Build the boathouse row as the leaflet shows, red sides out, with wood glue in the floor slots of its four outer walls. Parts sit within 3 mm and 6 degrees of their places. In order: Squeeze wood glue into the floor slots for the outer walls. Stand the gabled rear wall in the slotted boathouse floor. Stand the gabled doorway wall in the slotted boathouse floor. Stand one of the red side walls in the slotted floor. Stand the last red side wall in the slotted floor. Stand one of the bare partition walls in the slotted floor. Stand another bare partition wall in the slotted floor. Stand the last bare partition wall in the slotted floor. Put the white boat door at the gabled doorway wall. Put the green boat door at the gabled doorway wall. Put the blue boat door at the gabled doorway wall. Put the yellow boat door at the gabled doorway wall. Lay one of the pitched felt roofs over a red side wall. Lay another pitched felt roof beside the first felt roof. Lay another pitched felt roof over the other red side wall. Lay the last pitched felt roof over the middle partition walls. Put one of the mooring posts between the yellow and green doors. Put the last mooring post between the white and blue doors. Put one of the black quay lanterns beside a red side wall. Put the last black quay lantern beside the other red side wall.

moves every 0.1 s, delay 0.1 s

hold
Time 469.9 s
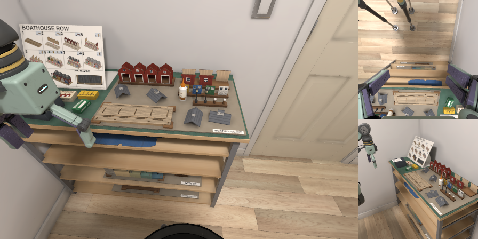C544 R439562294500600500400500506120e419544217 E504544

E508503
E525510
E541516
E542516
hold
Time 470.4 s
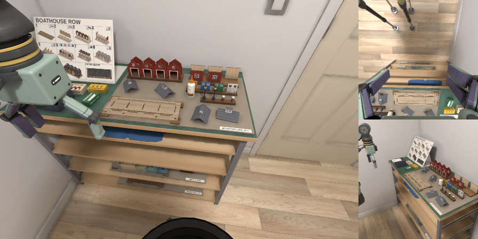C546 R445562299500600500401500514120e418543223 E508546

hold
hold
hold
hold
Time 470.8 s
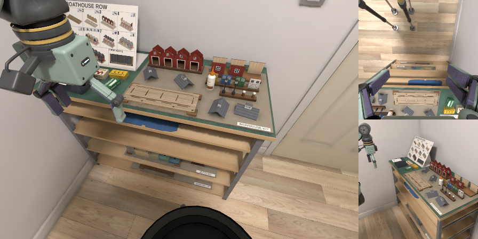C548 R452561304500600500403500524120e419542232 E514548

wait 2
B503500500
B512500500
B526501500
B541501499
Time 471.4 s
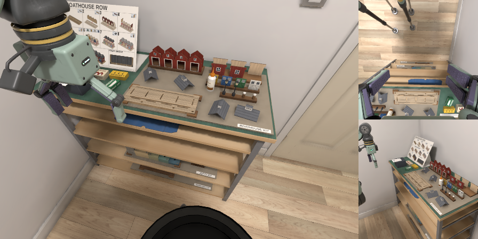C548 R452561304500600500403500524120e418542231 E514548

B553501499
B559501499
B560501500
B558501500
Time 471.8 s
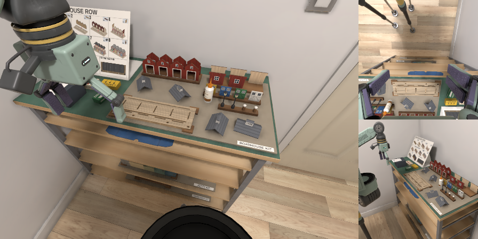C548 R453561304500600500403500524120e418542228 E514548

B552501499
B542501499
B530501500
B516501500
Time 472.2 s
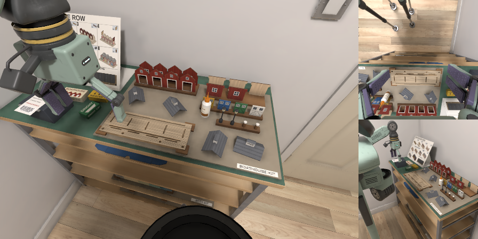C548 R452561304500600500403500524120e418542230 E514548

hold
hold
hold
hold
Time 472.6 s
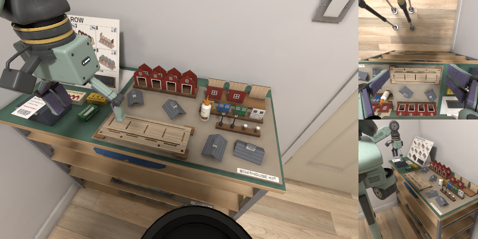C548 R452561304500600500403500524120e419542232 E514548

hold
hold
R504504503502494498460
R510509508505487496460
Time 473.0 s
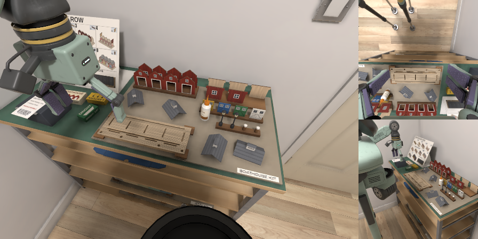C548 R453561304500600500403500523120e419542232 E514548

R519515515509477492460
R526521520511468487460
R531525524512461482460e495519488
R533527525511459478460e490533493
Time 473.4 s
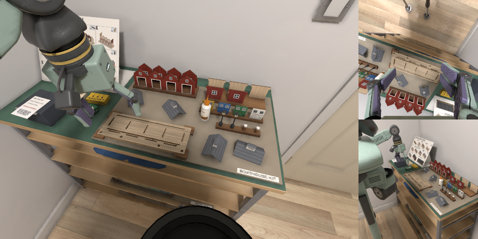C548 R461568311511598515402513486094e418544228 E514548

R534527526509459474460e489539496
R533527526506461471468e491538495
R533526526503463469500e492539497
R533526525501466467500
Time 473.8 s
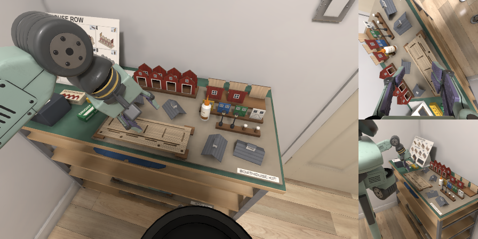C548 R475580322530588537436548440058e414557226 E514548

R534526526498468464500
R534526525496470462500e497539500
R533525524493473461500
R534526524491475459500
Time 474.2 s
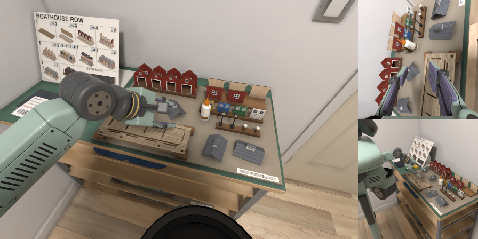C548 R490591333551568553499562421049e412572226 E514548

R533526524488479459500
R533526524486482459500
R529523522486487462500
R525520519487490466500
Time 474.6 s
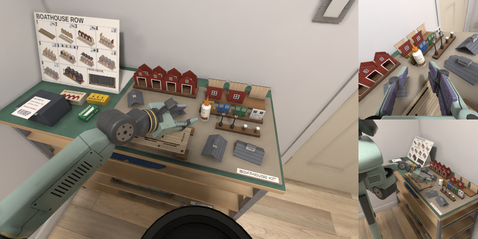C548 R503602343567543560552530420049e413589231 E514548

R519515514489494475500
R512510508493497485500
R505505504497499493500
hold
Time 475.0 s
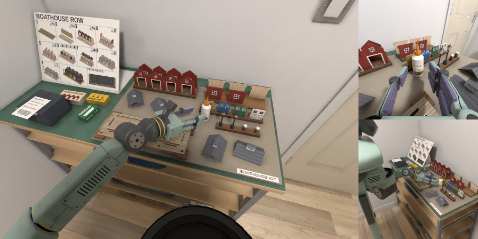C548 R510608348574528561563501422049e415603236 E514548

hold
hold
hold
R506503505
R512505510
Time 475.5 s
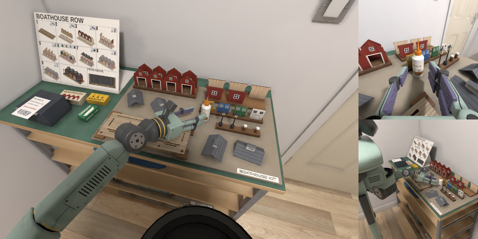C548 R510608349575528561563500422049e416604236 E514548

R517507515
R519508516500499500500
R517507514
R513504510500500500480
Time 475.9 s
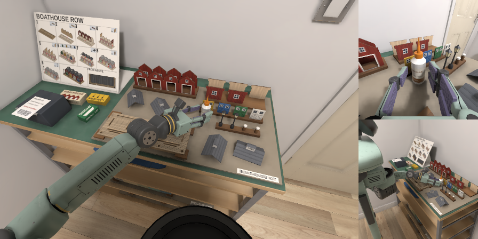C548 R518611355574528561563500422049e415602247 E514548

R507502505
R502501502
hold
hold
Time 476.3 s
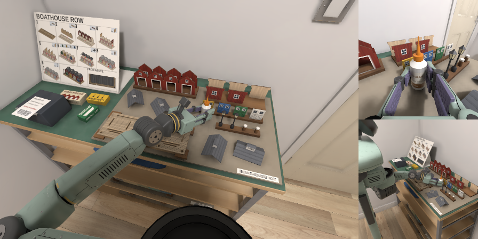C548 R520612357575528561563500422033e415602252 E514548

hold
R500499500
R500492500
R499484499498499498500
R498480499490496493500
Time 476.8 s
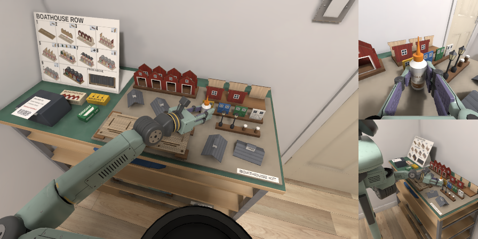C548 R520611357574528561563500422032e415601252 E514548

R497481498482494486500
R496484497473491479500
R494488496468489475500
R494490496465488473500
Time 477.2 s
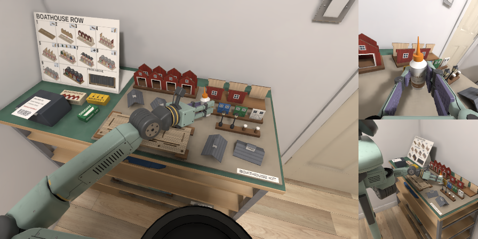C548 R519603356575529560567470432032e414599252 E514548

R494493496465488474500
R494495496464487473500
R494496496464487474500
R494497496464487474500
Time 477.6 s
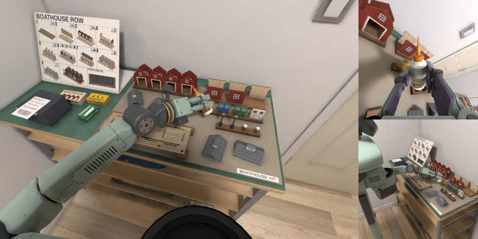C548 R516600354575530559553419473032e413596249 E514548

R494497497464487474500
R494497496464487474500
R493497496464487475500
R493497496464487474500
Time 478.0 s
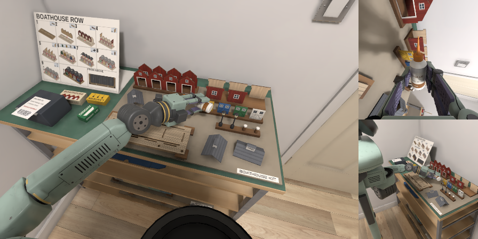C548 R514598353576531557517406528032e412589247 E514548

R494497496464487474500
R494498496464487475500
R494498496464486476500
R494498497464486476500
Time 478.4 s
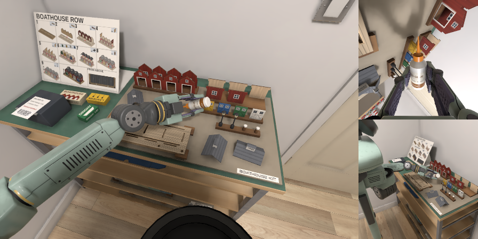C548 R511597351577532555475436572032e411581243 E514548

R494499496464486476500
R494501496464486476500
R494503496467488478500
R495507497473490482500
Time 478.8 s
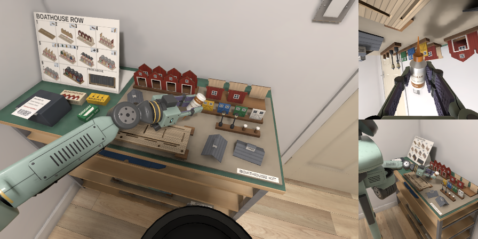C548 R509597349577533554445493583032e411570241 E514548

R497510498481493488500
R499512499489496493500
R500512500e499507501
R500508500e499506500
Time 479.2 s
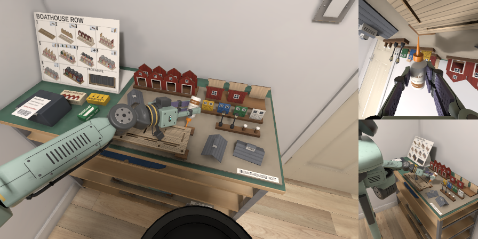C548 R507601348578534552438529573032e411568240 E514548

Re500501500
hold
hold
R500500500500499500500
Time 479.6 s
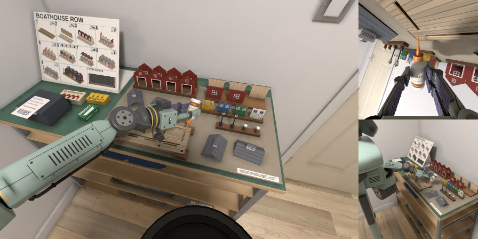C548 R507602348578534552438529573032e411568240 E514548

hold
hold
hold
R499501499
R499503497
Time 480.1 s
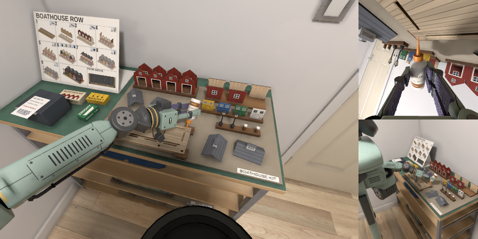C548 R507603348578534553438529572032e411568240 E514548

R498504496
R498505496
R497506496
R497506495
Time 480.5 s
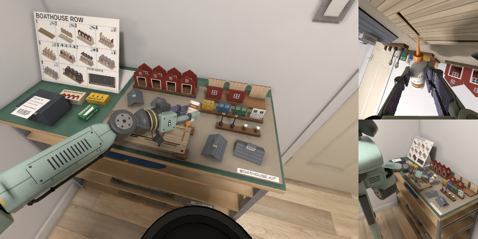C548 R506604347578534553438529573032e411569238 E514548

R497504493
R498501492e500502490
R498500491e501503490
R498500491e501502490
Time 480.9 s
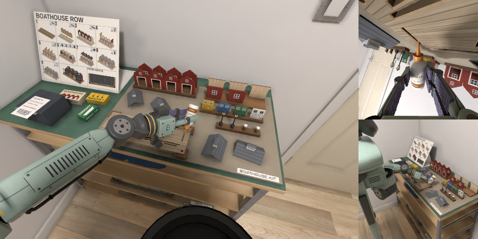C548 R505606344578534553438529572032e411571235 E514548

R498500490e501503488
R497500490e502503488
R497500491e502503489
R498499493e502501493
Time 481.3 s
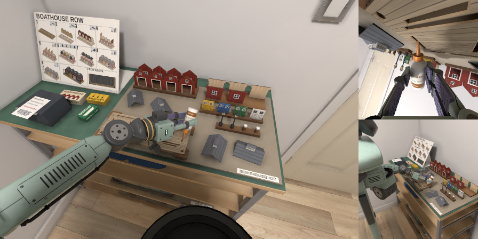C548 R504606340578534553438529572032e412572230 E514548

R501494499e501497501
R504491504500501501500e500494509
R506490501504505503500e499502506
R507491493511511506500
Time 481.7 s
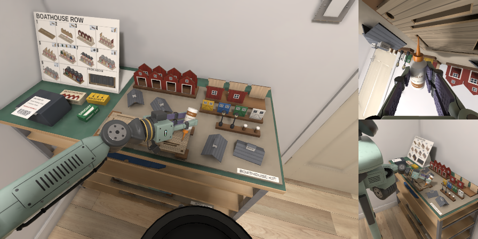C548 R504604339578534553438529573032e412571229 E514548

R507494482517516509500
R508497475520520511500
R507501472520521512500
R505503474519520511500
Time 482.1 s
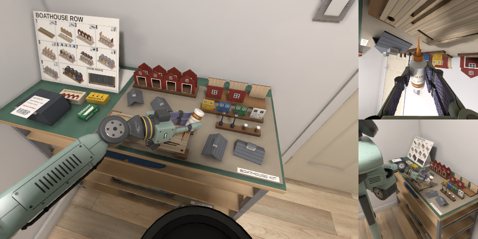C548 R508601333584534543453505588032e412579227 E514548

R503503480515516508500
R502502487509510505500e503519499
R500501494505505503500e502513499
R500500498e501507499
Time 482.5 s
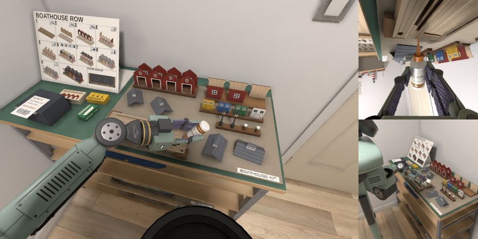C548 R509602324588537531475480595032e413588225 E514548

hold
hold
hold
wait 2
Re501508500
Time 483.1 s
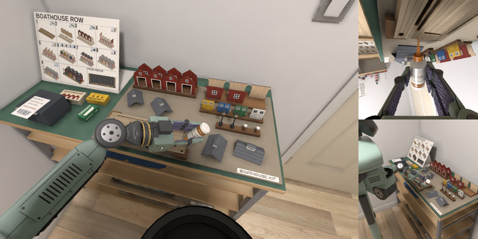C548 R509602324588537531476478595032e414590225 E514548

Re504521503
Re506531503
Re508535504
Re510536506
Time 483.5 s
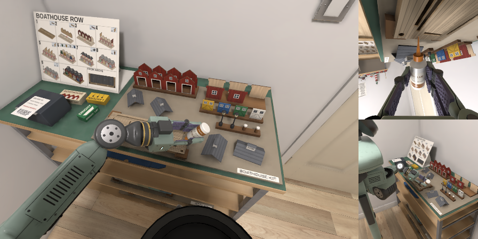C548 R509602324588537531476478595032e415598226 E514548

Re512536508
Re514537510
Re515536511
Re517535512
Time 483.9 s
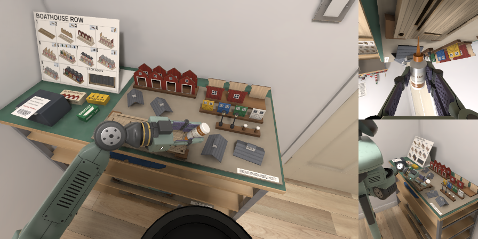C548 R509602324588537531476478595032e420614229 E514548

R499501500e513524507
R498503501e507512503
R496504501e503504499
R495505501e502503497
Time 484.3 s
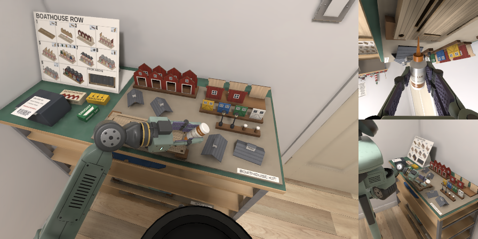C548 R509603324588537531476478595032e425624232 E514548

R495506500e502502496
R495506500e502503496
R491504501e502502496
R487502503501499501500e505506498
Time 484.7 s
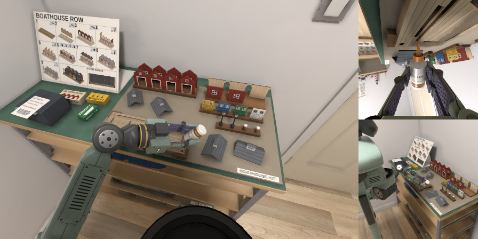C548 R507605324588537531476478595032e426625230 E514548

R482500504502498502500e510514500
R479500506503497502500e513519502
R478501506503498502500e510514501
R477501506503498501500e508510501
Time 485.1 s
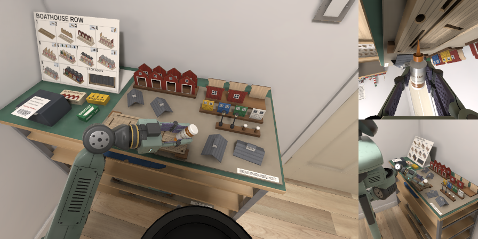C548 R499606325586538534474475593032e430631230 E514548

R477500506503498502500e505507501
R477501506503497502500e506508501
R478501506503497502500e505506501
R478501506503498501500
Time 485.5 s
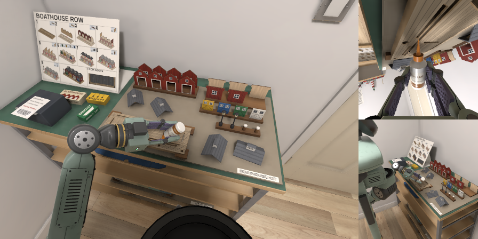C548 R489606328584538538472470591032e433634230 E514548

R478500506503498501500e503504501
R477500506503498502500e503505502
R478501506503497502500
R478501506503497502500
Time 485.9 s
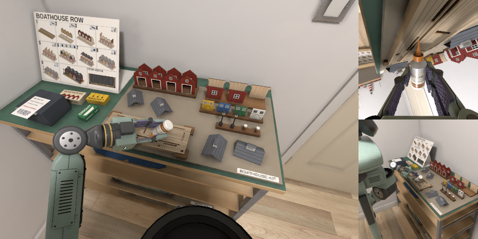C548 R480607330582538543469465589032e434636231 E514548

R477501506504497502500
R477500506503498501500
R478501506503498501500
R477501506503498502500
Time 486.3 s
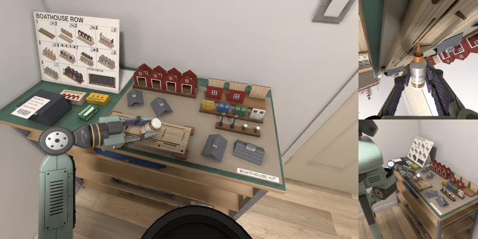C548 R470607333579538548467461586032e434636230 E514548

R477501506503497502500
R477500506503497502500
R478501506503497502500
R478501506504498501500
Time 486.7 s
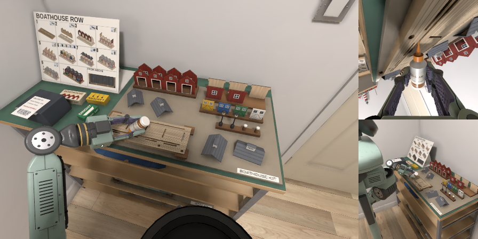C548 R460607335577538552465456583032e433634230 E514548

R478501506504498501500
R477501507503497501500
R479500506503497502500
R483500505
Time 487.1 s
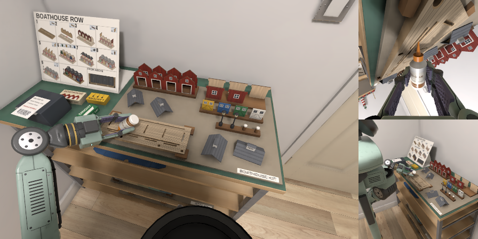C548 R451608338574536556463451579032e432633231 E514548

R493497502501499501500
R504493500
R509490503499496498500
R506489507497491495500
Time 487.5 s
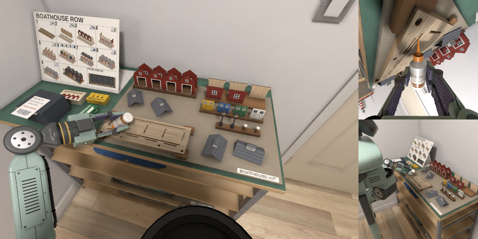C548 R447607339572536559463449578032e431632231 E514548

R498491514495485491500
R491493521492478486500
R485495525490474484500e507509500
R482496525490472484500e506507501
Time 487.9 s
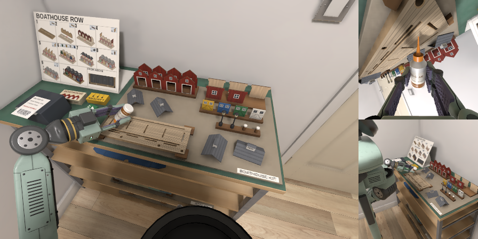C548 R447603345563533570441461571032e431632230 E514548

R481497523490473484500e502502499
R480498520490474485500e498498499
R483499516492479488500e500501503
R489500510495486492500e502503505
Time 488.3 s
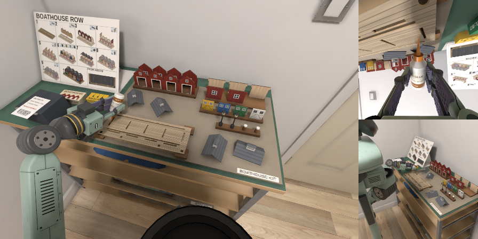C548 R439602355540533586412488546032e432633230 E514548

R494501506497492495500
R497500502
R499500500500499500500
hold
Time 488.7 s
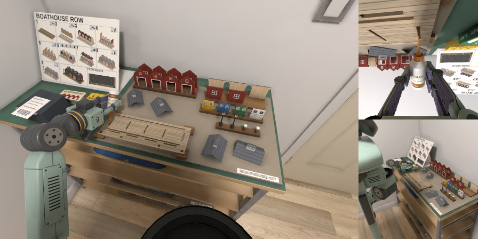C548 R436602358531534589406498533032e432634232 E514548

hold
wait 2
R500499500
Re505507507
Re510514513
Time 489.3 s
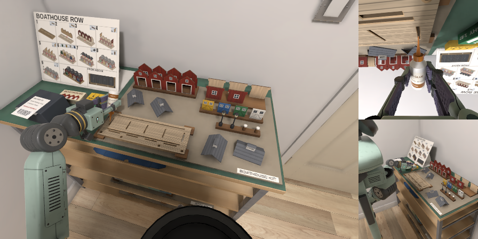C548 R436602358530534589406497533032e432634232 E514548

Re511515514
R500502499
R500503498
R499505496
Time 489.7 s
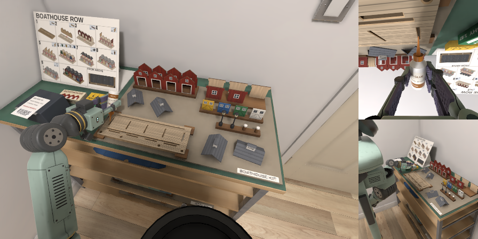C548 R435602357530534589406497533032e436639236 E514548

R499506496
R499506496
R499505497
R500504500
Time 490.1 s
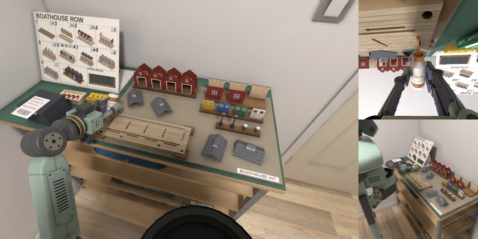C548 R435604356530534589406497533032e438641235 E514548

R501502505
R502500509
R503499510
R503500510
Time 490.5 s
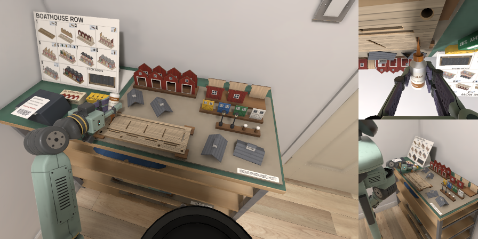C548 R436605358530534589406497533032e438641236 E514548

R502500510
R502500509
R503499508
R503495508
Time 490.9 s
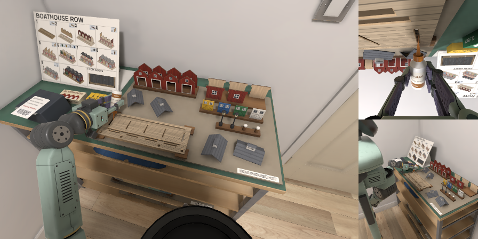C548 R437605362530535589406497533032e437640239 E514548

R504490508501500500500
R509490505503505504500
R515493499506512510500
R520498494509518514500
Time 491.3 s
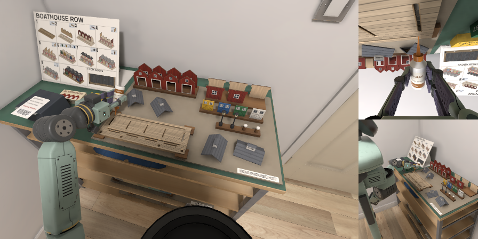C548 R440602365533533588408492538032e435638241 E514548

R524501490512522518500
R525504487513524520500
R524506485513524520500
R521508486512523519500
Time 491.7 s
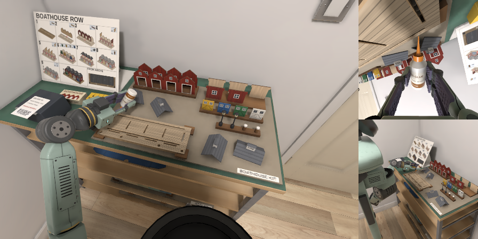C548 R449602360551531580430462560032e436639242 E514548

R519508486511522518500
R513507489508517514500
R508505493505511509500
R504502497503506505500
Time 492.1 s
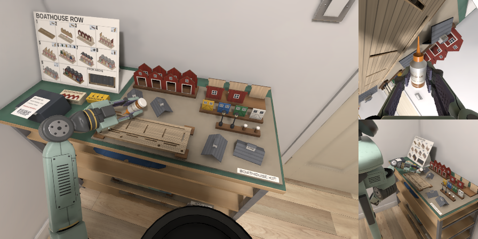C548 R456606355565533568459440568032e436639243 E514548

R501500499
hold
hold
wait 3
R498502500
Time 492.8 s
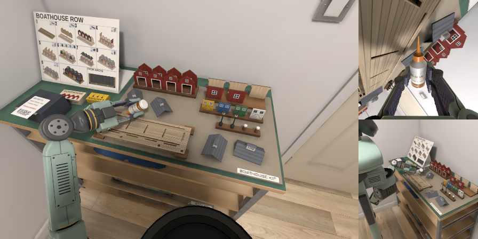C548 R457606355566534567463437569032e435638243 E514548

R495503500
R493505501
R492505501
R492506501
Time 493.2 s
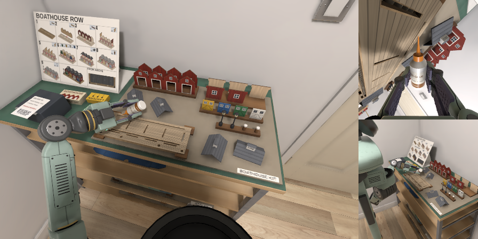C548 R455607355566534567463437569032e435638243 E514548

R493506501499500500500
R501503499498501499500
R511500497497502498500
R518498495496502498500
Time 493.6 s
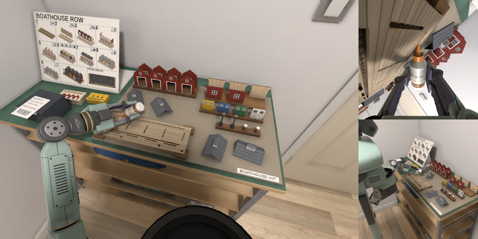C548 R454609355567535565463439570032e435638243 E514548

R520498494495503497500
R521498494495504497500
R522498494495504497500
R522498494495504497500
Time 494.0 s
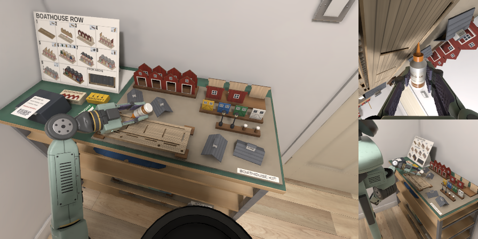C548 R463608352571536560464446576032e435638243 E514548

R522498494495504497500
R522498494495504497500
R522498494495504497500
R522498495495503497500
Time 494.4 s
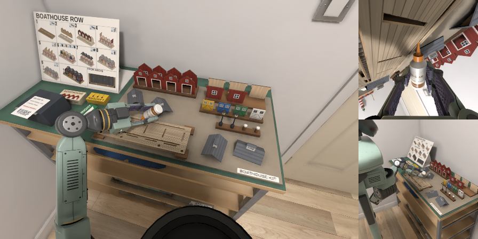C548 R472608350576537553466453581032e435638245 E514548

R522498495495503497500
R522498494495504497500
R522498494495504497500
R522498494495504497500
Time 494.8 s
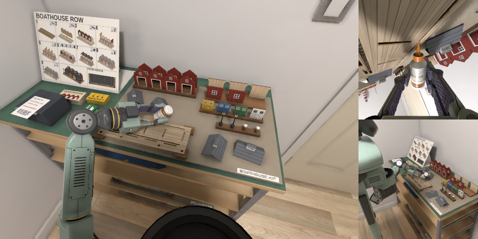C548 R481607348580538546469461586032e435638246 E514548

R522498495495503496500
R521499495495503496500
R522499494495504497500
R523498494495504497500
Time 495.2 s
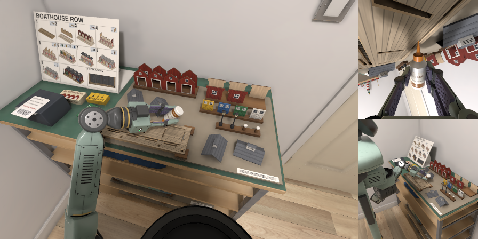C548 R491606345584537540471469590032e435638249 E514548

R522498495495504497500
R522499495495504497500
R522499495495503497500
R522498495495503497500
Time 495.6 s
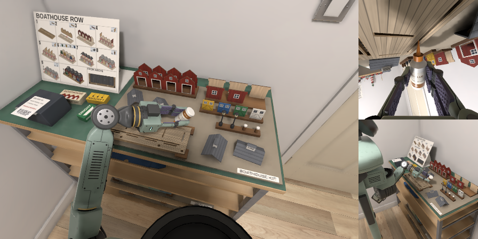C548 R500606343588536532475477594032e436638252 E514548

R521498495495503497500
R518499495496503497500
R515499496497503498500
R511495498498502499500
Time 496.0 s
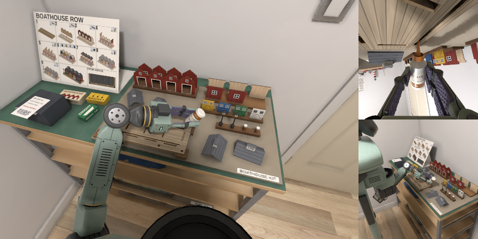C548 R508605341590534526478484596032e436638254 E514548

R509492499
R506491500
R506492501
R504495500
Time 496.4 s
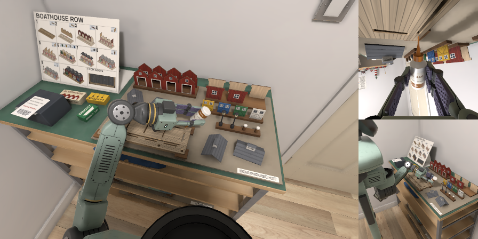C548 R512602341591534524480485597032e435636257 E514548

R501498500
hold
hold
R500496501505501501500
R501492502511503503500
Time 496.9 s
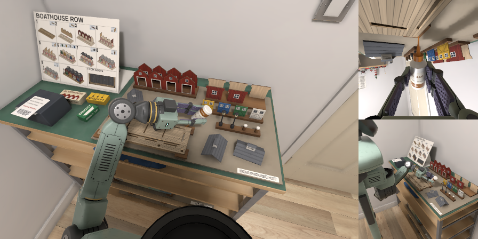C548 R513601341591534524480485597032e435636258 E514548

R503492503522507505500
R504495504532511508500
R504498505539513509500
R504500505540513510500
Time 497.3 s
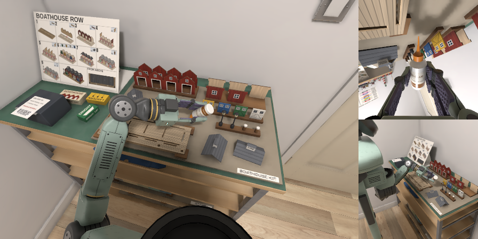C548 R514599342591534526491455589032e436636261 E514548

R504501506542513511500
R505502506543513511500
R505503506542513512500
R504503506542513512500
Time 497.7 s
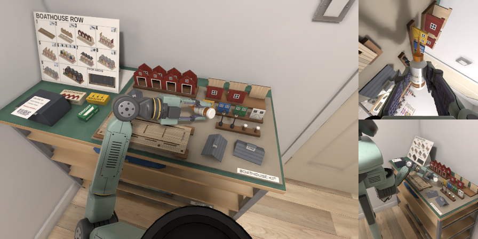C548 R516599345591532528516413547032e440640263 E514548

R504503506542512512500
R504503506542512512500
R505503506542512513500
R505504505541512513500
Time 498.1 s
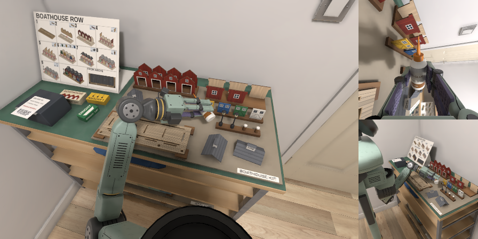C548 R517600347590530530536408484032e445643265 E514548

R504504505542512513500
R504505506542512513500
R504506506541511513500
R504508506541511514500
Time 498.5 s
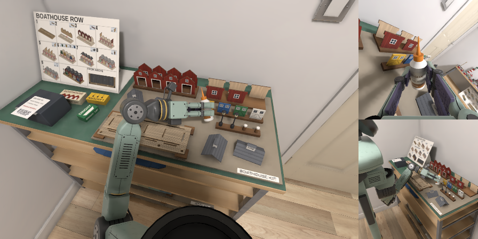C548 R519602350590529533543444430032e449646266 E514548

R503510504534509512500
R503512503526507509500
R502514502516504505500
R501515501
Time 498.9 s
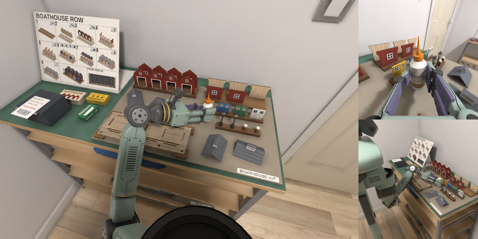C548 R521606352590527535538493408032e454650264 E514548

R500513500501500501500
R500509500500500501500
hold
R500502500
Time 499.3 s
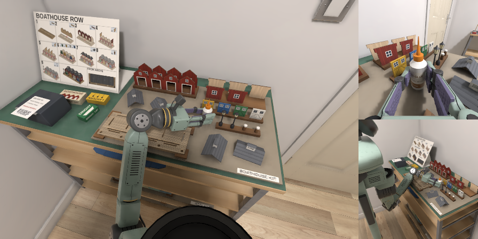C548 R521611352590527535537499407032e458653262 E514548

hold
hold
R500502500500500500516
hold
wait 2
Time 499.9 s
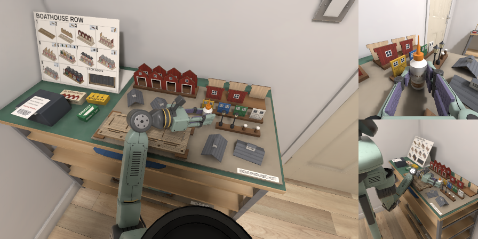C548 R521612352590527535537500407036e458653262 E514548

hold
hold
hold
hold
R493498497
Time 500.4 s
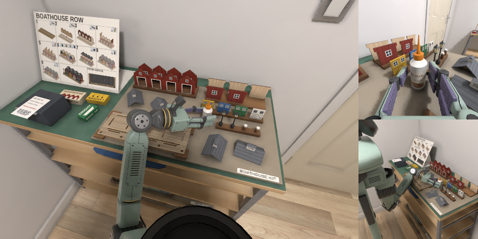C548 R521612352590527535537500407048e458653262 E514548

R484495494
R477490492
R474485494500501502467
R478477505499503507500
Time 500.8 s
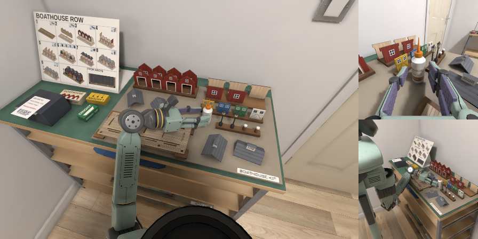C548 R514609349590527535537500407048e456653260 E514548

R484471519499506513500
R485470533499508520500e457433557
R483475541499510524500
R481479548499512528500
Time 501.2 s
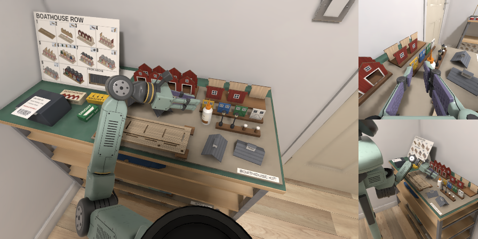C548 R506597359584548526527505404021e439633275 E514548

R477483554499512531500
R475485557499513534500
R475488557499513535500
R475491556500513534500
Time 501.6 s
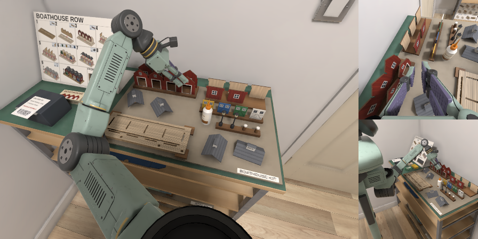C548 R496590382557581509503509400015e436594301 E514548

R476494554500512533500e550422539
R476498550499511531500e558429530
R477502546500510528500e566447526
R481510535501508522500
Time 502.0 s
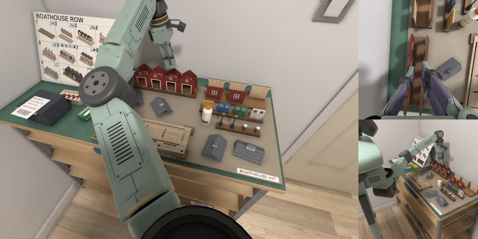C548 R487587404517598500481503402015e457561319 E514548

R488523520501504514500
R492535509501501507500
R495541504501500503500
R498536501
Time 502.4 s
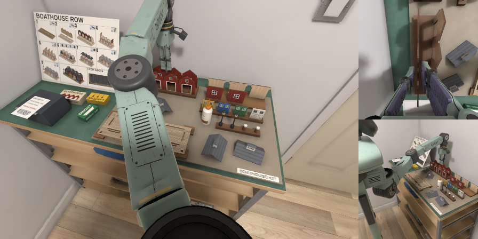C548 R483597411501600500475500403015e471557325 E514548

R500527500
R499517500
hold
hold
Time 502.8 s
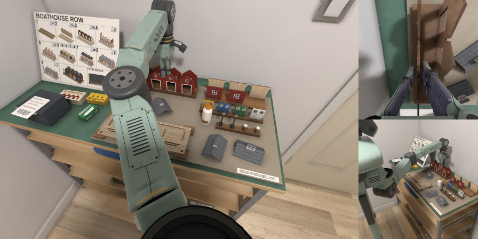C548 R482607411500600500475500403015e467563324 E514548

hold
hold
hold
R500500500500500500485
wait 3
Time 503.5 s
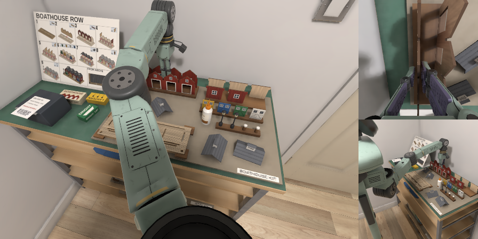C548 R482607411500600500475500403011e466563324 E514548

hold
hold
hold
hold
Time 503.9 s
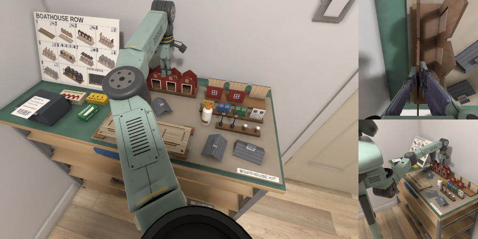C548 R482607411500600500475500403003e466563324 E514548

R500497500
R500489500
R500476500
R500461499
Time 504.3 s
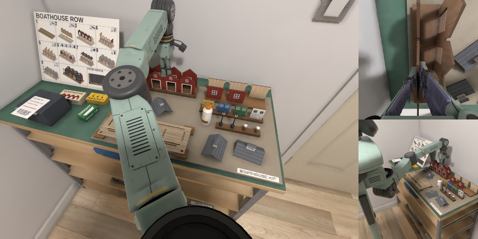C548 R482605411500600500475500403003e467562324 E514548

R500450496500495500500
R498445490500486500500
R496449483500475501500
R493461476500465500500
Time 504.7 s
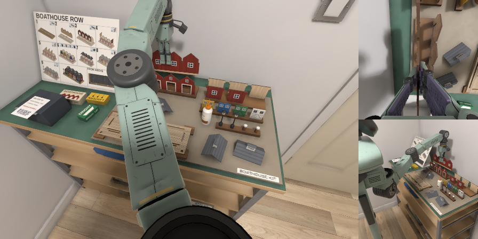C548 R482586410500600500484500401003e472552324 E514548

R492476471499458500500
R492486469499455499500
R493494468499454499500e463492476
R492501467499453499500
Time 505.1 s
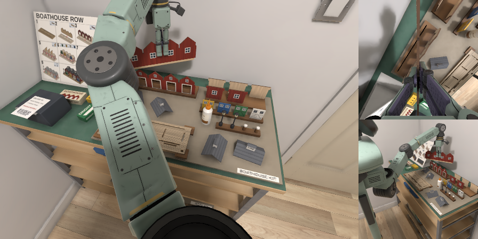C548 R479573398500600501540501408003e460547317 E514548

R491505468499453499500
R492507469499454499500
R492508468499453500500
R493508468499454500500
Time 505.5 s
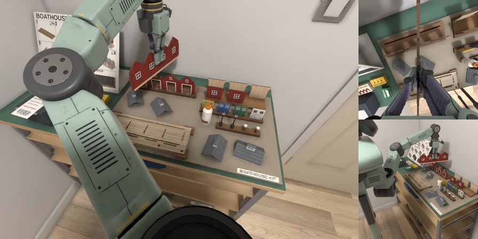C548 R476575385500600501589501454003e445545305 E514548

R493508468500453499500
R492509469500454499500
R492510468499453499500
R492512468499453499500
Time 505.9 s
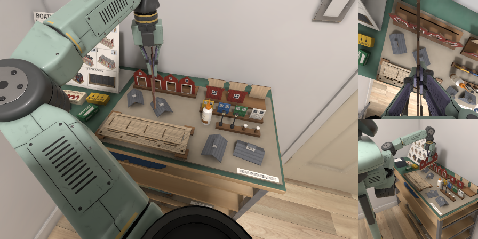C548 R473578372499600501598501520003e435543293 E514548

R492514469499455499500e481501471
R492519469500454499500e482503471
R493525470500456499500
R494530474499462500500
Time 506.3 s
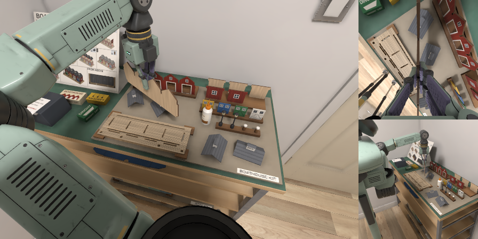C548 R470584358500600501563500577003e427543281 E514548

R495532481499472500500
R498530491500485499500
R499526496500494499500
R500519499
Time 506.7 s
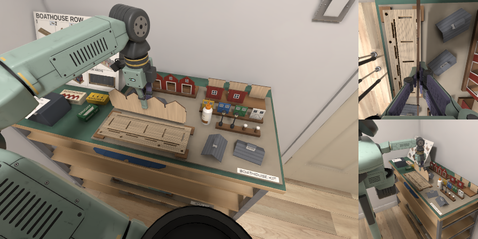C548 R468597350500600500526500596003e423544272 E514548

R500513500
R500506500
hold
hold
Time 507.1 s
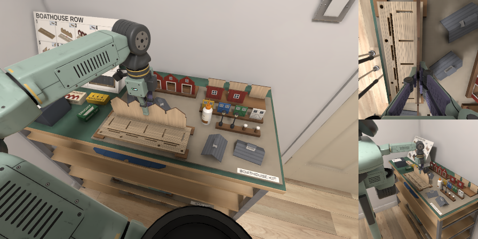C548 R468603350500600500526500597003e422547272 E514548

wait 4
R500500500500500502500
R499500501500500504500
R500502501
R500504500
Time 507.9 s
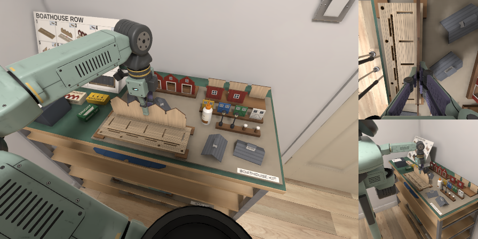C548 R468603350498600500526500597003e422546272 E514548

R500504500
R501503500
R502502499
R503501499
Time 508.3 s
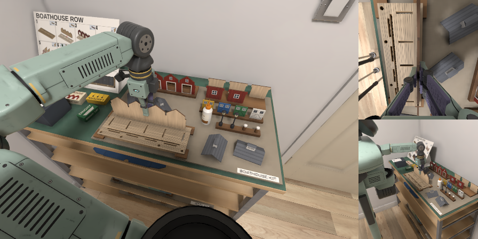C548 R468605350497600500526501597003e422546273 E514548

hold
R501499500
hold
hold
R499502500499500498500
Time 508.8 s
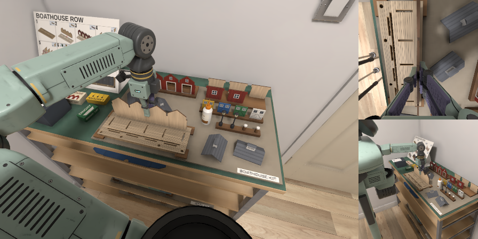C548 R469605350497600500526501597003e422546273 E514548

R499505500499500497500
R498506500
R499504500500500499500
R499503500
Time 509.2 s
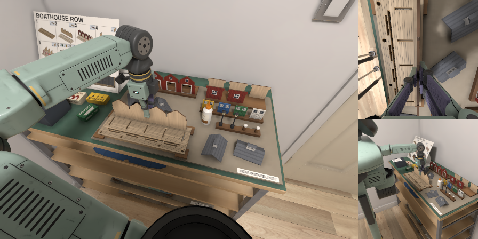C548 R468606350500600499526501597003e422547273 E514548

hold
hold
R499503500500500500510
hold
hold
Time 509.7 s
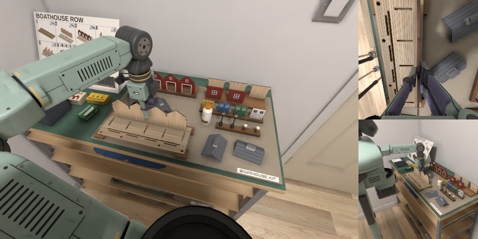C548 R468607350500600500526500597010e421548273 E514548

hold
hold
hold
R500492500
R500483500
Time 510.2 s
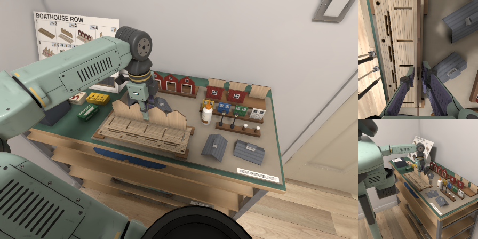C548 R468607350500600499526501597016e421548272 E514548

R500471500
R500462502
R502465508
R504474517
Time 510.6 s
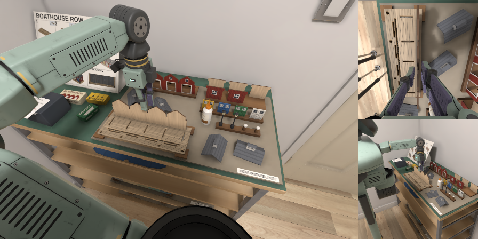C548 R468594350500600500526500597016e423543272 E514548

R508483533
R511489548e523500544
R514494557e529504551
R514498560
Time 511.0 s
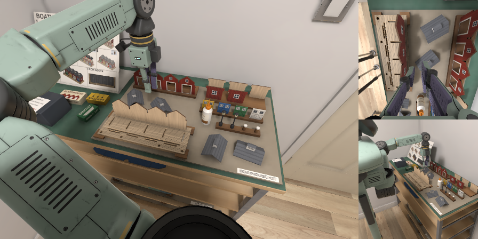C548 R471587366500600499526501597016e430540284 E514548

R514500561
R513502558
R512506552
R509511540
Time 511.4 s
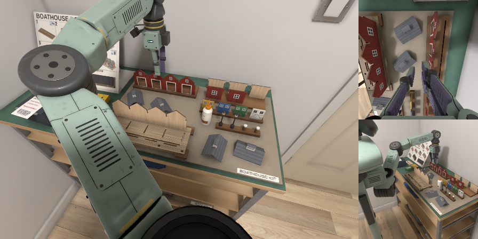C548 R477587391500600498526502597016e447543305 E514548

R505520524
R502529510
R499536503
R499534501
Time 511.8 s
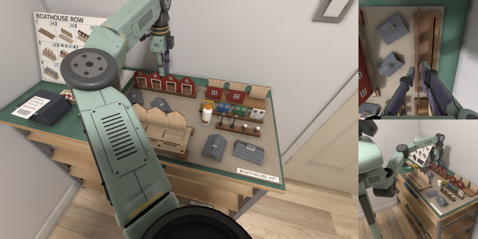C548 R479596399500600499526501597016e455548314 E514548

R500527500
R500517500
R500508499
R500503500
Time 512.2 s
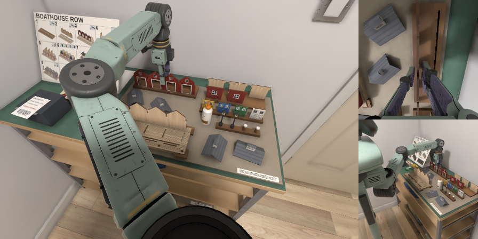C548 R479606399500600499526501597016e452553314 E514548

hold
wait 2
R500500500500500500484
hold
hold
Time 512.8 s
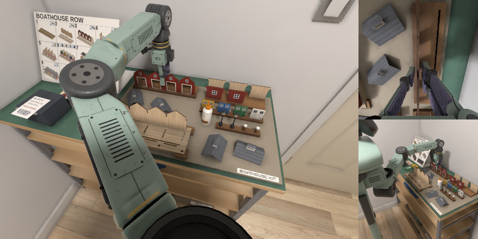C548 R479607399500600500526501597015e452554314 E514548

hold
hold
hold
hold
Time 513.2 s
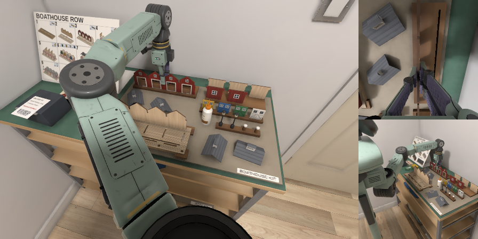C548 R479607399500600500526501597003e452554314 E514548

hold
R500496500
R500489500
R499478494
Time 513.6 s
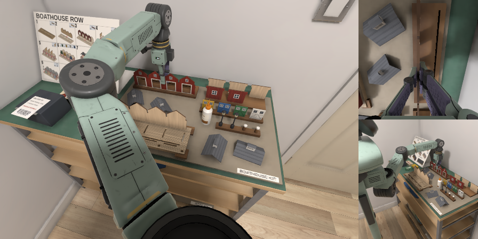C548 R479606399500600499525501597003e452553314 E514548

R496468483
R492464470
R490466458
R488470449
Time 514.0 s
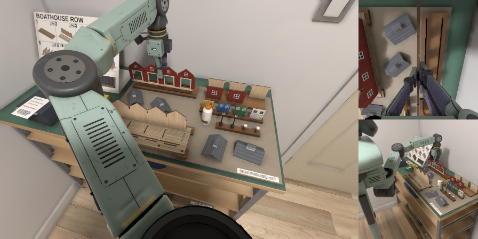C548 R477593391499600500526500597003e448547308 E514548

R487474444499500499500
R487477442e470487454
R487480442e471497456
R486485441e470508458
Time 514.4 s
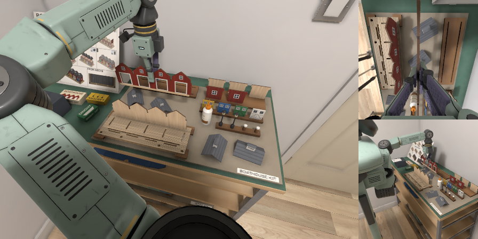C548 R472582367500600501526499597003e435538289 E514548

R486491441e473508456
R486503442e476508453
R488516448e480509453
R491530460e485509461
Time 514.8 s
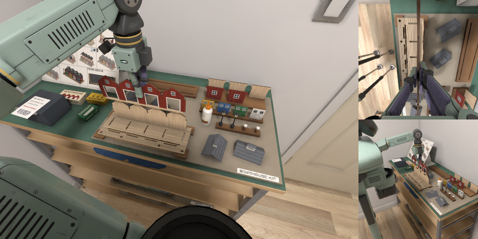C548 R466580343500600501526499597003e423541269 E514548

R494539475
R497540486
R499533494
R499525498
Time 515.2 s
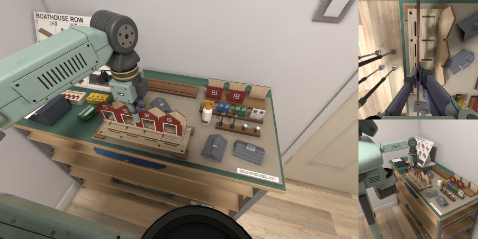C548 R464596333500600500526500597003e418546257 E514548

R500519500
R500511500
R500505500
hold
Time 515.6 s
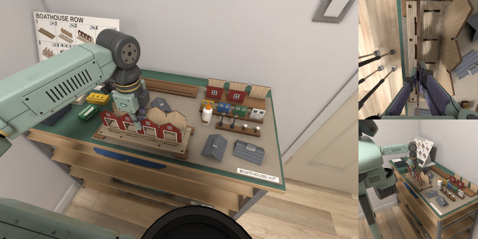C548 R464603333500600500526500597003e416550257 E514548

hold
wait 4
R500500500500500502500
R500501500501500504500
R500503500
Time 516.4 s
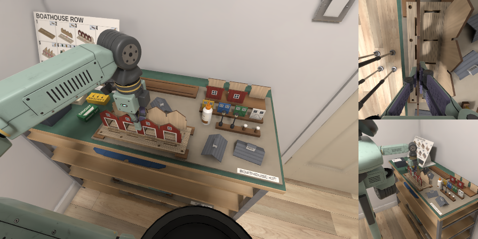C548 R464603333498600500526501597003e416550257 E514548

R500505500
R499505500
R500503500
R502501500
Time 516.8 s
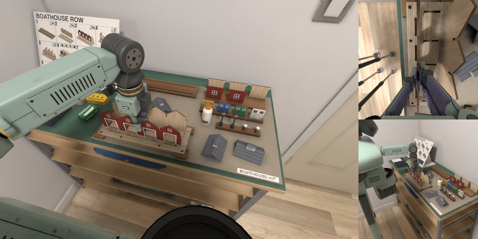C548 R464605333497600501526500597003e417550257 E514548

R503500499
hold
R501500500
hold
hold
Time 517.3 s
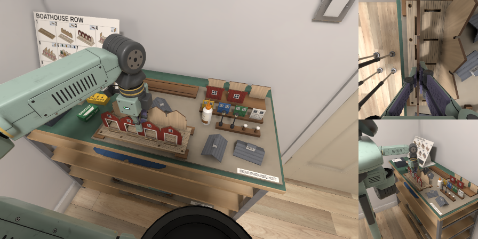C548 R465605333496600501526500597003e417550257 E514548

R500503500499500498500
R499505500499500497500
R499506500499500497500
R500504500
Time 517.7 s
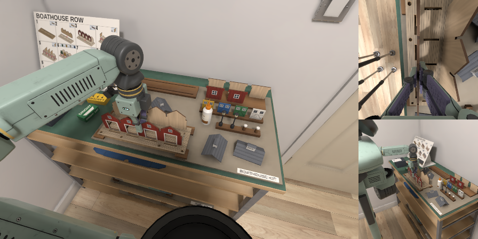C548 R464606333499600500526501597003e416551257 E514548

R500503500
hold
hold
R500503500500500500510
hold
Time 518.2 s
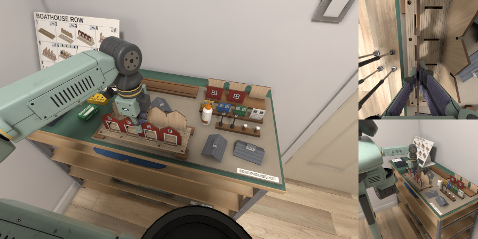C548 R464606333500600499526501597003e416552257 E514548

hold
hold
hold
hold
R500491500
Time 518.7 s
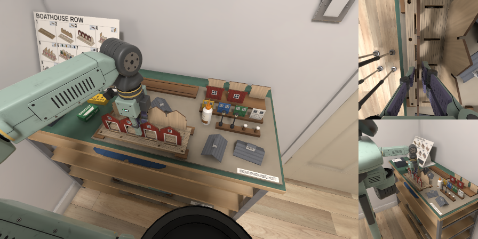C548 R464607333500600499526501597016e416552257 E514548

R500480500
R500467500
R502460501
R510466508
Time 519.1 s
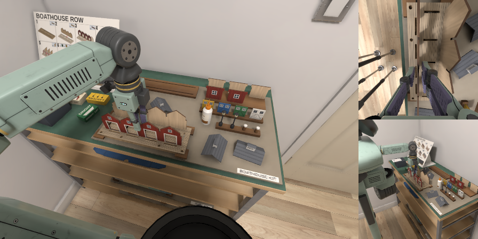C548 R464599333500600500525500597016e417548257 E514548

R521477516
R535489526
R546495534e521490550
R552500538e527493556
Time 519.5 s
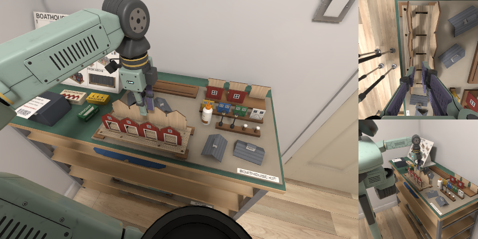C548 R473588339500600499526501597016e422541266 E514548

R553502540e529504559
R553504539e531512558
R554506540e536509554
R553507539e540504547
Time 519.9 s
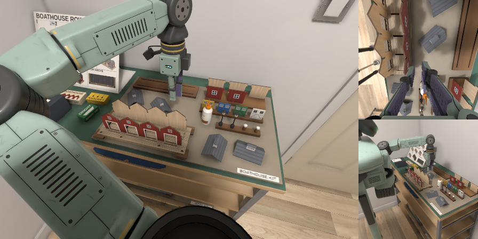C548 R495588356500600499526501597016e434541291 E514548

R554507539
R553508539
R552510539
R544512533
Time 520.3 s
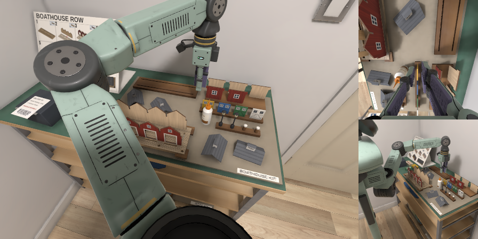C548 R518591372500600498526502597016e454543311 E514548

R534515526502500499500
R520522516
R507529507
R501528502
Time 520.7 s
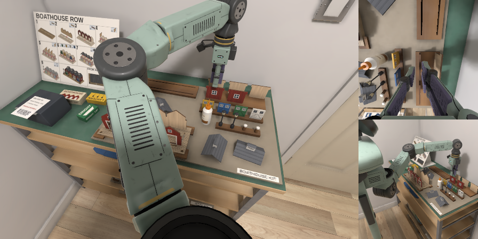C548 R532598383500600499526501597016e469547321 E514548

R499520501
R499510500
hold
hold
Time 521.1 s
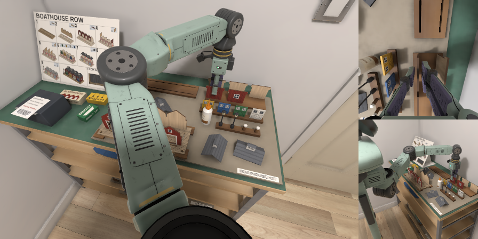C548 R533607384500600500526500597016e467551322 E514548

hold
hold
R500500500500500500484
hold
hold
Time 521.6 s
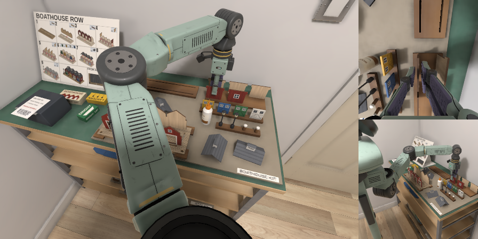C548 R533607384500600500526500597011e467551322 E514548

hold
hold
hold
hold
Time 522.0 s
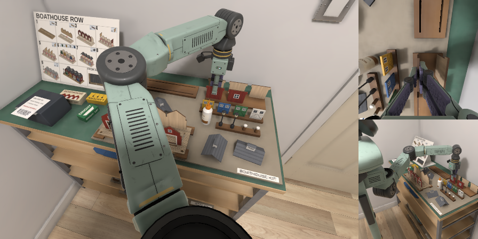C548 R533607384500600500526500597003e467551322 E514548

hold
R500496500
R500489500
R493480498500503500500
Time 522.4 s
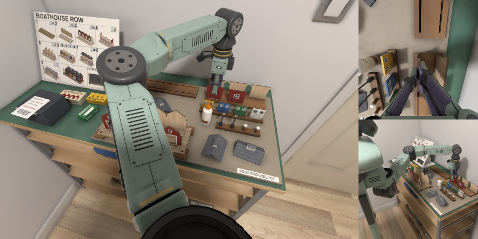C548 R533606384500600500526500597003e467551322 E514548

R482471494500508500500
R467469489500514500500
R454471485500520500500
R447477482499524500500e461497475
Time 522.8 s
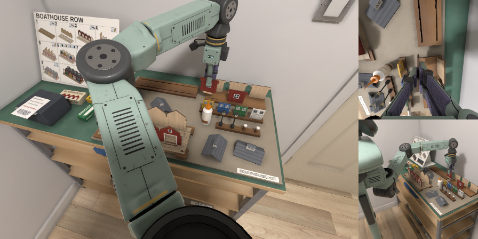C548 R523594381500600501540499592003e462546317 E514548

R443480481499526501500e461499473
R443484481499526501500e463501472
R441485481499526501500e464502469
R441486481499526500500e467504469
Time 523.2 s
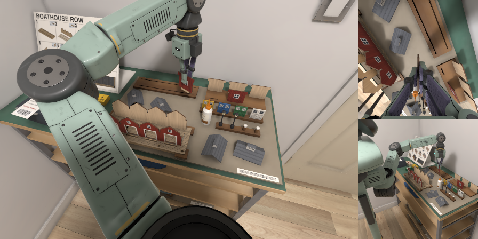C548 R499586373500600501571499571003e445545305 E514548

R441487481499526500500e470505469
R441488481499527501500
R441489481500527501500e476496464
R442490481500526500500e479494464
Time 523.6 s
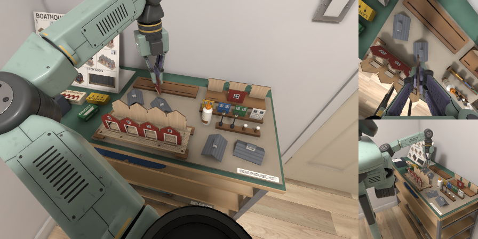C548 R474580364500600500592500539003e432547291 E514548

R441491481499526500500e481499466
R440494481499527501500e485496465
R440497481500527501500e486498466
R446501482500525500500e487505471
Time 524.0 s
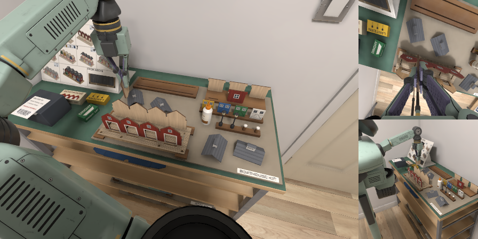C548 R449577356500600500600500501003e424545276 E514548

R456509486500520500500e490503476
R470516491500514501500e494500481
R486521495500507501500e495503488
R496522498
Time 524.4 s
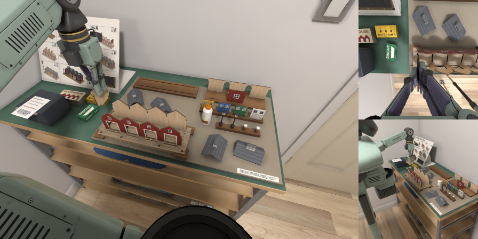C548 R433581350500600500597500475003e420546265 E514548

R499519500
R500512500
hold
hold
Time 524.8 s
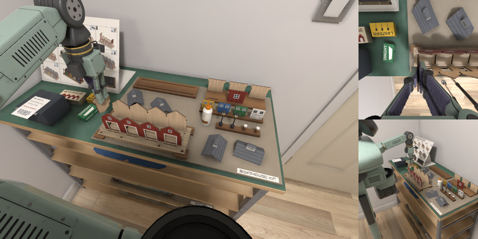C548 R432588350500600500597500475003e418549264 E514548

R500500500
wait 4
R501506501499500500500
R501514501
R501524500499500500500
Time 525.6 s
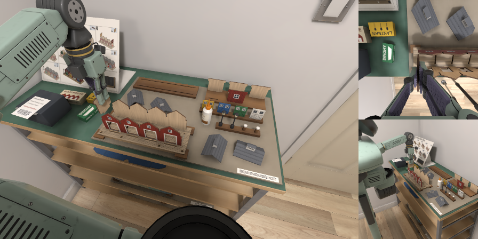C548 R432590350500600499597500475003e418550264 E514548

R500529500
R500526500
R500521500
R499515500
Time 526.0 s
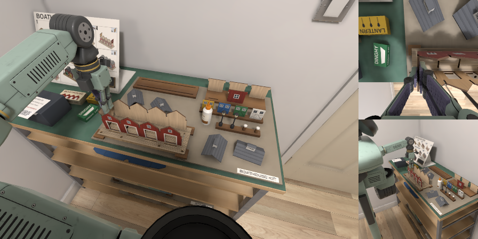C548 R433601350500600499597500475003e417555264 E514548

R500513500
R500510500
R500508500
R500504500
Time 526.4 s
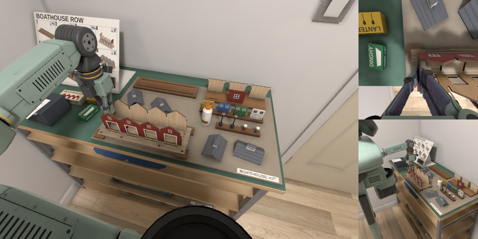C548 R433606350500600499597500475003e416557263 E514548

R500502500
hold
hold
R500502500500500500510
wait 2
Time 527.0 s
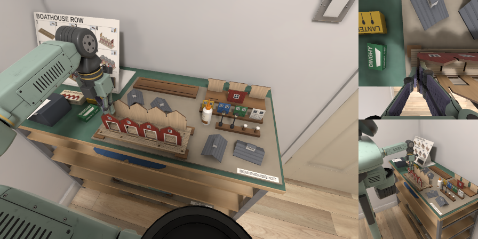C548 R433607350500600499597500475005e416558263 E514548

hold
hold
hold
R500492500
R500481500
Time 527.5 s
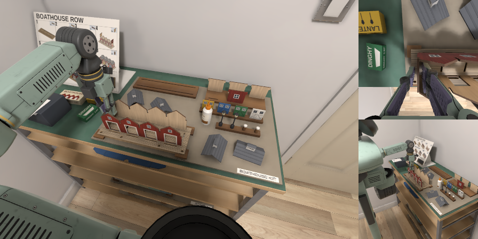C548 R433607350500600499597500475016e416558263 E514548

R500468501
R502462501500501500500
R511468502500504500500
R523480505500509500500
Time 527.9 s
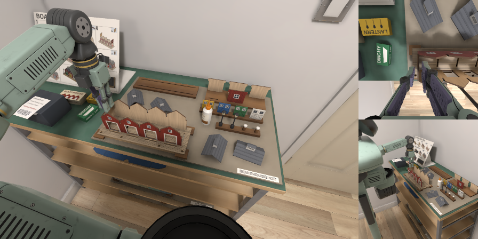C548 R433595351500600499597500474016e417552264 E514548

R541488510500515500500
R555494512499520500500
R562499513500523500500
R563501514500523500500
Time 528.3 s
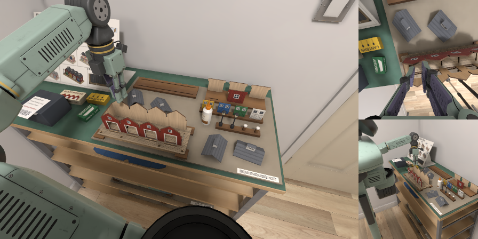C548 R449589354500600499589500455016e421549272 E514548

R564501514500523499500
R562501514500523499500
R562502514500523499500
R564503514500524500500
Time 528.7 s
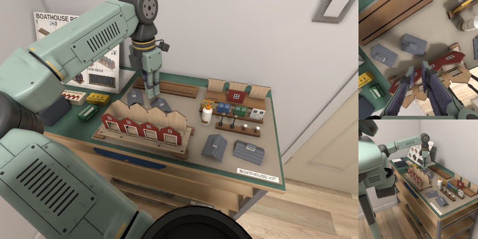C548 R475589360499600499569500428016e428548287 E514548

R564503514501524500500
R564503514501524499500
R562503514500522499500
R564503514500523499500
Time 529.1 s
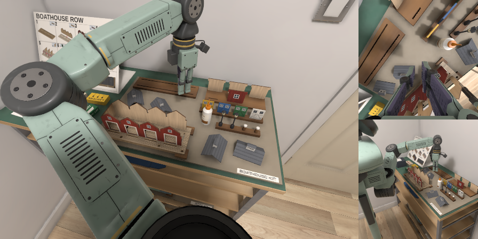C548 R502590366499600499540500408016e441548303 E514548

R563504514501523499500
R563505514501524499500
R563506514501523499500
R561507514501522499500
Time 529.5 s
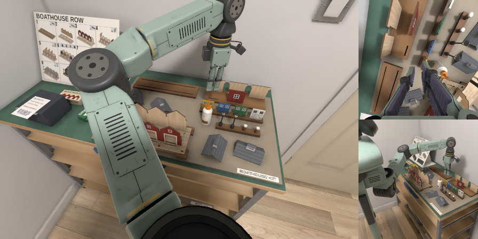C548 R529592372499600499506499400016e461550318 E514548

R554510512501520500500
R543513509501516500500
R524521506501509499500
R508528503501503499500
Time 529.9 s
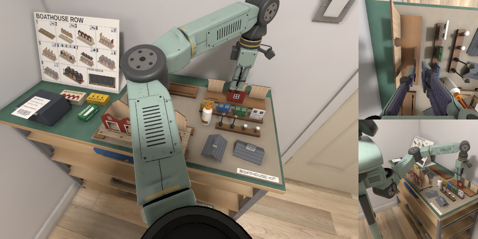C548 R552596377499600499478499403016e480552326 E514548

R500527502
R499519501
R500510500
R500503500500500500500
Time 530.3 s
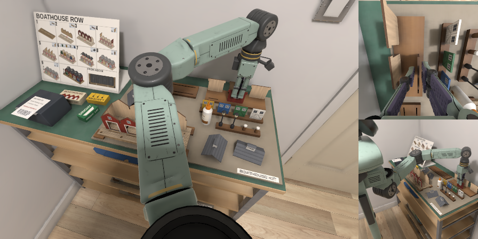C548 R555606378500600500475500403016e481557328 E514548

hold
hold
hold
R499500500500500500484
hold
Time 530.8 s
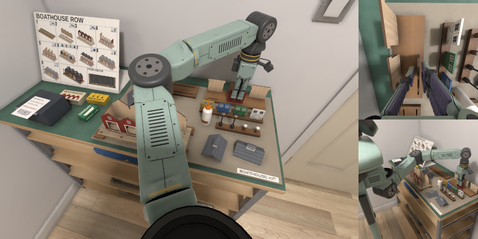C548 R555607378500600500475500403016e481558328 E514548

hold
hold
hold
hold
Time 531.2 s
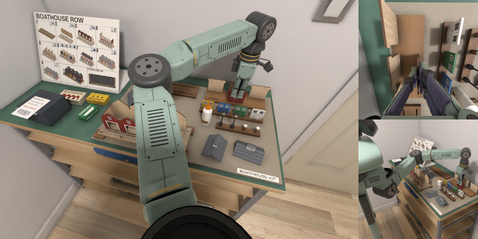C548 R554607378500600500475500403003e480558328 E514548

hold
hold
R500496500
R500488500
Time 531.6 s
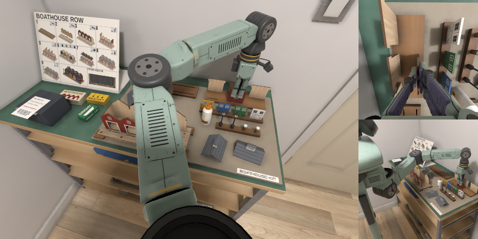C548 R554607378500600500475500403003e480558328 E514548

R499475498500499500500
R496461496500497500500
R489451490500491500500
R479450483500483500500
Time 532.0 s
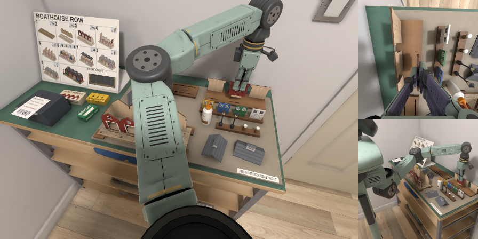C548 R553594377500600500478500402003e481553327 E514548

R469456474500474500500
R460466467499468500500
R455477463499464500500
R452486461499461500500
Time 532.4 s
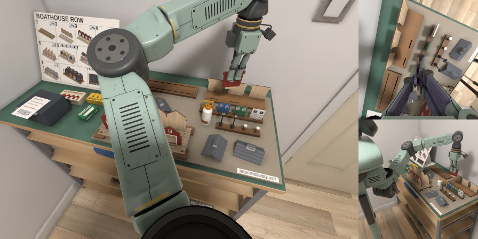C548 R539577365500600501518501402003e469542319 E514548

R451493460498460500500
R451497459498459500500e452491458
R451501459498460500500
R451504459499460500500
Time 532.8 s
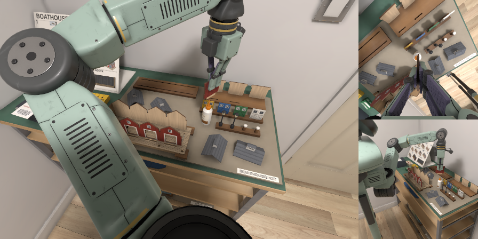C548 R519574348500600501569501428003e448536302 E514548

R456509463499464500500e462508458
R463515469499469500500e468516466
R474521480498478500500
R488524490498490500500
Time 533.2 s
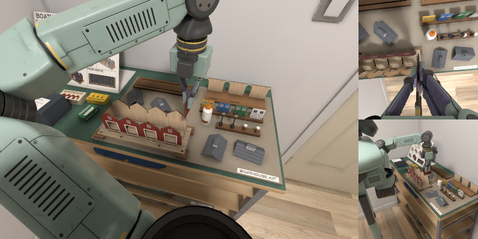C548 R502578333500600501595500469003e431538283 E514548

R497523497499497500500
R499520500
R499512500
R500506500
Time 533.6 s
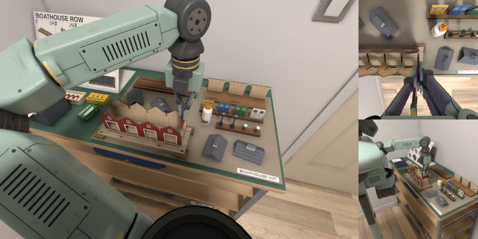C548 R500587332500600499597500474003e428541280 E514548

hold
R500500500
hold
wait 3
R500506500
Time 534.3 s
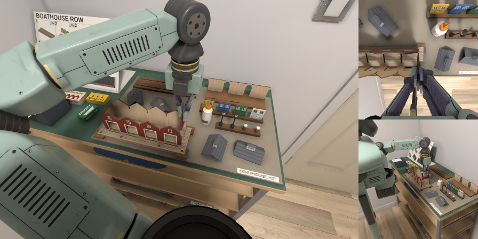C548 R500588332500600500597500474003e427542280 E514548

R501514500500500501500
R501523500
R501529500
R500527500
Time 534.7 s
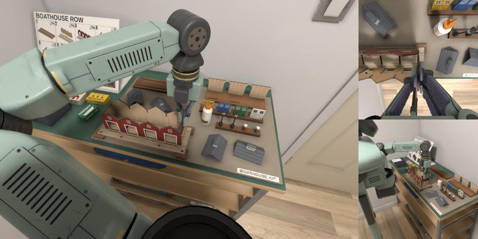C548 R500595332499600499597501474003e427544281 E514548

R500521500
R500514500
R500511500
R500510500
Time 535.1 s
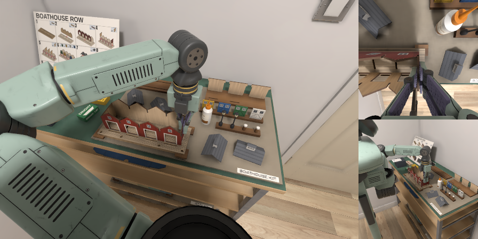C548 R500604332499600500597501474003e426548282 E514548

R500508500
R500505500
hold
hold
R500502500500499500510
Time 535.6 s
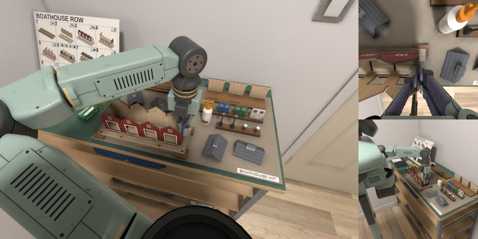C548 R500606332499600500597501474003e425549282 E514548

hold
hold
hold
hold
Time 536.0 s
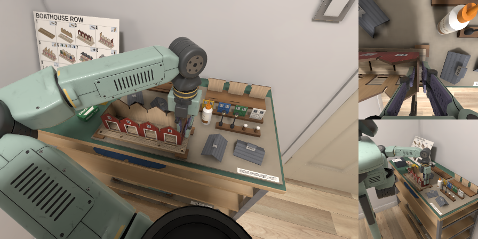C548 R500607332499600500597501475016e425549282 E514548

hold
R500492500
R500482500
R500470500
R500462501499501500500
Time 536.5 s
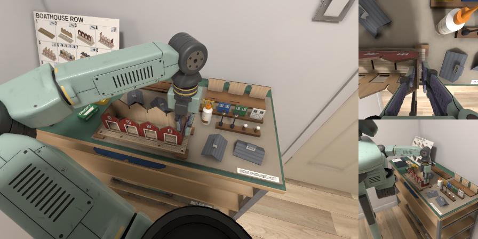C548 R500603332499600500597501475016e426547282 E514548

R504462506499505500500
R509469515500511500500
R517479530500521500500
R524488543500530500500
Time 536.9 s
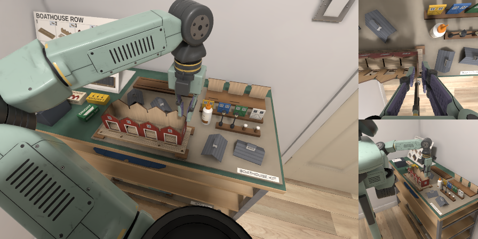C548 R502588335500600500595500467016e429542284 E514548

R529495551500535500500
R530499553501536500500
R530502553501537500500
R531504555501538500500
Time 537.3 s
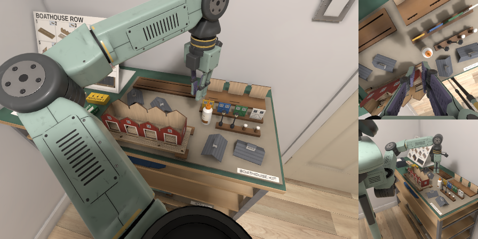C548 R513584355500600499569500428016e443545303 E514548

R532507555501538500500
R531509553502537500500
R530511553502537500500
R528515550502535499500
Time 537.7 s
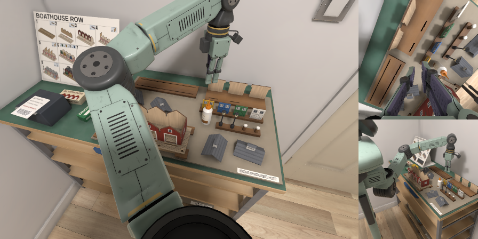C548 R526587378500600499521499402016e463550319 E514548

R524521542501530499500
R518526532502522500500
R510531519502512500500
R503534508502505500500
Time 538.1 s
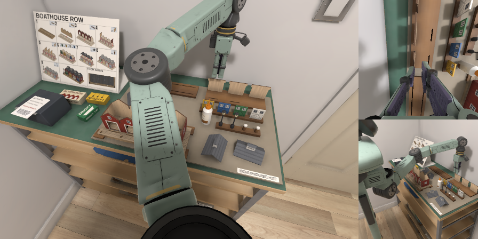C548 R536594395500600499478499402016e481555327 E514548

R499528501
R499519500
R500509500
hold
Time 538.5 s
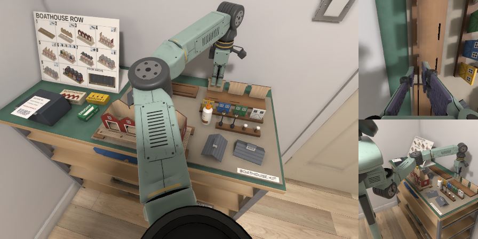C548 R536606397500600500474500403016e480560328 E514548

hold
hold
hold
R500500500500500500484
hold
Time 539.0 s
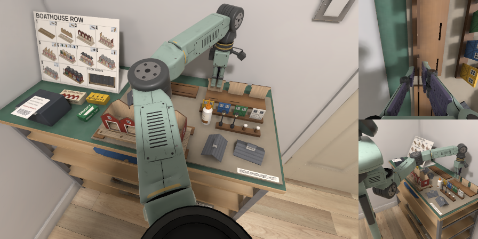C548 R536607397500600500474500403016e480561328 E514548

hold
hold
hold
hold
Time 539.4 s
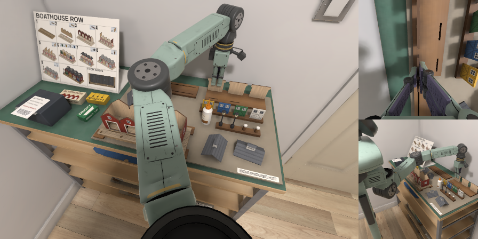C548 R536607397500600500474500403003e480561328 E514548

hold
hold
R500496500
R500488500
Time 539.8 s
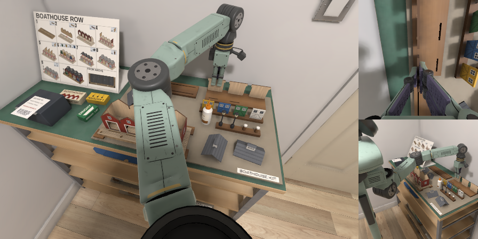C548 R536607397500600500474500403003e480561328 E514548

R492480496500496500500
R479476488500489500500
R464475479500482500500
R453476473500476500500
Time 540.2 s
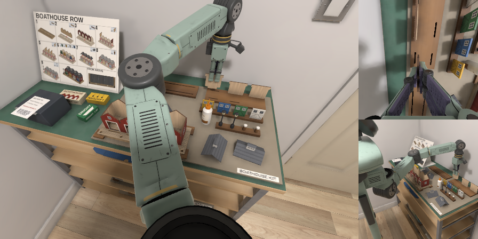C548 R531598394500600501485501401003e476557326 E514548

R447478470499473500500e449482472
R445480468498472500500e451477466
R444481467498471500500
R444482467499471500500
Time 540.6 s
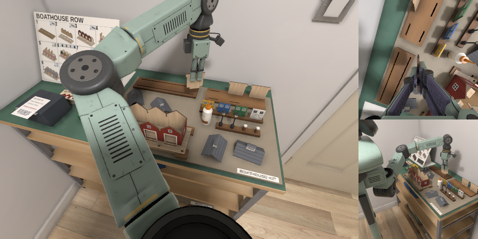C548 R509589381500600501523501403003e455550315 E514548

R443483467499470500500
R443484467499471500500
R444484468499471500500
R442485467499470500500
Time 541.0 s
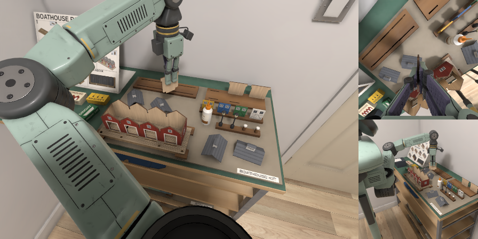C548 R485582367500600501561501421003e437544297 E514548

R442487466499470500500
R442491466499470500500
R446497469499472500500
R452504473499476500500
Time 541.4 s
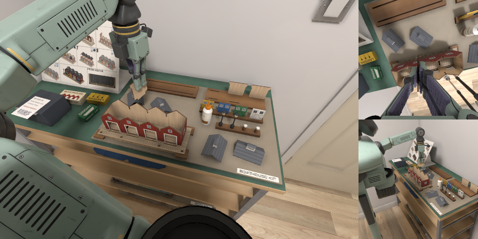C548 R461577353500600501589501454003e426541276 E514548

R467513481499483500500
R482521490499490500500
R494523497
R498519500
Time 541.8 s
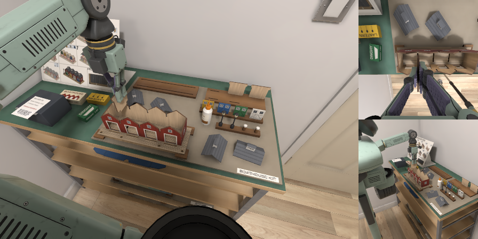C548 R450584346500600500597500474003e420543263 E514548

R499513499
R500506499
hold
hold
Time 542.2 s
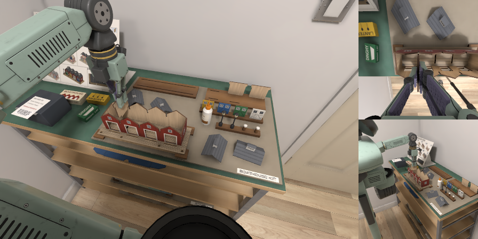C548 R449588346500600500597500474003e419545263 E514548

hold
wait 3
R500507500500499500500
R500515500
R500524501
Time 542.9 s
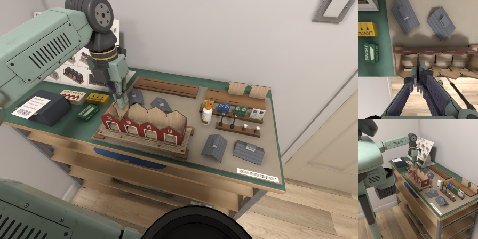C548 R449590346500600500597500475003e419546263 E514548

R500529500499500500500
R501527500
R500522500
R500515500501500500500
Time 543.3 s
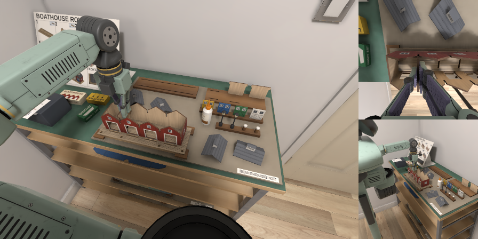C548 R450601346500600499597500475003e418550263 E514548

R500512500
R500510500
R500508500
R500505500
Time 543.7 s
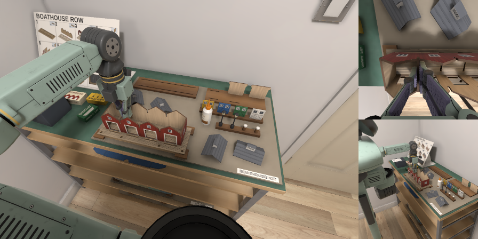C548 R449606346500600499597500475003e417553262 E514548

hold
hold
R500502500499500500510
hold
hold
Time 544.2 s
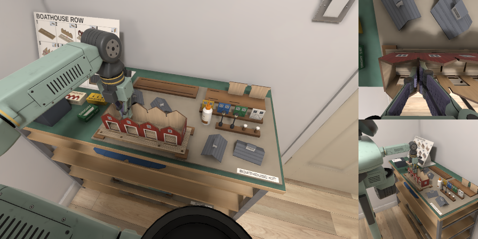C548 R449607346500600500597500475003e416554263 E514548

hold
hold
hold
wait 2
R500492500
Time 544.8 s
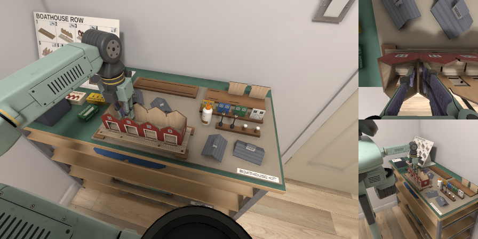C548 R449607346500600499597500475016e416554263 E514548

R500482501
R500470500
R502464500500501500500
R508468503500503500500
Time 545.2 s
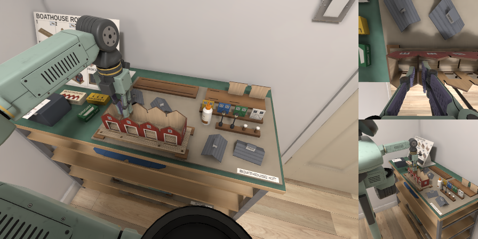C548 R449598346500600499597500475016e418550263 E514548

R518478508500507500500
R534487515500514500500
R548494520500520500500
R556498523500523500500
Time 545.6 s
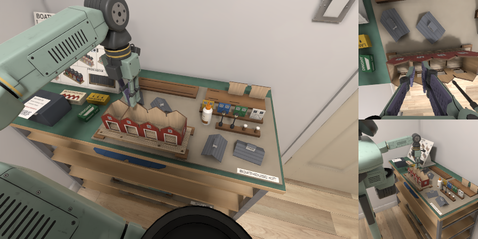C548 R460589350500600499592500461016e421545269 E514548

R557500523500524500500
R558501524500524500500
R557502523501524500500
R557503523501524499500
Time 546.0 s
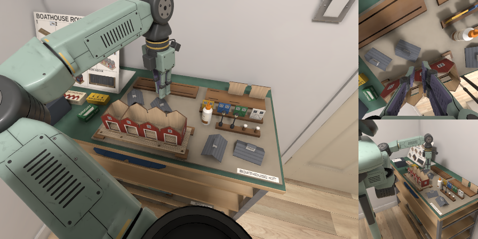C548 R484589361499600499573500431016e430545288 E514548

R558503523501524499500
R559503524500524500500
R557503524500523500500
R557503524501523499500
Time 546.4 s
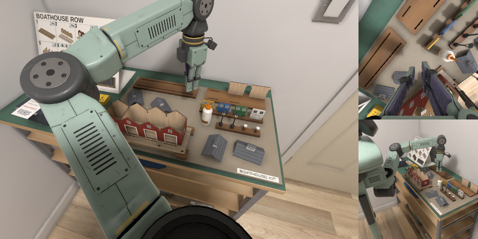C548 R509590371499600499544499410016e445546306 E514548

R556504523501523499500
R556504523501524499500
R558505524501524500500
R558507524501524500500
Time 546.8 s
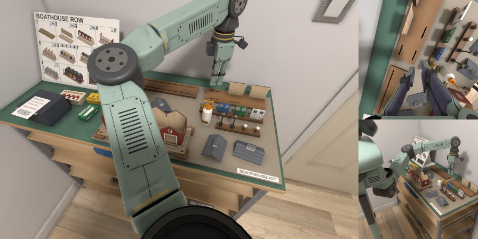C548 R533592381500600499511499401016e465549320 E514548

R556508523501523499500
R547510520501520499500
R535513516501515500500
R519522510501508500500
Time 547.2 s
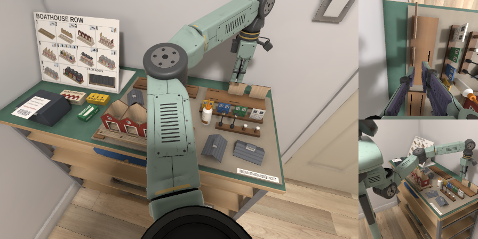C548 R555595390500600499480499402016e490552328 E514548

R507528504501503499500
R499526501
R499518501
R499509500
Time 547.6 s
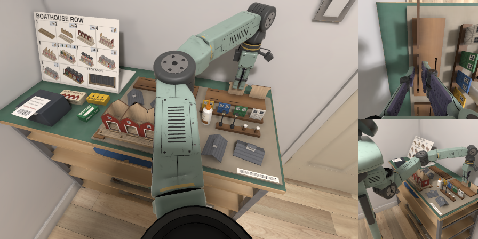C548 R558606391500600499475499403016e494557330 E514548

hold
R499500500
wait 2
R500500500500500500484
hold
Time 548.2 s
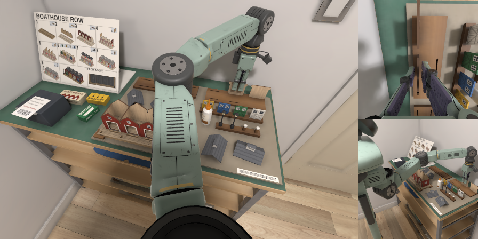C548 R558607391500600500475500403016e493558330 E514548

hold
hold
hold
hold
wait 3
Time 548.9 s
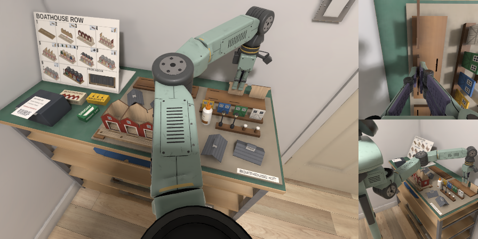C548 R558607391500600500475500403004e493558330 E514548

hold
hold
hold
R500496500
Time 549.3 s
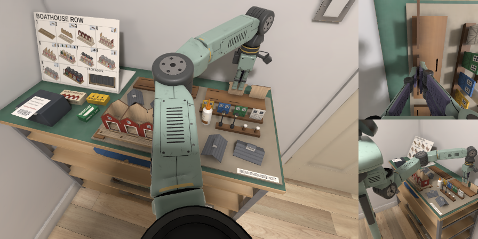C548 R558607391500600500475500403003e493558330 E514548

R500489500
R494481497500497500500
R483476491500491500500
R469474484500485500500
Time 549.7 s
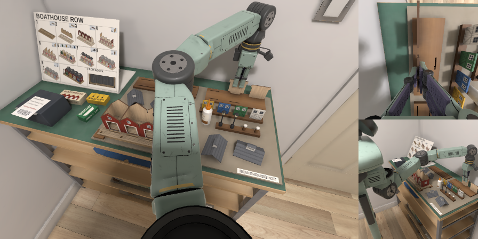C548 R557603391500600500476500403003e493556330 E514548

R457476478500480500500
R450478473499476500500
R448481472499475500500
R446482471499474500500
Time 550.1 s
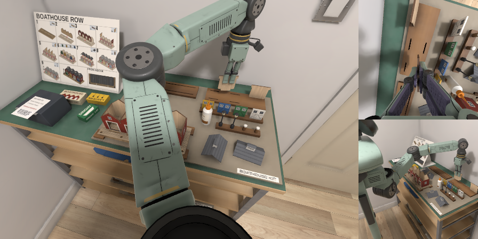C548 R541593382500600501503501400003e474549324 E514548

R447484472498474500500
R446485471498473500500
R446485471499473500500
R446486471499473501500
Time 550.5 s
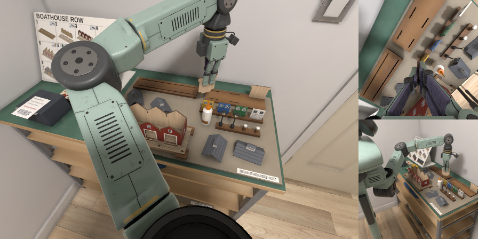C548 R519586370500600501541500409003e453544311 E514548

R446486471499474501500
R446488471498474500500
R446489471499474500500
R446492472499473500500
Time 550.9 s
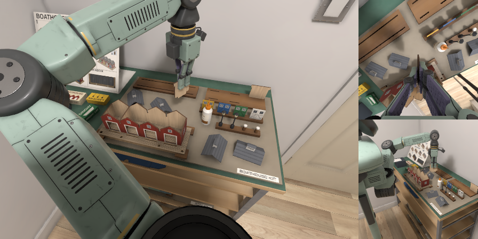C548 R496580357500600501572500431003e436539292 E514548

R445494471499473500500e472505455
R450500474499476500500e476510460
R458509478499480500500
R473516486499487501500
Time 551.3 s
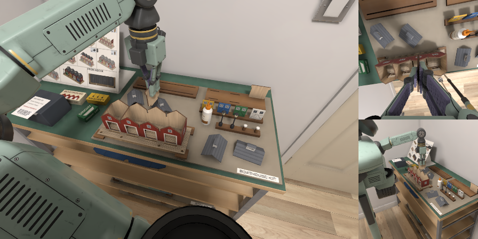C548 R474577345500600501593500462003e425540273 E514548

R487521493499493501500
R496521498
R500518500
R500512500
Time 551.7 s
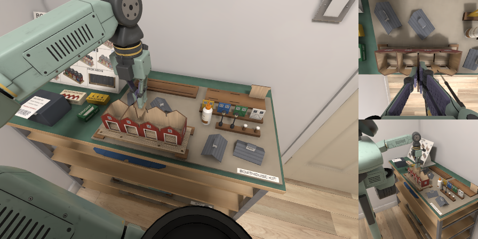C548 R466585341500600499597500475003e421544266 E514548

R500506500
hold
hold
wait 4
R500506500500500499500
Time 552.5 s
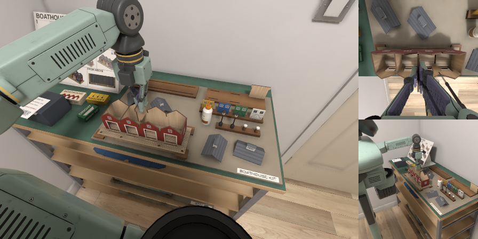C548 R466588341500600499597500474003e420545266 E514548

R500514500
R500524500
R500530500
R500528500
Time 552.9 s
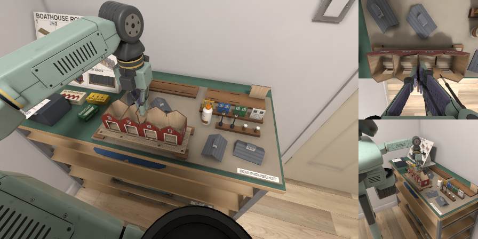C548 R466594342500600499597499474003e419548266 E514548

R499521500
R500515500
R500511500
R500510500
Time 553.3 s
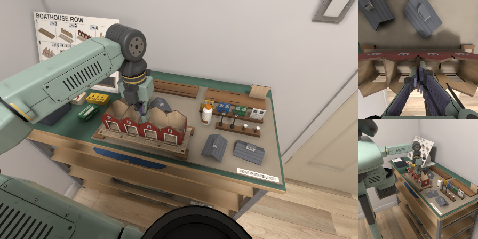C548 R466604341500600499597499474003e418552266 E514548

R500509500
hold
hold
R500502501
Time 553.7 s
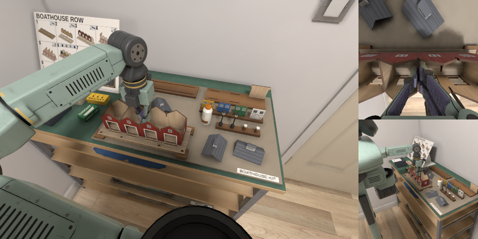C548 R466606342500600500597499474003e417554266 E514548

hold
hold
R500502500500500500510
hold
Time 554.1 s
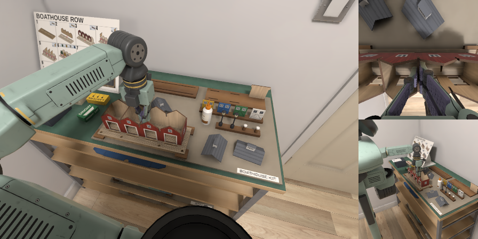C548 R466606342500600499597499474003e417554266 E514548

hold
hold
hold
hold
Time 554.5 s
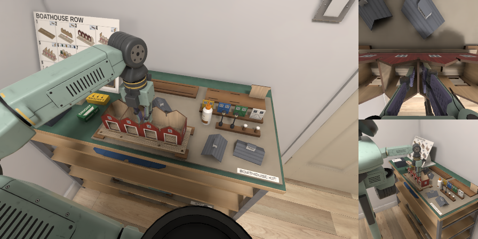C548 R466607341501600499597499474016e417554266 E514548

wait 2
R500492500
R500482500
R500468500
R502460501
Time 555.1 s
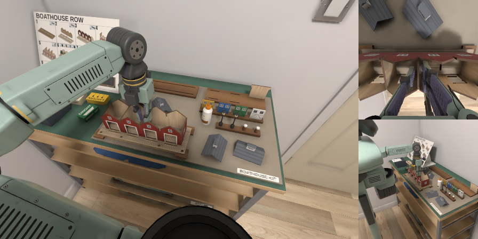C548 R466603341500600500597499474016e418552266 E514548

R510462504500503500500
R521471508500508500500
R538480515500515500500
R551488520499520500500
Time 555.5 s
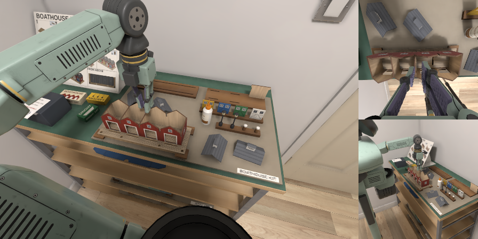C548 R471588343501600500595499469016e421545270 E514548

R557493522500523500500
R560496523500524500500
R559499522501524500500
R560500523501524500500
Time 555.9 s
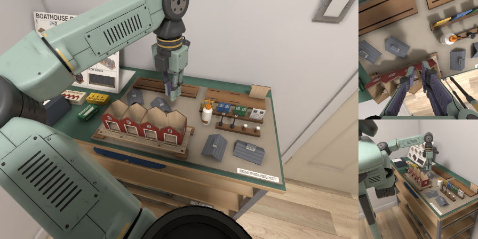C548 R494584352500600499581499441016e432542289 E514548

R560501523501524500500
R559502522501523500500
R559502523501523499500
R559502523501523499500
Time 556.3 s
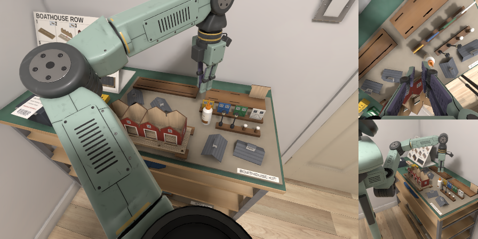C548 R519584362499600499555500417016e450543308 E514548

R559503523501523499500
R559504523501524500500
R559505523501524500500
R559507523501524499500
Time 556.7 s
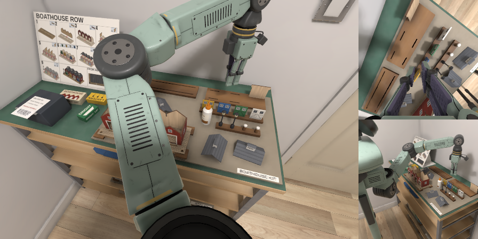C548 R544585372499600499524499403016e473545322 E514548

R559511524501523499500
R556514523501522499500
R548519519501519499500
R538525515502516499500
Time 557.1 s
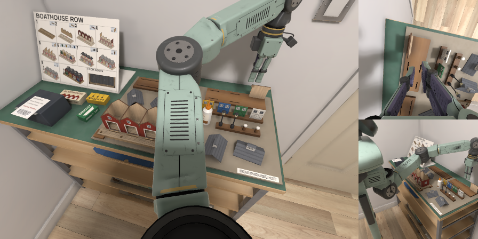C548 R569589381500600498490498401016e500549328 E514548

R520531510502508500500
R507535505501503500500
R500529502
R498520501
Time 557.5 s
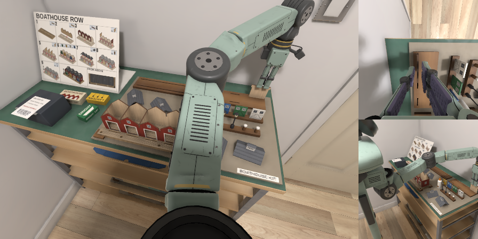C548 R580601386499600499475499403016e512556329 E514548

R499510500
hold
hold
hold
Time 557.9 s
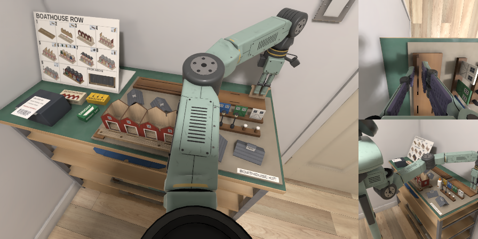C548 R580607386500600500475499403016e510558330 E514548

hold
R500500500500500500484
hold
hold
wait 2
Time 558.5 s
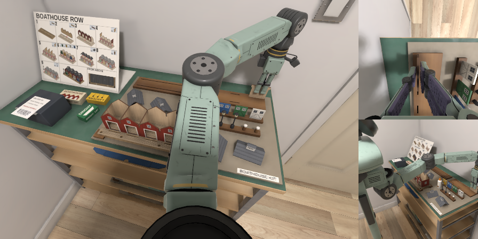C548 R580607386500600500475500403005e510558330 E514548

hold
hold
hold
R500495500
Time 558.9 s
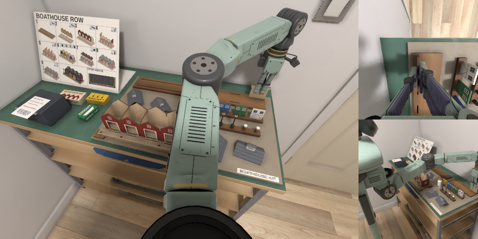C548 R580607386500600500475500403003e510558330 E514548

R500487500
R495474498500498500500
R487461494500494500500
R474456487500488500500
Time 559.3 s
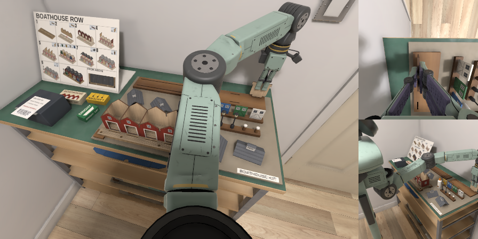C548 R579601385500600500476500403003e510556329 E514548

R461458480500482500500
R451466476500477500500
R446473473499475500500
R444479472498474500500
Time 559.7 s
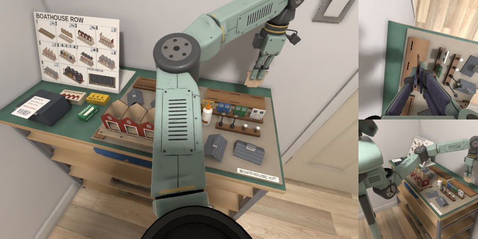C548 R564584378500600502500502400003e493546326 E514548

R441483471498473500500
R440486470498472500500
R440488470498472500500
R440490470499472500500
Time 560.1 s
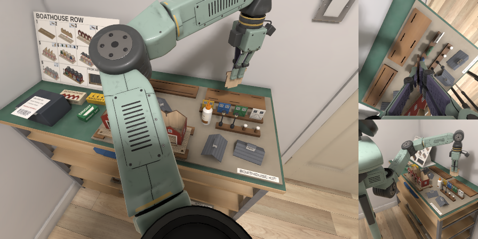C548 R540576366500600501538501407003e467539317 E514548

R441491471499473501500
R441492471498472501500
R441495471498472500500
R439499470499472500500
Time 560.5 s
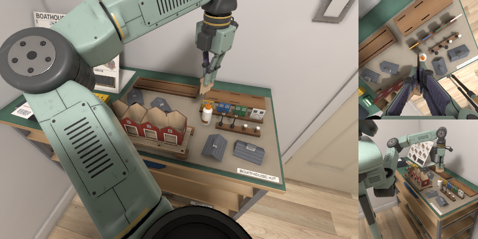C548 R515572353500600501571501430003e446535300 E514548

R439503470499472500500e460509452
R447510473499475500500e466516459
R458520479499480500500
R473526487499487501500
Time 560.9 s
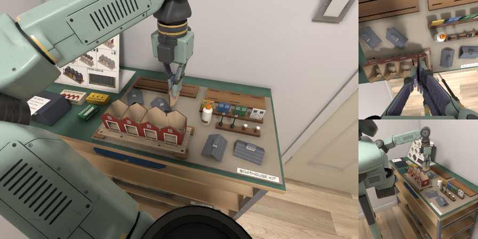C548 R491573340500600501593500463003e429538279 E514548

R487527494
R495525498499498500500
R499520500
R500513500
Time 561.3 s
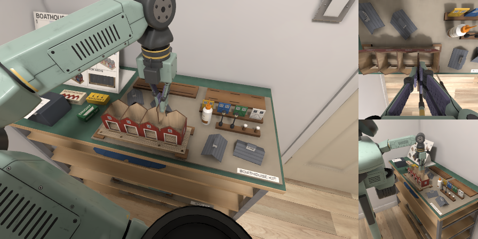C548 R483584337500600500597500474003e423543272 E514548

R500506500
hold
hold
hold
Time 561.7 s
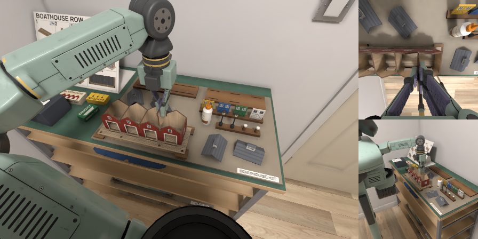C548 R483588337500600500597500475003e422545272 E514548

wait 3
R500506501
R501514501
R501524501499500499500
R500529500
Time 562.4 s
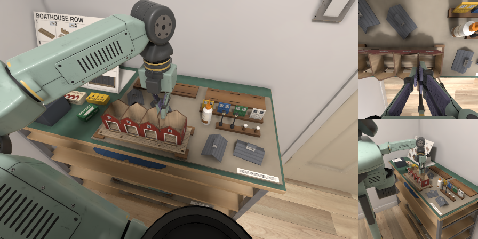C548 R483592337500600499597500475003e422546273 E514548

R500528500
R500522500
R500515500
R500512500
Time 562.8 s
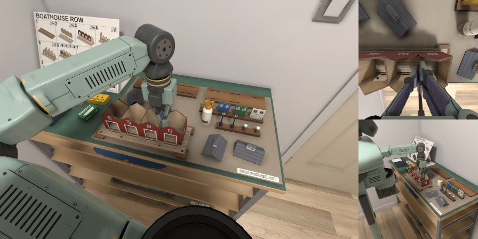C548 R483603337501600499597499475003e420551273 E514548

R500510500
R500508500
R500505500
hold
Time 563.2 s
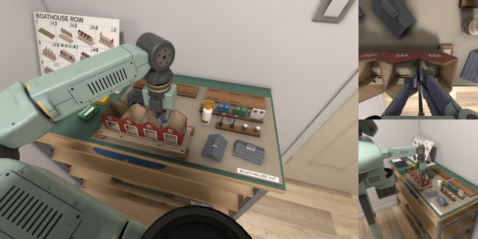C548 R483606337501600499597499475003e420553273 E514548

hold
R500502500500500500510
hold
hold
hold
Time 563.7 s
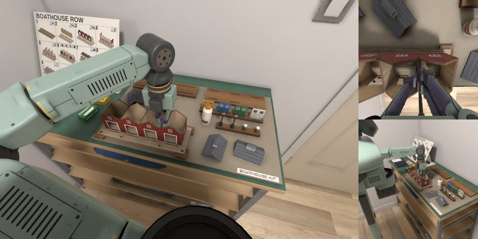C548 R483607337501600499597499475009e420554273 E514548

hold
hold
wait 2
R500492500
R500482500
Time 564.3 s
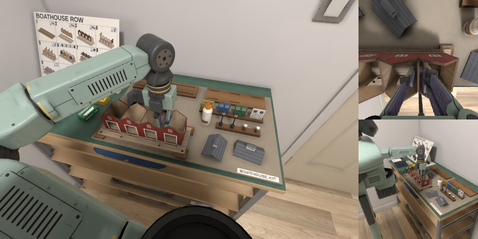C548 R483607337501600499597499475016e420554273 E514548

R500469501
R501460501500501500500
R508462501500507500500
R516469502500515500533
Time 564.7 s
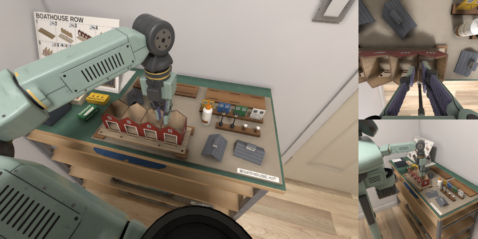C548 R483595337501600499597499474016e421548273 E514548

R528478505499527501500
R539486506499538501500
R545492507500544501500
R546497508500545500500
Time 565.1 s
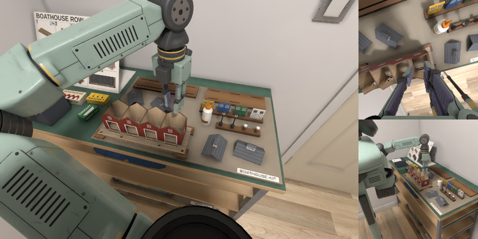C548 R494584339500600499581499441029e427545283 E514548

R546500508500545500500e528503539
R546502507500545500500e530495532
R546502507500545500500e531497531
R545503507500544500500
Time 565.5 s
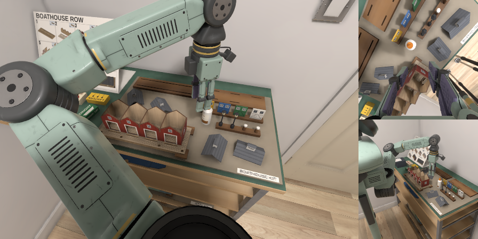C548 R514584342498600499527500404049e439545299 E514548

R546504508501544500500
R546505508501545500500e536507529
R545505507501544500500e535496521
R545505507501544500500e535497519
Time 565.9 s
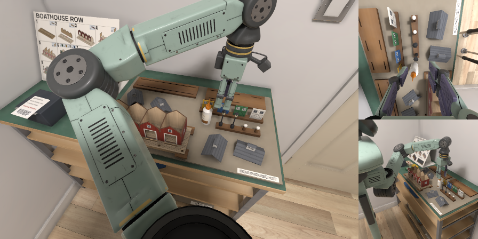C548 R534585346497600500462499408049e454548313 E514548

R545506507501545500500e537505521
R546510508500545499500
R545514508500544499500
R545518507501543499500e536508514
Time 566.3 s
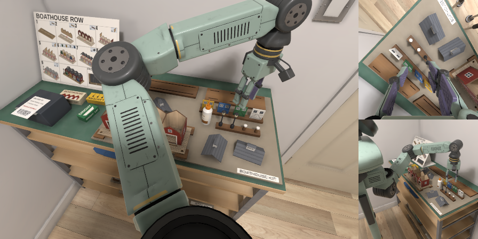C548 R553588349498600502414499450049e470549322 E514548

R537523506501535499500e527501508
R526527504501526499500
R513529502501514499500
R503528501
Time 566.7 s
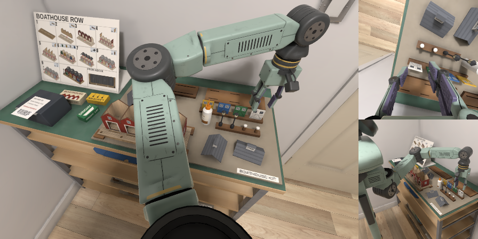C548 R568598351500600503400500500049e483553327 E514548

R499523501
R499516500500500500500
R500509500
hold
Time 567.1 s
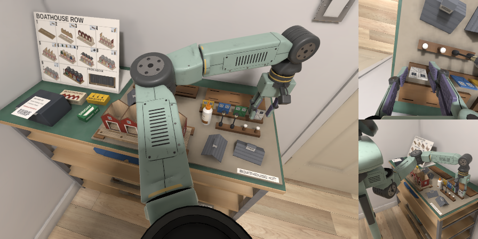C548 R569608352500600503400500504049e482558328 E514548

hold
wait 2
R500499500500500500490
hold
R500500500
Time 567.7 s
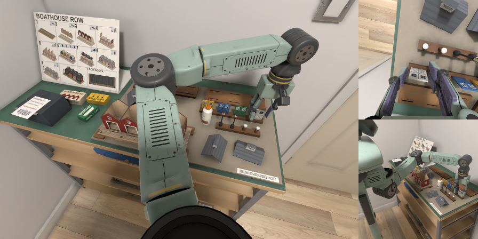C548 R569608352500600503400500504048e482558328 E514548

hold
hold
hold
R500496500
R500488500
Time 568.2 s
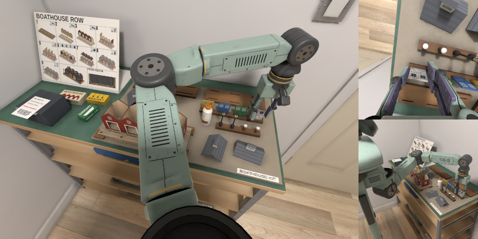C548 R569608352500600503400500504042e482558328 E514548

R496475499
R489461497
R476455493
R462459489
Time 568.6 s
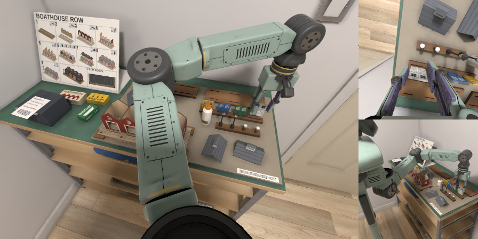C548 R567598351500600503400500504042e481553327 E514548

R451467486
R443475483
R440484482
R438489483e446492464
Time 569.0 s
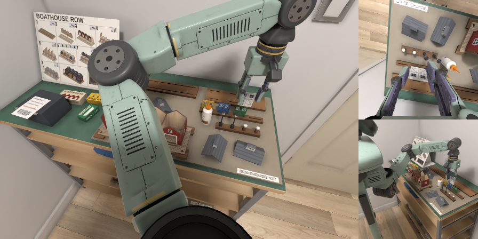C548 R548583345501600504400501504042e464547319 E514548

R437492482e446490457
R437492481e450497456
R438494482e454496451
R438496482e457500449
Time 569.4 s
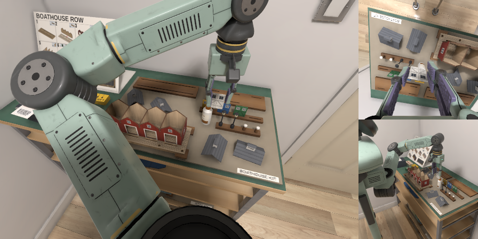C548 R522579337501600504400501504042e442545302 E514548

R436497481e460499442
R437499482e466500440
R437503482e471498435
R438509482e475506438
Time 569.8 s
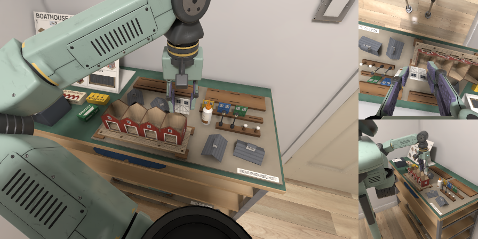C548 R495577329501600504400501504042e425545278 E514548

R447518485e482505443
R463527490e488509459
R479532496500500501500e492514480
R492534503e494517496
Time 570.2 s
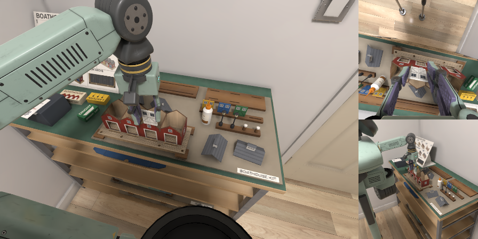C548 R473584323501600503400500504042e417547255 E514548

R499533506e496514503
R502530506e497512504
R502525504
R501521502
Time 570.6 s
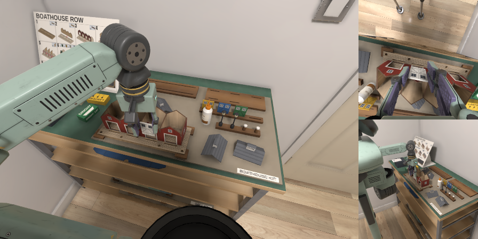C548 R472598325500600503400500504042e415554254 E514548

R500513501
hold
R500501500
hold
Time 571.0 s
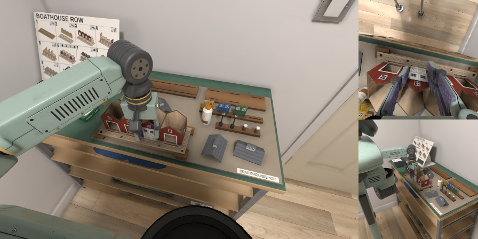C548 R472604325500600503400500504042e414557255 E514548

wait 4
R500501500
R500503500
R500506500500500499500
R500507500
R500507499
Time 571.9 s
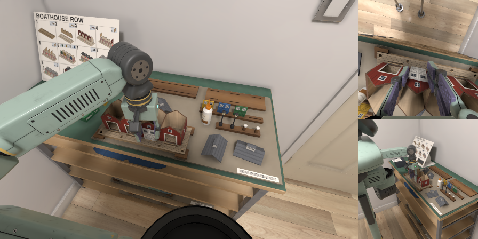C548 R472606325501600503400501504042e414558255 E514548

R500507500
R500505500
hold
hold
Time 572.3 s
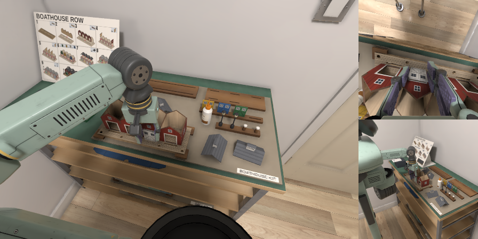C548 R472608325501600504400501504042e414559255 E514548

R500503500499500500510
R500503500499500500506
hold
hold
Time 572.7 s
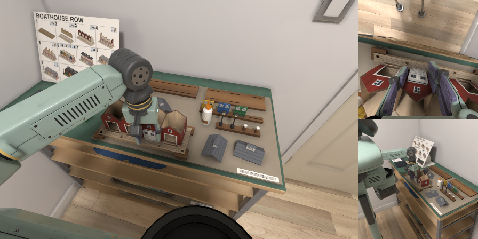C548 R472609325501600503400501504048e414559254 E514548

hold
hold
R500491499
R499481497
R498468495
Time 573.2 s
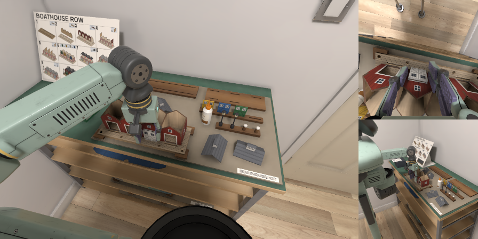C548 R472606325501600503400501504048e414559254 E514548

R499460494
R505464497
R514474502500500500500
R530482511e512477526
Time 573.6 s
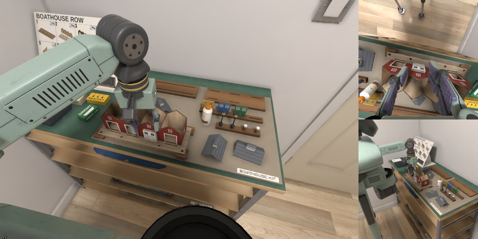C548 R473591323501600504400501504048e415552254 E514548

R546487518
R556492522
R558495523
R560495523e532490557
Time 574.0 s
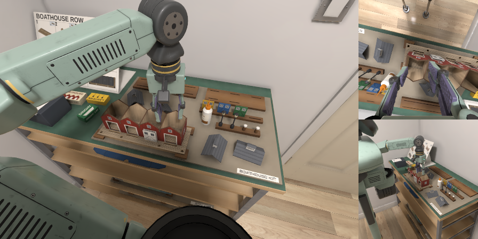C548 R492586331501600503400500504048e422542269 E514548

R562496524e536497559
R562497524e541501558
R560499524501500500500e543506554
R560502523e546504548
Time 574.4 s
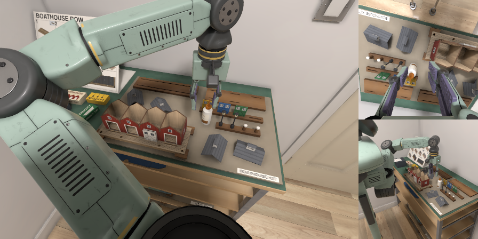C548 R518584341500600503400500504048e438539294 E514548

R561506524
R560512524
R555520522
R543529517
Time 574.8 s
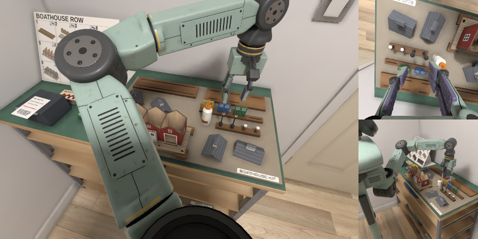C548 R543588351500600503400500504048e459540313 E514548

R530535512
R514535507
R504531503
R499526501
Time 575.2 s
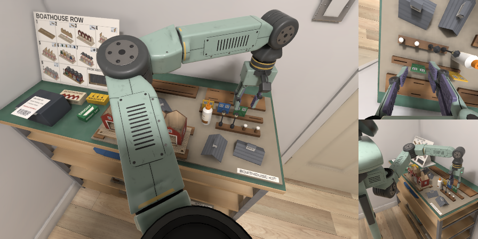C548 R555601355500600503400500504048e470545321 E514548

R499518500
R499510500
hold
R500500500
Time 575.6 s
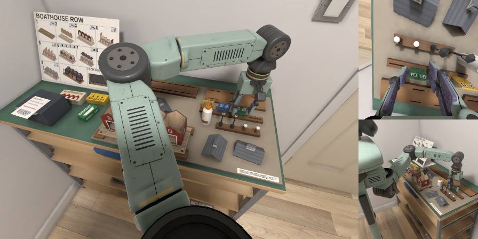C548 R554608356500600504400500504048e469549322 E514548

hold
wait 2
R500500500500500500490
hold
hold
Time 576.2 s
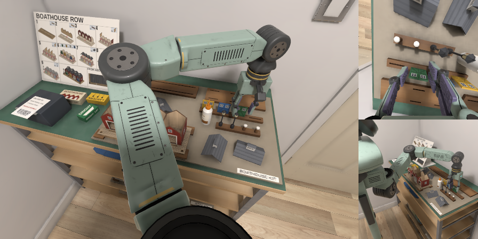C548 R554608356500600504400500504047e469549322 E514548

hold
hold
hold
R500496500
R500489500
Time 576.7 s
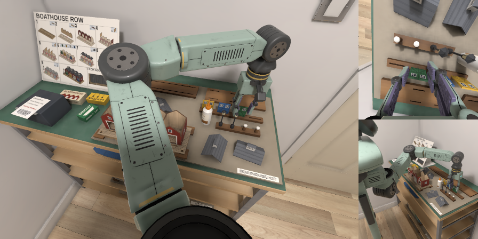C548 R554608355500600504400500504042e469549322 E514548

R498476500
R495461499
R486452497
R474451494
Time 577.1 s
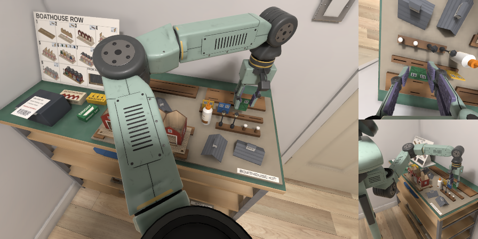C548 R553595355501600504400501504042e469545320 E514548

R460457492
R450467490
R443476489e459493470
R440484488e457498467
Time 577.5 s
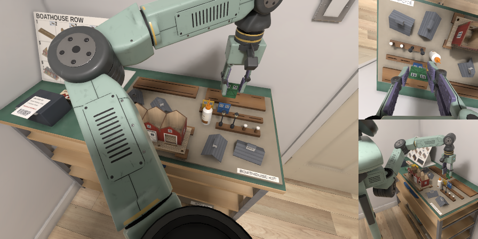C548 R535579351501600504400501504042e458538311 E514548

R438490488e457504466
R438495488e459509466
R437498488e461512464
R436500487e463515462
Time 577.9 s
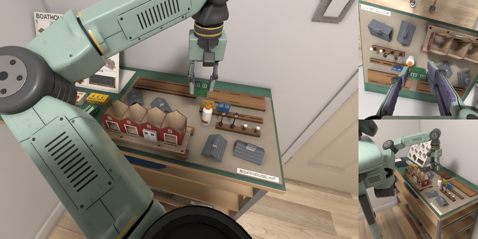C548 R509575346501600504400501504042e440540297 E514548

R438501487e468515462
R438501488499500501500e473503454
R437501487e476500451
R436502487e479505454
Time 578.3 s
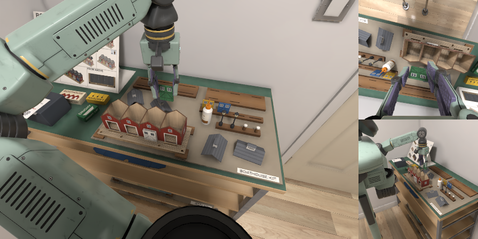C548 R483574341501600504400501504042e426544279 E514548

R438505488e484501454
R439507488e487503457
R440510487e488511463
R440516488e489517466
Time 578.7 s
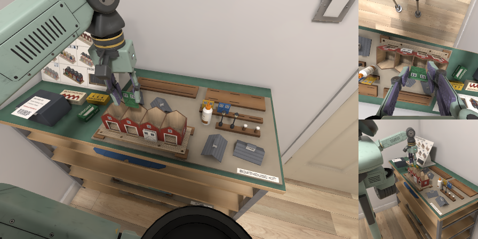C548 R457576335501600504400501504042e418546259 E514548

R450523491e494507469
R465529494e496505475
R482532499
R494533504
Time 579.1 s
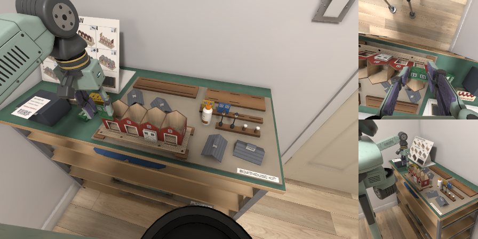C548 R438587331501600503400501504042e415550246 E514548

R501531507
R503529507
R502525504
R500520502
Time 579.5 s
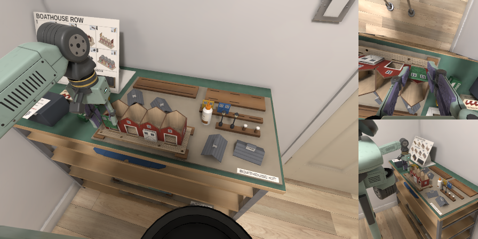C548 R438600334500600503400500504042e413557247 E514548

R500512500
R500505500
hold
hold
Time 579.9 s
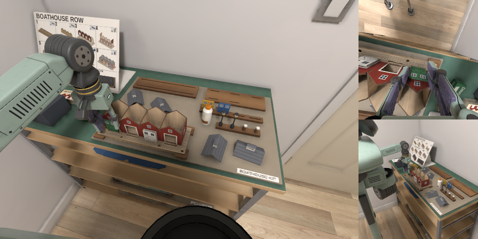C548 R438604334500600504400500504042e413560247 E514548

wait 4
R500502500501500500500
R501504500502499500500
R501506500
R500507501
R500507501
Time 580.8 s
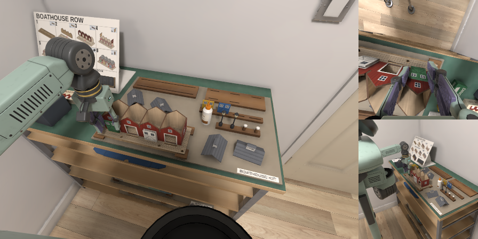C548 R438606334500600505400500503042e413561246 E514548

R500507500
R500504500
hold
hold
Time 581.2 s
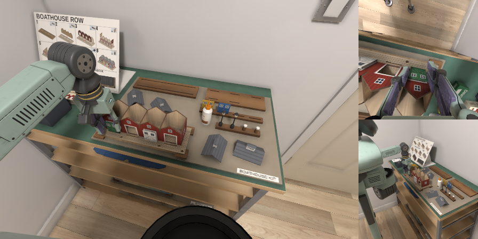C548 R438608334500600506400500503042e412562246 E514548

R500503500499500500510
R500503500499500500506
hold
hold
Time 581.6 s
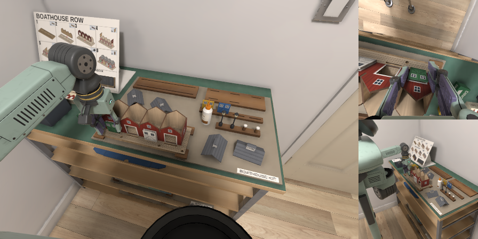C548 R438608334501600505400500503048e412562246 E514548

hold
hold
R500492498
R499482497
R498470495
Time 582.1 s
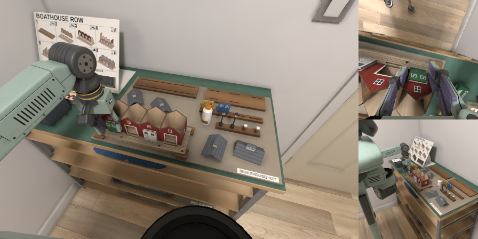C548 R438607334500600505400500503048e412562246 E514548

R499461494
R503463496
R510472500
R526481506e506482514
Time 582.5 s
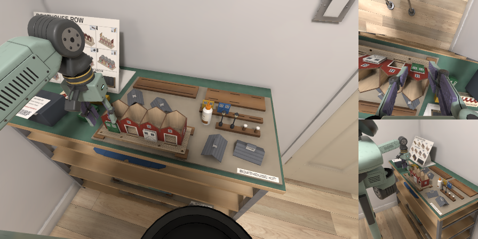C548 R438593332500600505400500503048e414555245 E514548

R542485511
R553488514
R558490516
R559491516
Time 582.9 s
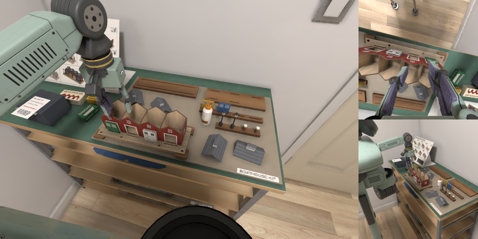C548 R454585336500600505400500503048e417547254 E514548

R561491516500501500500e519480540
R561492516e519492546
R559493515e521499549
R560495516
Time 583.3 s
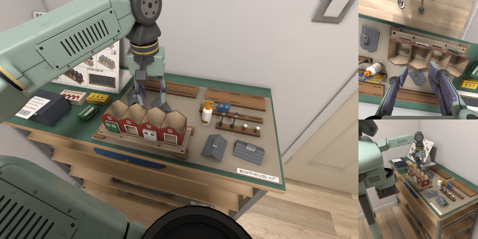C548 R479582343499600505400499504048e424541272 E514548

R560495516500500499500
R561497516
R559500516e536502545
R558505516e537508545
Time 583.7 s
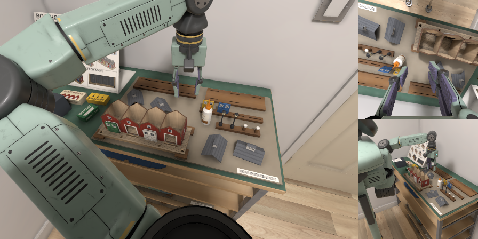C548 R505580350500600504400500503048e437537292 E514548

R559512516
R555522515500500500500
R548532513
R532538509
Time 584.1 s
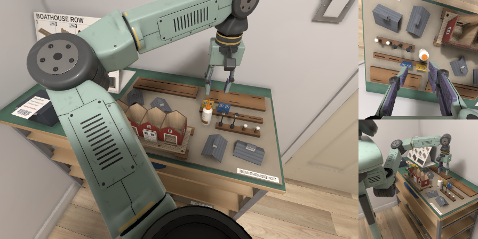C548 R530585357499600503400499503048e454540310 E514548

R517539505
R506535502
R501530501
R499523500
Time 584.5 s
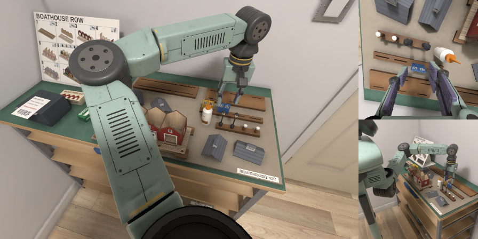C548 R540600359499600503400499503048e460546316 E514548

R499518500500501499500
R500510500
R499503500500500500500
hold
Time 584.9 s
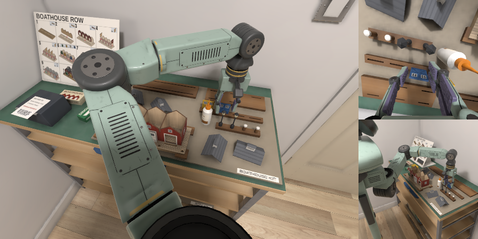C548 R540608359500600503400500504048e459550317 E514548

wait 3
R499499500500499500490
hold
R499500501
hold
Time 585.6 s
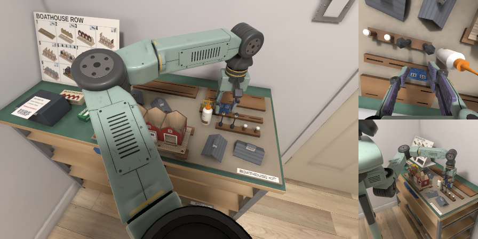C548 R539608359500600503400500503043e458550317 E514548

hold
hold
R500499500
R500492500
R499481500
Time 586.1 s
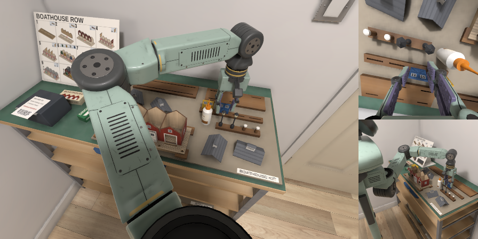C548 R539608359500600503400500503042e458550317 E514548

R498464499
R496451496
R488444490
R478446482
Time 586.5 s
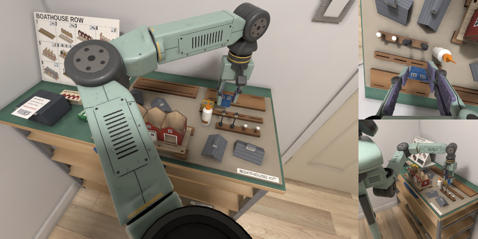C548 R538594359500600504400500503042e459544315 E514548

R467458473e474481471
R457472465e463489464
R451487461e456499460
R449497459499501500500e454508458
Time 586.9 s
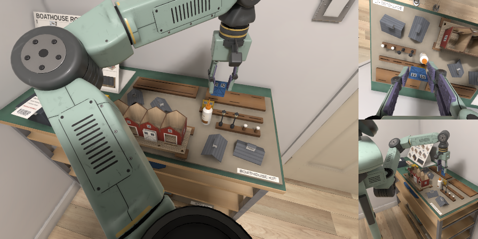C548 R525575348500600504400500503042e448536303 E514548

R447503457e454514454
R447506457e458518452
R449513459e461524451
R453520463e467520447
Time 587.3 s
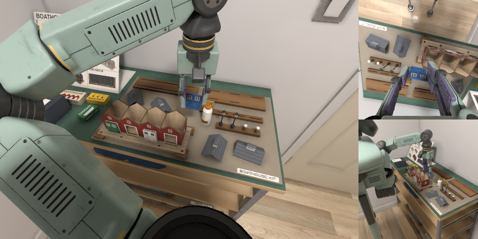C548 R504575330501600505400501504042e429541283 E514548

R466527473e477512452
R480531484e487510469
R491535495e492515488
R498535503e496515501
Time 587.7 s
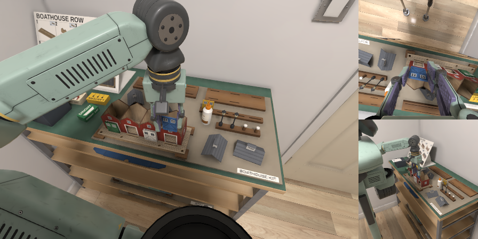C548 R489585319500600504400500504042e419548264 E514548

R502532506
R502529506
R501524503
R500517501
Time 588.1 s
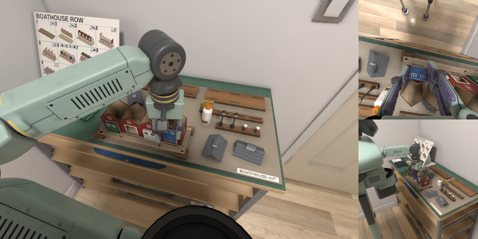C548 R489600320500600503400500504042e417554265 E514548

R500509500
hold
hold
hold
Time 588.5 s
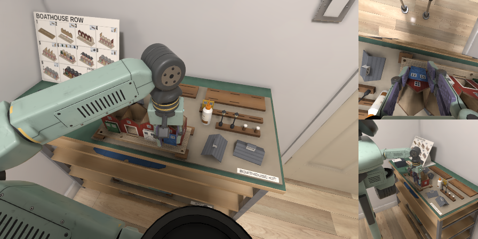C548 R489604321500600504400500504042e416557266 E514548

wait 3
R500501501500499500500
R500503501501499500500
R500505501
R500507500
R500507500
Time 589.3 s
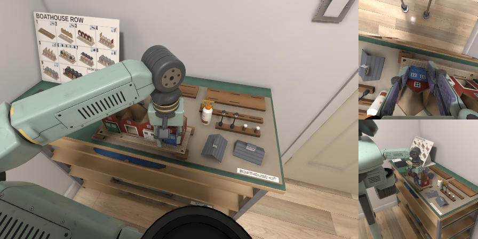C548 R489605321500600504400500503042e416557265 E514548

R500506500
R500504500
hold
hold
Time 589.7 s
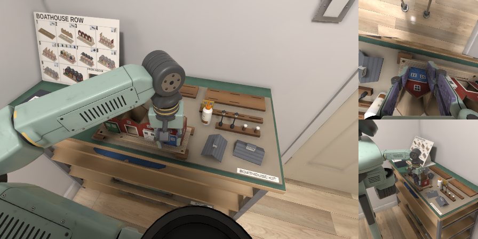C548 R489607321500600505400500503042e416558265 E514548

R500503500499500501510
R500503500499500501507
hold
hold
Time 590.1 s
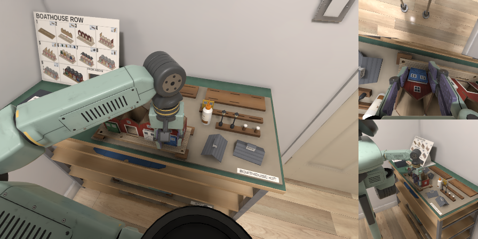C548 R489608321500600504400499503049e416558266 E514548

hold
hold
R500492499
R499482497
R499469495
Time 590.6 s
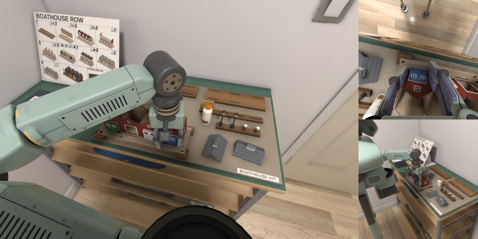C548 R489607321500600504400499503049e416558266 E514548

R499460495
R503464500e506480501
R509473509e509481511
R521480525e517479530
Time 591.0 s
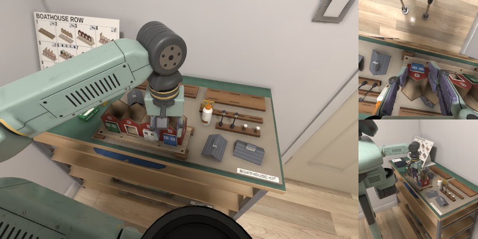C548 R489592319500600505400500503049e418551265 E514548

R532485539e525479545
R538488547e532481552
R539491549e535485550
R540494549e538489548
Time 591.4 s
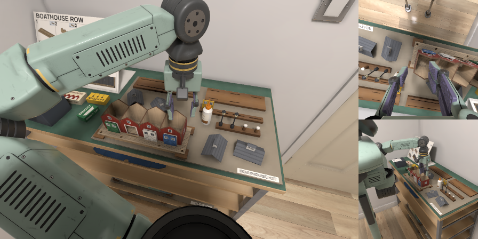C548 R500585334499600503400499503049e428542281 E514548

R541499550e540494546
R538510547501500499500e537502541
R534522542e532509536
R523534530e520515526
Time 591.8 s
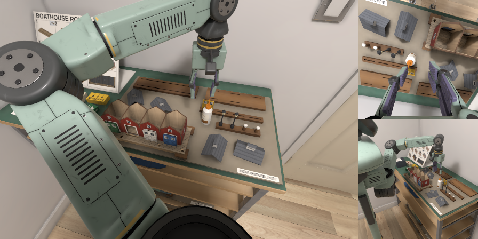C548 R517585354500600503400500503049e444539302 E514548

R514540518501501500500e509519517
R506537507e500517508
R502532502
R500524500
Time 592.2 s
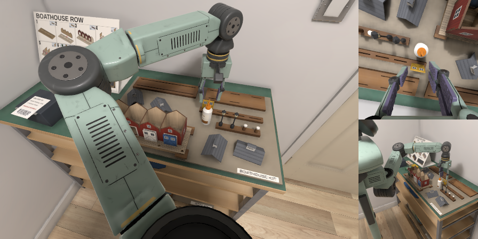C548 R524600363500600503400499504049e450546310 E514548

R499518500
R500510500
hold
hold
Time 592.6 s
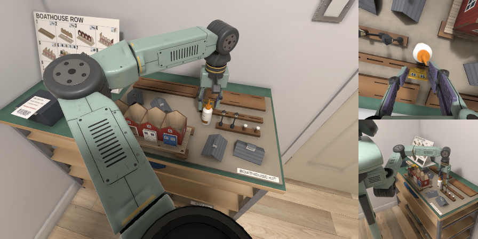C548 R524608363500600503400500504049e449550311 E514548

hold
hold
R500500500500500500490
hold
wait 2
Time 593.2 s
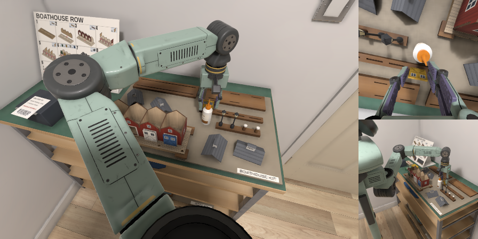C548 R524608363500600503400500504043e449550311 E514548

hold
hold
R500496500
R500489500
R497476499
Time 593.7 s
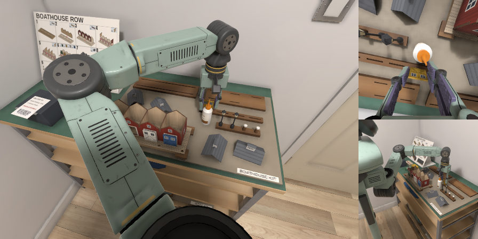C548 R524607363500600503400500504042e449550311 E514548

R494462497
R485454492
R473454486
R461460480
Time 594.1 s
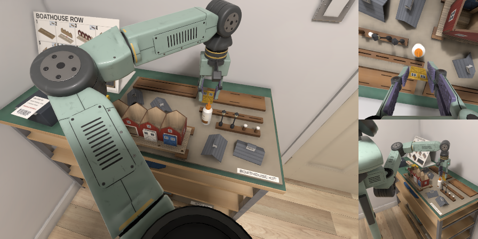C548 R521593362500600504400500504042e448543307 E514548

R454470476
R448478473
R446486472
R445492472e468505455
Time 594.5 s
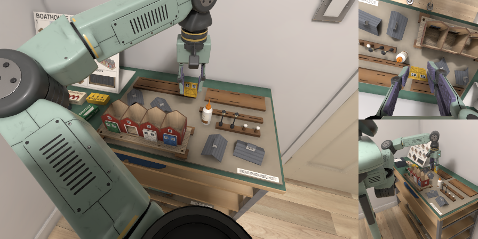C548 R503579352500600504400500504042e436540292 E514548

R445496472e470508453
R443498471e472512452
R444501471e475516453
R445507472e480509446
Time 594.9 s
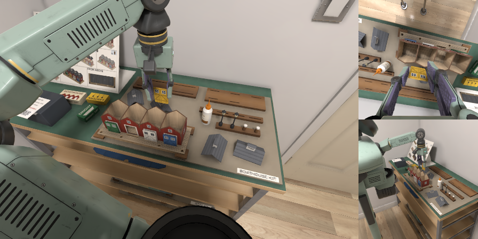C548 R479576340500600504400500504042e423543272 E514548

R447514473e485506445
R457522477e488513456
R472529486e490520473
R486533495e493519488
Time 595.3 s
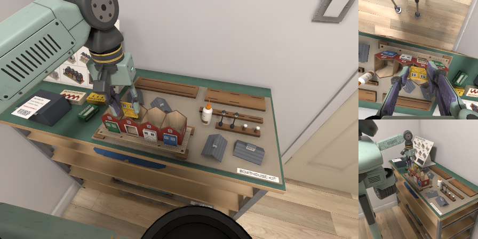C548 R458582329500600504400500504042e416548251 E514548

R496532503e496515499
R501532507
R502529507
R501524504
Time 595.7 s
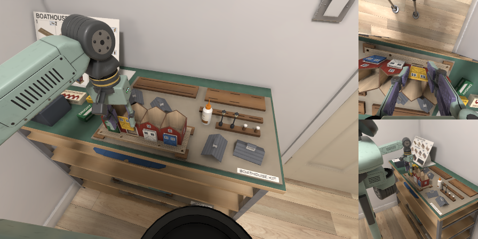C548 R455595328500600503400500504042e414556249 E514548

R501518501
R501512500
hold
hold
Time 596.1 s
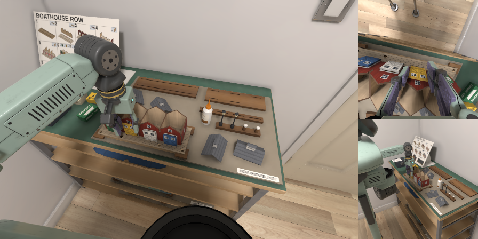C548 R455604329500600503400500504042e413560249 E514548

hold
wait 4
R500501500
R499503501
R500506501
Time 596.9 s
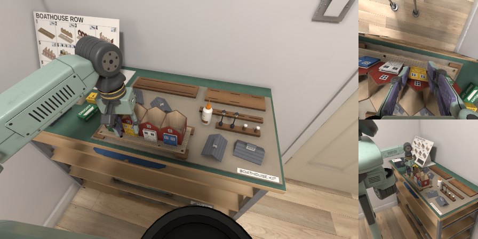C548 R455604330500600503400500504042e413560249 E514548

R500507500
R500507500
R500506500
R500504500500499500500
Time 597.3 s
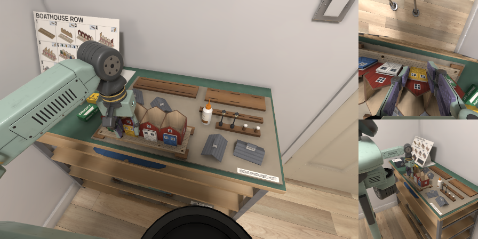C548 R455607330500600503400500504042e413561249 E514548

hold
R500502500500500500500
hold
hold
R500502500499500500510
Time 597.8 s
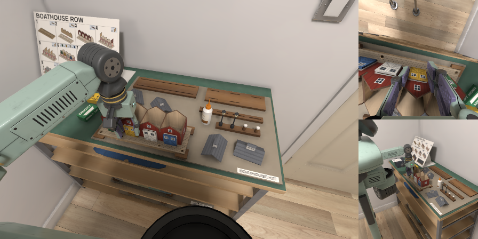C548 R455607330500600504400500503042e413562249 E514548

R500502500499500500506
R500501500500500500500
hold
hold
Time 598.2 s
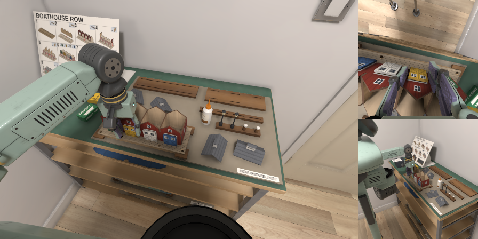C548 R455608330500600503400500503048e413562249 E514548

hold
R500492498
R499482497
R498468495
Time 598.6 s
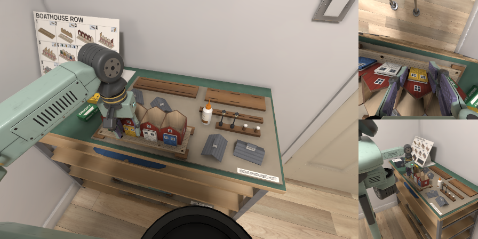C548 R455607329500600504400500503048e413562249 E514548

R500460494
R505462495500501500500
R515471496499503500479
R533482497499505500500e506483515
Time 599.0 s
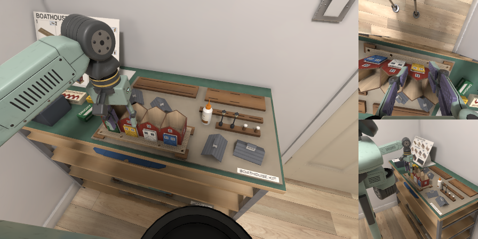C548 R455592327500600504400500504048e414555248 E514548

R551490496499508500500e509481524
R561495496499510500500e511482531
R563499496499510500500e513484537
R563502495499510499500e516486540
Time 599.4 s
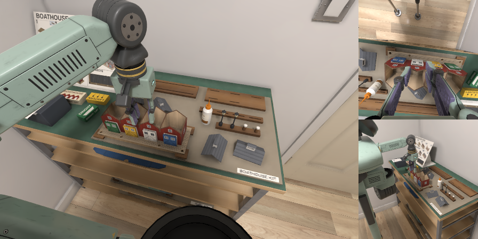C548 R474586326500600503401499514030e417547258 E514548

R565504495499510499500e520485543
R565507495499510499500e525485545
R563510496499510499500e527497552
R562515496499509499500e529508558
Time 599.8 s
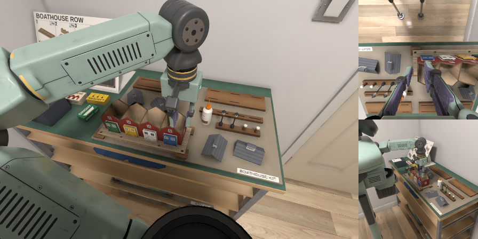C548 R501588324500600501404499528027e426540275 E514548

R557521496499509499500
R540526497499506499500
R524529498500504499500
R510525500
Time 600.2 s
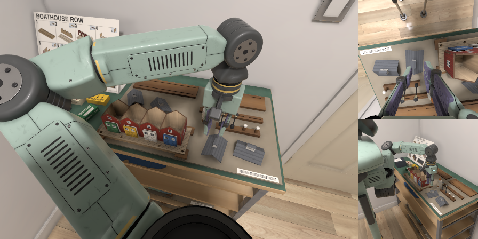C548 R524596322500600500408500540027e438542296 E514548

R503519500
R500510500
R500503500500500500500
R500500500
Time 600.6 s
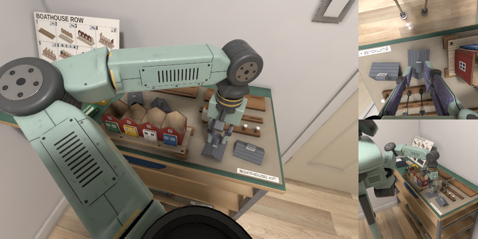C548 R527604322500600500409500541027e439545299 E514548

hold
hold
R500506501
R499513501
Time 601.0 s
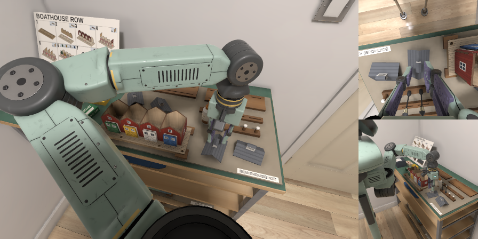C548 R527604322500600500409500541027e439545300 E514548

R500517500
R500515500500500500482
R500509500
hold
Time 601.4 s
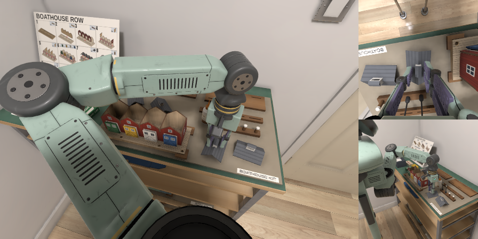C548 R527611323500600499409500541024e439548301 E514548

hold
hold
hold
R500499500
R500492500
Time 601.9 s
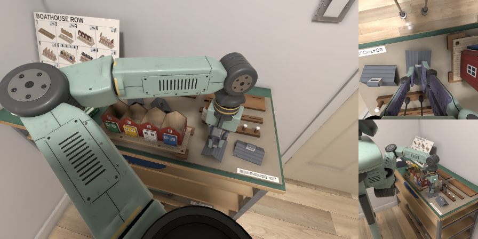C548 R527611323500600500409500541014e439548301 E514548

R499481500
R495465501e498484489
R490452503500499500500
R479448508500497500500
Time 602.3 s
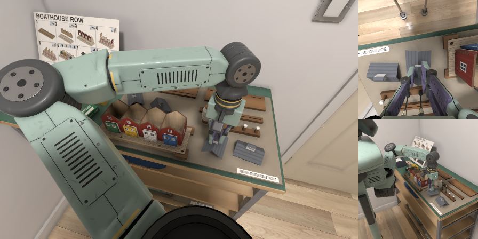C548 R526603323500600500409500541014e438545298 E514548

R467453512500495500500
R455467516500493500500
R446478519500492501500e478503470
R446491518499492501500e480507473
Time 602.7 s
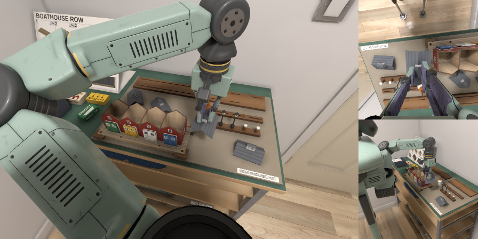C548 R513583327501600501406501535014e432541288 E514548

R453500516499493501500e483510478
R467510512500495501500
R481517507
R493519503
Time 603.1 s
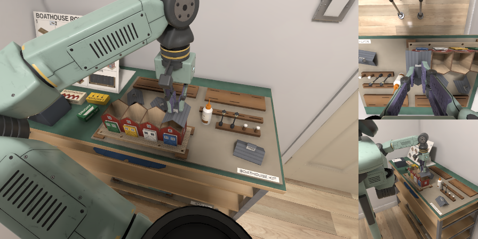C548 R494582334501600500403501526014e425545279 E514548

R498516501
R500509500
hold
hold
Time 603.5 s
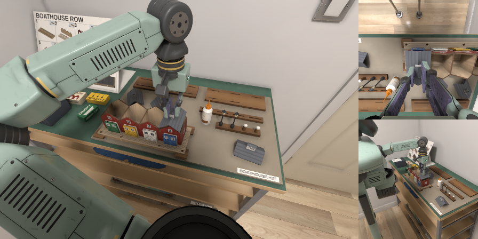C548 R492589334500600500403500526014e424548279 E514548

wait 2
R500503500
R500505500
R500506500
R500505500
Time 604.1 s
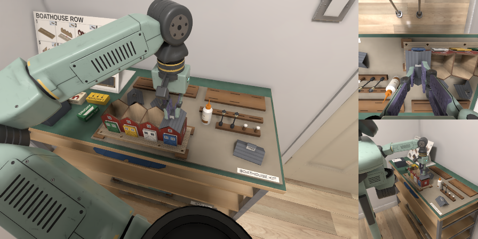C548 R492590334500600500403500525014e424549279 E514548

R500505500
R500504500
R500503500
hold
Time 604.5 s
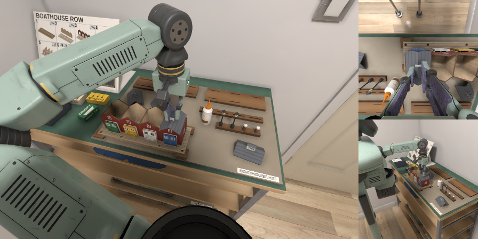C548 R492592335500600500403500525014e423550279 E514548

hold
R500501500500500500514
hold
hold
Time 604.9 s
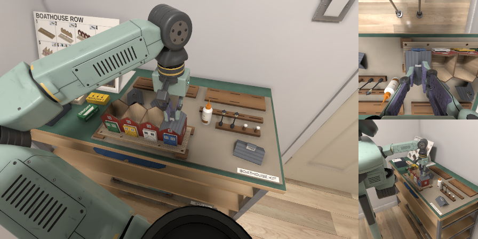C548 R492592335500600500403500525018e423550279 E514548

hold
hold
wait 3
R500491500
R501483500500499500500
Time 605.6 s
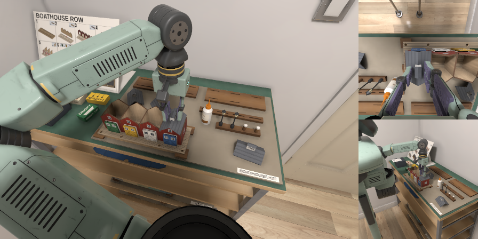C548 R492592335500600500403500525028e423550279 E514548

R509480498500494500500
R520483495500487500500e511478505
R538492490500476500500
R552503486500467500500e522481523
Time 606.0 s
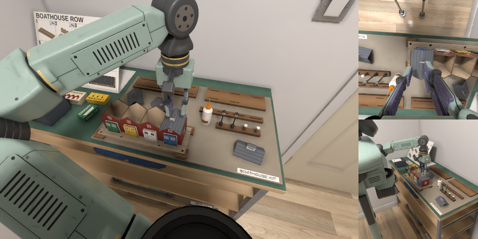C548 R496585334500600500401500516028e426544280 E514548

R560511485500462500500e526494536
R563514484500460499500e530502543
R562516484500460499500e535509547
R561517484500460499500e539511547
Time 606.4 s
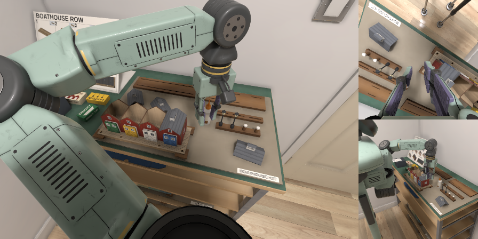C548 R520588328500600500407500464028e437539293 E514548

R561519485500460499500e545512546
R557519485500463499500e546509539
R547519487500470499500e540507529
R533518491500478499500e530513522
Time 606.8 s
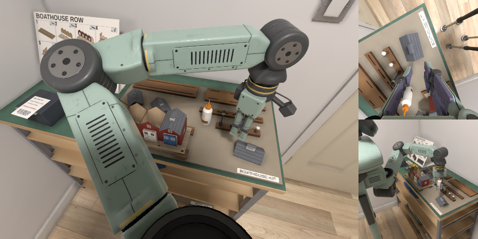C548 R545596321499600500440500420028e456543312 E514548

R518517496500488499500e516514514
R507516499e505512507
R501510500e499506502
Re498503500
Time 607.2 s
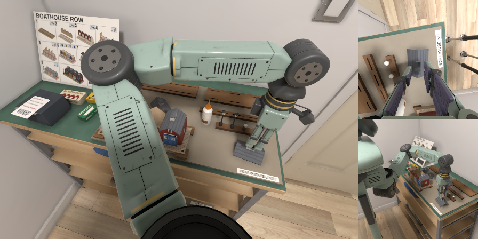C548 R554603319500600500458500409028e464547319 E514548

hold
hold
hold
R500507501500499500500
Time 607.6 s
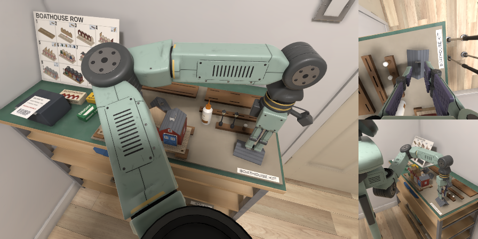C548 R554604319500600500458500409028e464548319 E514548

R500514501
R500517501
R500514501500500500482
R499509500
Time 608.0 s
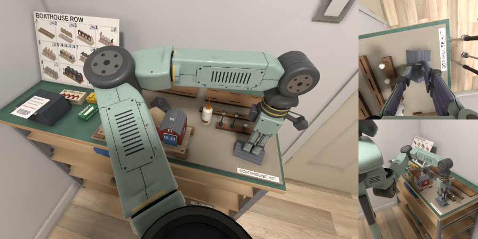C548 R554609319500600500459500409028e464550320 E514548

R500503500
R500500500
hold
hold
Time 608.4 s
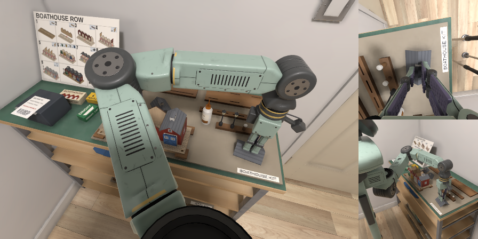C548 R554611319500600500459500409014e464551320 E514548

R500498500
R500491500500500500496
R498481500500499500505
R491466502501494500500
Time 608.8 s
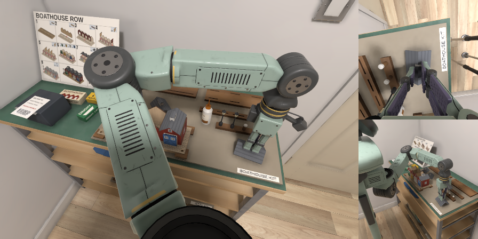C548 R554608319500600500459500409014e464550320 E514548

R481454505500488500500
R467451509500480500500
R456458511499473500500
R448468513499467501500
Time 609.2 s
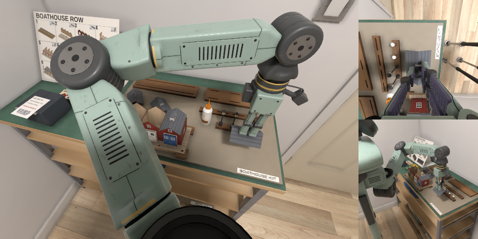C548 R544590322501600501480501402014e456542312 E514548

R442475515499463501500
R438481516500461501500
R436486517500460501500
R436490516500459501500
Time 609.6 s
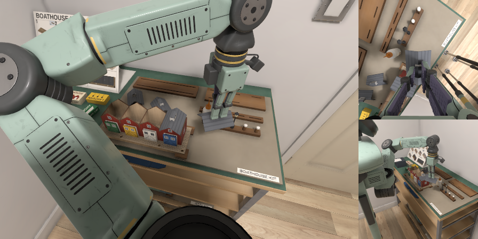C548 R519580328500600500533500405014e440538295 E514548

R436493516500459501500e473505463
R437496516500460501500e476513471
R437500517500460501500
R442507515500464501500
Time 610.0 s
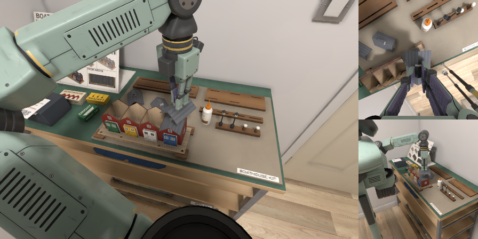C548 R492577335500600500580500441014e428540279 E514548

R453514512500470501500
R469521508500480501500
R485523504500491500500
R496521502
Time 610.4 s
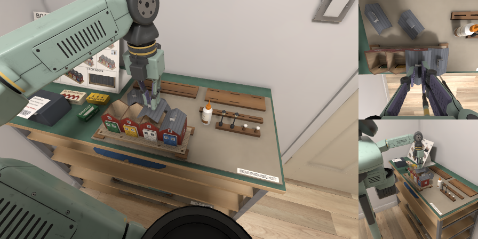C548 R475584339500600499597500474014e423542269 E514548

R499517501
R501510500
hold
R500500500
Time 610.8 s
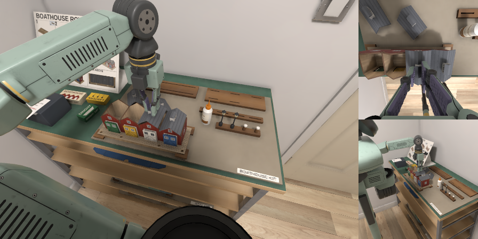C548 R475589339500600500597500474014e421545268 E514548

R500500500500499500500
hold
hold
R500502500
R499504500
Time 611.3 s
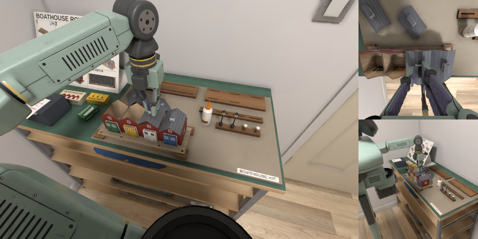C548 R475589339500600500597500475014e421545268 E514548

R499506500
R500505500501500500500
R501505500
R500504500
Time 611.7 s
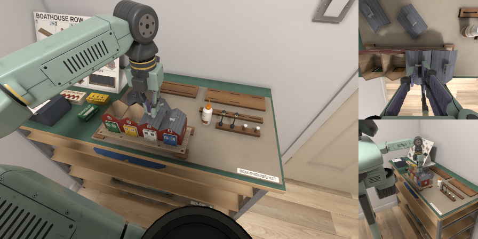C548 R475591339500600500597500475014e421546268 E514548

hold
R500501500
hold
hold
R500501500500500500514
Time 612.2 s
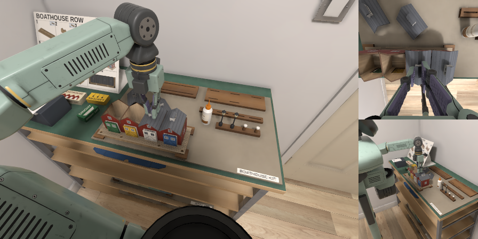C548 R475592339500600500597500475014e420546268 E514548

hold
hold
hold
hold
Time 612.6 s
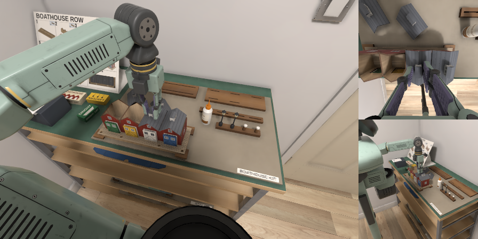C548 R475593339500600500597500475027e420546268 E514548

hold
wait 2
R500491500
R500483501500499500500
R501478507500495500500
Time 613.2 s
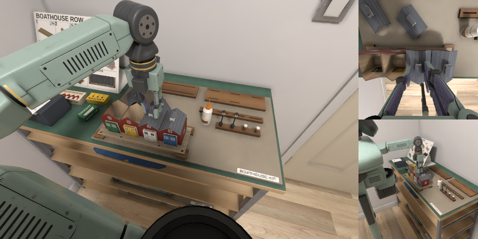C548 R475590339500600500597500475028e421546268 E514548

R501480516500490500500
R503493533499480500500
R505510547499471500500
R506523554500467501500
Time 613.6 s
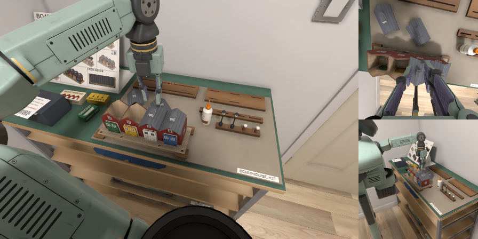C548 R475585349500600499600500497028e425540274 E514548

R506530555501466501500
R505533542501473500500
R503533529501482500500
R501527514501491501500
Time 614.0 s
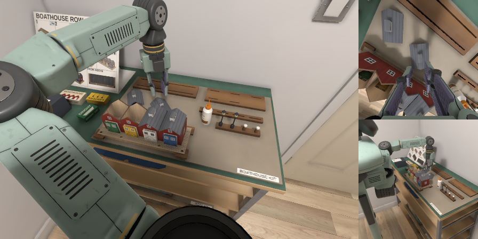C548 R478597369500600498592500539028e433541290 E514548

R501519505
R500511500
hold
hold
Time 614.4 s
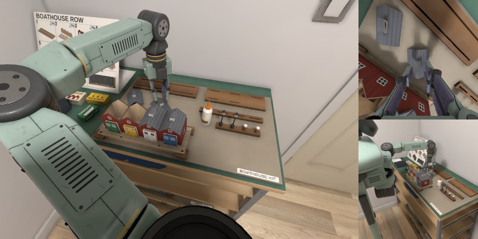C548 R478604371499600499590501544028e434545293 E514548

hold
hold
R500507500501500499500
R499514500
R499517500
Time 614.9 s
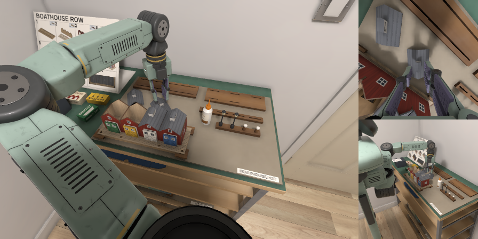C548 R478605371500600500590500543028e433545292 E514548

R499515501500500500482
R500510500
hold
R500500500
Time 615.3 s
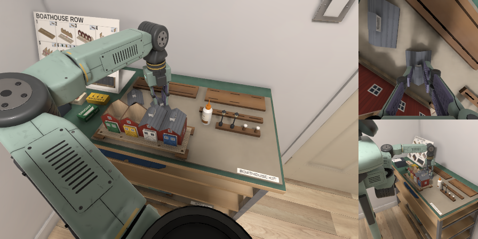C548 R477611371500600500590500543023e432548293 E514548

hold
hold
R500499500
R500492500500500500496
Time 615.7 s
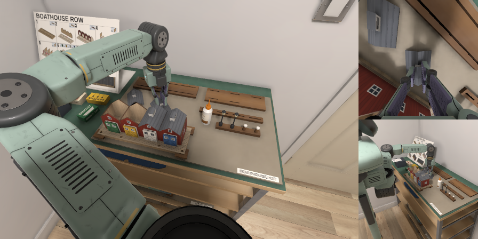C548 R477611371500600500590500543014e432548293 E514548

R500482500500500500505
R500466500
R497454499
R490448494500505500500
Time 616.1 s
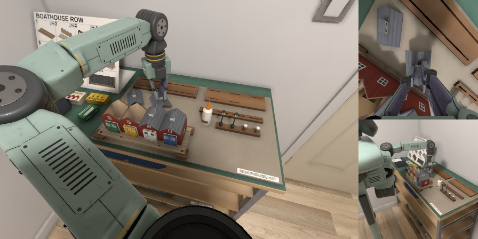C548 R477601371500600500590499543014e433545292 E514548

R481449488500511500500
R468462479499518500500
R457476473499523500500
R450490469499527500500
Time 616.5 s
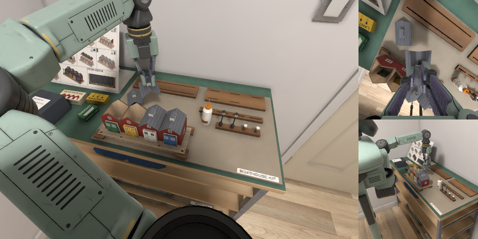C548 R467582365500600500597500525014e432537285 E514548

R448498467499529501500
R453504471499526501500
R459508475499522500500
R472513483500515500500
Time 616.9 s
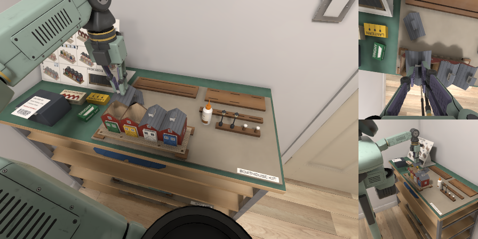C548 R447581352500600500599500487014e423541269 E514548

R485517490500509500500
R494518496
R498515499
R500508500
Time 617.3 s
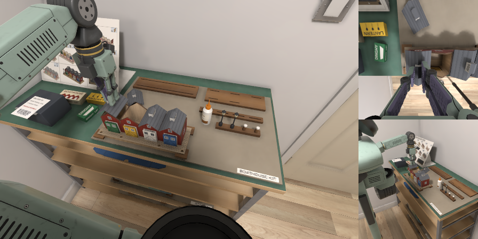C548 R441588348500600500597500475014e419547263 E514548

R500503500
hold
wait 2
R500503500
R500505500501500500500
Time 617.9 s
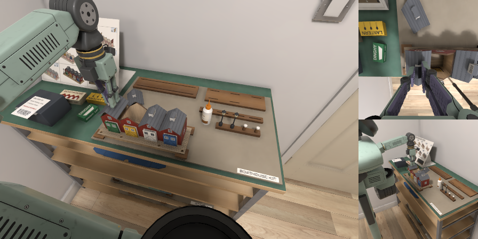C548 R441589348500600500597500475014e418548262 E514548

R500506500
R500505500
R501505500
R501504500
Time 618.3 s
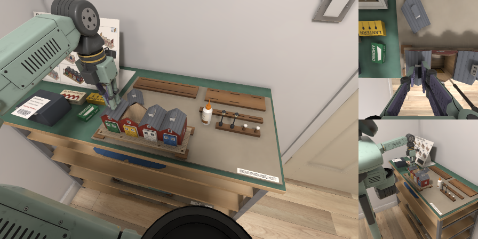C548 R441592348500600501597500475014e418549262 E514548

R500503500
hold
hold
R500501500500500500514
hold
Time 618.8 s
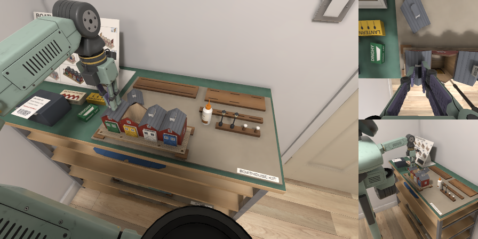C548 R441593348500600501597500475014e417550262 E514548

hold
hold
hold
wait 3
R500491500
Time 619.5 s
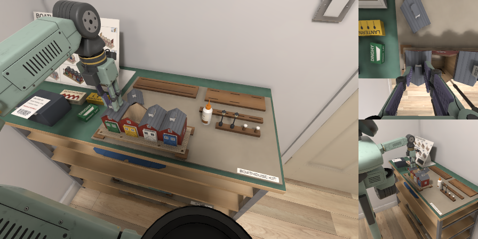C548 R441593348500600501597500475028e417550262 E514548

R500482502
R502478510500497500500
R505481521500492500500
R508497537499485500500
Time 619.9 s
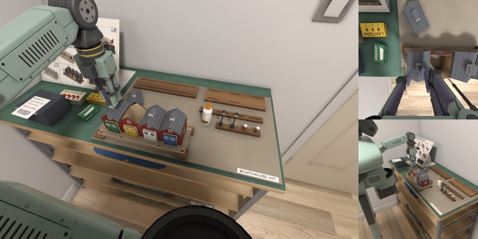C548 R441587349501600501597500477028e419547264 E514548

R511513551499480501500
R512525558500477501500
R512529556500478501500
R510529546500481500500
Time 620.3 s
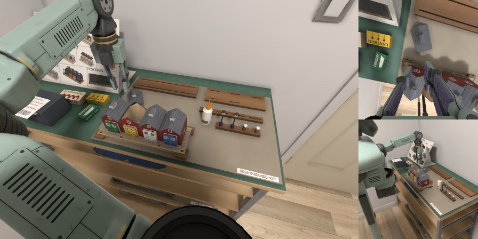C548 R445590369500600499600500504028e427546282 E514548

R508528535501486501500
R504524519502492501500
R501519508
R499511501
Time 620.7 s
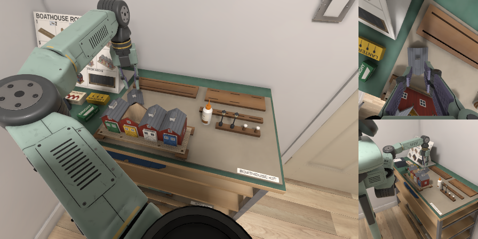C548 R449601384500600499597500524028e434551296 E514548

hold
R500500500500500500500
hold
R500500500
hold
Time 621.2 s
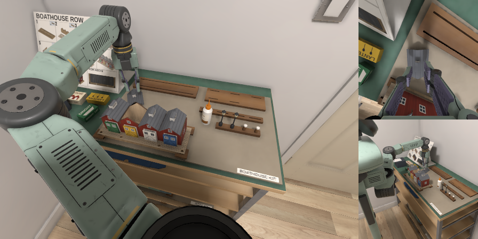C548 R448604384500600500597500525028e433553296 E514548

hold
R499507499
R499514499
R499517500
R500515501500500500482
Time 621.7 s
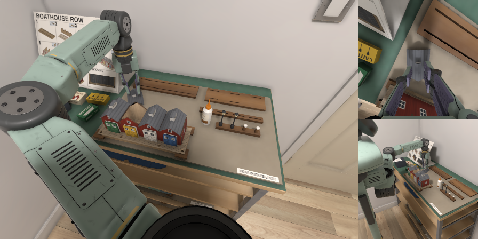C548 R448608384500600500597500525028e432554296 E514548

R500510500
hold
hold
hold
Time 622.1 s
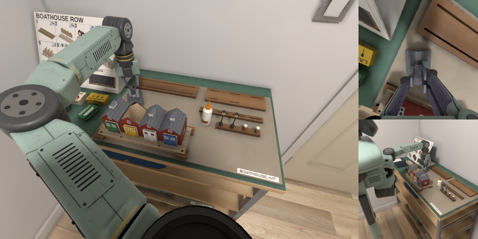C548 R448611384500600500597500525014e432556296 E514548

hold
R500498500
R500492500500500500496
R500482500500500500505
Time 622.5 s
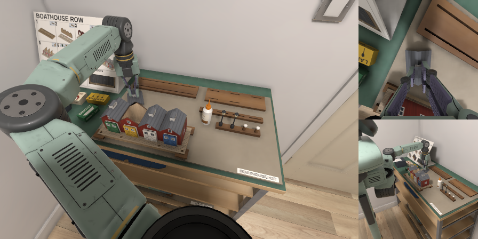C548 R448611384500600500597500525014e432556296 E514548

R501467498500501500500
R501453494500502500500
R503446485500505500500e502478491
R505448475500509500500
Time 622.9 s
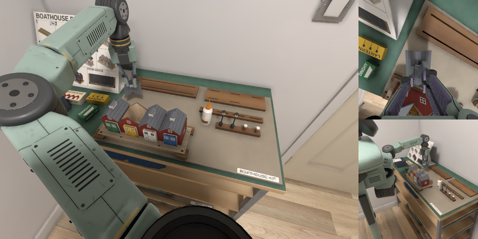C548 R449595382500600500597500522014e433550295 E514548

R508459462499513500500
R511470451499517500500
R513483444499520499500
R513495442499521499500
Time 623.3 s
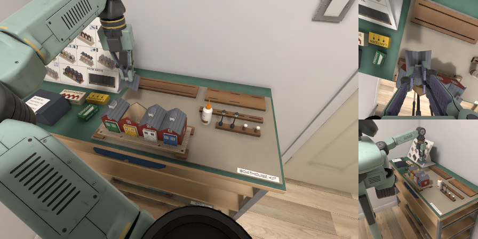C548 R452578366499600501600501502014e429541283 E514548

R512506447498519499500
R511513456498516499500
R507519474498510499500
R503523487
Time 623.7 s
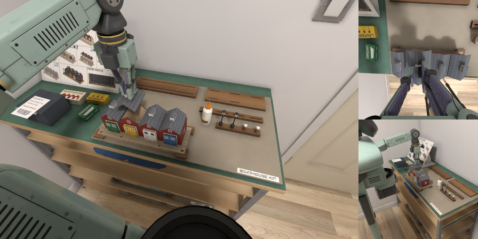C548 R457581345500600501597501477014e422542267 E514548

R501522496499501500500
R500517499
R500509500
hold
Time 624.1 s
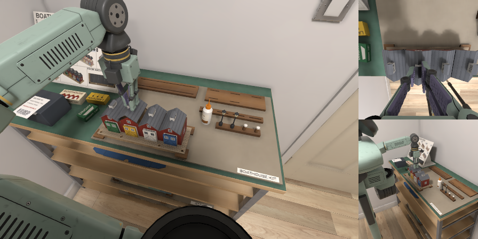C548 R458589343499600499597500475014e419546264 E514548

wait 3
R500502500
R500505500501500499500
R500506500
R500505500
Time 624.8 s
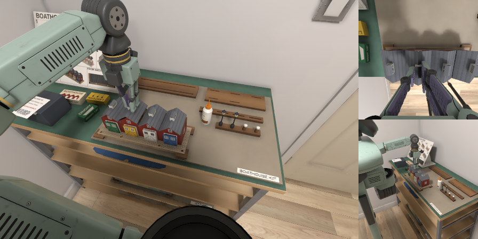C548 R458590343500600500597500475014e419547264 E514548

R500504500
R500504500
R500503500
hold
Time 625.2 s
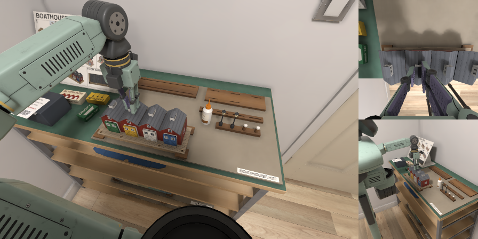C548 R458592343500600500597500475014e418548264 E514548

hold
R500501500500500500514
hold
hold
hold
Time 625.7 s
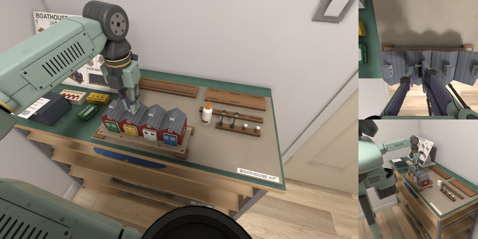C548 R458592343500600500597500475018e418548264 E514548

hold
hold
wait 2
R500491500
R502483500500501500500
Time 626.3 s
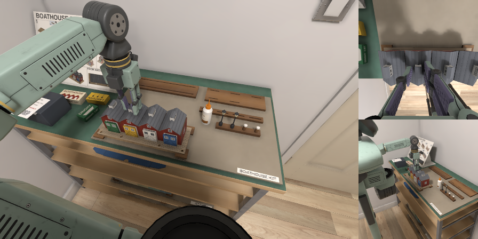C548 R458592343500600500597500475028e418549264 E514548

R511480499500508500500
R523483498499517500490
R542489497499530501500
R555495496499540501500
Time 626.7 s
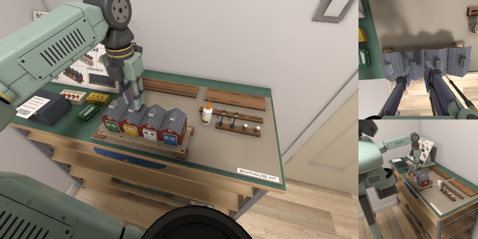C548 R463585343500600500593500463028e420546266 E514548

R563498495499546501500
R564500494499547501500
R564502495499546501500
R565503495499547501500
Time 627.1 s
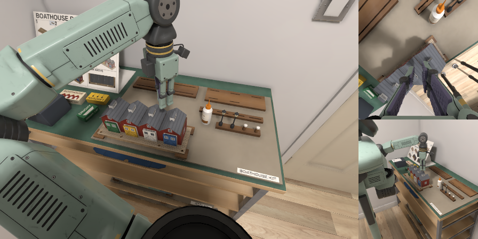C548 R488584341498600499553501415018e426546281 E514548

R564503495499547501500e532493540
R563503495500547501500e536488536
R564503495500547501500
R565504495501547501500
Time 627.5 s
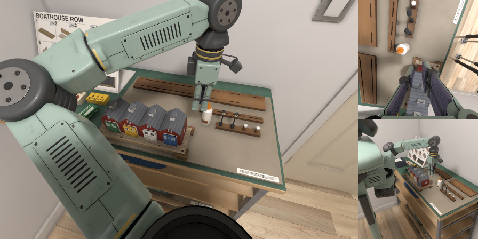C548 R515585339495600500486500401018e440544299 E514548

R565506495501547501500
R563508495501545500500
R562515495501545500500
R560522496501544500500
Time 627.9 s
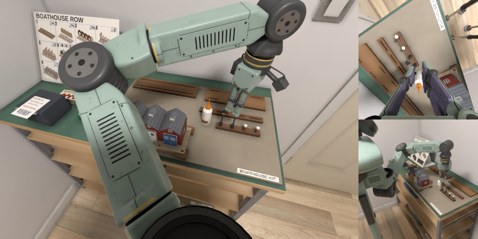C548 R542587337495600505426499433018e460546316 E514548

R549532497501536500500
R535538498501525499500
R519538499501514499500
R506533500501505499500
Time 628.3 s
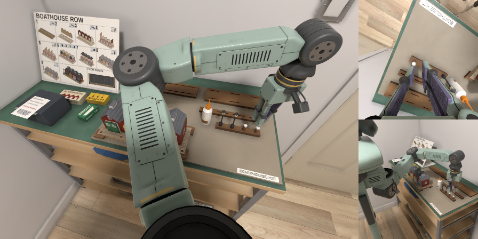C548 R564600336497600508402499479018e476554326 E514548

R500525500
R499518500
R499510500
hold
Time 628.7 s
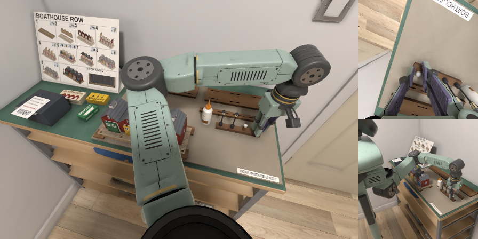C548 R566611335498600509401500484018e477559327 E514548

hold
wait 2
R500500501
R500500501500500500490
R500500501
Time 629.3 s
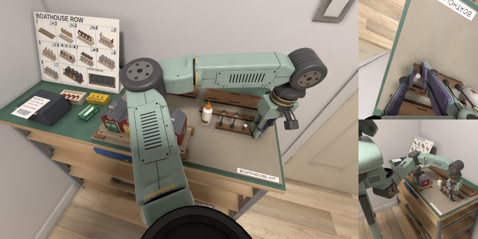C548 R565612336498600509401500484018e476560327 E514548

hold
hold
hold
hold
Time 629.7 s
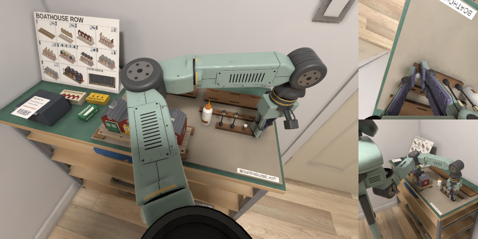C548 R565612336498600509401500484011e476560327 E514548

R500499500
R500492500
R499481500
R494466500
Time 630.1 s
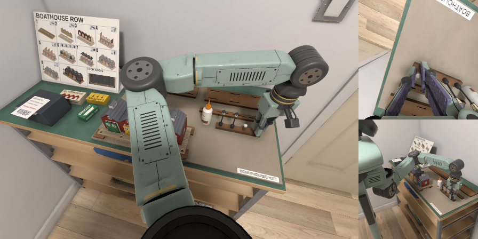C548 R565609336498600509401500484011e476559327 E514548

R486455499
R472452498
R458455498e463470476
R447466497e453476470
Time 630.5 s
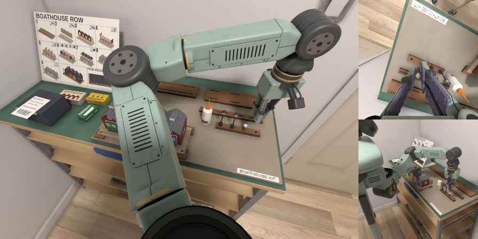C548 R556591335499600509401500484011e471551323 E514548

R441475496e450491470
R436483497e447498465
R436490497e448495458
R434494496e450501455
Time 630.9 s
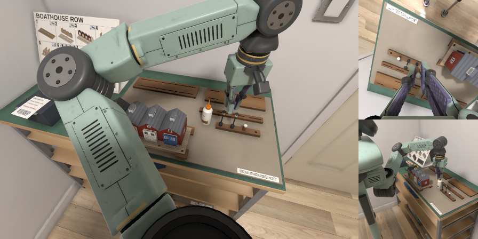C548 R531581334499600509401501484011e450545310 E514548

R434496496e453500449
R434499497e458502447
R433499496e463498441
R434499496e469503444
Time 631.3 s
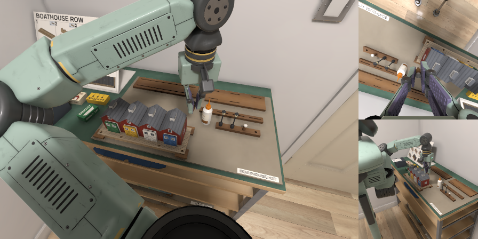C548 R503579332499600509401501484011e430546288 E514548

R434499496e476500443
R434499496e480504447
R434500496e486499447
R434505497e489503452
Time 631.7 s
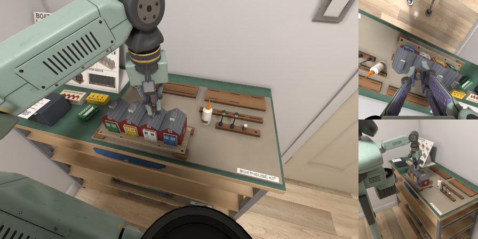C548 R476579330499600509401501484011e419547264 E514548

R436514497e494501454
R445529497e494509462
R457540497
R475542499
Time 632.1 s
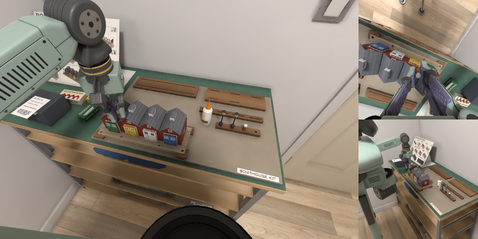C548 R451587328499600509401501484011e416549245 E514548

R488539500
R497533502
R501526504
R502521506
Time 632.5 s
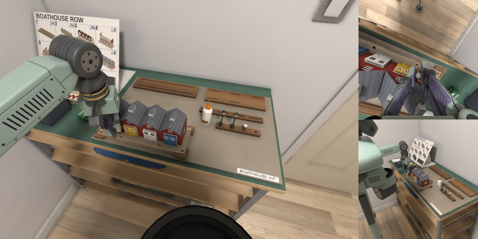C548 R446603328499600509401500484011e413558241 E514548

R502517505
R501509503
R501503501
hold
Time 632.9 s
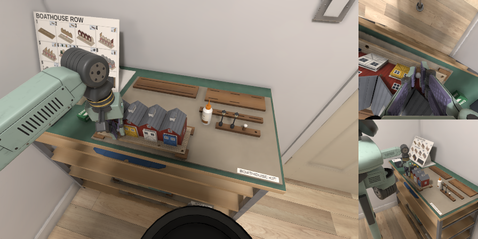C548 R446608330498600509401500484011e412562243 E514548

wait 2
R500501500
R500503500
R500505500
R500507500
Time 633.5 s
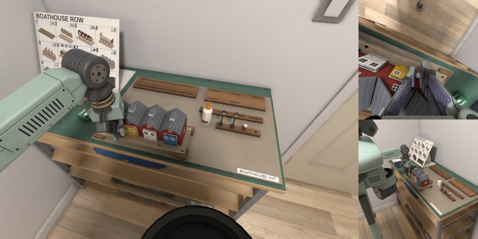C548 R446609330498600509401500484011e412562243 E514548

R500508499
R500508500
R500504500
hold
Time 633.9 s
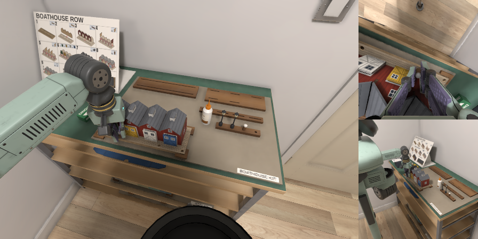C548 R446612330498600509401500484011e412563242 E514548

hold
R501502500500500500510
R501502500500500500507
R500501500
hold
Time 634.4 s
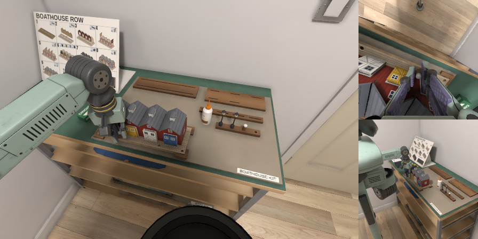C548 R446612330498600509401500484017e412564242 E514548

hold
hold
R500492498
R499481497
R499465496
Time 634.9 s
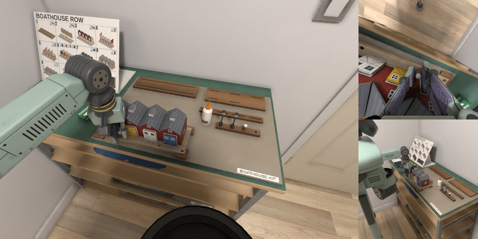C548 R446611330498600509401500484018e412563242 E514548

R500453496
R510450499
R524454502e509468514
R541466504
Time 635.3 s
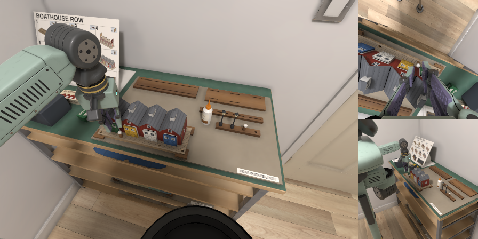C548 R448593328498600509401500484018e414555242 E514548

R554477505
R562488505
R565495506
R564500506e514494548
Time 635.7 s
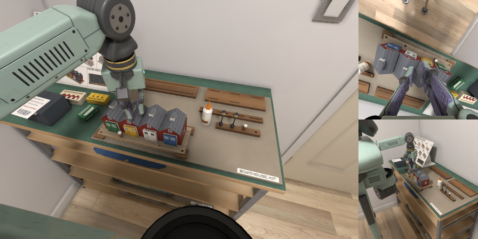C548 R469583330498600509401499484018e418543254 E514548

R564503506e517496551
R563505506e520501554
R563505505e525499554
R565506505e532494552
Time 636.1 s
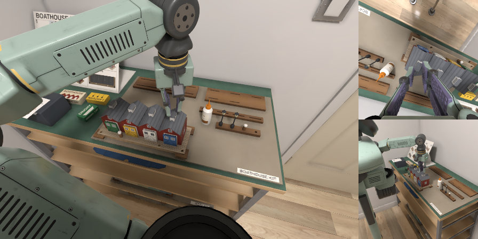C548 R496583333498600509401499484018e426540275 E514548

R563506506500500499500e536500552
R564506506e541502551
R564507506e544506550
R564509505e548508547
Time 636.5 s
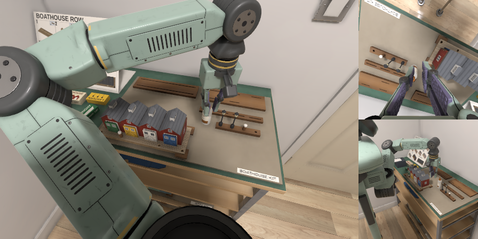C548 R523585335498600508401499484018e441539298 E514548

R562513506
R553517505
R541520504
R524528503
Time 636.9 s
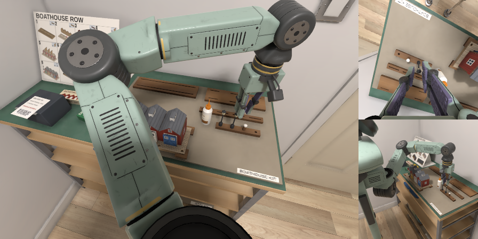C548 R549591338498600508401499484018e462540315 E514548

R510535502
R501536501
R500531501
R500525501
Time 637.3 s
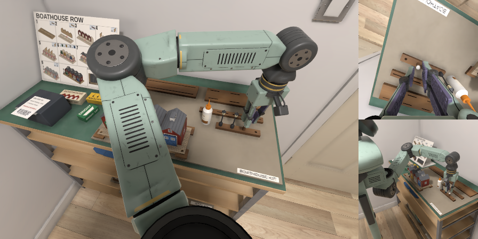C548 R555604338498600508401499484018e467545319 E514548

R499518500
R499509500
hold
R500500500
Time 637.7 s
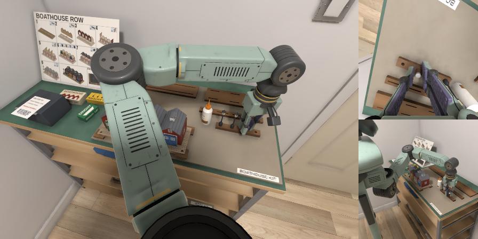C548 R555612338498600509401500484018e467549321 E514548

hold
hold
R500500500500500500490
hold
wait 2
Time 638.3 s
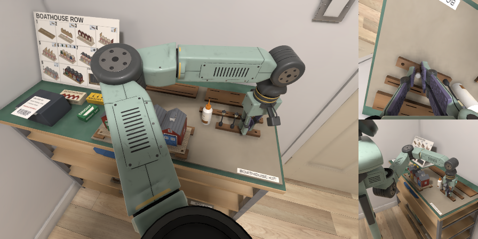C548 R555612338499600509401500484012e466549321 E514548

hold
hold
R500496500
R500488500
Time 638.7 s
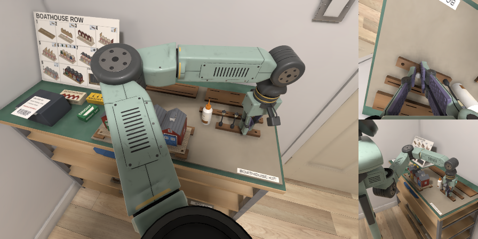C548 R555612338499600509401500484011e466549321 E514548

R499475500
R498461499
R491451498
R481447495
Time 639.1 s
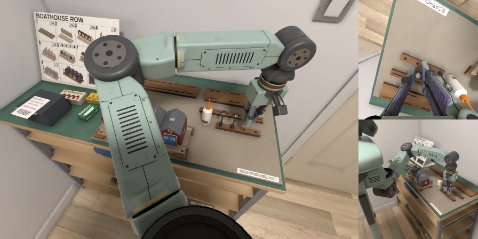C548 R554599338499600509401500484011e466545319 E514548

R468450492
R456463489
R447476487
R441488485
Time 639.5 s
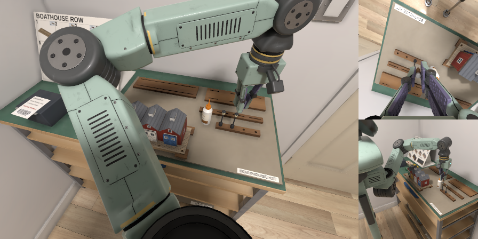C548 R539580334499600510401501484011e456538310 E514548

R439496484
R438500484
R437502484e455511449
R439505485e460504441
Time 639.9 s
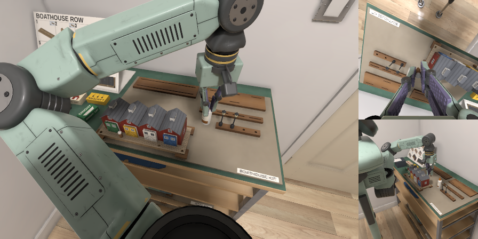C548 R514578327500600510401501484011e436544295 E514548

R438509484499501501500e464503434
R441515485e470506434
R448524487e477509439
R461534490e483519456
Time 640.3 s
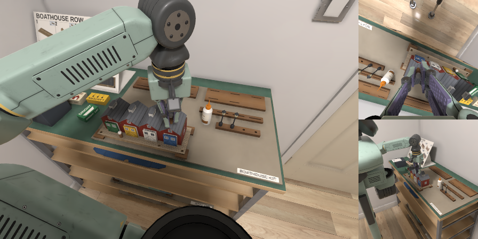C548 R488583321499600509401501485011e420547267 E514548

R475539493e488524474
R490537497
R498532501
R501527504
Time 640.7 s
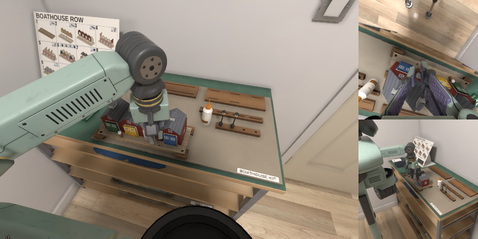C548 R480599319499600508401500485011e414555254 E514548

R502523505
R502518505
R501511503
R500505501
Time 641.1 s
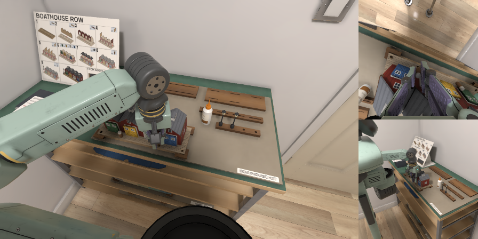C548 R480608320499600508401500485011e414560256 E514548

hold
hold
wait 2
R500502501
R500504502
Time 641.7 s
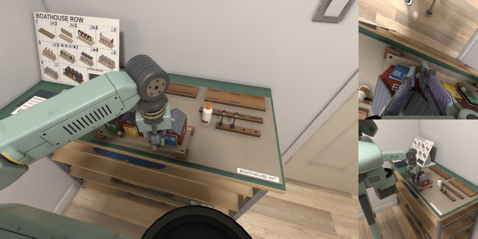C548 R480608321499600508401500485011e414561256 E514548

R500506502
R500506501
R500507500
R500507500
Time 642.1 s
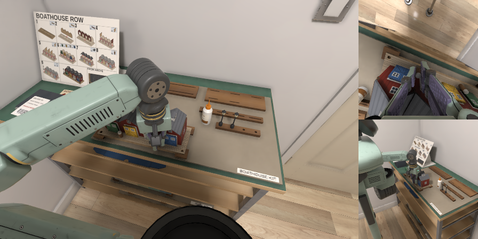C548 R480611321499600508401500485011e414562257 E514548

hold
hold
hold
R500501500500500500510
R500502500500500500507
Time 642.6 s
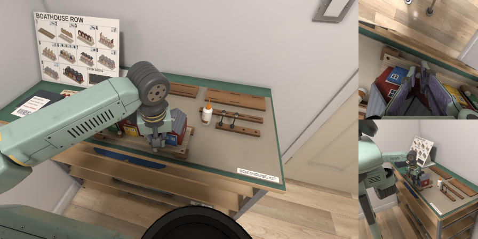C548 R480612321499600509401500485011e413563257 E514548

hold
R500500500
hold
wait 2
R500491498
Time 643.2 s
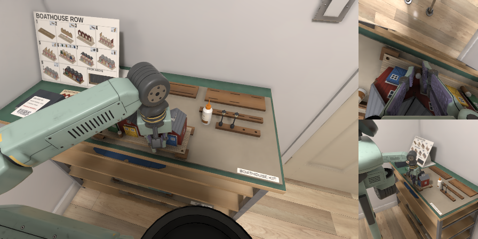C548 R480612321499600509401500485018e413563257 E514548

R499484496
R499487497e501502502
Re499516507
Re499523510
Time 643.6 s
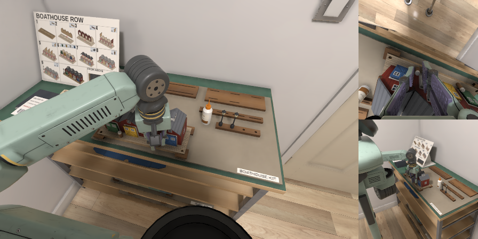C548 R480608320499600509401500485018e413562256 E514548

R500495499500500500504
R499474498e503474494
R501457498500499501500e508446489
R507456501499495500500e511449497
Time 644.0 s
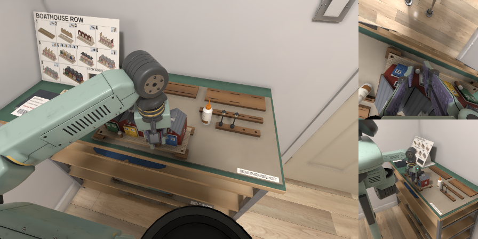C548 R480603320499600509401500485022e413563257 E514548

R517465506499488499500e514462512
R534475513499474499500e521464534
R551482518498462499500e528469554
R560488522498456499500e534480567
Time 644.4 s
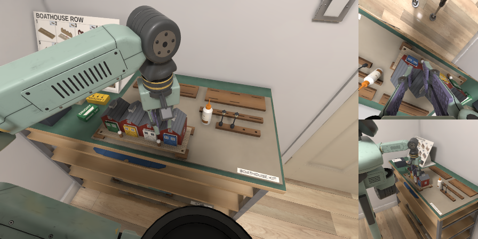C548 R487588322497600507406500465022e420544262 E514548

R561494522498455498500e539485563
R562497522499454497500e541494560
R562499522500454497500e543502558
R563503523500453497500e546506554
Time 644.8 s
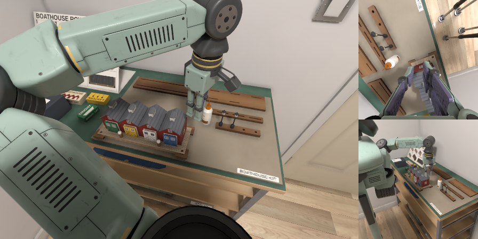C548 R513584332496600502447499415022e436536290 E514548

R561508522500455497500e546509547
R554514519501460497500e541511537
R544521516501467498500e532517531
R524527510501481498500e516519519
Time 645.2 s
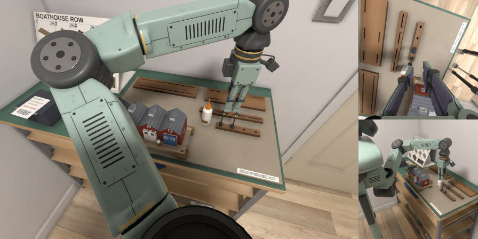C548 R538586341499600499509500400022e455539310 E514548

R509528504501493499500e502516509
R501525501
R500518500
R499509500500500499500
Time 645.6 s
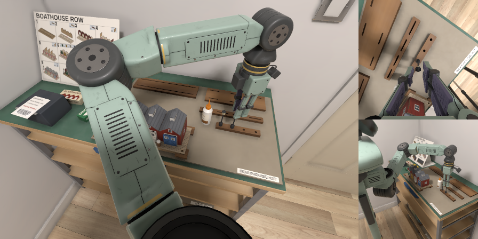C548 R545597343499600500526500404022e460545316 E514548

hold
hold
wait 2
R500501500500500500487
hold
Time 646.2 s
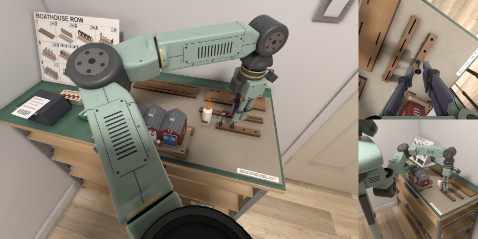C548 R545599343500600500526500404022e459547316 E514548

hold
hold
hold
hold
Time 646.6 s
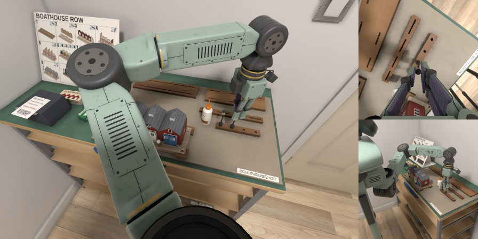C548 R545600343500600500526500404012e459547316 E514548

R500497500
R500490500
R500480500
R500466500
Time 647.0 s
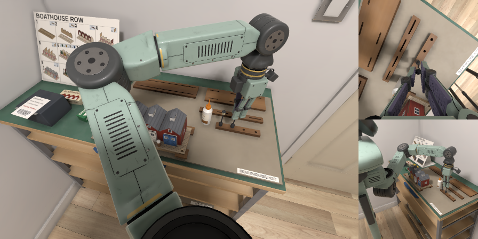C548 R545598343500600500526500404012e459546316 E514548

R497456500
R488451500
R475454499
R459463498
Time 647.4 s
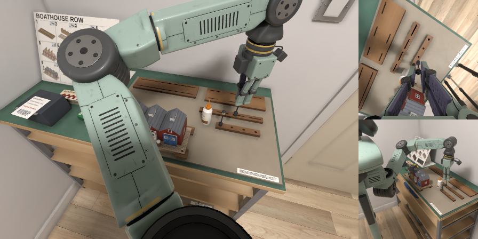C548 R543581343501600500526500404012e459539313 E514548

R448472497
R442481497
R439487497
R436492497
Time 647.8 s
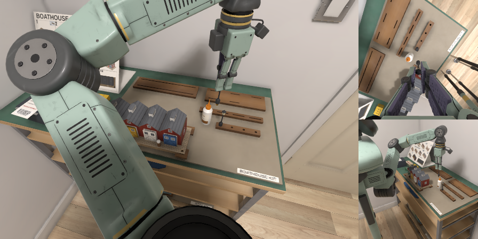C548 R523568342501600501526500404012e447537302 E514548

R435495497e466502461
R437497497e470499459
R438498497e474500460
R438499497e478498459
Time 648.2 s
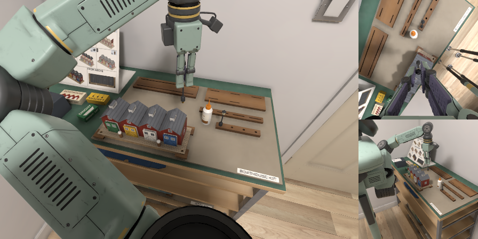C548 R496565340501600500526500404012e432539286 E514548

R437500497e481501461
R438500496e484503464
R436502497e487501465
R438504497e490500469
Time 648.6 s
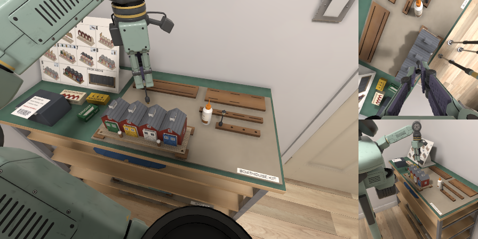C548 R469564339501600500526500404012e424540270 E514548

R438507497e493498470
R439512497e493502474
R442519497e492510479
R451529498500500501500e493509481
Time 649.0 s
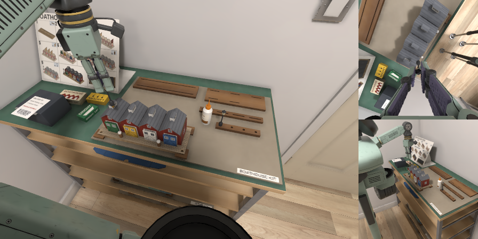C548 R443567337501600500526500404012e420541257 E514548

R462538499e494509482
R479541499e494512487
R492542500e493518492
R499535501
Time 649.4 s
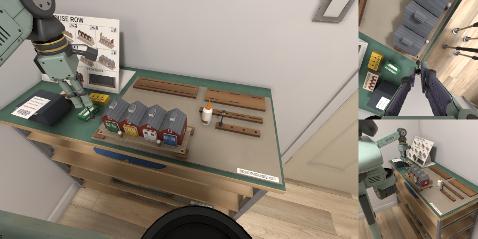C548 R427582336501600500526499404012e417546250 E514548

R501526500
R500519500
R500514500
R500507500
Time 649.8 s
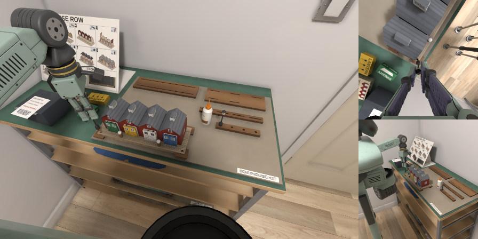C548 R426594336500600500526500404012e415551249 E514548

R501502500
hold
hold
hold
R501501502
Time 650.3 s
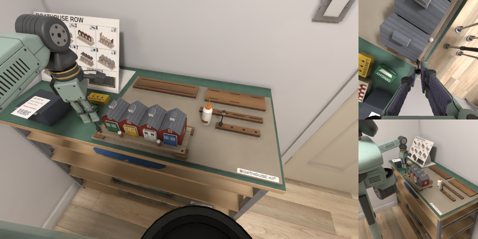C548 R426596336500600500526500404012e415552248 E514548

R502503503
R502502503
R501501501
R500503500
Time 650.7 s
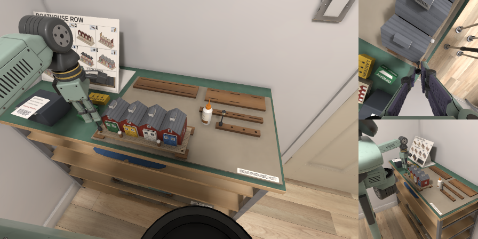C548 R427597337500600500526500404012e415553249 E514548

R500506500
R499507500
R500507500
R500505500
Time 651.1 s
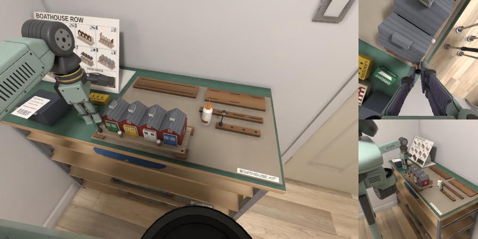C548 R427599337500600500526500404012e414554249 E514548

hold
hold
R500501500500500499510
hold
R500501500500500500500
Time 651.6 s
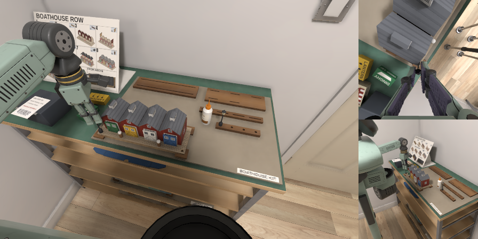C548 R427600337501600500526500404014e414554249 E514548

hold
hold
R499500500
hold
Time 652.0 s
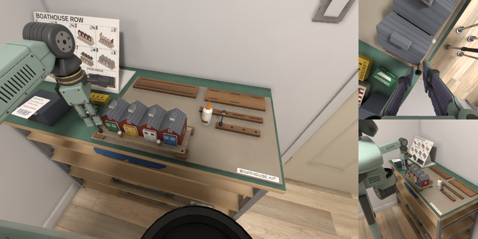C548 R427600337501600500526500404022e414554249 E514548

hold
hold
R500492500
R502482500
R507471500500502500500
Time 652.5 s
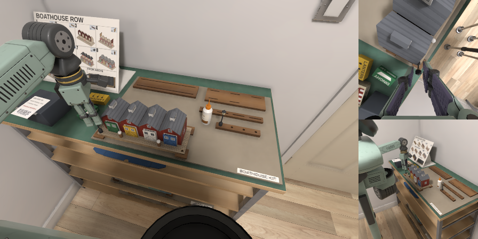C548 R427599337501600500526500404022e414554249 E514548

R516466501500505500500
R533469503500509500500
R551477504500514500500
R560486504500517500500
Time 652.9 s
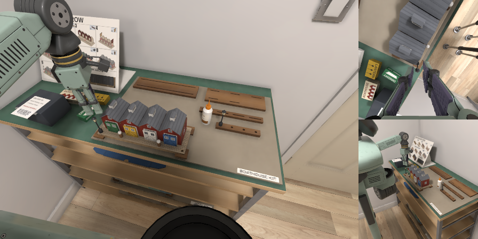C548 R434586338501600500519500402022e417547252 E514548

R563491505500518500500
R564495505500518500500
R566498505499518500500
R565501505499518499500
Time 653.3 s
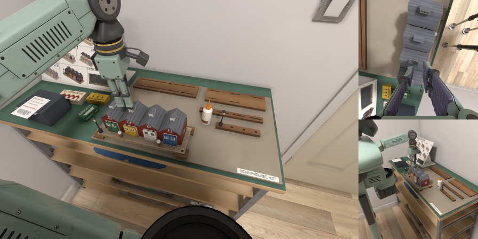C548 R460581340500600500494500400022e420543263 E514548

R563502505500518499500e517493536
R564502505500518499500
R564502505500517499500
R565504505500518499500
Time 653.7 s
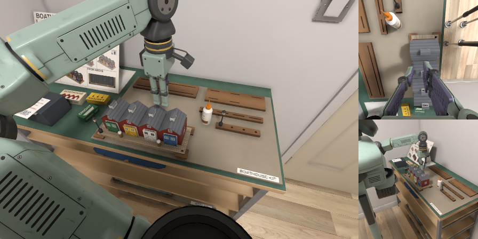C548 R488582342499600500468499405022e427540279 E514548

R563505505501518500500
R564507505501518499500
R563510505500517499500
R554516504500515499500
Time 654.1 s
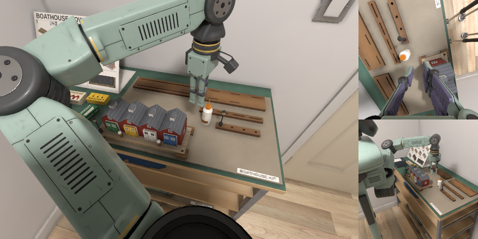C548 R515584345499600500444500417022e441539297 E514548

R544520503501512499500
R526524502501507499500e516507516
R511526501500503499500
R501523501
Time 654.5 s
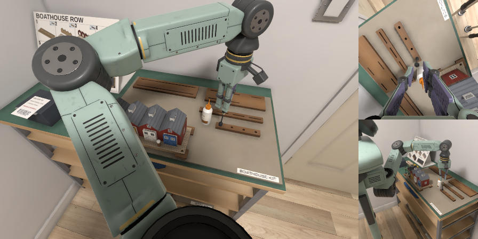C548 R534592346499600500430500428022e452541309 E514548

R499518501
R499510501
R500503500
hold
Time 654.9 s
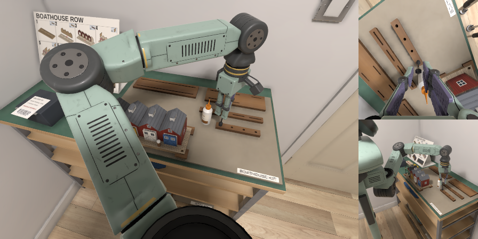C548 R535599346500600500430500429022e452544310 E514548

hold
hold
R500500500500500500487
hold
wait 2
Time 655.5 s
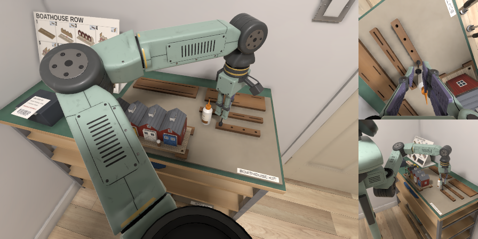C548 R535599346500600500430500429016e452545310 E514548

hold
hold
R500496500
R500489500
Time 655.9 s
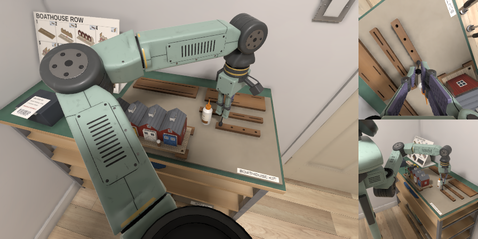C548 R535599346500600500430500429012e452545310 E514548

R494480496
R485474488
R474470480
R464468473
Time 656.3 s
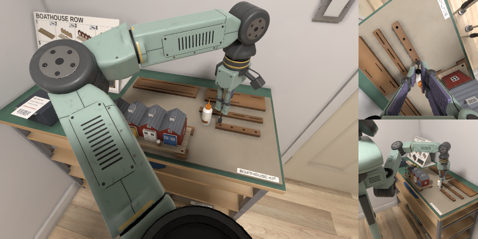C548 R532592344500600500430500429012e449542307 E514548

R459469468
R456471466
R455475466
R457481467
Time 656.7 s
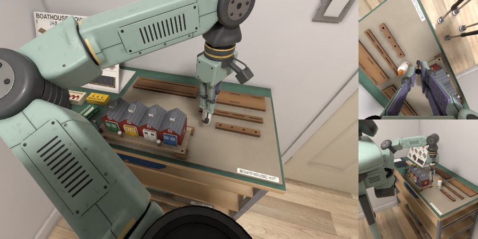C548 R516579331501600501430501429012e436539292 E514548

R465494472
R476510481e483510476
R485525489
R494535496
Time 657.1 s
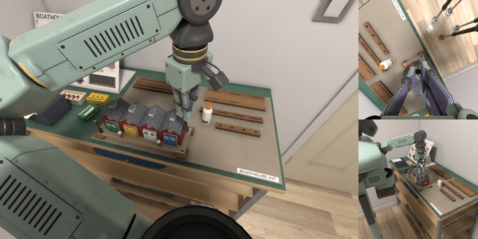C548 R501576319501600501430501429012e425543277 E514548

R499538499
R500533500
R500524500
R500517500
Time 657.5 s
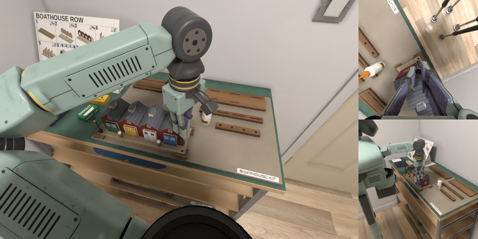C548 R499591318500600500430500429012e422550276 E514548

R500511500
R500505500
hold
hold
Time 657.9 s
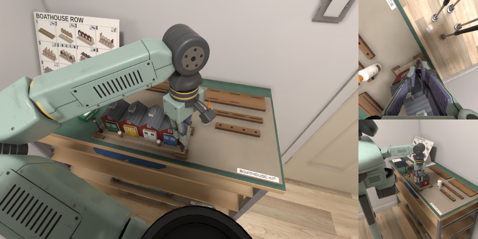C548 R499596318500600500430500429012e421553276 E514548

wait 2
R500502500
R500504500
R500506500
R500506500
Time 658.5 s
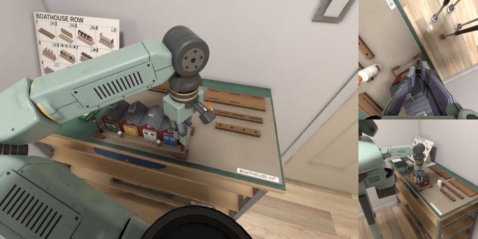C548 R499597318500600500430500429012e421554276 E514548

R499507500
R500507500
R500504500
R500502500
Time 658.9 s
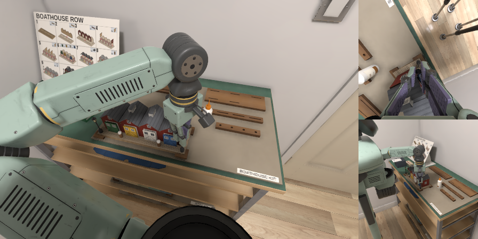C548 R499599318500600500430500429012e421555276 E514548

hold
hold
R500502500500501500510
hold
hold
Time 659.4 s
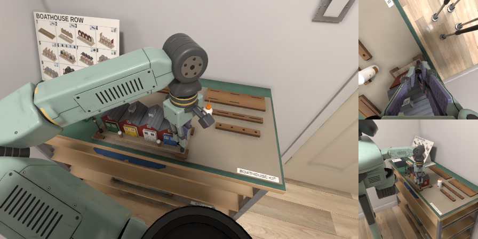C548 R499600318500600500429500429016e421555276 E514548

hold
hold
hold
R500493500
R501484499500500500538
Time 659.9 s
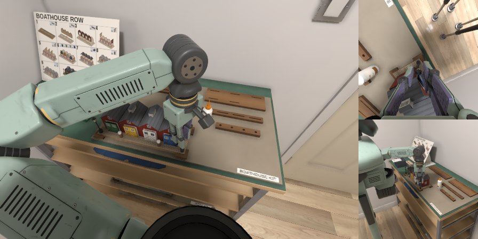C548 R499600318500600500429500429022e421556276 E514548

R505472496
R510462493
R517455488e514468504
R520453485
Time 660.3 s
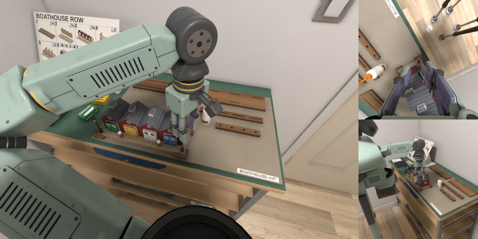C548 R502586316500600500429501429039e423550277 E514548

R519457486
R516464488
R512474492
R508485495e507495508
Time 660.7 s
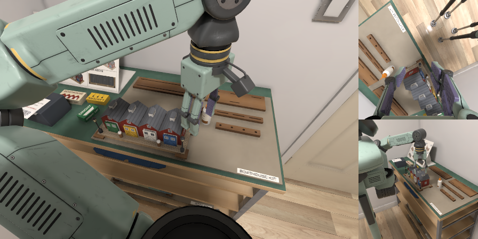C548 R510569311500600501429501429060e429537279 E514548

R503493498e504501508
R501498499
hold
hold
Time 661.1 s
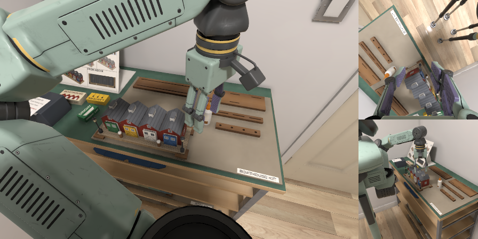C548 R511566310500600500429500429060e431536281 E514548

hold
hold
hold
hold
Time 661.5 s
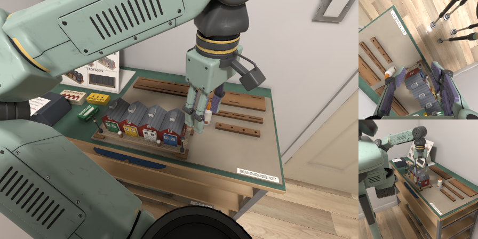C548 R511566310500600500429500429060e431536281 E514548

hold
hold
hold
hold
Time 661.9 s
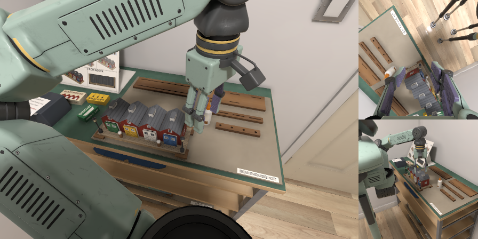C548 R511567310500600500429500429060e431536281 E514548

done
